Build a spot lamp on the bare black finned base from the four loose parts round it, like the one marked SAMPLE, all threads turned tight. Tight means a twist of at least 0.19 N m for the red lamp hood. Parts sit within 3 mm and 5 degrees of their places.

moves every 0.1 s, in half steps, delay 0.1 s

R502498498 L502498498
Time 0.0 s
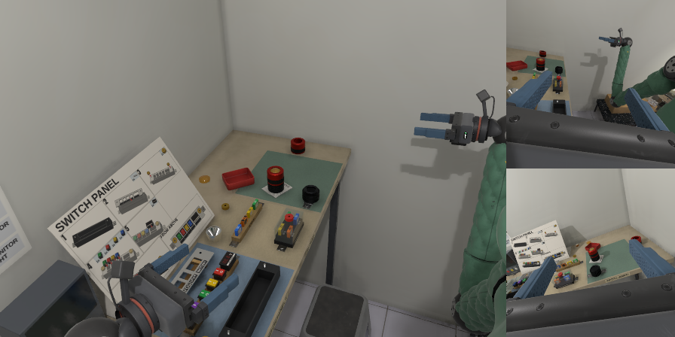C534 R603630498411507545546512588110e639743429 L474625375565507576576496435110e425672219

R502494498 L500494498
R502488498e498490500 L500488498e500494504
R500478498e496480498 L502478498e500484504
R502466498e496470496 L502466498e500472504
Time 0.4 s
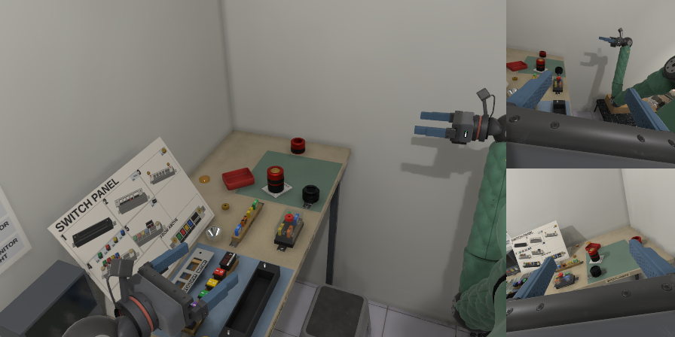C534 R603629498411507545546512588110e639742429 L474624375565507576576496435110e424671219

R502458496e498460498 L502458498e500464504
R502450498e500454504 L502450498e498458506
R500440498e504448512 L502440498e496454508
R502446498e502452508 L500446498e498458508
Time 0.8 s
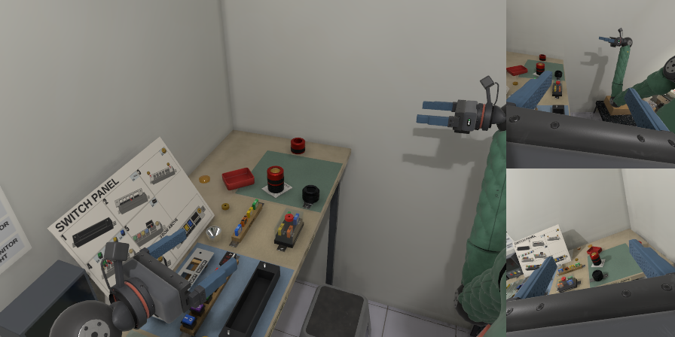C534 R603620498411507545546512588110e639734429 L474615375565507576576496435110e424663219

R502452498e500456502 L500452498e500460506
R502456498e498458498 L502456496e500462504
R502452498e498456500 L502454496e500460504
R502450498e498454500 L502452498e500458506
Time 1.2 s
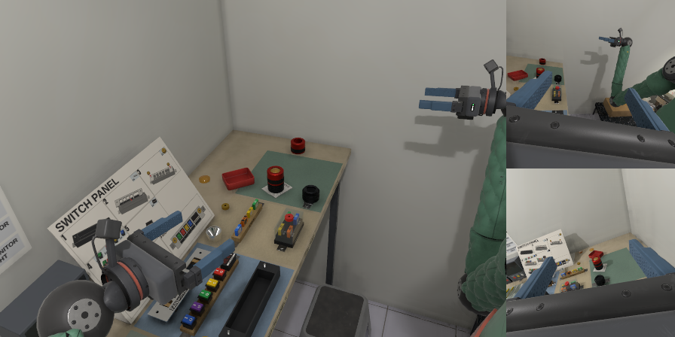C534 R603610498411507545546512588110e639724430 L474605375565507576576496435110e424654219

R502452498e498454500 L502452498e500458506
R500452498e498456500 L502450498e498460506
R502454496e496458500 L500454498e500460506
R502454496e498458500 L500456498e500462506
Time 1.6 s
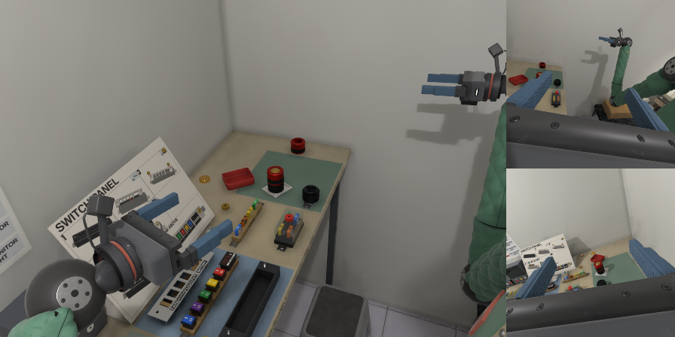C534 R603601498411507545546512588110e640715430 L474595375565507576576496435110e424644219

R502456498e498458498 L502456496e500462504
R500454498e498458498 L502454496e500462504
R502454498e496458498 L502456498e500462506
R502450498e498454502 L502452498e500458506
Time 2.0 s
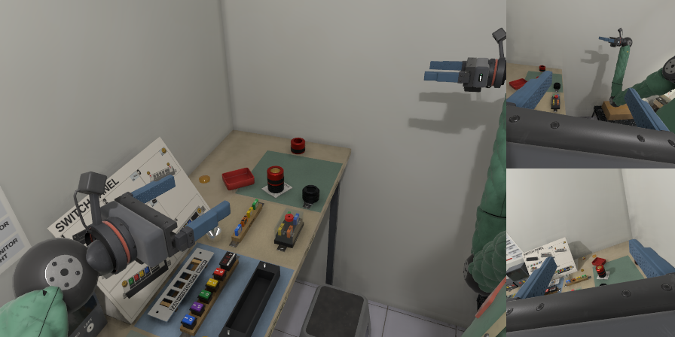C534 R603592498411507545546512588110e640706430 L474586375565507576576496435110e424636219

R502452498e498456500 L502452498e498460506
R502452496e498456500 L500452498e500458506
R502454496e496458498 L500454498e500460506
R502454498e496456500 L502454496e500460506
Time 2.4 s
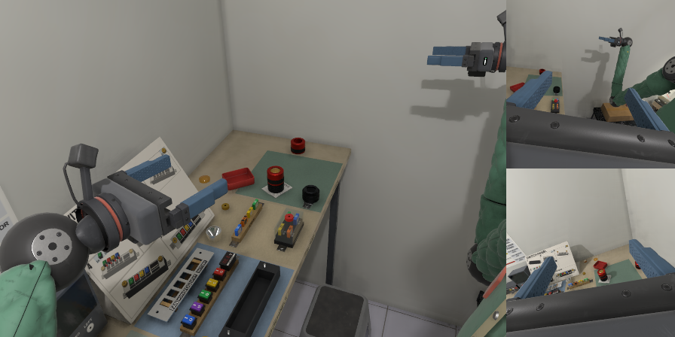C534 R603583498411507545546512588110e640696430 L474577375565507576576496435110e424626219

R502454498e496458498 L502454496e500462506
R502460498e494462492 L502462498e502464504
R502472496e492470488 L502472498e502470502
R500482498e494482492 L502482498e502484504
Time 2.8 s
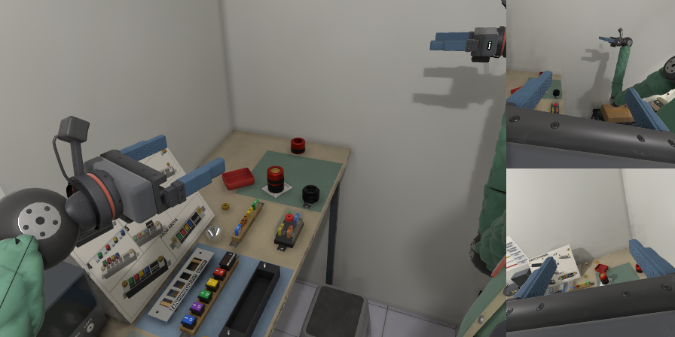C534 R603574498411507545546512588110e639687429 L474569375565507576576496435110e424617219

hold
hold
R502496498
hold
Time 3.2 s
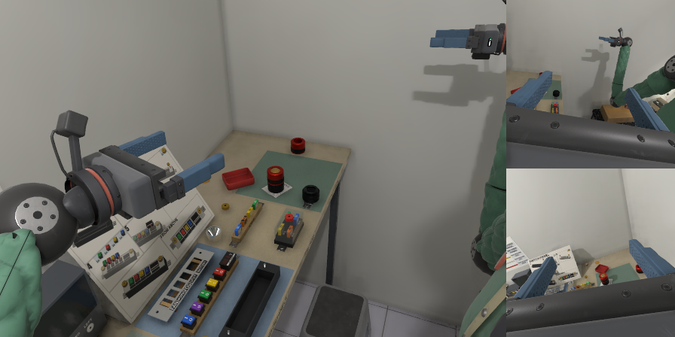C534 R603573498411507545546512588110e639685428 L474568375565507576576496435110e425615219

hold
L502496496 B499500502
B495497510
B488493524
B480489540
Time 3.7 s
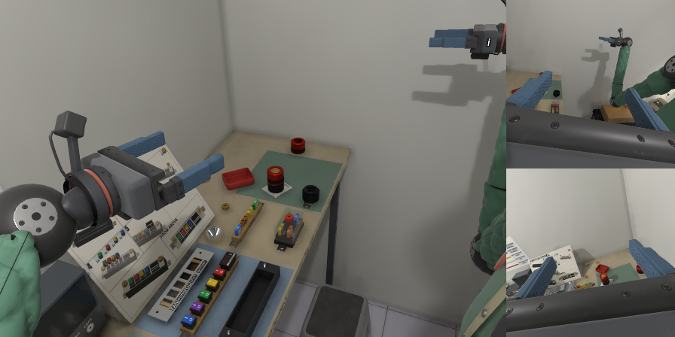C534 R602573498411507544545512589110e638685429 L473568373564507577577496436110e427615217

B474486553
B470482563
B466480570
B464479574
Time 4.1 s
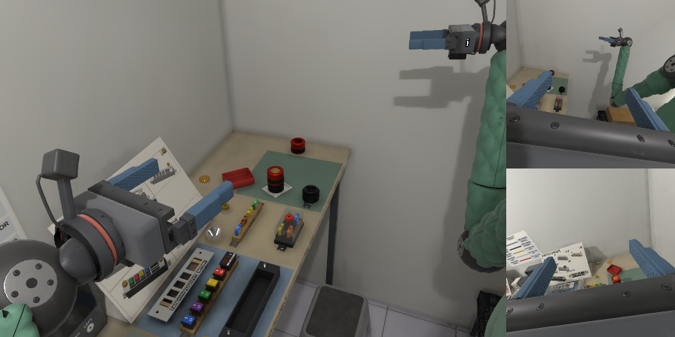C534 R586573495405507531531512594110e632685433 L477568354552507585585497448110e453614192

B464479575
B466480569
B470483561
B475486552
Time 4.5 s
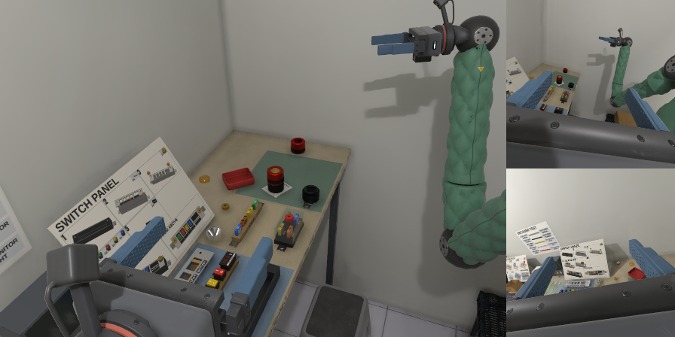C534 R564573488401507511512512599110e621685436 L486568328534507594594497466110e495615165

B482490537
B490494521
hold
hold
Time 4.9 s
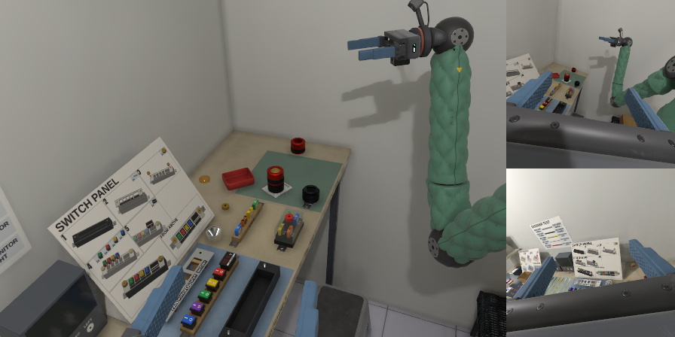C534 R552573483400507499500512599110e615685438 L493568314523507597597496477110e520615154

hold
hold
hold
hold
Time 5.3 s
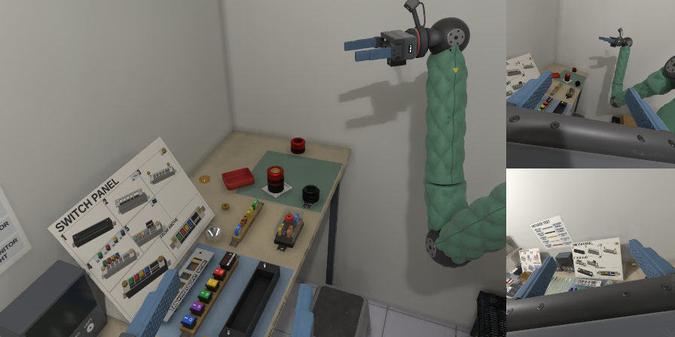C534 R551573483400507499500512599110e615685438 L492568314523507597597496478110e521615153

hold
hold
hold
hold
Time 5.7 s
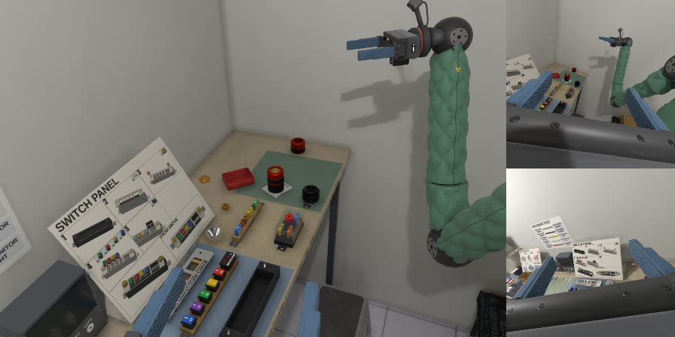C534 R552573483400507499500512599110e615685438 L493568314523507597597496477110e521615153

R484514505500500496500
R461530512502498492494
R439548518502496490500
R427556521502496488490e494506490
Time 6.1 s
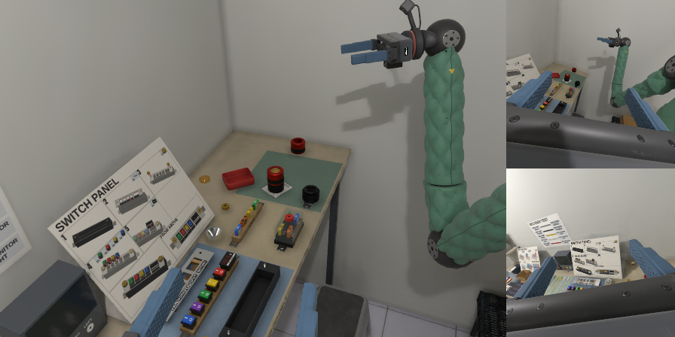C534 R547576484401510499500512599110e616685437 L493568314523507597597496477110e521615153

R421562525505498486500e492504492
R419562527505498486496e494500498
R419564527505496484500e496498504
R423562525505496484496e494494508
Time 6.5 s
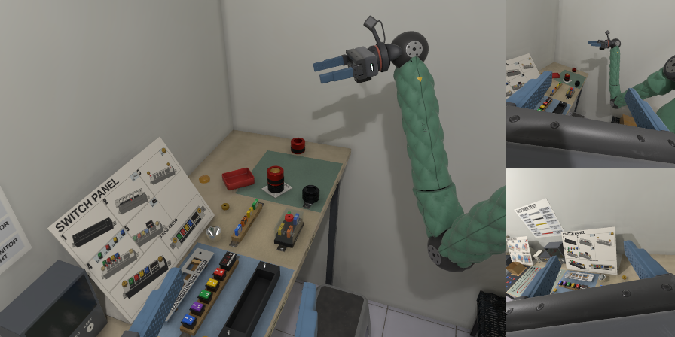C534 R531589490402519497498510600096e615686435 L493568314523507597597496477110e521615153

R421564525505496484500e490494510
R421564525503498486496e486492511
R419564527503498486500e483490515
R421562525505498486496e481486519
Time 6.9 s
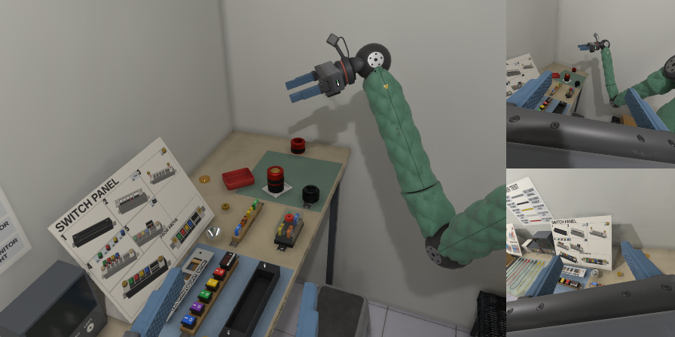C534 R514603496405530494496508600088e614685437 L493568314523507597597496477110e521615153

R421562525505496484500e477484523
R421562527505496484496e473482525
R421560527505498484500e469480525
R419562527505498486496e465480523
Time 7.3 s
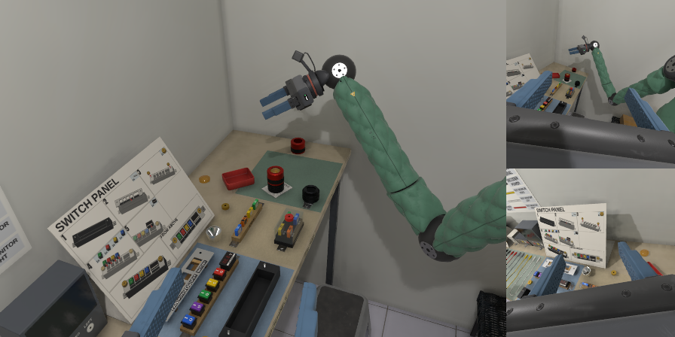C534 R497617501409540492494506600080e610682441 L493568314523507597597496477110e521615153

R419562527505498486500e461478524
R421562527505496484496e459474524
R421560527505496484500e455472526
R421560527505498484496e451470524
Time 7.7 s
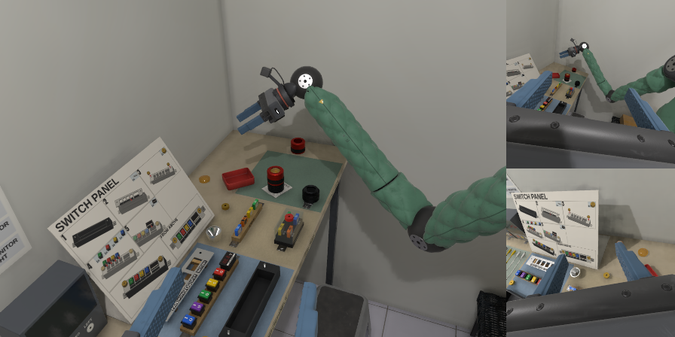C534 R480631507414550491492504600072e604678446 L493568315523507597597496477110e521615153

R423560525503498486500e447470522
R421560525505498486496e441468522
R421560527505498486500e437466522
R421560527505496484496e431460519
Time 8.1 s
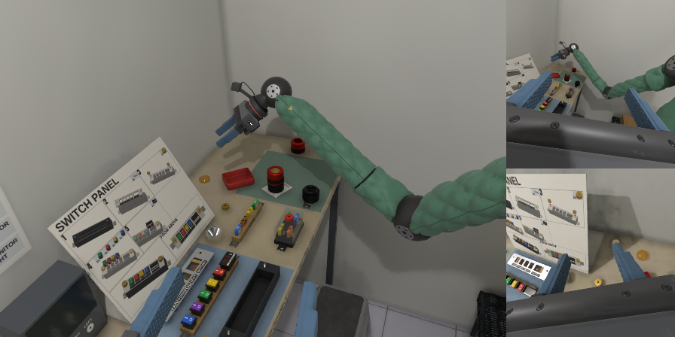C534 R463645513420559490490503599064e594672451 L493568315523507597597496477110e521614153

R421560527505496484500e425456517
R421562527505498486497e423454513
R423564525505498486500e422454511
R429566525505498486497e420452507
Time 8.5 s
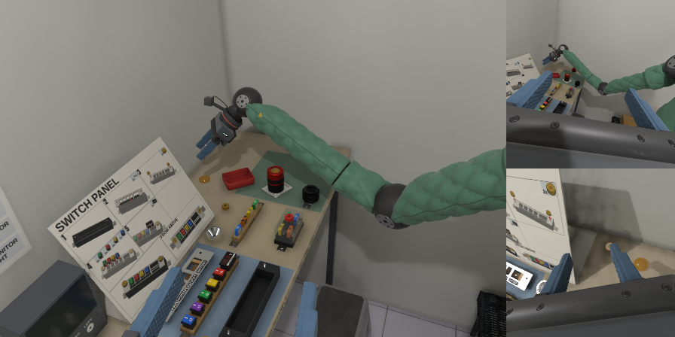C534 R446659519427568489487502599057e582665455 L493568315523507597597496477110e521614153

R435572521505498486500e422454503
R441580520504498488500e424452499
R455586516504498490500e432458495
R470590511502498490500e440464492
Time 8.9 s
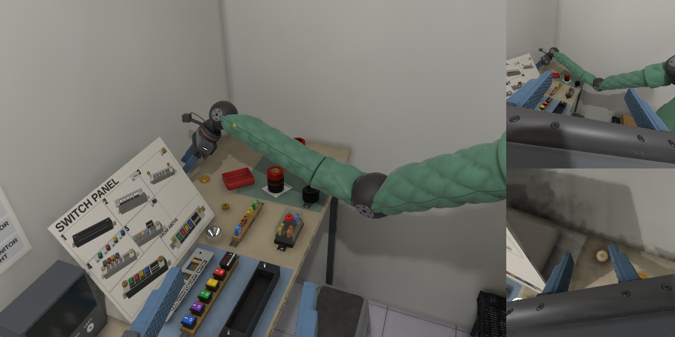C534 R432675524435575489485501599054e568656456 L493568315523507597597496477110e521614153

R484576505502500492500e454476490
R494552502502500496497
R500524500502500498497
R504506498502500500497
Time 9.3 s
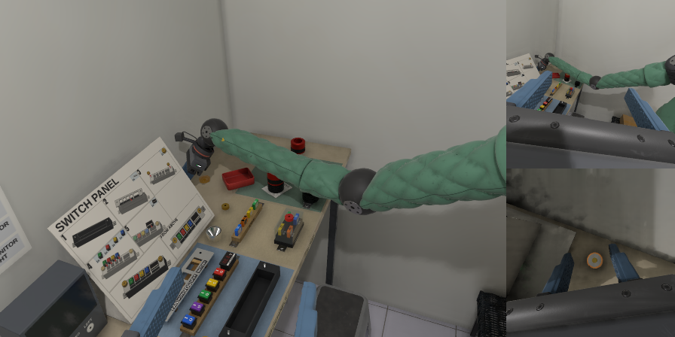C534 R427692526439579489483500599054e561653455 L493568315523507597597496477110e521614153

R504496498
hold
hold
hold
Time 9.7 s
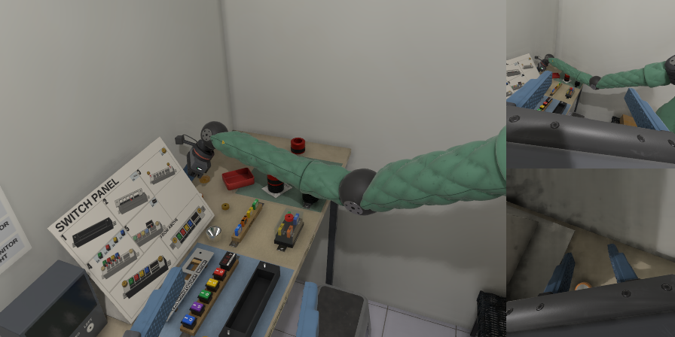C534 R427693526439579490483500599051e561653455 L493568314523507597597496477110e521614153

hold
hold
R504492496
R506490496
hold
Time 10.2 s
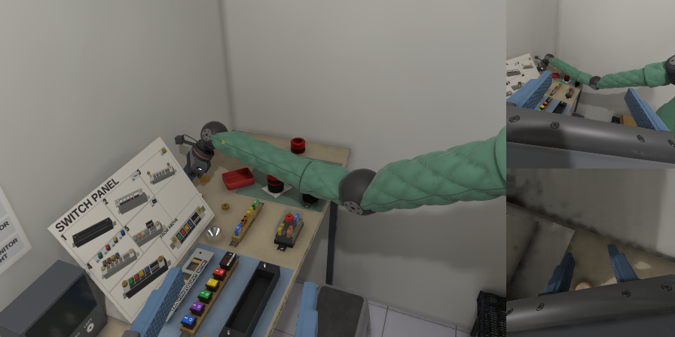C534 R427693526439579490483500599051e561653455 L493568315523507597597496477110e521614153

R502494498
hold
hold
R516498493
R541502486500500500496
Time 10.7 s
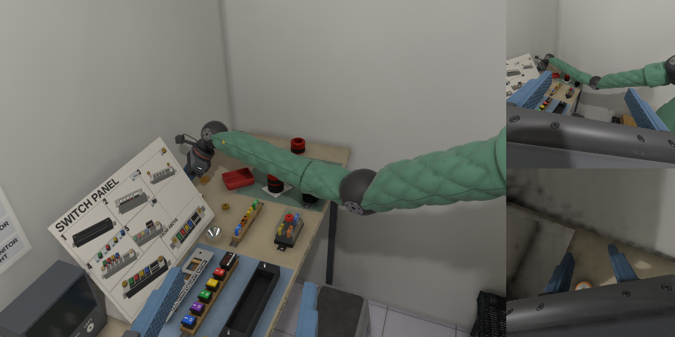C534 R427693526439579490483500599051e562653455 L493568315523507597597496477110e521614153

R561512478e544540490
R565522477498500500497e549544484
R549532478
R524532489
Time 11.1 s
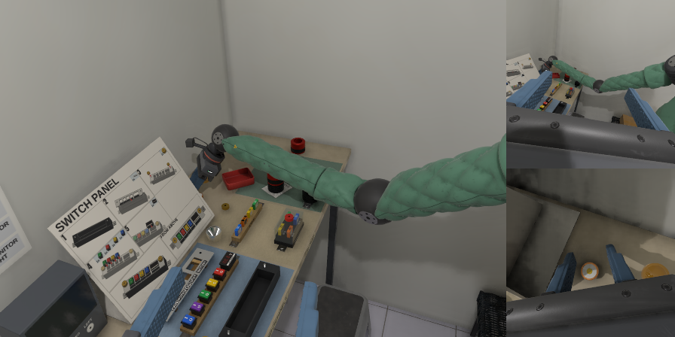C534 R437696522439579490483500599046e573662453 L493568314523507597597496477110e521614153

R504524496500500500500
hold
hold
R504494498500500500474
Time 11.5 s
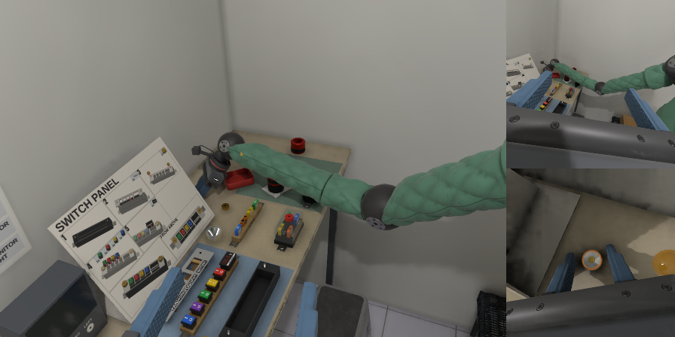C534 R440701521439579490484500599046e575664452 L493568315523507597597496477110e521615153

hold
hold
hold
hold
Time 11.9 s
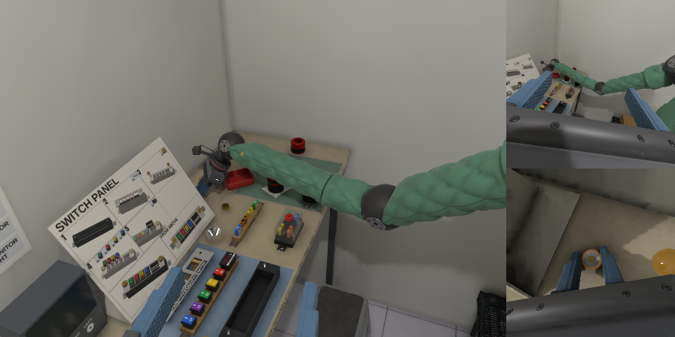C534 R440701521440579489484501599029e576664452 L493568315523507597597496477110e521614153

hold
hold
R502492498
R502470498
R504442498500502500500
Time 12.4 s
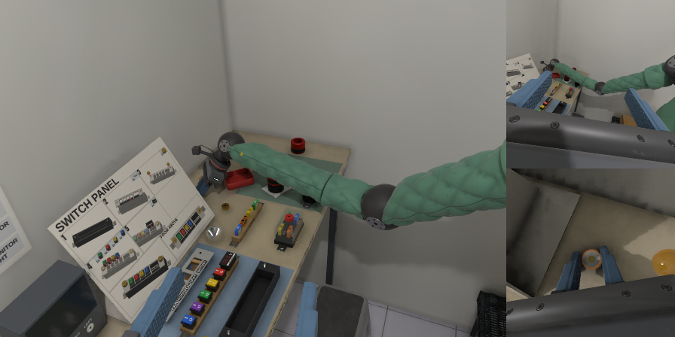C534 R440701521440579489484501599029e575664452 L493568315523507597597496477110e521614153

R512414498500506500500e500492506
R526404497500510500500e508498504
R548408494500512502500e528508505
R570418493500512502500e550516508
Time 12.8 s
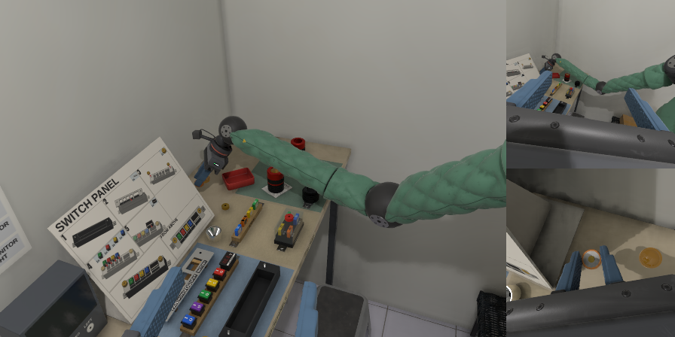C534 R443684521439579493489500599029e578664454 L493568315523507597597496477110e521614153

R588446491500512500500e564526503
R600464492500512500500e572528499
R604482490498510500500e578530493
R608490490498510500500e582530489
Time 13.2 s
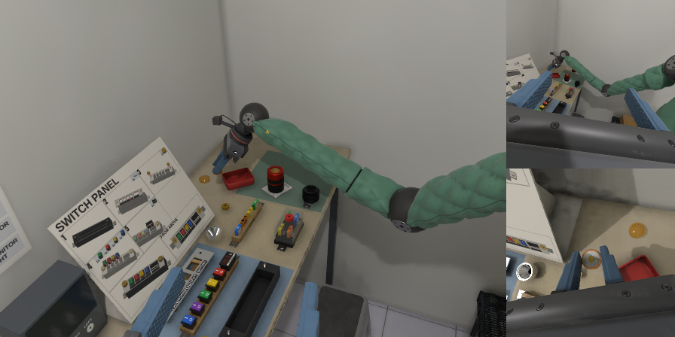C534 R462674520438579499498500600029e593669454 L493568314523507597597496477110e521614153

R606496490500508500500e579530485
R608498490500508500500e581528481
R609500488500508500500e581526477
R608500490500510500500e579522475
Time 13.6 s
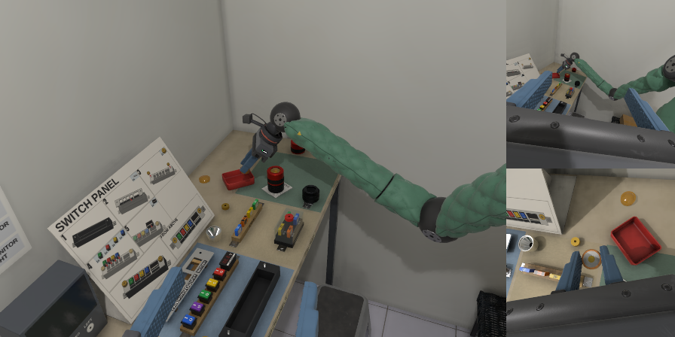C534 R484673518438578503504500600029e613676451 L493568315523507597597496477110e521615153

R610500490500510498500e579522473
R610500490498510498500e577520471
R607500488498508500500e573518469
R608500490500510500500e575516465
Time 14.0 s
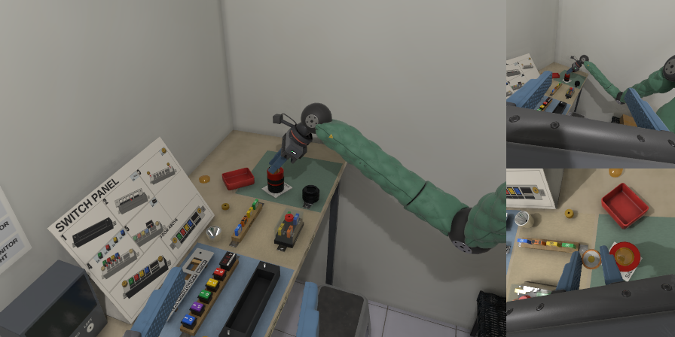C534 R506673515439579507512500599029e630681445 L493568315523507597597496477110e521615153

R608504490500510500500e574516461
R608510490500510500500e572514457
R602522490500508500500e568514451
R594532490500508500500e564514446
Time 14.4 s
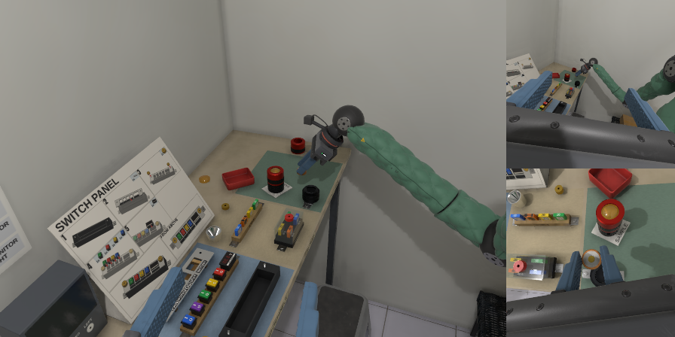C534 R528675513439579512519500598029e647685436 L493568315523507597597496477110e521615153

R566540493500508500500e542512456
R534540497e519510471
R512526498
R504508498
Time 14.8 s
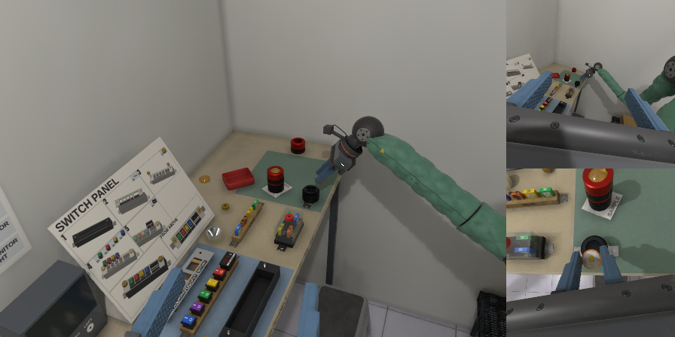C534 R539683512440579514523500597029e658687425 L493568314523507597597496477110e521615153

hold
hold
R482506505
R462516510
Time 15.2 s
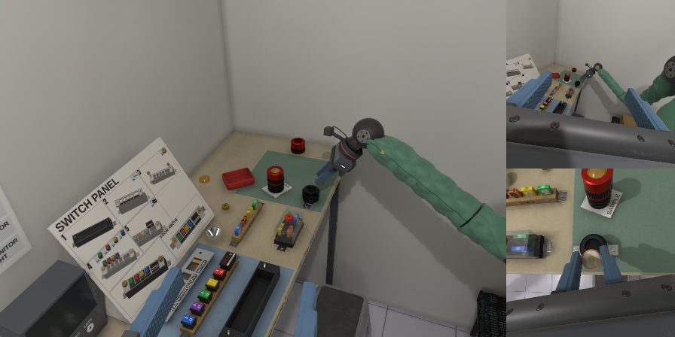C534 R539683512440579514523500597029e658688425 L493568315523507597597496477110e520615153

R464526511
R480530505
R494526502e486506493
R500514500e488506494
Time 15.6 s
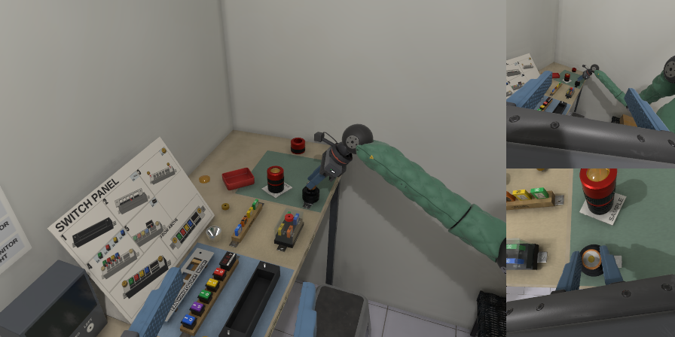C534 R533690514440579514523500597029e654688426 L492568315523507597597496477110e520615153

R504510498
R502508498
hold
hold
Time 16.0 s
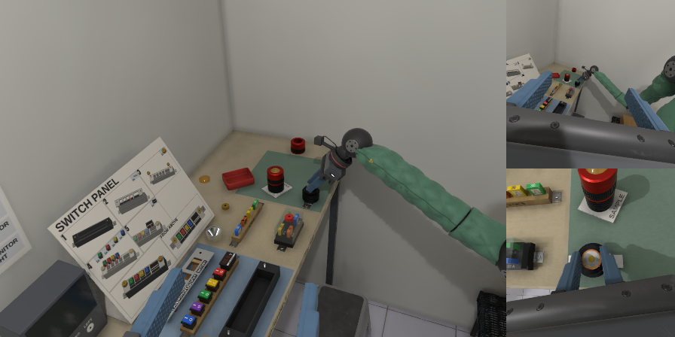C534 R533692514440579514523500597029e653689425 L493568314523507597597496477110e521615153

R502502498500500500514
hold
hold
hold
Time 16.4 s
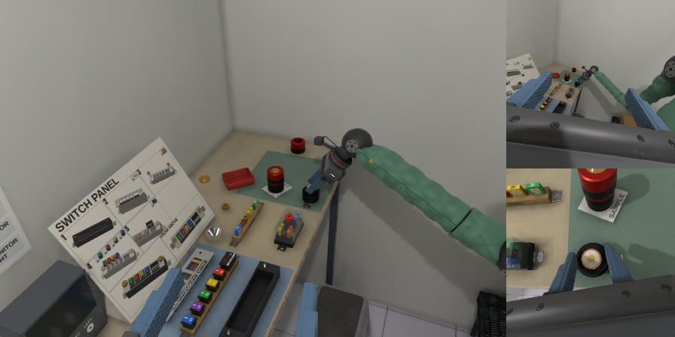C534 R533692514440579514523500597042e654689425 L493568314523507597597496477110e521615153

R500494498
R500470498
R496442496500496498500
R477424485500490496500e474482545
R451424470500484496505e456480552
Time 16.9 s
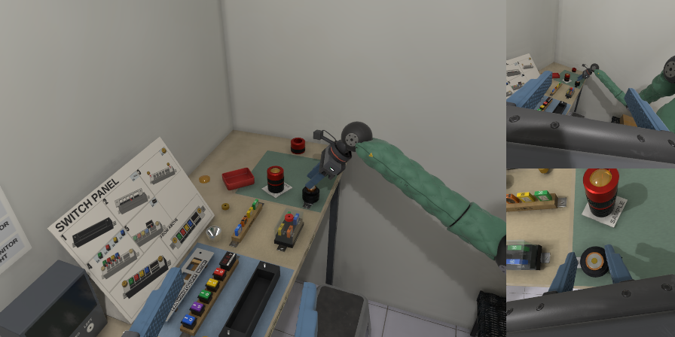C534 R532685514440579513521500598043e653687428 L493568314523507597597496477110e521615153

R426440455500482496500e442484550
R410460448500484494509e434486545
R404480444500484494500e429490533
R404488444500484496503e427492527
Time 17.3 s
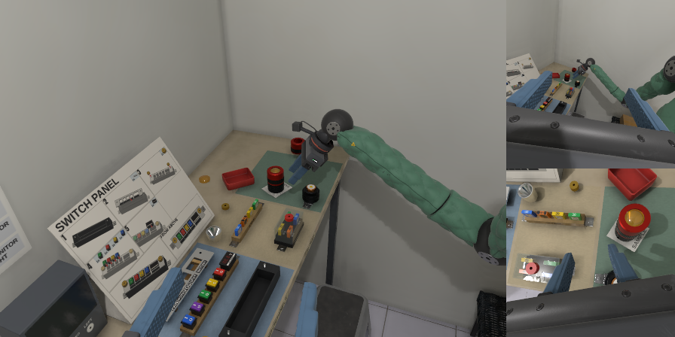C534 R516675505442581506510499600052e644684437 L493568315523507597597496477110e521615153

R402494440500486498500e423494521
R404494442500486498503e419494519
R402494442498486496500e413492517
R404496444498486496504e411490513
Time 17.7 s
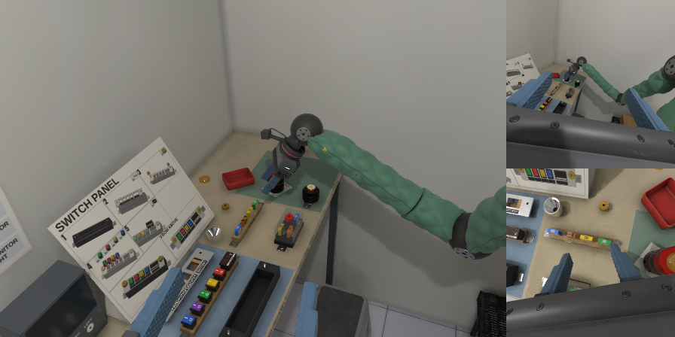C534 R495674494444583500499499600058e629683442 L493568314523507597597496477110e521615153

R404498444500486496500e410490506
R402502442500486498503e410490502
R404512442500486498500e410490498
R408524446500486496500e414492493
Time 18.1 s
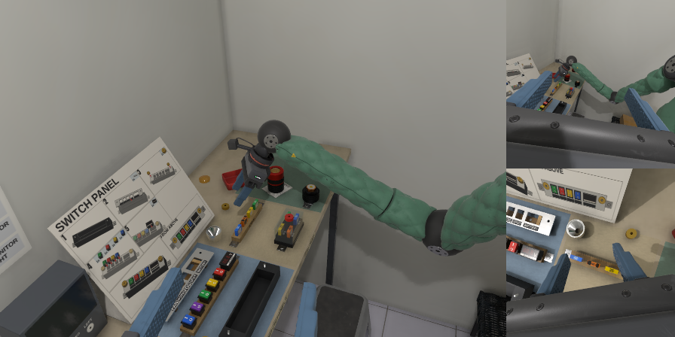C534 R474675482447585494489500599065e612681444 L493568314523507597597496477110e521615153

R422544453500486496500e429496485
R437562462500486498500e447500482
R465566477500490498500e471504481
R484556487500494500503
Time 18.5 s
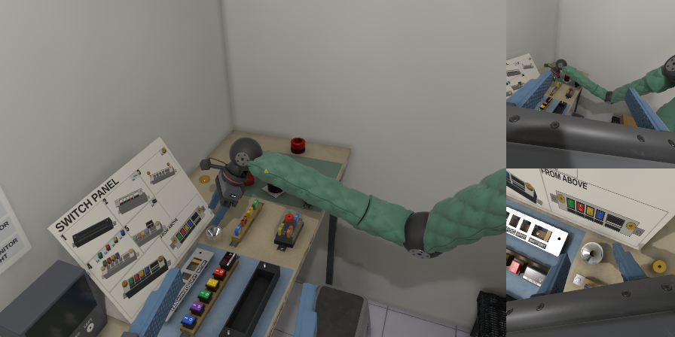C534 R458686474451586489479500598065e599680442 L493568314523507597597496477110e521614153

R500532498
hold
R504498500
hold
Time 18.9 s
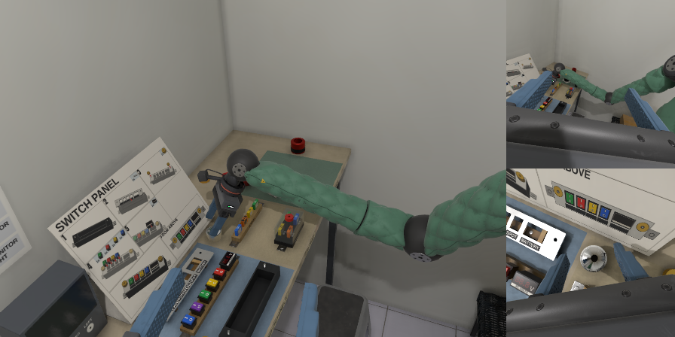C534 R457692473451586488477500597068e599681440 L493568314523507597597496477110e521614153

hold
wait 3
R502498502
hold
hold
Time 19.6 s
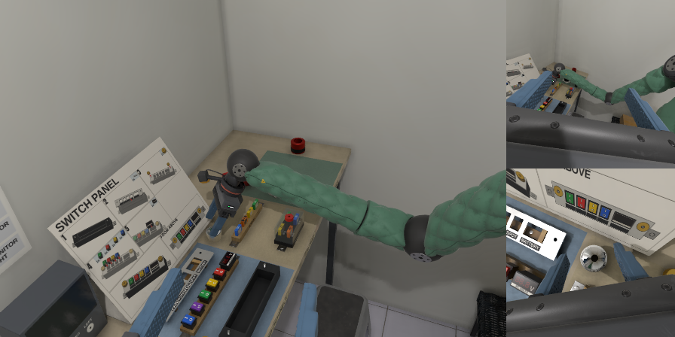C534 R457692473451586488477500597068e599681440 L493568314523507597597496477110e521614153

hold
R502516500500500500494
R502534500
R502538498
R502526500e490506488
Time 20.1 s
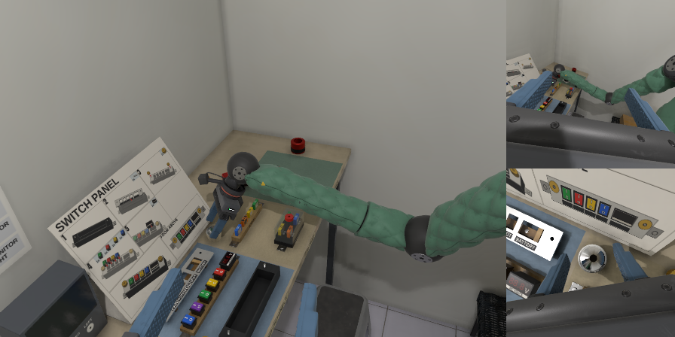C534 R457696473451586488477500597062e600681440 L493568314523507597597496477110e521614153

R502514500
hold
hold
R502498498500500500474
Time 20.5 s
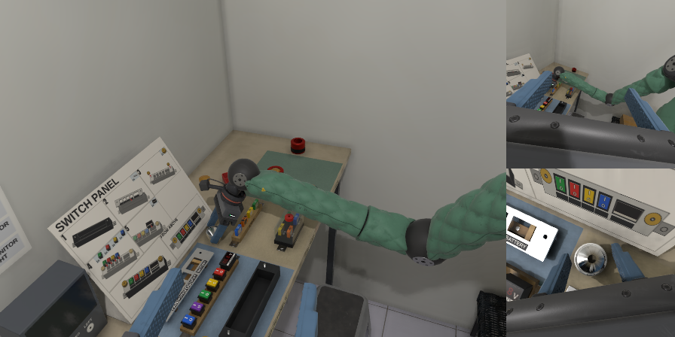C534 R457700473451586488477500597062e600683438 L493568314523507597597496477110e521614153

hold
R502496500
hold
hold
hold
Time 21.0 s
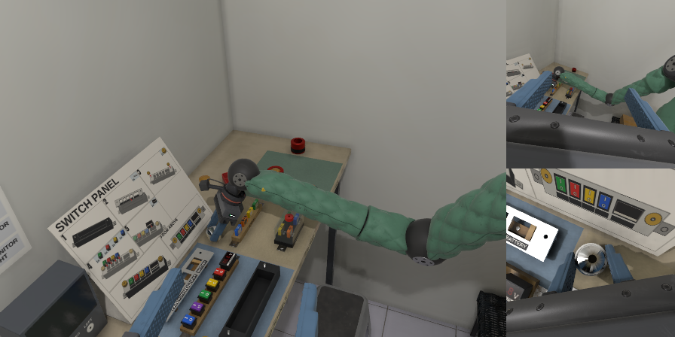C534 R457700473451586488477500597044e600683438 L493568314523507597597496477110e521614153

R502472500
R504444500500502500500
R510418506500508500500e481488513
R522406511500512500500e486488511
R541410522500514500500e501490516
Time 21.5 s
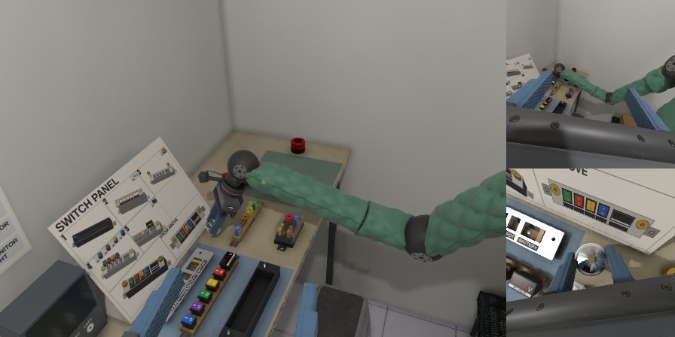C534 R458691474451586490480500598044e599681440 L493568314523507597597496477110e521615153

R559422532500516500500e519492519
R576446541500516500500e537498517
R586462547500514500500e549498514
R592480552500514500500e558502510
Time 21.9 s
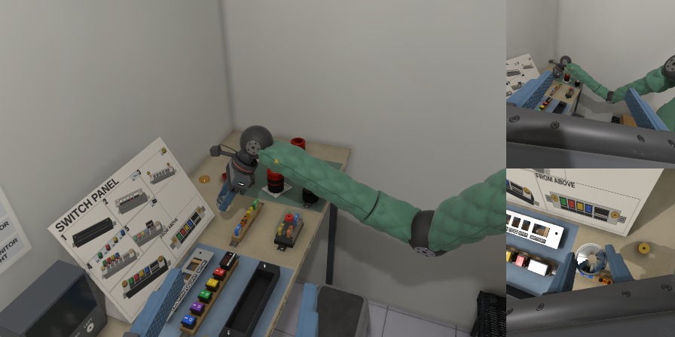C534 R468675479450586495491500600044e605680444 L493568314523507597597496477110e521614153

R592490552500514500500e560502506
R596498552500514498500e564504505
R594498552500512498500e562502502
R592498550500512500500e560502500
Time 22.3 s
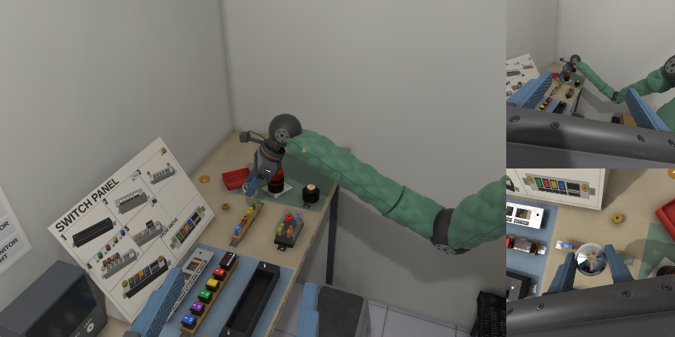C534 R488673490449586500501500600044e620681445 L493568314523507597597496477110e521614153

R594498550500512500500e560500498
R594498550500512500500e558500496
R592500550500512500500e556498494
R592504550500512500500e554500490
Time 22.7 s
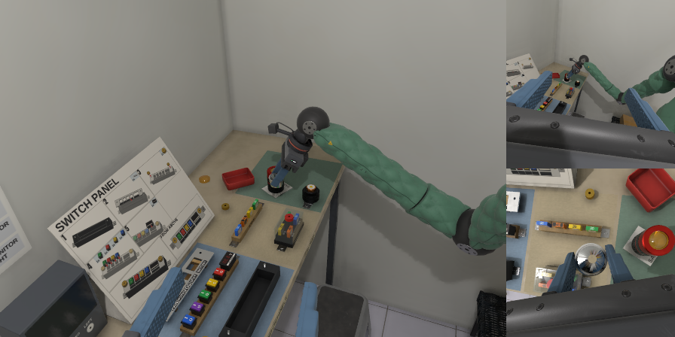C534 R507673501449586505509500600044e634682443 L493568314523507597597496477110e521615153

R594512550500512498500e555502486
R588528546500514498500e551506480
R576540541500512500500e545508476
R551546526502510500500e529508475
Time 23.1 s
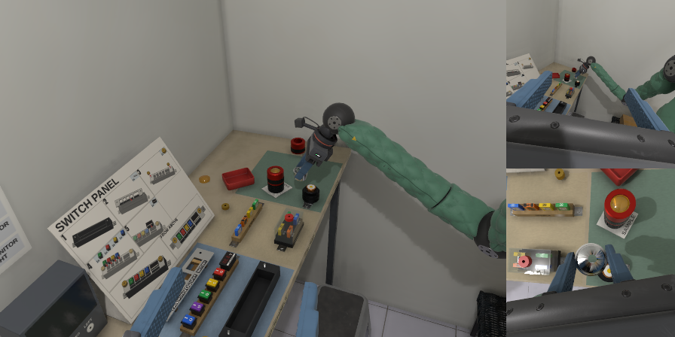C534 R526676511450586509518501598044e646682440 L493568314523507597597496477110e521615153

R526542513e513508480
R508526502
hold
hold
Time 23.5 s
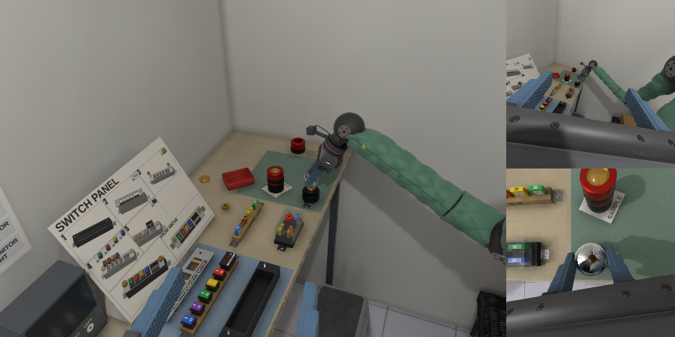C534 R533685514451586511523500597044e651684435 L493568315523507597597496477110e521615153

hold
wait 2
R500496496
hold
hold
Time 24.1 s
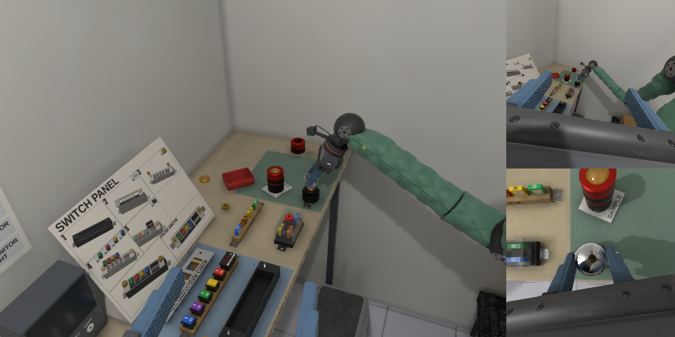C534 R533685514451586512523500597044e652684435 L493568315523507597597496477110e521615153

hold
R502506498
R502516498
R500516498
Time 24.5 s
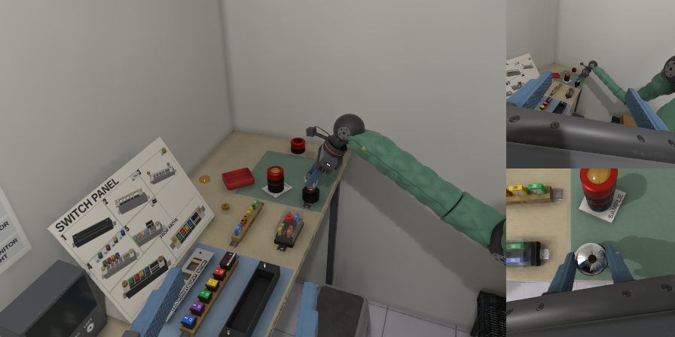C534 R533686514451586511523500597044e652684435 L493568315523507597597496477110e521615153

R500510500
R502508500
R502508498
hold
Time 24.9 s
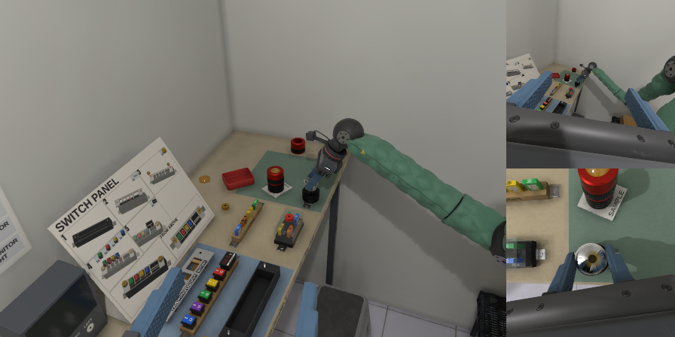C534 R533689514451586512523500597044e652684434 L493568315523507597597496477110e521615153

hold
R502500498498500500513
hold
hold
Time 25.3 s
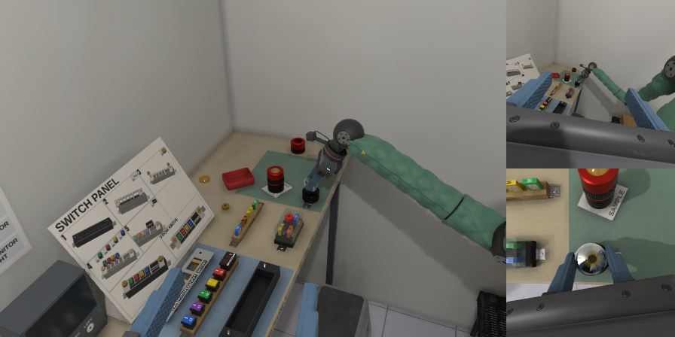C534 R533689514451586511523500597048e652684434 L493568314523507597597496477110e521615153

hold
R502482500
R500454500e485494517
R482434505502498500500e469486535
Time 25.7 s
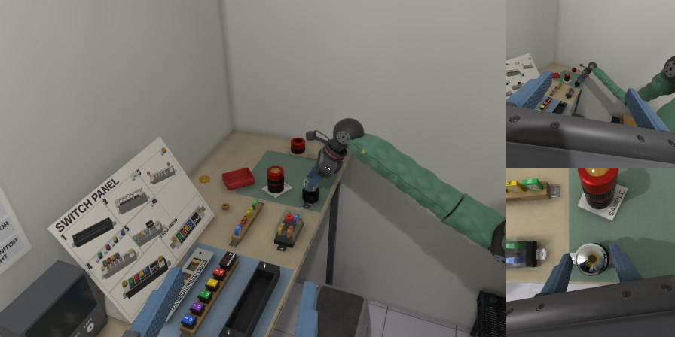C534 R533688514451586511523500597057e652684434 L493568315523507597597496477110e521615153

R449432516502494500500e444478554
R421448527500492502500e421472565
R405466534500492502500e412472561
R401482534500492502500e408472554
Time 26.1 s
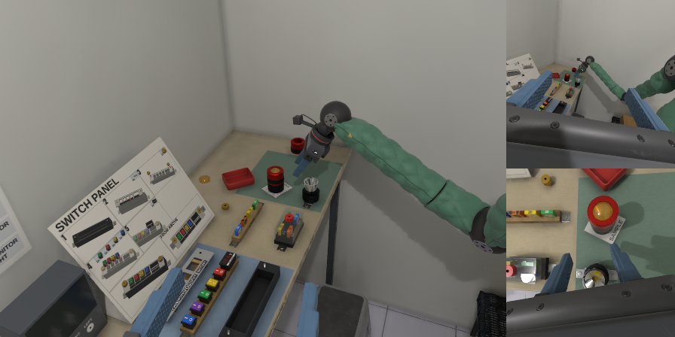C534 R521676519450586509518500598057e643680443 L493568314523507597597496477110e521615153

R399488534500494502500e406470548
R397492536500494502503e402470544
R397494534502494502500e400468538
R397494534502494502500e399464534
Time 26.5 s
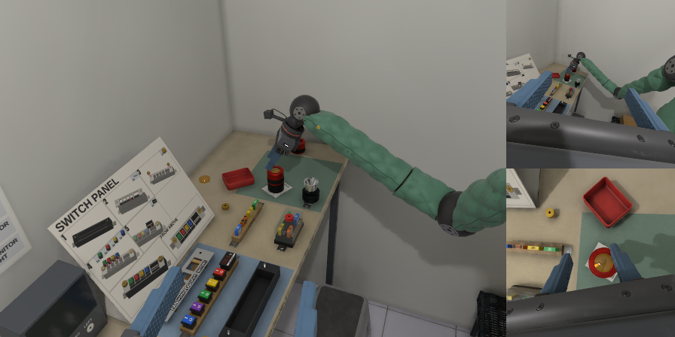C534 R499675527449586506514501599059e625675454 L493568315523507597597496477110e521615153

R399494534502494502500e397462530
R399494536502494502500e395458526
R395496536502492502500e389454524
R395496536500492502500e387448520
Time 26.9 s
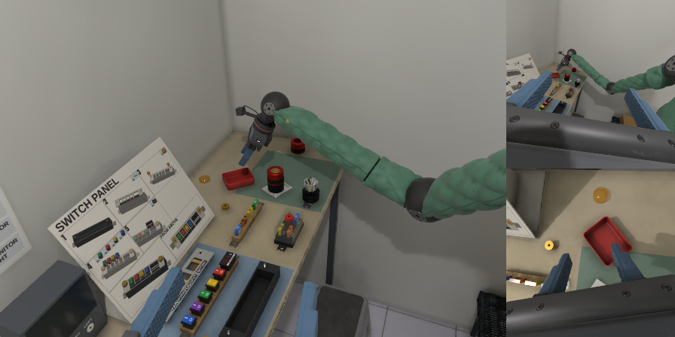C534 R477675535448586504509500600060e606667461 L493568315523507597597496477110e521615153

R395500534500494502500e383446515
R399510534502494502500e386444508
R403524532502494502500e388442502
R413544529502494502500e392442496
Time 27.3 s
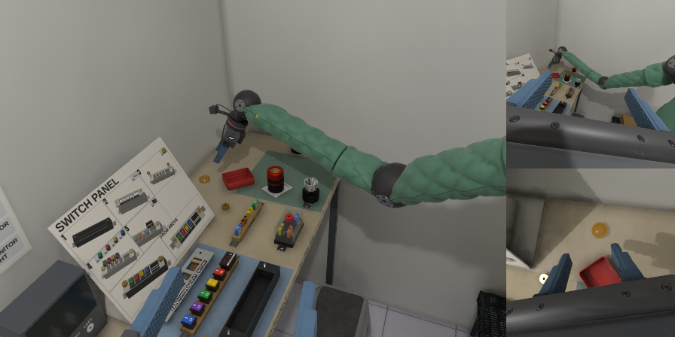C534 R456677543448585501504501600060e584657464 L493568315523507597597496477110e521615153

R431568521502494502500e406450490
R458576510e429466485
R480568503502498502500
R496542498
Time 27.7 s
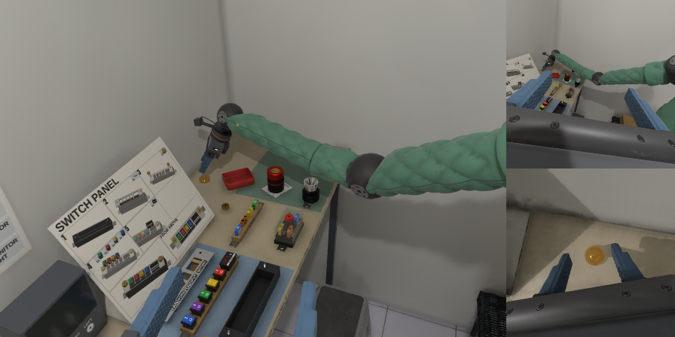C534 R443691548447585499500501600060e568647464 L493568315523507597597496477110e521614153

R502520496
hold
hold
hold
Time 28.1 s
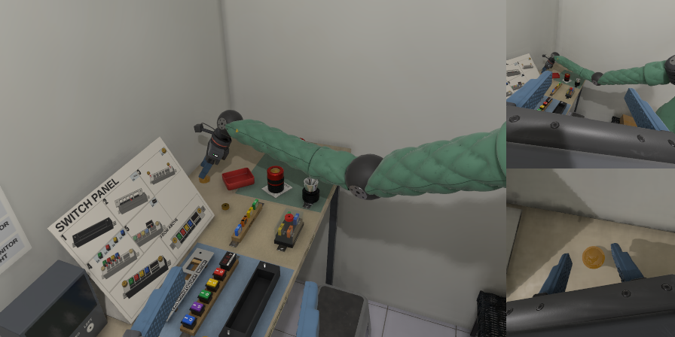C534 R443695548446584500500500600060e567648463 L493568315523507597597496477110e521614153

hold
R498514498500500500496
R496528498
R498532496
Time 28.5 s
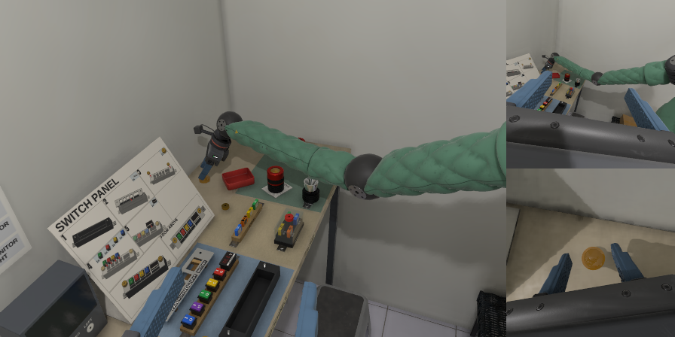C534 R442698548447585500500500600056e566647463 L493568315523507597597496477110e521614153

R502520498
R502510498
hold
R502494496
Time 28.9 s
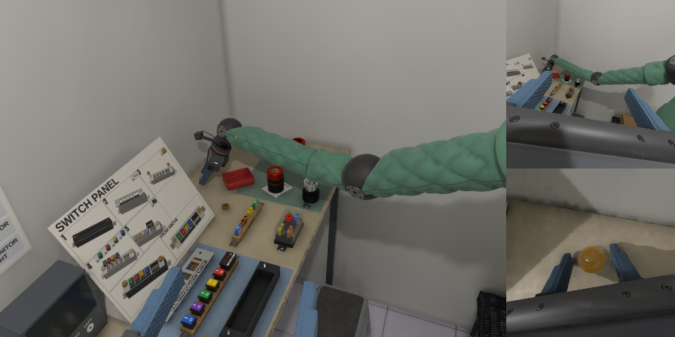C534 R442703548447585500500500600056e565647462 L493568315523507597597496477110e521614153

R504494496500500500474
hold
hold
hold
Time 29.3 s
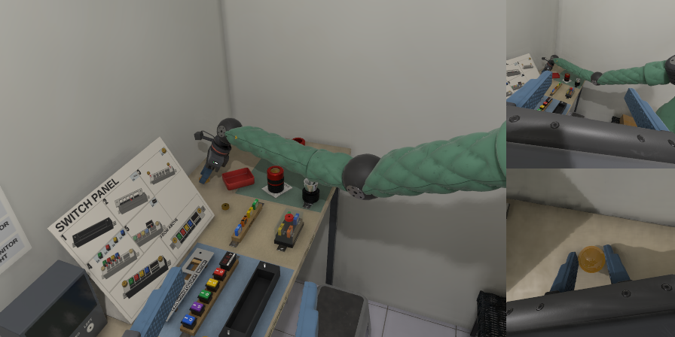C534 R442702548447585500500500600039e565647462 L493568315523507597597496477110e521614153

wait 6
R504464496
R506434496e494492504
R516406495500504500500e508500506
R531400487500506500500e524510507
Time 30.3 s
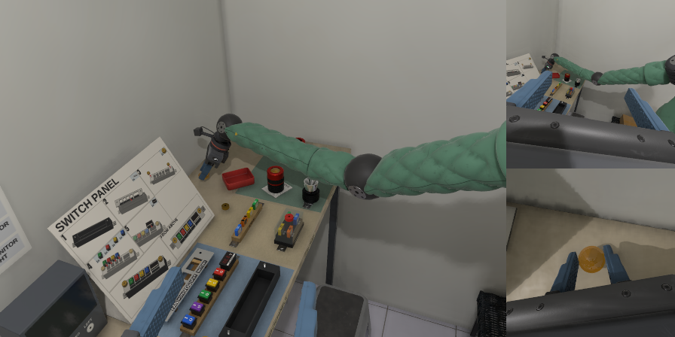C534 R442696548447585500500500600038e566647463 L493568315523507597597496477110e521614153

R555404480500508500500e550524508
R579422471500508500500e570536505
R597448464498508500500e586548497
R604470462498506500500e588548491
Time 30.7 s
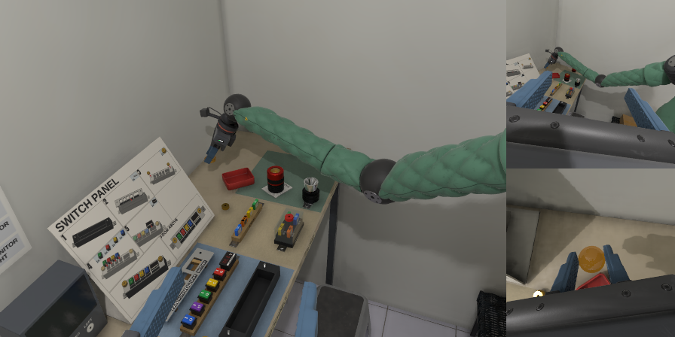C534 R452678544447585504505499600038e579654464 L493568315523507597597496477110e521614153

R608488460498506500500e593550488
R608496460498506500500e593546484
R610500460498506500500e591544480
R612498460500506500500e593540476
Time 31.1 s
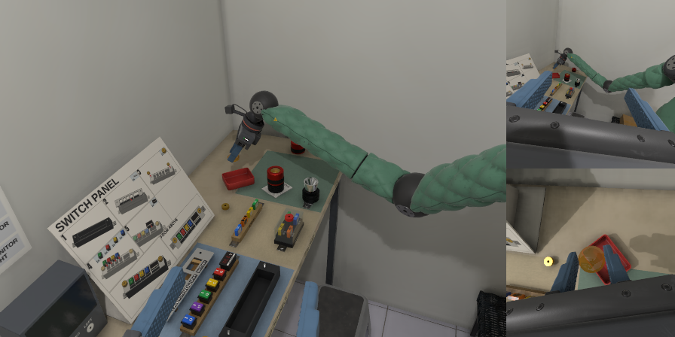C534 R473674536447584506510500599038e600665462 L493568315523507597597496477110e521615153

R610498458500506500500e589536471
R610500458500506498500e587534469
R614500458498506498500e587532465
R612500460498506500500e586528461
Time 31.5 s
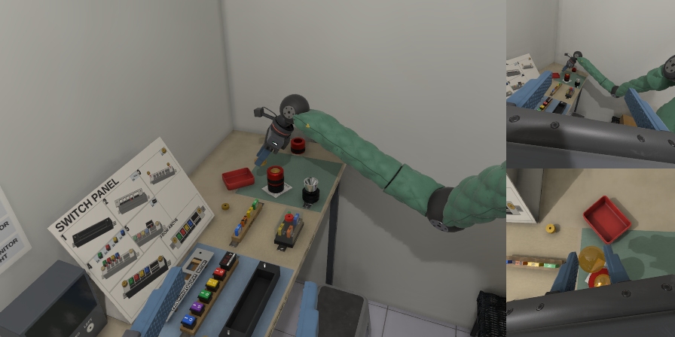C534 R496674528447584509515499599038e621673455 L493568315523507597597496477110e521615153

R610502460498506500500e584526457
R612504460500506500500e584524453
R612508458500506498500e582524449
R606512462500506500500e578520447
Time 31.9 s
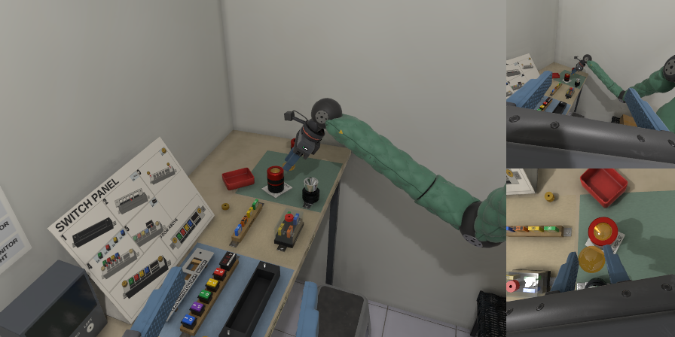C534 R518675520447584511519500598038e640679446 L493568315523507597597496477110e521615153

R581522469e560518452
R555528480498502500500
R526520489
R508506496
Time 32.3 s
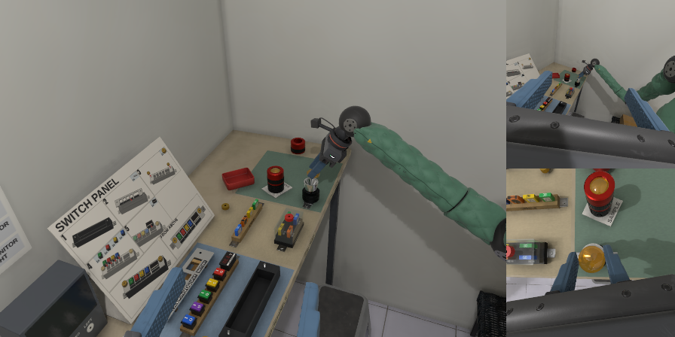C534 R535679513447584512522500597038e654683435 L493568314523507597597496477110e521615153

hold
hold
hold
hold
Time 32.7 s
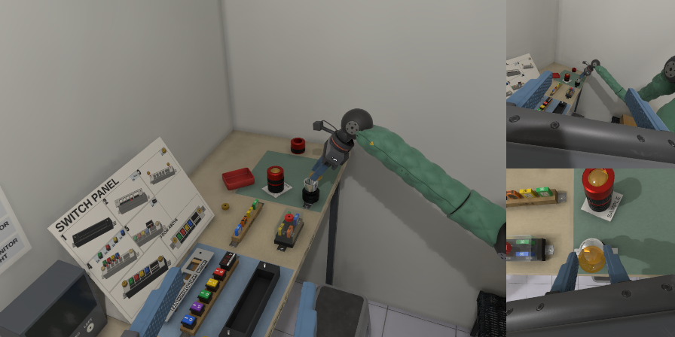C534 R536680513448585512523501597038e655683434 L493568315523507597597496477110e521615153

R490506502
R478516503
R480518503
R492512500
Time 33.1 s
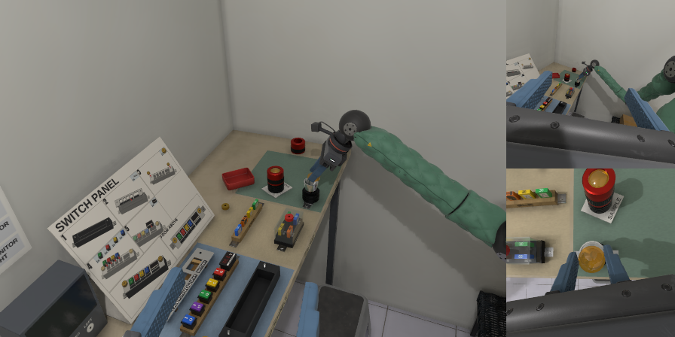C534 R534682514448584512522501597038e654683435 L493568314523507597597496477110e521615153

R500510498
R504508498
R504504498
hold
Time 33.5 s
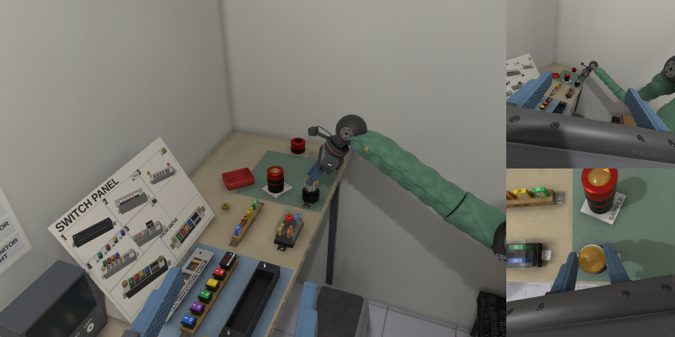C534 R533685514448584512523501597038e654684434 L493568315523507597597496477110e521615153

hold
hold
R500498498500500500514
hold
hold
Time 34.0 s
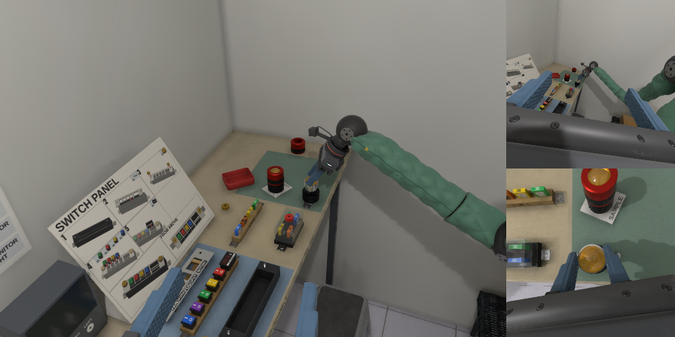C534 R533685514448584512523500597038e654684434 L493568314523507597597496477110e521615153

hold
R502484500500500498500
R502460500500498498500e487490522
R501446516502490494500e484476547
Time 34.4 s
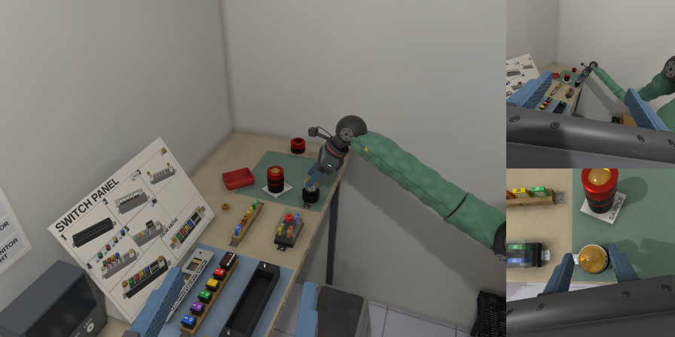C534 R533685514448585512523500597052e653684435 L493568315523507597597496477110e521615153

R500454542504478488500e485454577
R499468568507468482506e484436599
R499482580505466482500e480428601
R499488588505466482509e474426597
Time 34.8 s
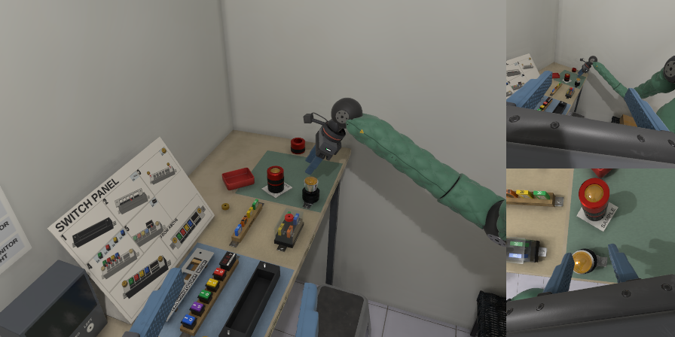C534 R532676522453588508509496600052e652675448 L493568314523507597597496477110e521615153

R498492590507468482500e470426591
R498492592507468482503e467422587
R500494592507468482500e463420583
R500494594507468482504e455418578
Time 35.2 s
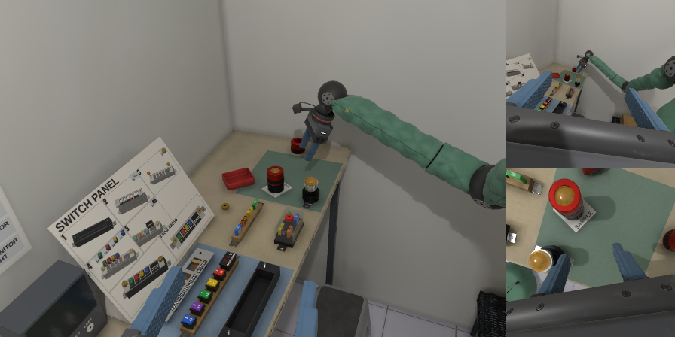C534 R532676541465593501485493599064e648660466 L493568315523507597597496477110e521615153

R500498592507468482500e449418572
R498496596507466482503e441416568
R498498596507466480500e434416561
R498502592507468482504e428424551
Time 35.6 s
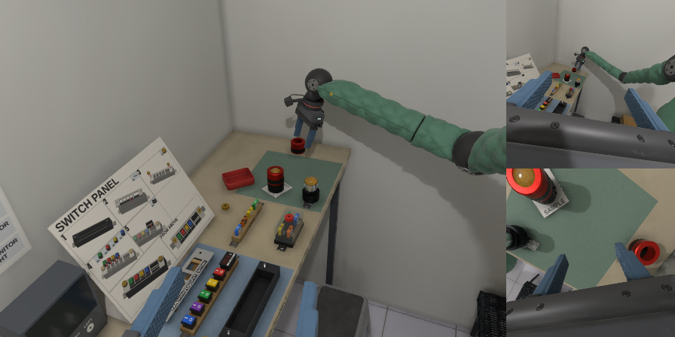C534 R531676561477597497460494592071e639643482 L493568315523507597597496478110e521615153

R499506588509470482500
R501514580509472484500e424428539
R501526568507474486500e423442527
R504534558507476486500
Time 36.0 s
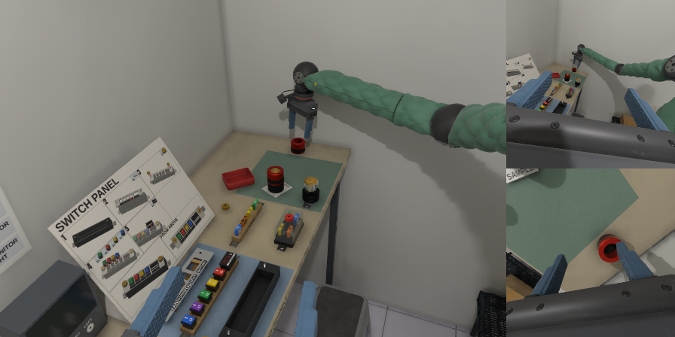C534 R531678580491600497441497580075e626628492 L493568315523507597597496478110e521615153

R501542538504480488500
R499546520504484492503
R498534504
R500516498
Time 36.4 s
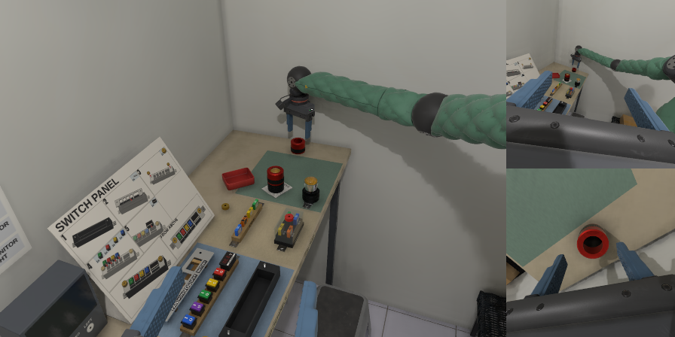C534 R532687590499600499429500571078e614623493 L493568315523507597597496477110e521615153

R502496496502500500500
hold
hold
hold
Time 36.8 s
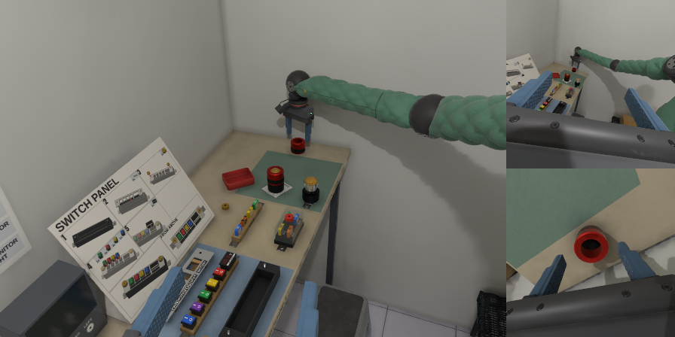C534 R532689590500600500428500570078e613623493 L493568315523507597597496477110e521615153

hold
hold
R502496496
hold
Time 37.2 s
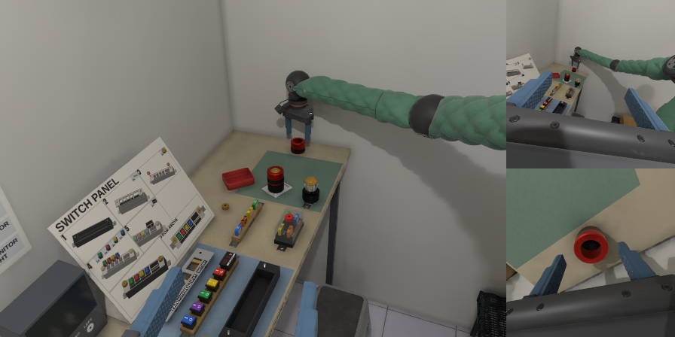C534 R531690590500600500428500570078e613623493 L493568315523507597597496477110e521615153

hold
R504512496500500500497
R504530498500500500494
R502544498
R502544498
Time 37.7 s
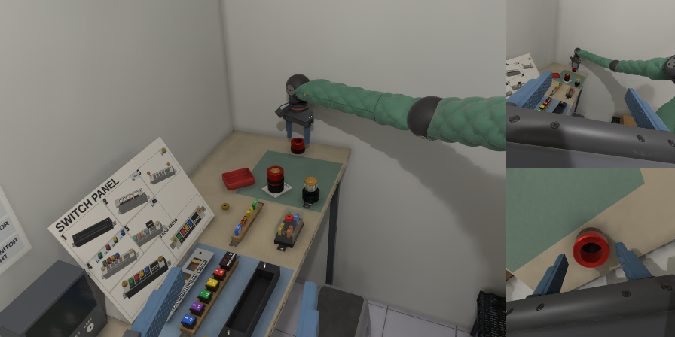C534 R531694590500600500428500570072e612624493 L493568315523507597597496477110e521615153

R502536496
R502520496
R504508496
hold
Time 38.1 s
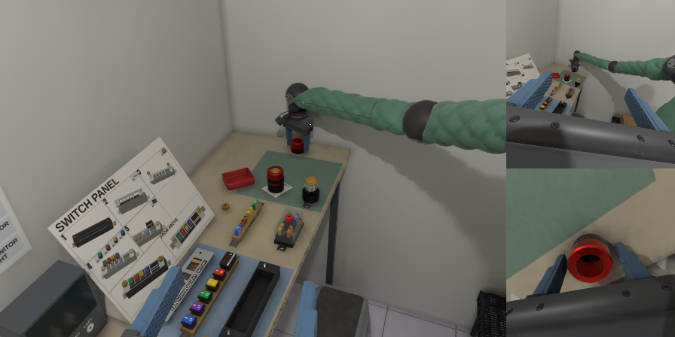C534 R531701590500600499428500570072e609626491 L493568315523507597597496477110e521615153

hold
R502494496500500500468
R502496496
hold
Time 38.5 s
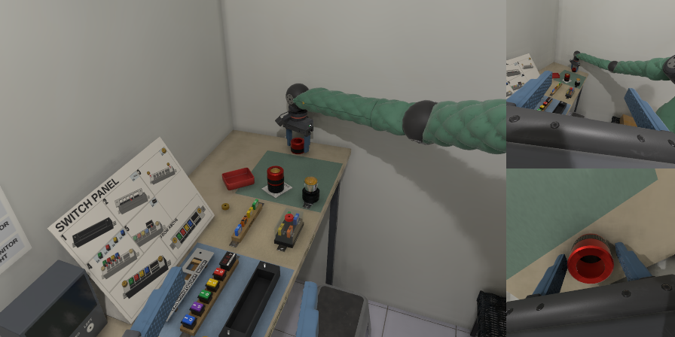C534 R531702590500600499428500570072e608626491 L493568315523507597597496477110e521615153

hold
hold
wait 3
R504468496502498500500
R504438496502494500500
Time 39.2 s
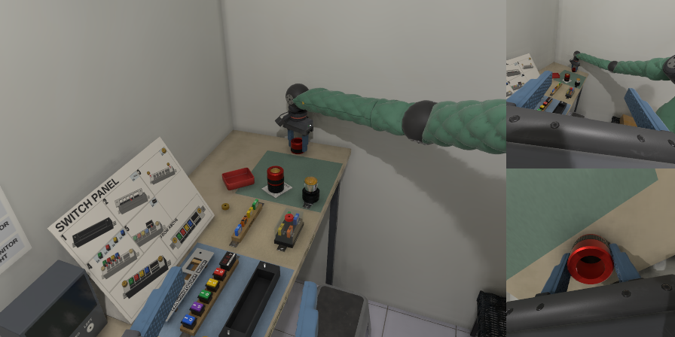C534 R531702590500600499428501570056e608626491 L493568315523507597597496477110e521615153

R504408490500484502500
R505398478498472502500
R505398462500464500500e541472516
R506412444500462500500e548478512
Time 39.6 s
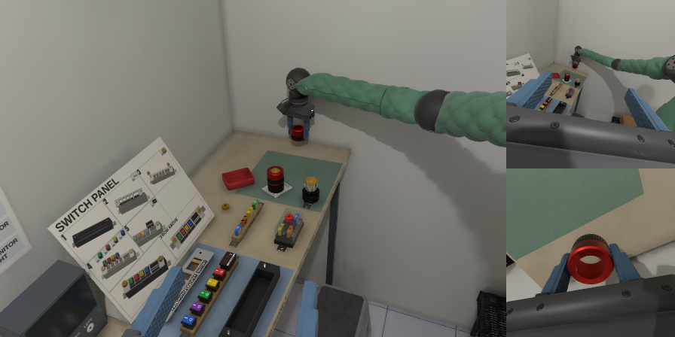C534 R531684588500600500419500558056e617621495 L493568315523507597597496477110e521615153

R507434426498464500500e554486506
R509450416498466500500e552498502
R510470408498468500500e550508496
R508482402498470500500e548508494
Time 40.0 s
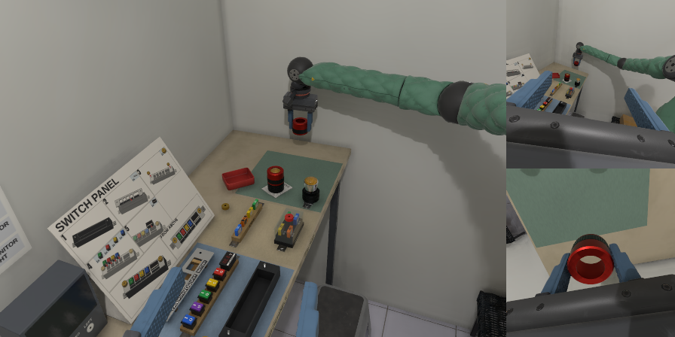C534 R532672573500600501407500536056e632616496 L493568315523507597597496477110e521615153

R508490396498470500500e546508492
R510494390498468500500e544512490
R510496386498468500500e543516488
R511498384498468500500e537518487
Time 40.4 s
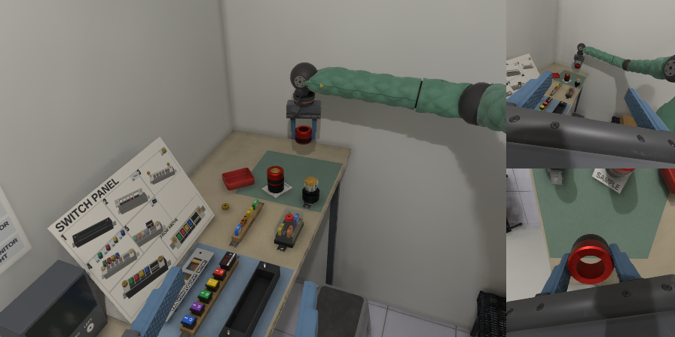C534 R533670552500600501401500515056e645617494 L493568315523507597597496477110e521615153

R509500384498470500500e531518487
R508502388498470500500e527516487
R508510386498468500500e522514489
R508518390498468500500e520516489
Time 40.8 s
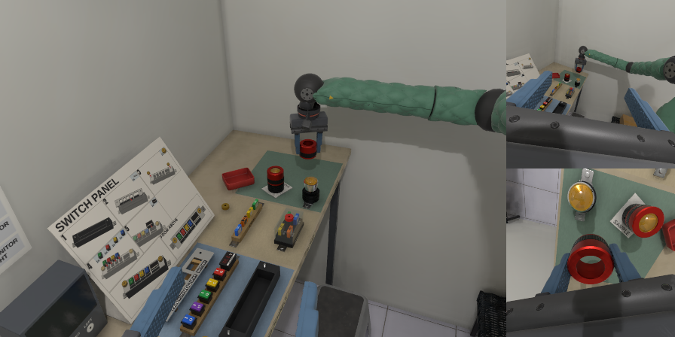C534 R534671529500600501400500493056e654621491 L493568315523507597597496477110e521615153

R505528412498474500500e510516490
R504534444498482500500e502516492
R503528472500488500500
hold
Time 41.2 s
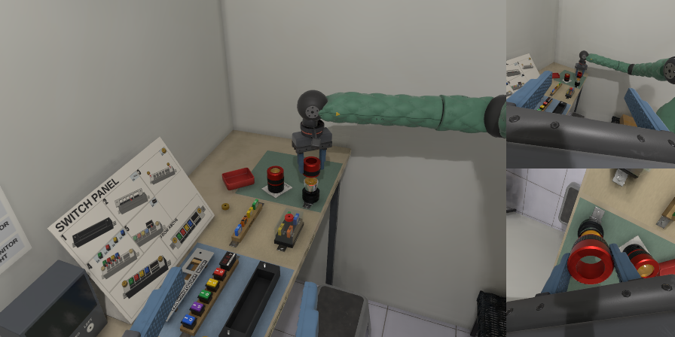C534 R535677514500600500403500476056e658624489 L493568315523507597597496477110e521615153

R502498496
hold
hold
R502502496
R502512498
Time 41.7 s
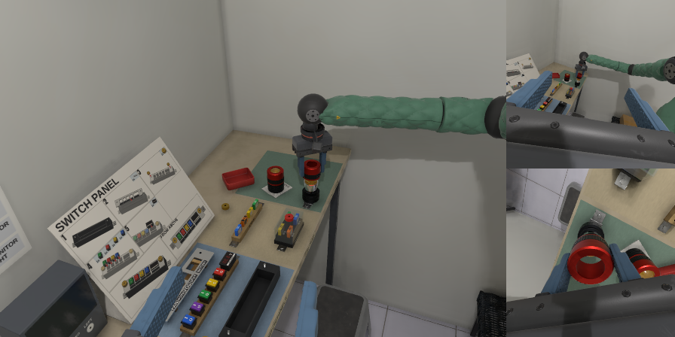C534 R535678514500600500403500475056e659625488 L493568315523507597597496477110e521615153

R502518498
R502518498
R502518498
R502516498
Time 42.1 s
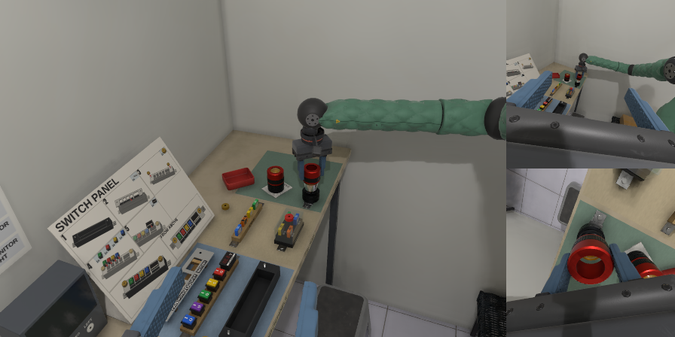C534 R535682514500600500403500475056e659625488 L493568315523507597597496477110e521615153

R502518498
R502526498
R502526498e488518494
R502522496e490518494
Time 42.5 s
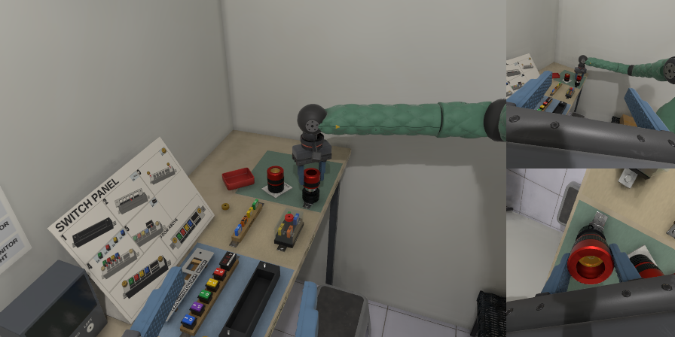C534 R535687514500600500403500475056e658626487 L493568315523507597597496477110e521615153

R502514496
R502510498
R502504498
hold
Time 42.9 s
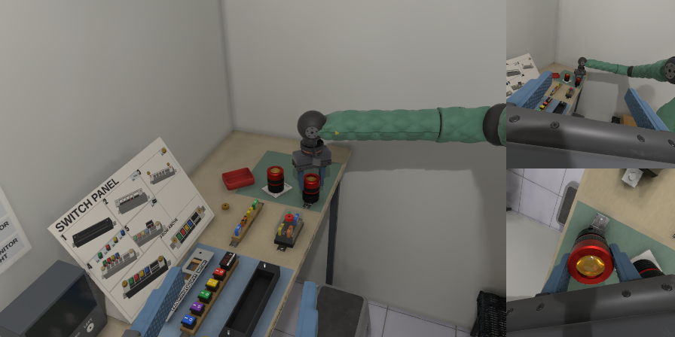C534 R535692514500600500403500475056e658629486 L493568315523507597597496477110e521615153

hold
R502500496500508502500
R502500496500546502500
R502500496500586502500e487556471
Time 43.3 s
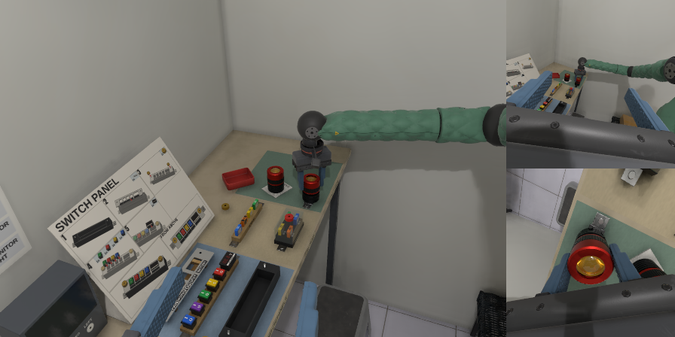C534 R535692514500600500402500480056e658629486 L493568315523507597597496477110e521615153

R502500496500608502500e484574461
R502500496500612502500e478578457
R502500496500614502500e474578453
R502500496500614502500e470578451
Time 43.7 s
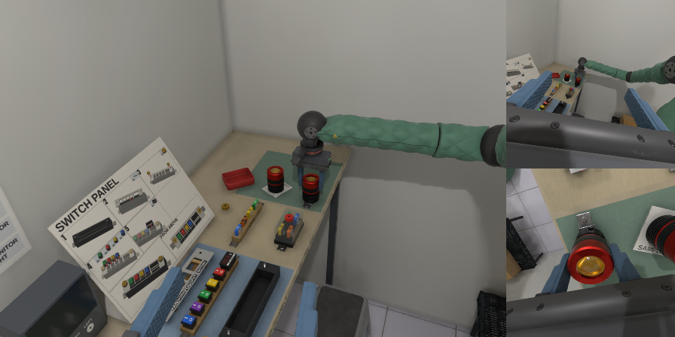C534 R535692514500600500414500552056e656641480 L493568315523507597597496477110e521615153

R502500496500614502500e466578449
R502500496500614502500e462578444
R502500496500616502500e456578440
R502500496500612502500e450576438
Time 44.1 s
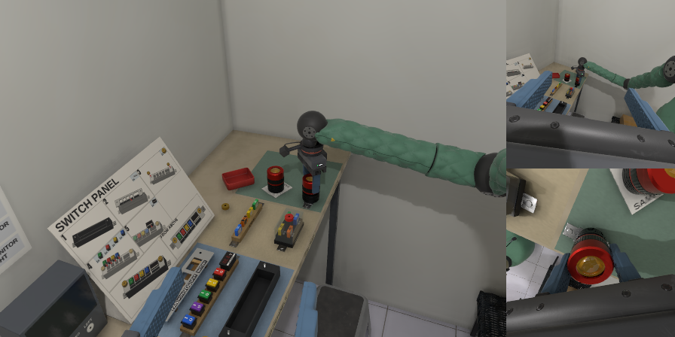C534 R535692514500600500478500598056e651656469 L493568315523507597597496477110e521615153

R502500496500614502500
R502500496500616502500e439572432
R502500496502614500500e433568427
R502500496500614500500
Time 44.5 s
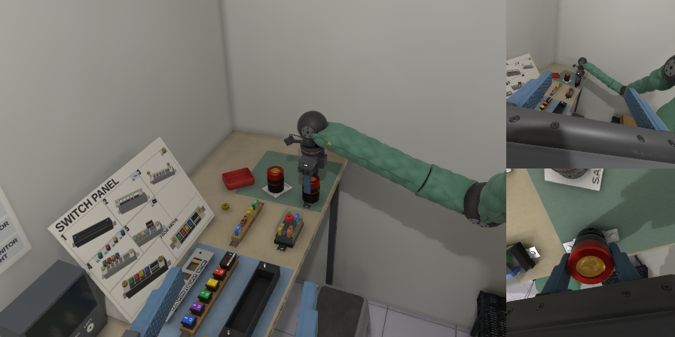C534 R535692514500600500555500583056e642671457 L493568315523507597597496477110e521615153

R502500496500610500500e440546444
R502500496500606500500e456532460
R502500496500606500500e473518479
R502500496500604500500e486506493
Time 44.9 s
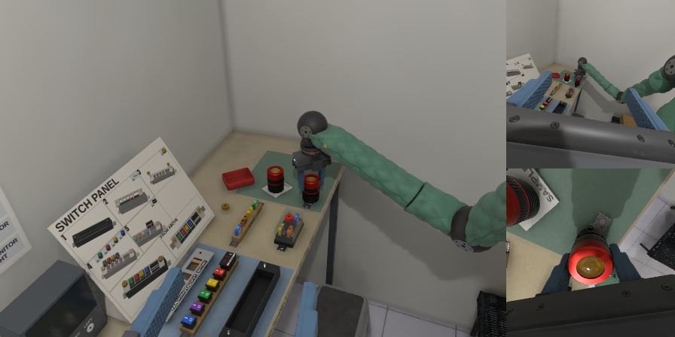C534 R535692514500600500598500521056e631680445 L493568315523507597597496477110e521615153

R504500496500602500500e494500500
R504500496500602500500e498498502
R502500496500604500500e498498502
R502500496500604500500e496500502
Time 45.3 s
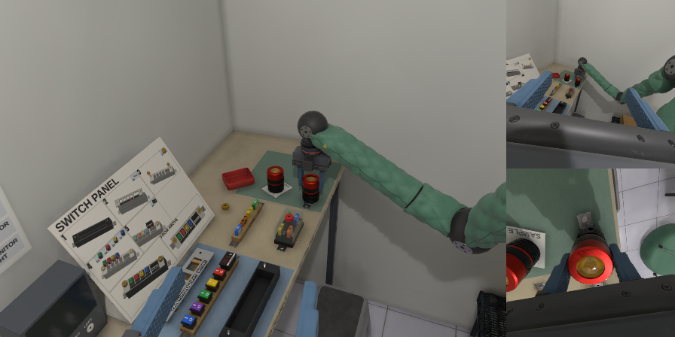C534 R535692514500600500587500450056e630681444 L493568315523507597597496477110e521615153

R502500496500602500500e496500500
R502500496500602500500e494500500
R502500496500596500500e492502498
R502500496500564500500
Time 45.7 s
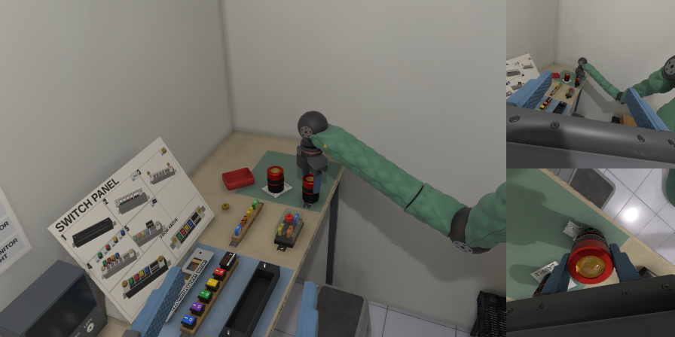C534 R535692514500600500532500405056e631681445 L493568315523507597597496477110e521615153

hold
hold
hold
R502500496500502500510
hold
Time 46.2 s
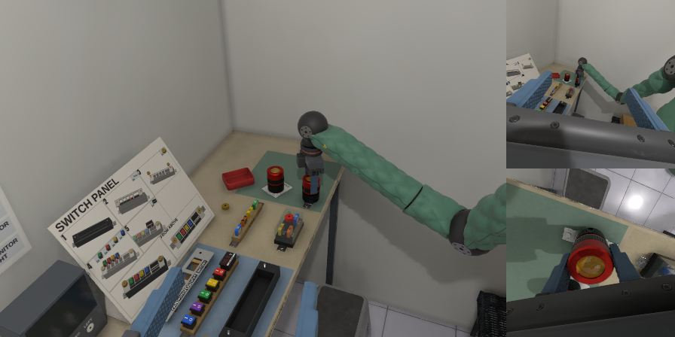C534 R535692514500600500513500401056e630682444 L493568315523507597597496477110e521615153

hold
hold
R502498498500476500500
R504496498500436500500
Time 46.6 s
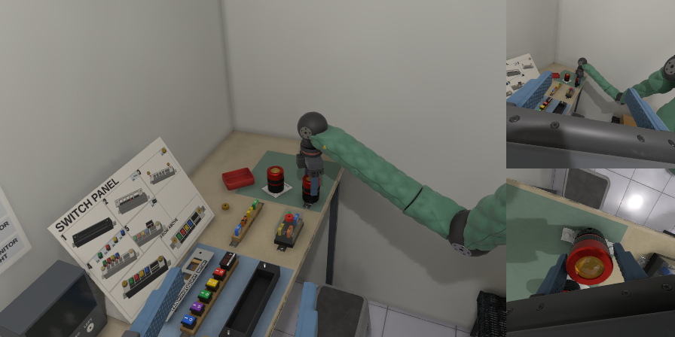C534 R534693513500600500514500401066e630682443 L493568315523507597597496477110e521615153

R504496500500404500500
R504496500500394500500
R502496500500390502500e549436570
R500496498500394502500
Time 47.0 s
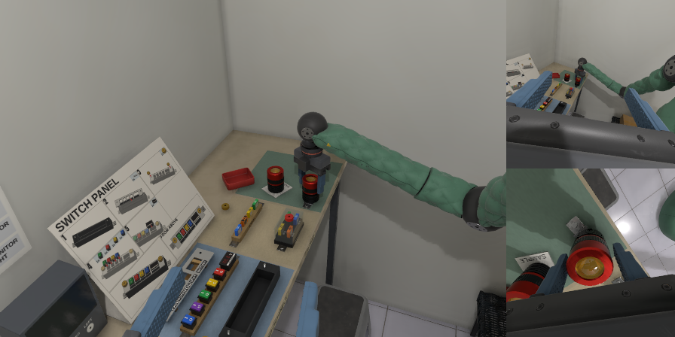C534 R535693514501600500572500431066e641672455 L493568315523507597597496477110e521615153

R500496498500392502500e536434561
R500494498500394500500
R502494498500392500500e524430557
R502494498500394502500
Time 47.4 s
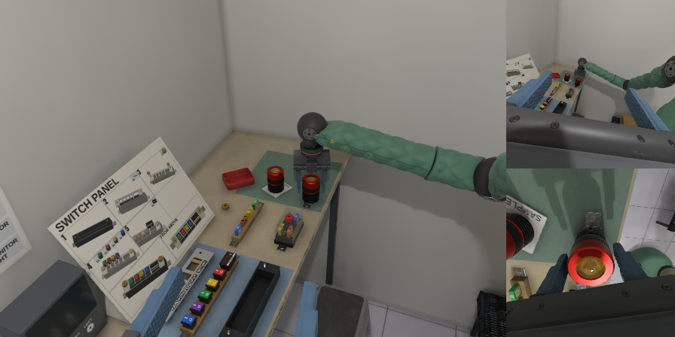C534 R534693514501600500600499501066e650659467 L493568315523507597597496477110e521615153

R502496498498392502500
R502496498500392500500e510432548
R502494498500392500500
R502496496500394502500
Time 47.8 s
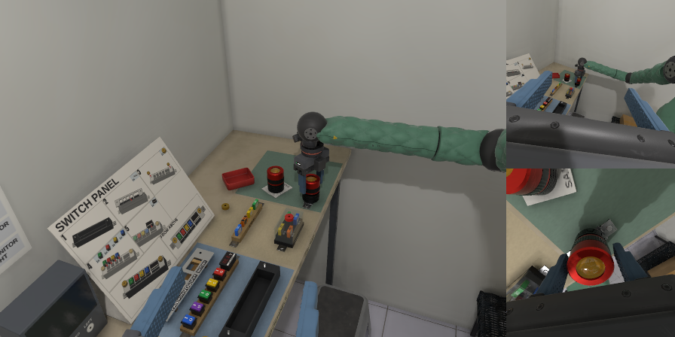C534 R535693514500600500570499571066e656644478 L493568315523507597597496477110e521615153

R502496498500394502500e503438536
R502496498500392500500
R502494498500392500500e491440534
R502494498498394500500
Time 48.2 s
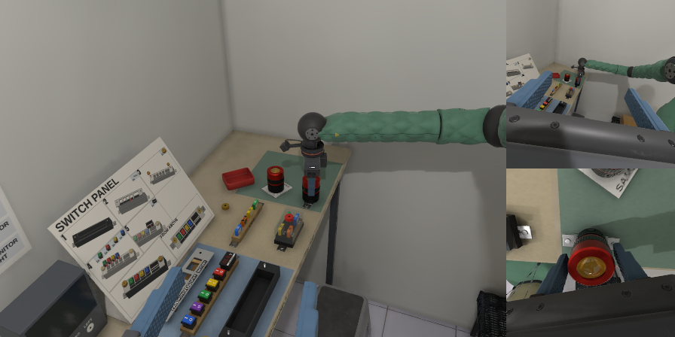C534 R535693514500600501501499600066e658630486 L493568315523507597597496477110e521615153

R502496498498394500500e489448528
R502496498500394500500
R502496496500394500500
R502494498500392502500e483446523
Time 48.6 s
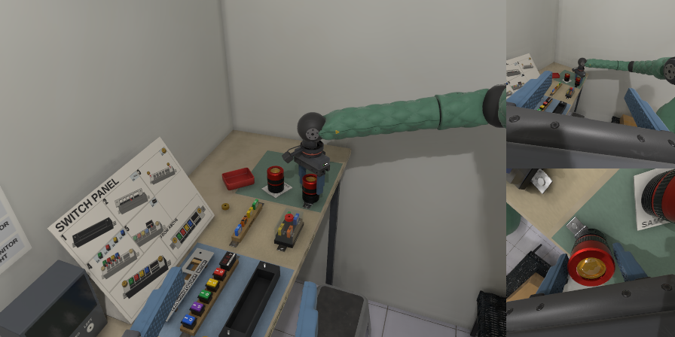C534 R535693514500600500432500573066e658618492 L493568315523507597597496477110e521615153

R502496498500414500500
R502496498500456500500
hold
hold
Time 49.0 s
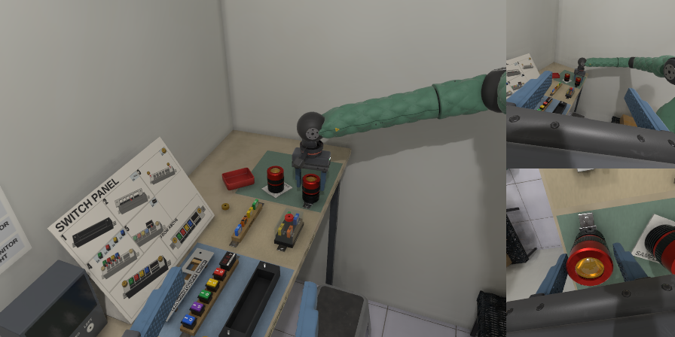C534 R534693514500600500405500532066e656608495 L493568315523507597597496477110e521615153

R504496498500502500474
hold
hold
hold
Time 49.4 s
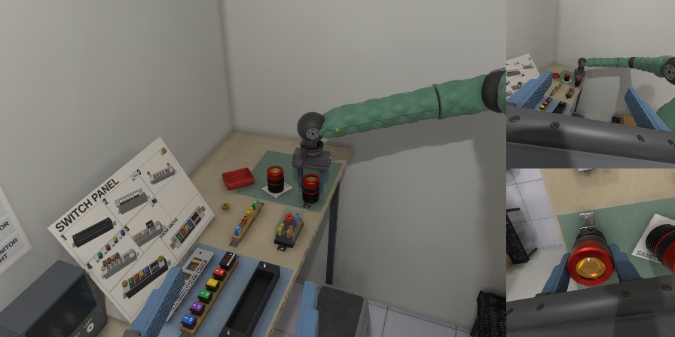C534 R535693514500600500406500533056e657608495 L493568315523507597597496477110e521615153

R502496498500524502500e494522494
R502496498500564502500
R502496498500598500500
R502496498500610500500e497560478
R502496496500610500500
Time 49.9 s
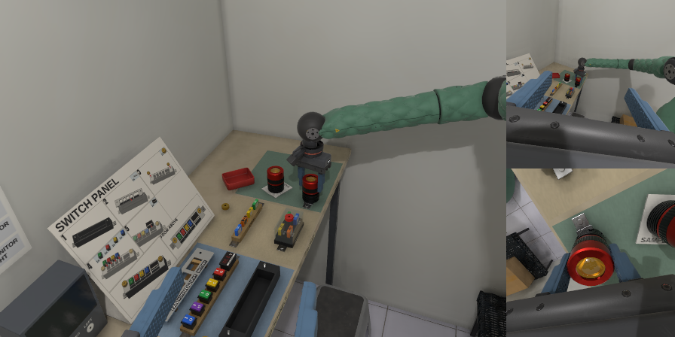C534 R535693514500600500425500566056e657614493 L493568315523507597597496477110e521615153

R502496496500608500500e493564474
R502496496500608502500
R502496496500608502500e489566470
R502496496500610500500e485570465
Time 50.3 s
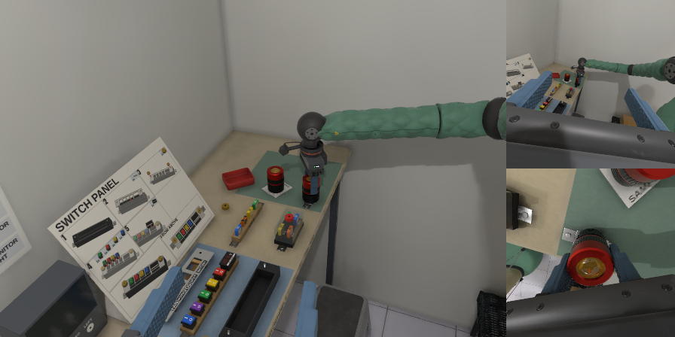C534 R535693514500600500494500600056e658626487 L493568315523507597597496477110e521615153

R502496496500608500500
R502496496500608502500e480572461
R502496496502608500500
R502496496500608500500e472576455
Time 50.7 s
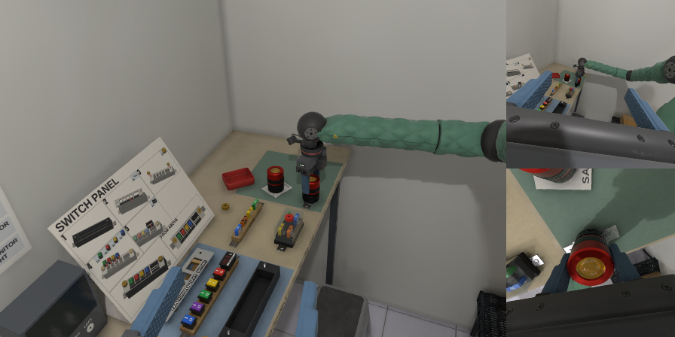C534 R535693514500600500567500575056e657640480 L493568315523507597597496477110e521615153

R502496496500610500500
R502496496500610500500e462576446
R502496496500610500500
R502496496500610500500e452572442
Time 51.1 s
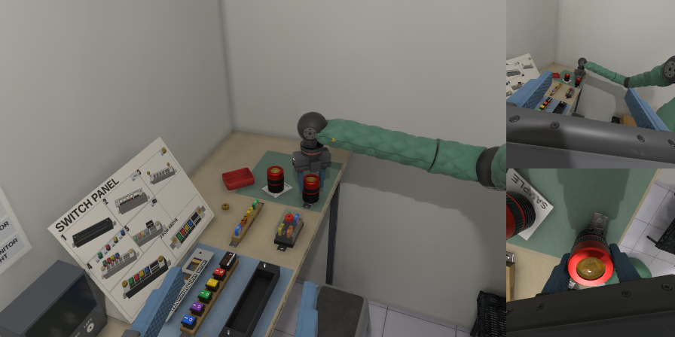C534 R535693514500600500600500507056e652655470 L493568315523507597597496477110e521615153

R502496496500610500500
R502496496500610500500e440570438
R502496496500608500500
R502496496500606500500
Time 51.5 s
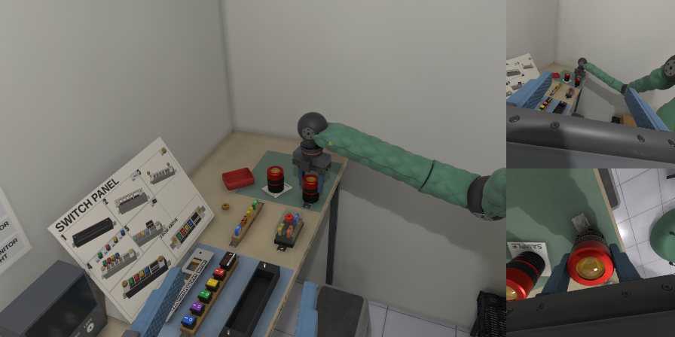C534 R535693514500600500575500434056e644669458 L493568315523507597597496477110e521615153

R502496496500602502500e448540452
R502496496500602502500e454532460
R502496496500606502500
R502496498500590502500e446532458
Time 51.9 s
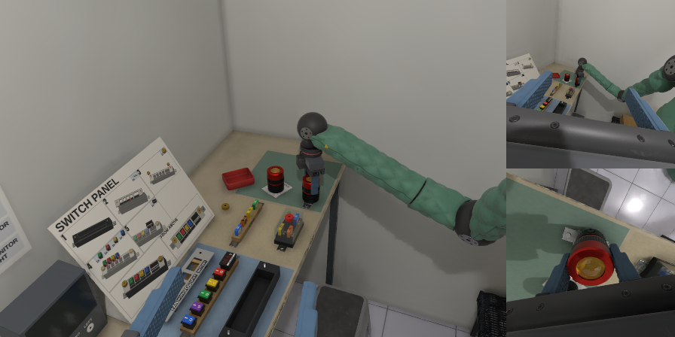C534 R535693514501600500509500400056e634679447 L493568315523507597597496477110e521614153

R500496496500552502500
hold
R502496498500502502500
hold
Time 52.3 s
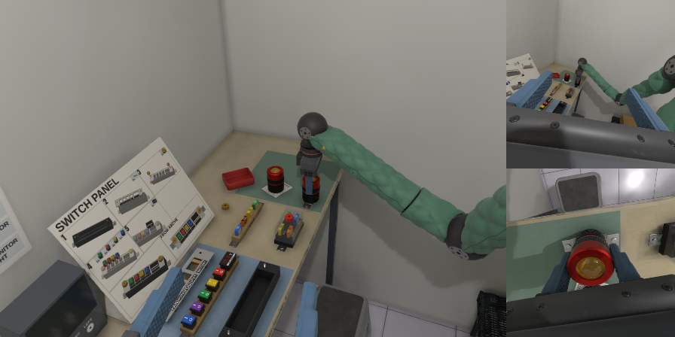C534 R535693514500600500468500405056e628683441 L493568315523507597597496477110e521615153

R502496498500500502511
hold
hold
hold
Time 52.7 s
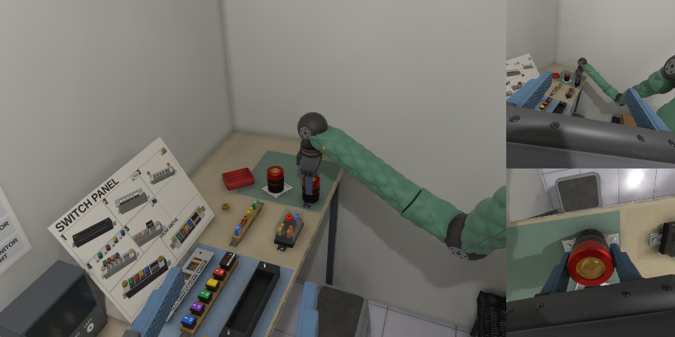C534 R535693514500600500467500406066e627683441 L493568315523507597597496477110e521615153

R500496498500482500500
R500496498500442500500
R502496500500408500500
R504496500500394500500
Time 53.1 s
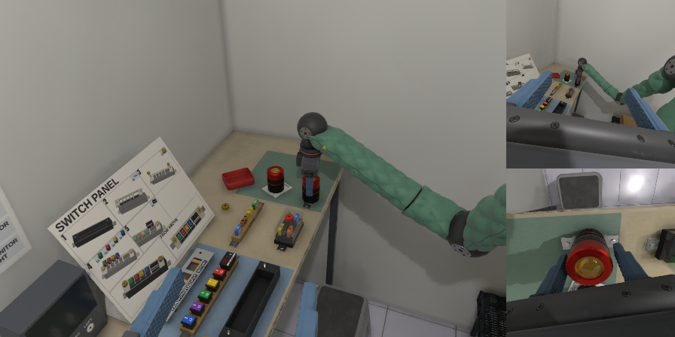C534 R534693513500600500484500401067e631681445 L493568314523507597597496477110e521615153

R504496498500390500500
R502496498500390502500e547438566
R502496498500390502500
R500496498500390502500
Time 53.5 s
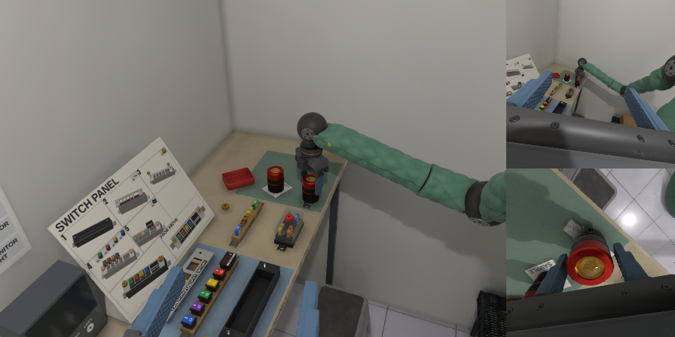C534 R535693514500600500557500418067e644669459 L493568315523507597597496477110e521615153

R502494498500392500500e528432559
R504496498500390500500
R502496496498390500500
R502494498498390500500e514428551
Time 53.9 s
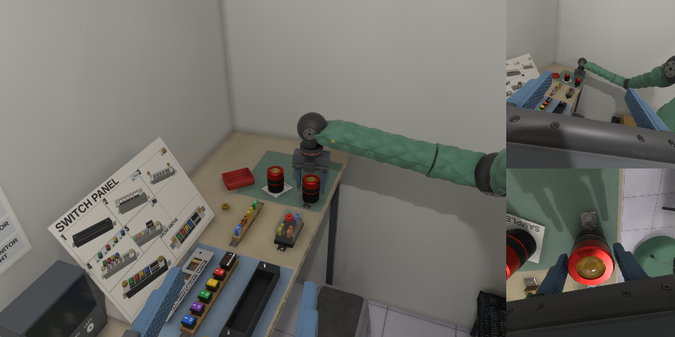C534 R535693514500600500598500482067e652654471 L493568315523507597597496477110e521615153

R502494498500390502500
R502496498500392502500
R502496498500394500500e502436542
R502496498500392500500
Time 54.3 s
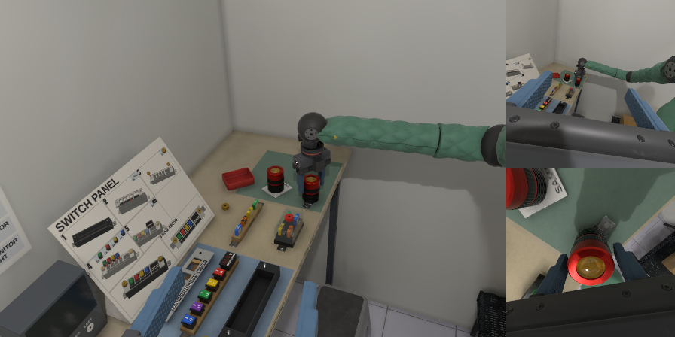C534 R534693514500600500582500557067e657639481 L493568315523507597597496477110e521615153

R502496498500390500500e497440534
R502494498500392500500
R502494498500392500500
R502496498498390500500e489446528
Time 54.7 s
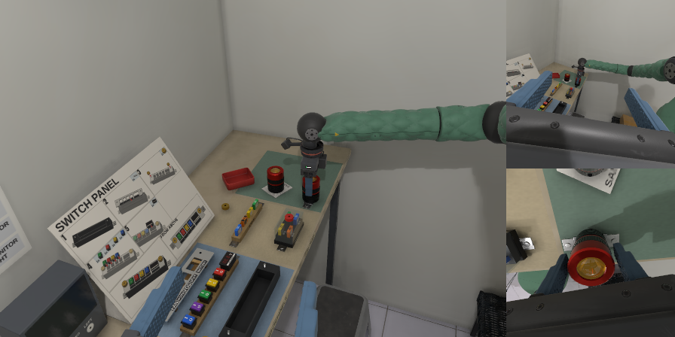C534 R534693514500600500519500598067e658626488 L493568315523507597597496477110e521615153

R504496498498392500500
R502496496500392502500
R502494498500392502500e487450522
R504496496500392500500
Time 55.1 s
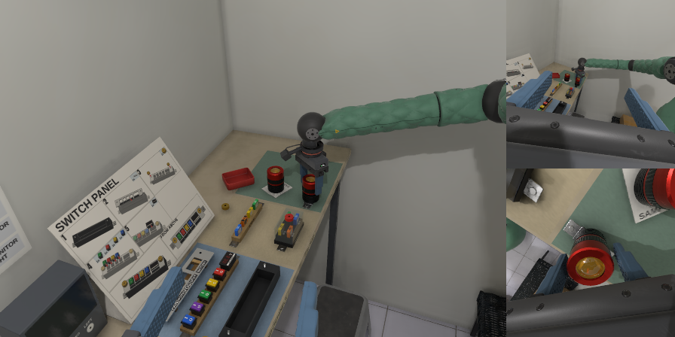C534 R534693514500600500444500583067e657613493 L493568315523507597597496477110e521615153

R504494498500408500500
R502494498500448500500
hold
hold
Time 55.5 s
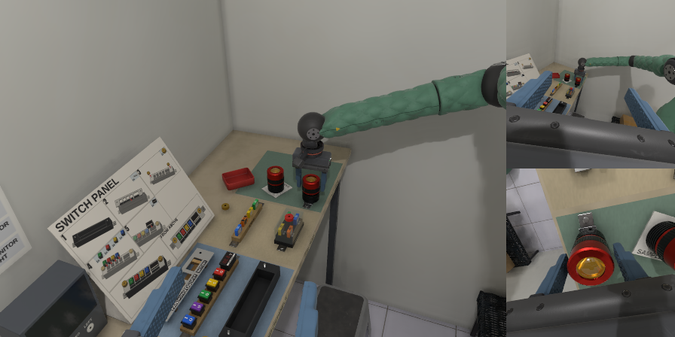C534 R534693514500600500406500535067e656605497 L493568315523507597597496477110e521615153

R504496498500500500474
hold
hold
hold
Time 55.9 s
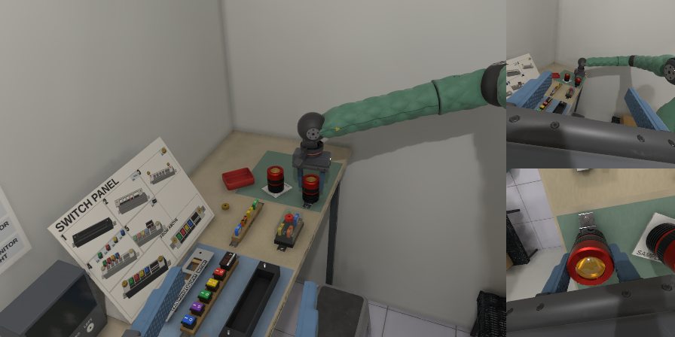C534 R535693514500600500406500534055e656604497 L493568315523507597597496477110e521615153

R502496496500516500500
R502496496500556500500e496534490
R502496496500594500500
R502496496500608500500
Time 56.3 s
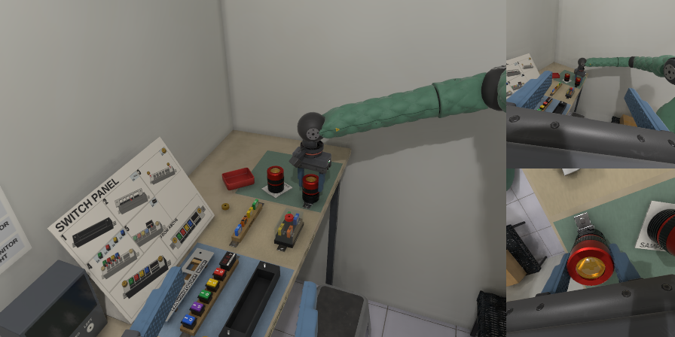C534 R535693514500600500418500557055e656607496 L493568315523507597597496477110e521615153

R502496496500610500500e497558480
R502496496500610500500
R502496496500608502500
R502496496500612502500e493566472
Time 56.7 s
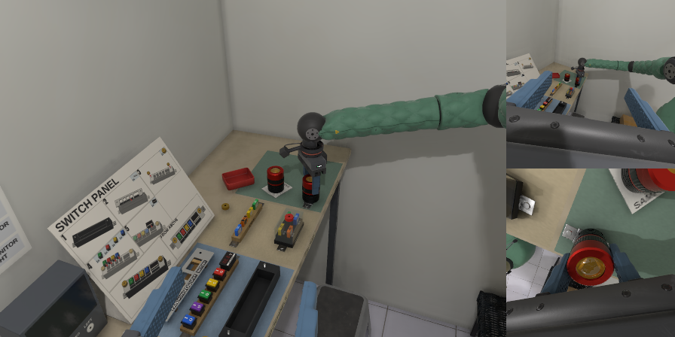C534 R535693514500600500481500598055e658618491 L493568315523507597597496477110e521615153

R502496496500614500500
R502496496500612500500e487572467
R502496496500612502500
R502496496500610502500e481572463
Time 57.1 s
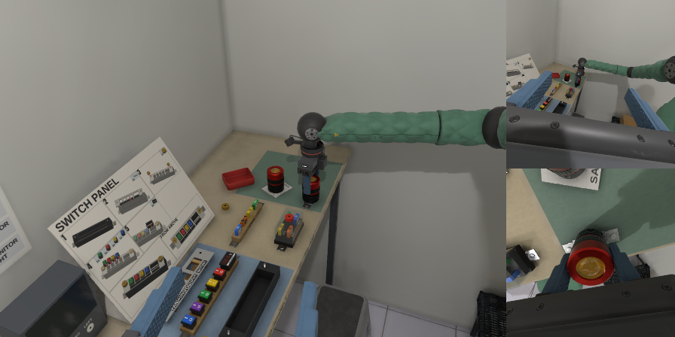C534 R535693514500600500556500583055e658630485 L493568315523507597597496477110e521615153

R502496496500612500500
R502496496500612500500e474576455
R502496496500610500500
R502496498500612500500e466578449
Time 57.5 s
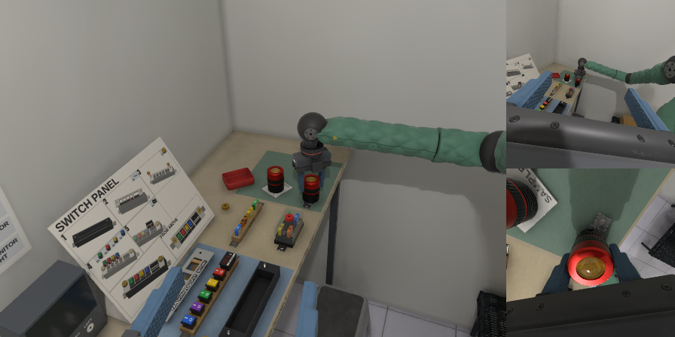C534 R535693514500600500598500519055e656644477 L493568315523507597597496477110e521615153

R502496498500612500500
R502496498500612500500
R502496498500612500500e450574442
R502496498500612500500
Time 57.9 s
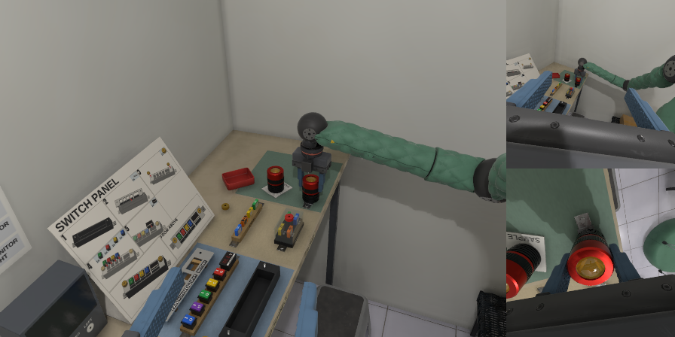C534 R535693514500600500583500444055e650659467 L493568315523507597597496477110e521615153

R502496496500612500500
R502496496500612500500e435566433
R502496496500610502500
R502496498500610502500
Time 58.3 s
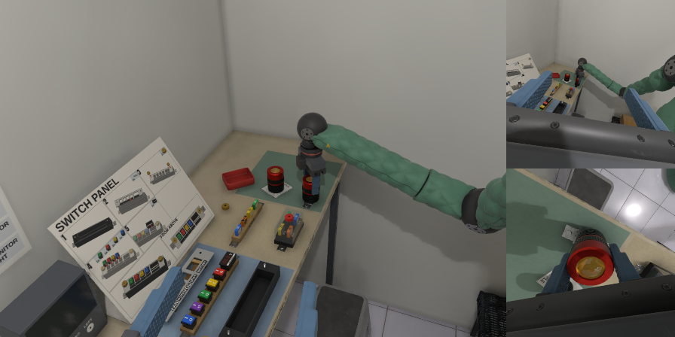C534 R535693514501600500518500402055e640673454 L493568315523507597597496477110e521615153

R502496496500594502500
R502496496500554502500
hold
hold
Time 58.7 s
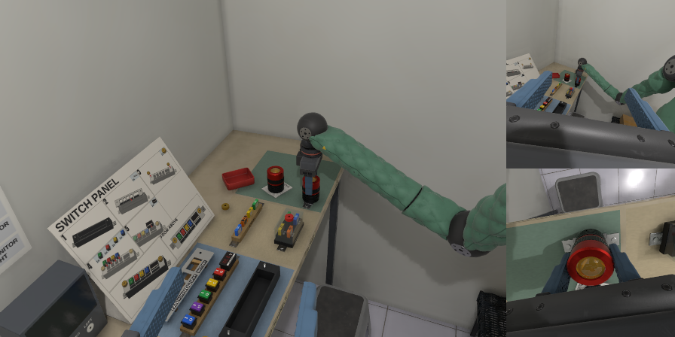C534 R535693514500600500466500406055e629682443 L493568315523507597597496477110e521615153

hold
R502496498500500502511
hold
hold
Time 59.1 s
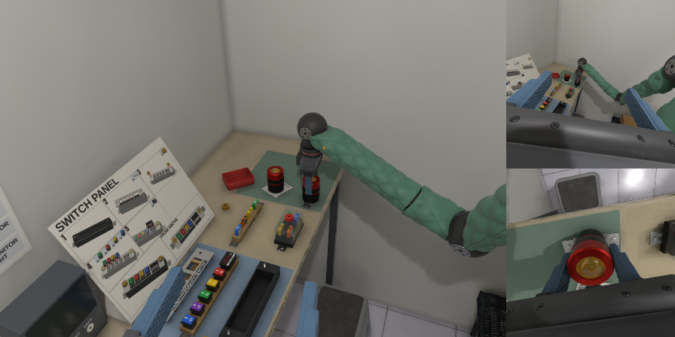C534 R535693514500600500465500406057e629682443 L493568315523507597597496477110e521615153

hold
R502496498500484500500
R502496498500442500500e527474535
R502496500500406500500
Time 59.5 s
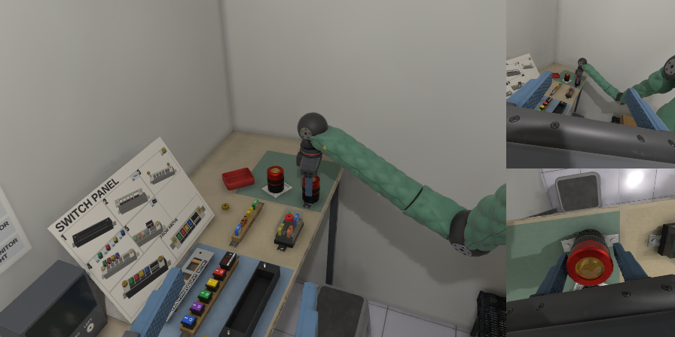C534 R535693513500600500474500403066e630682443 L493568314523507597597496477110e521615153

R502496500500394502500
R502496498500392502500
R502496498500390500500e545436568
R502496498500390500500
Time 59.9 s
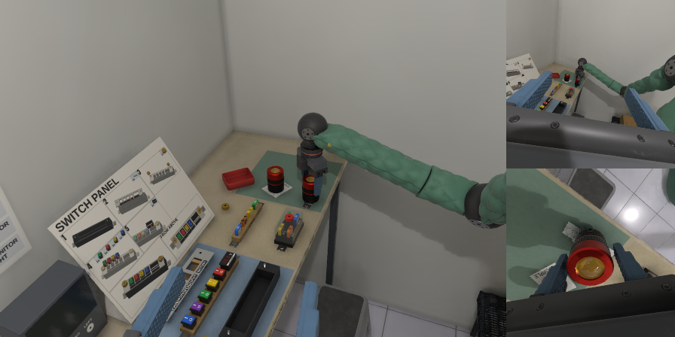C534 R535693514500600500548500412066e642671456 L493568315523507597597496477110e521615153

R502496498500390502500
R502494498500390502500e530430559
R502494498500392500500
R500494498500392500500e514432553
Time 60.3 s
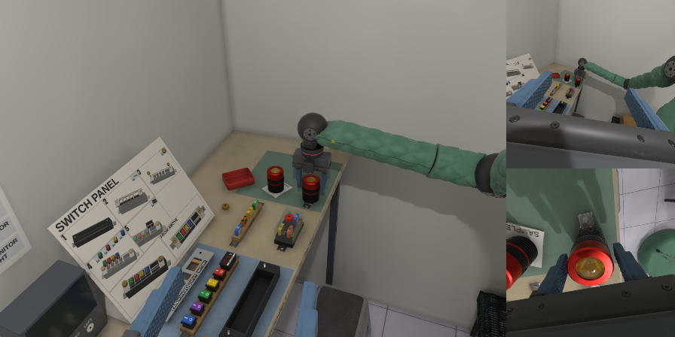C534 R535693514500600500596500473066e652657469 L493568315523507597597496477110e521615153

R502496498500390500500
R502496498498390502500
R502496498498390500500e506432542
R502494498500390500500
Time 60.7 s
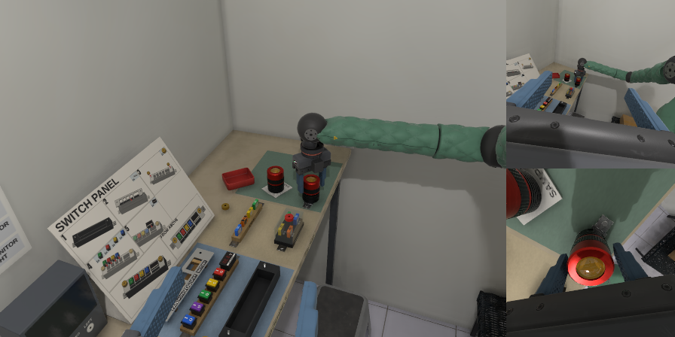C534 R535693514500600500587500549066e656641479 L493568315523507597597496477110e521615153

R502494496500390502500e499438536
R502494498500390502500
R502496498500392500500e491442532
R502494498500390500500
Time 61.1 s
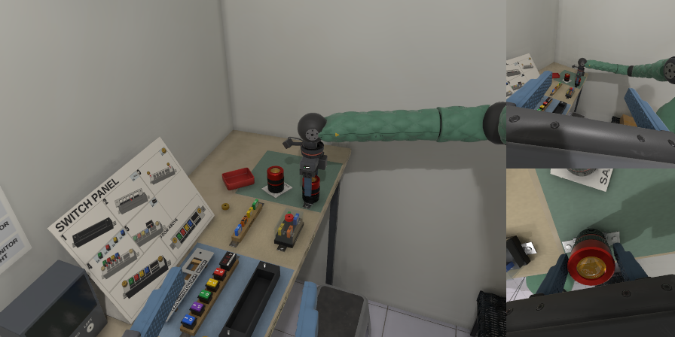C534 R535693514500600500527500596066e658628487 L493568315523507597597496477110e521615153

R502496498500390500500
R502496498500392500500e487446526
R502496498500390500500
R504496496498390500500e483456519
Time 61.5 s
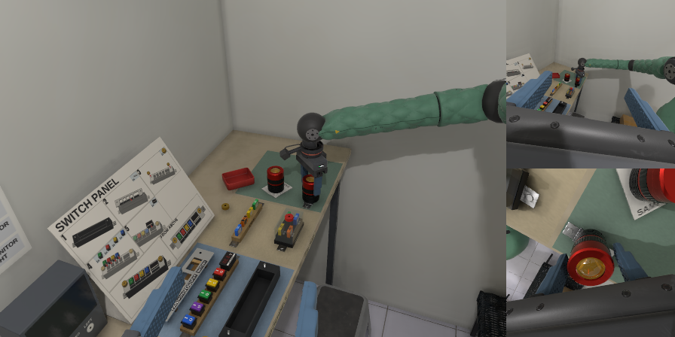C534 R534693514500600500450500587066e657615493 L493568315523507597597496477110e521615153

R502494498500392500500
R504496498500408500500
R504496498500444500500
hold
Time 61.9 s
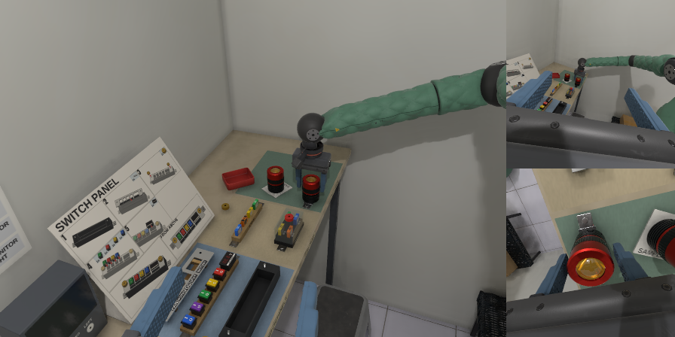C534 R534693514500600500406500534066e656604497 L493568315523507597597496477110e521615153

hold
R502494498500500500474
hold
hold
hold
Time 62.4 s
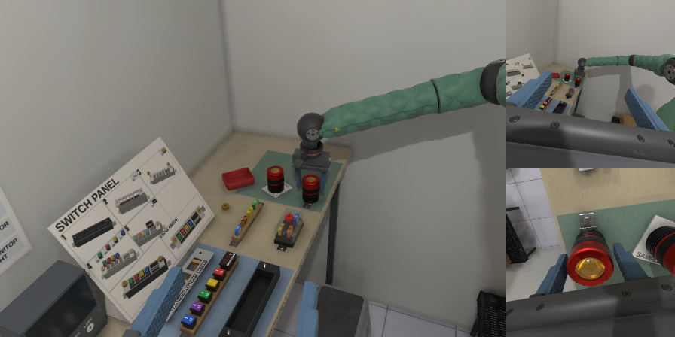C534 R534693514500600500405500531058e655603497 L493568315523507597597496477110e521615153

hold
hold
R502496498500518502500
R502496498500558502500e500534490
R502496498500594502500
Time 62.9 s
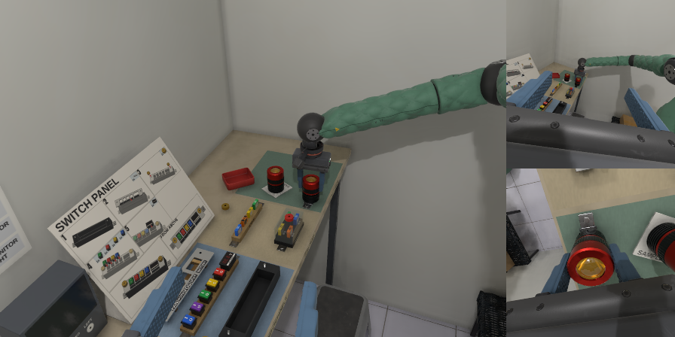C534 R535693514501600500408500540056e655604497 L493568315523507597597496477110e521615153

R502496498500610502500e501560480
R502496498500612502500
R502496498500614502500
R502496498500614500500e495564476
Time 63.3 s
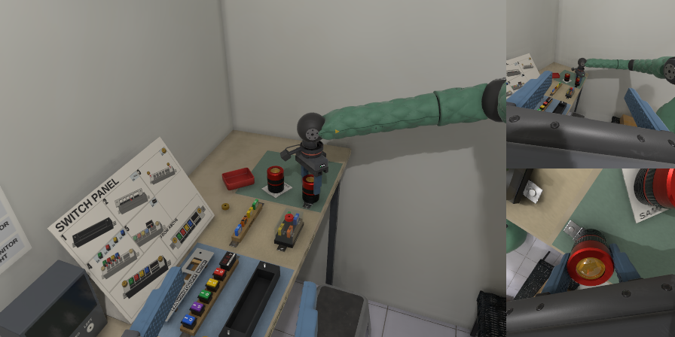C534 R534693514500600500463500593056e657614493 L493568315523507597597496477110e521615153

R502496496502614500500
R502496496502612502500e491570470
R502496496500614502500
R502496496500612500500e485570465
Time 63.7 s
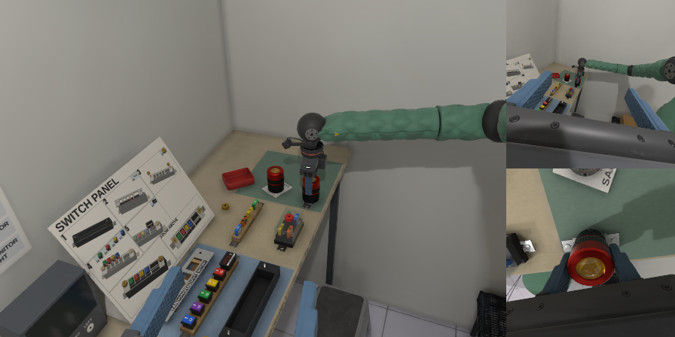C534 R534693514500600500542500591056e658627487 L493568315523507597597496477110e521615153

R502496496500610500500
R502496496500614500500e480574459
R502496496500612500500
R502496496502614500500e472578451
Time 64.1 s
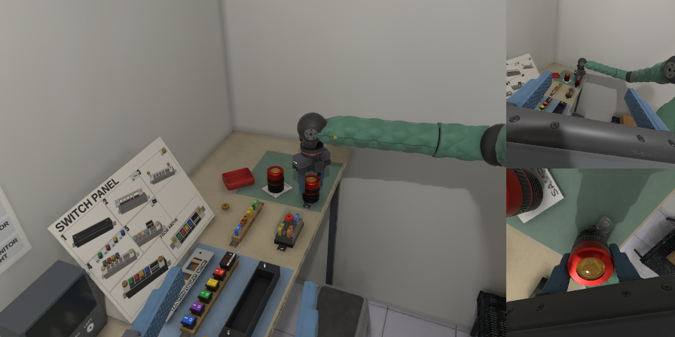C534 R535693514500600500594500533055e657641480 L493568315523507597597496477110e521615153

R502496496502614500500
R502496496500612500500
R502496496500612500500e456574444
R502496496500612500500
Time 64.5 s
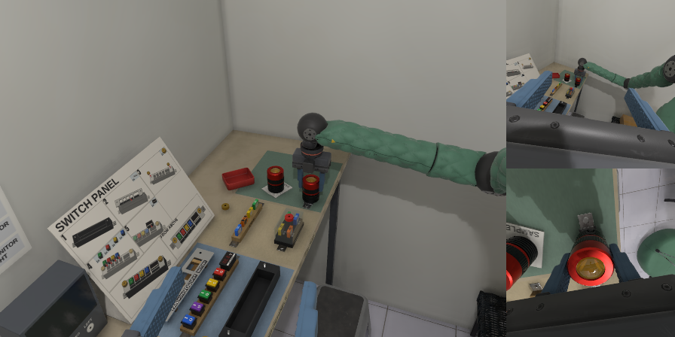C534 R535693514500600500589500454055e652656470 L493568315523507597597496477110e521615153

R502496496500612502500
R500496496500610502500e440570436
R500496496500612502500
R500496496500604502500
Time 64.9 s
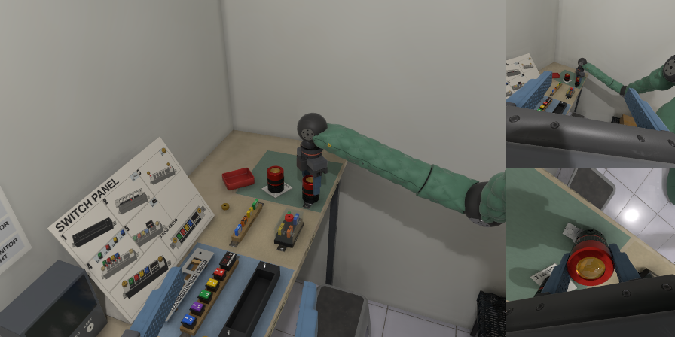C534 R535693514501600500529500404055e643670457 L493568315523507597597496477110e521615153

R500496496500582502500e471520477
R502496498500560502500e500492510
R502496498500540500500e507486518
R502496498500526500500
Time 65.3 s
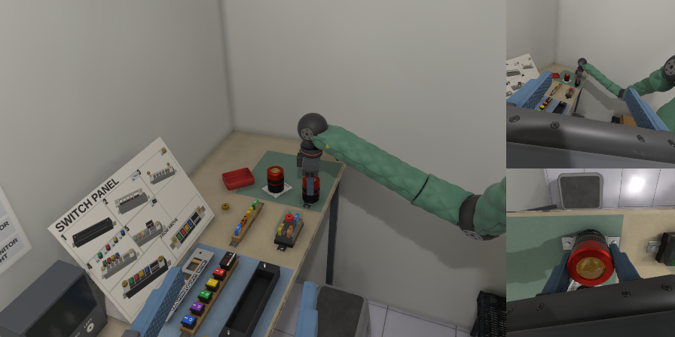C534 R535693514500600500476500403055e638676451 L493568315523507597597496477110e521615153

R502496498500514500500
hold
R502496496
hold
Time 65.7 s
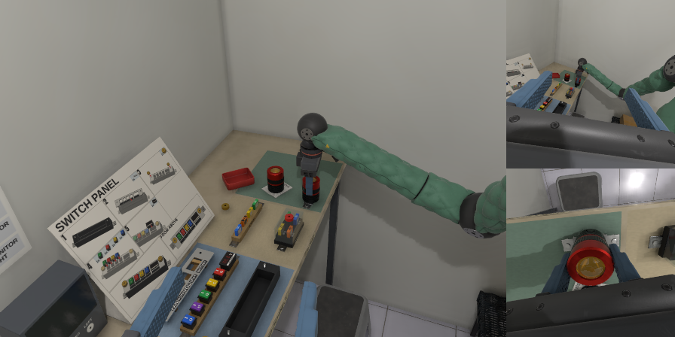C534 R535693514500600500471500404055e638675452 L493568315523507597597496477110e521615153

R502496496500508500517
hold
hold
hold
R502488498500504500504
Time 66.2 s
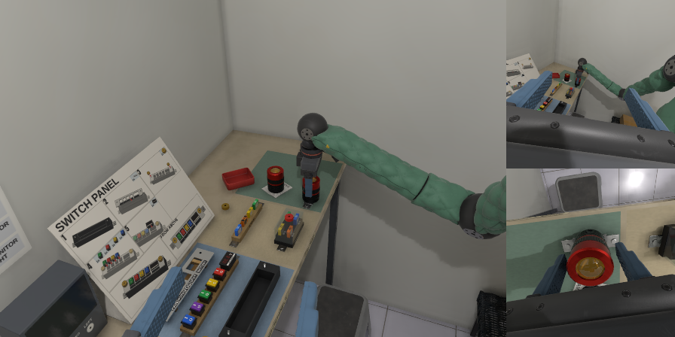C534 R535693513500600500469500405072e638676451 L493568315523507597597496477110e521615153

R502468500
R502444500500500502508
R502422498e489476532
R502426498502498502510e497470536
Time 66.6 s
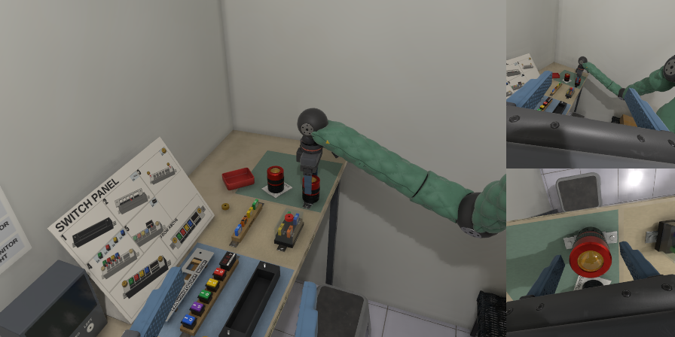C534 R535688514500600500468500405084e637675453 L493568315523507597597496477110e521615153

R502454500e497478528
R502484498
hold
hold
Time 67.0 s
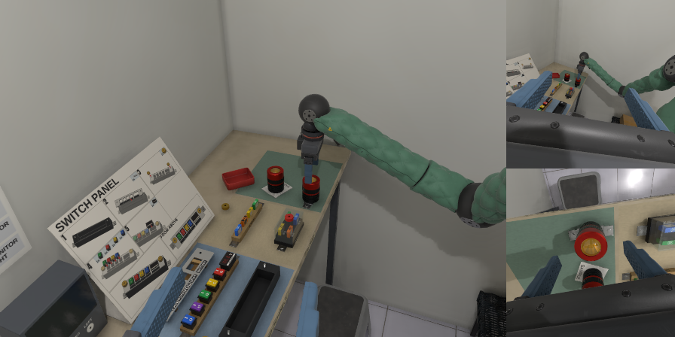C534 R535679514499600501469500405094e638671457 L493568315523507597597496477110e521615153

hold
hold
hold
R504486496504494502503
R504476492510488504506
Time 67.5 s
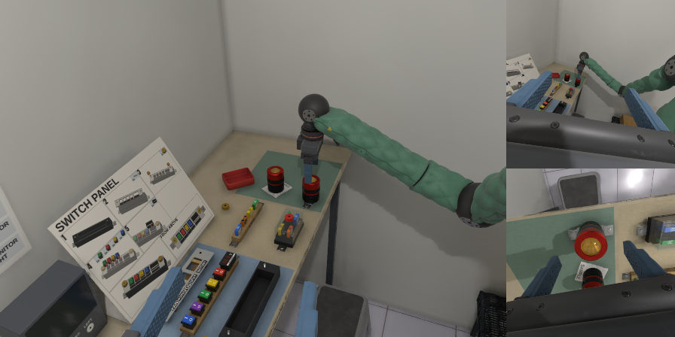C534 R535679514499600500469500405094e638671457 L493568315523507597597496477110e521615153

R506464490516482507500
R508458488518478507510
R510454488520478509500
R508454488520478509512
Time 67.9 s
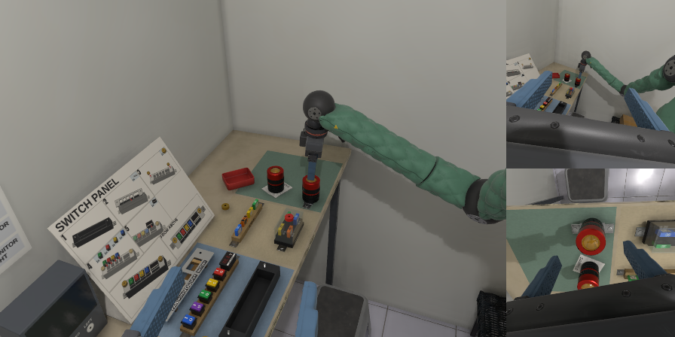C534 R536673512495599510480509402096e644669459 L493568315523507597597496477110e521615153

R509454486520476509500
R507454486520476509500
R506464488516482507500
R504474492510488504500
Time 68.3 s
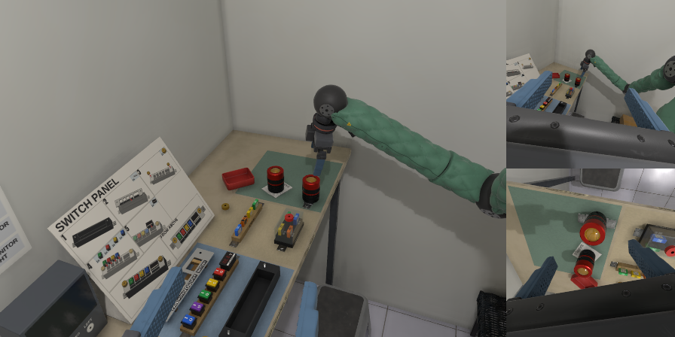C534 R537664510486596522495522403108e652666460 L493568315523507597597496477110e521615153

R502486496506494502500
hold
R502496498
hold
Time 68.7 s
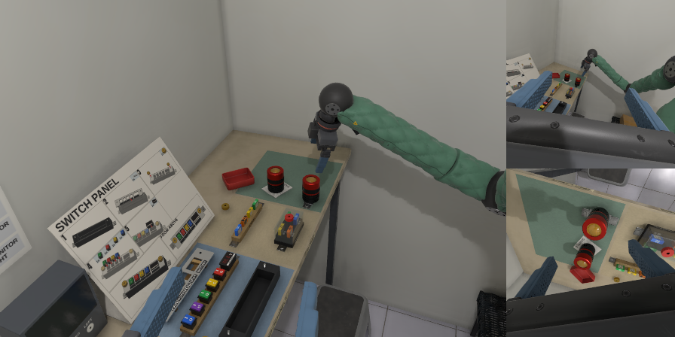C534 R537661509483595527500527404108e654665460 L493568315523507597597496477110e521615153

hold
hold
hold
R502498498
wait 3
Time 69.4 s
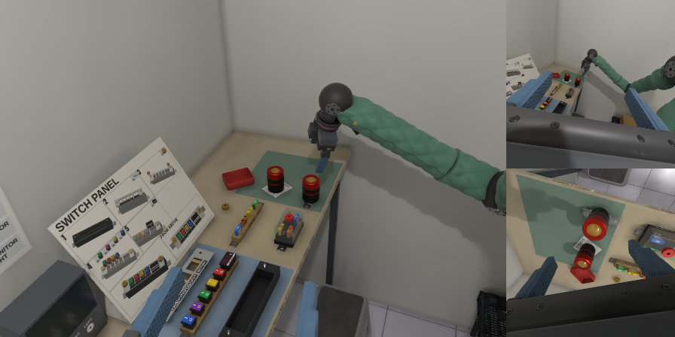C534 R537661510483595527500527404108e654665460 L493568315523507597597496477110e521615153

hold
hold
hold
hold
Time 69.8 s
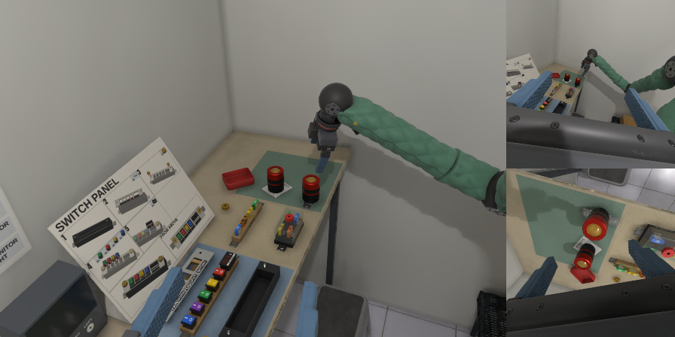C534 R537661510483595527500527404108e654665460 L493568315523507597597496477110e521615153

hold
hold
hold
hold
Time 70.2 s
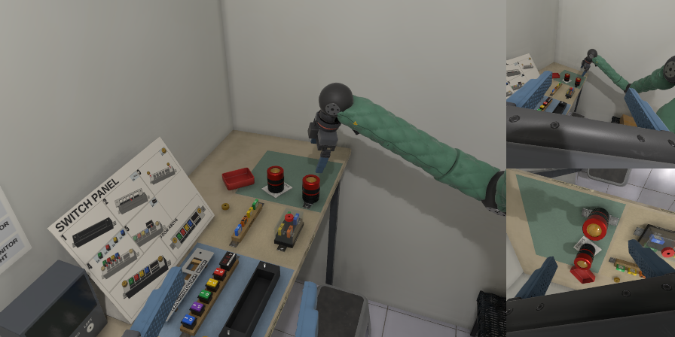C534 R537661510483595527500527404108e654665460 L493568315523507597597496477110e521615153

done
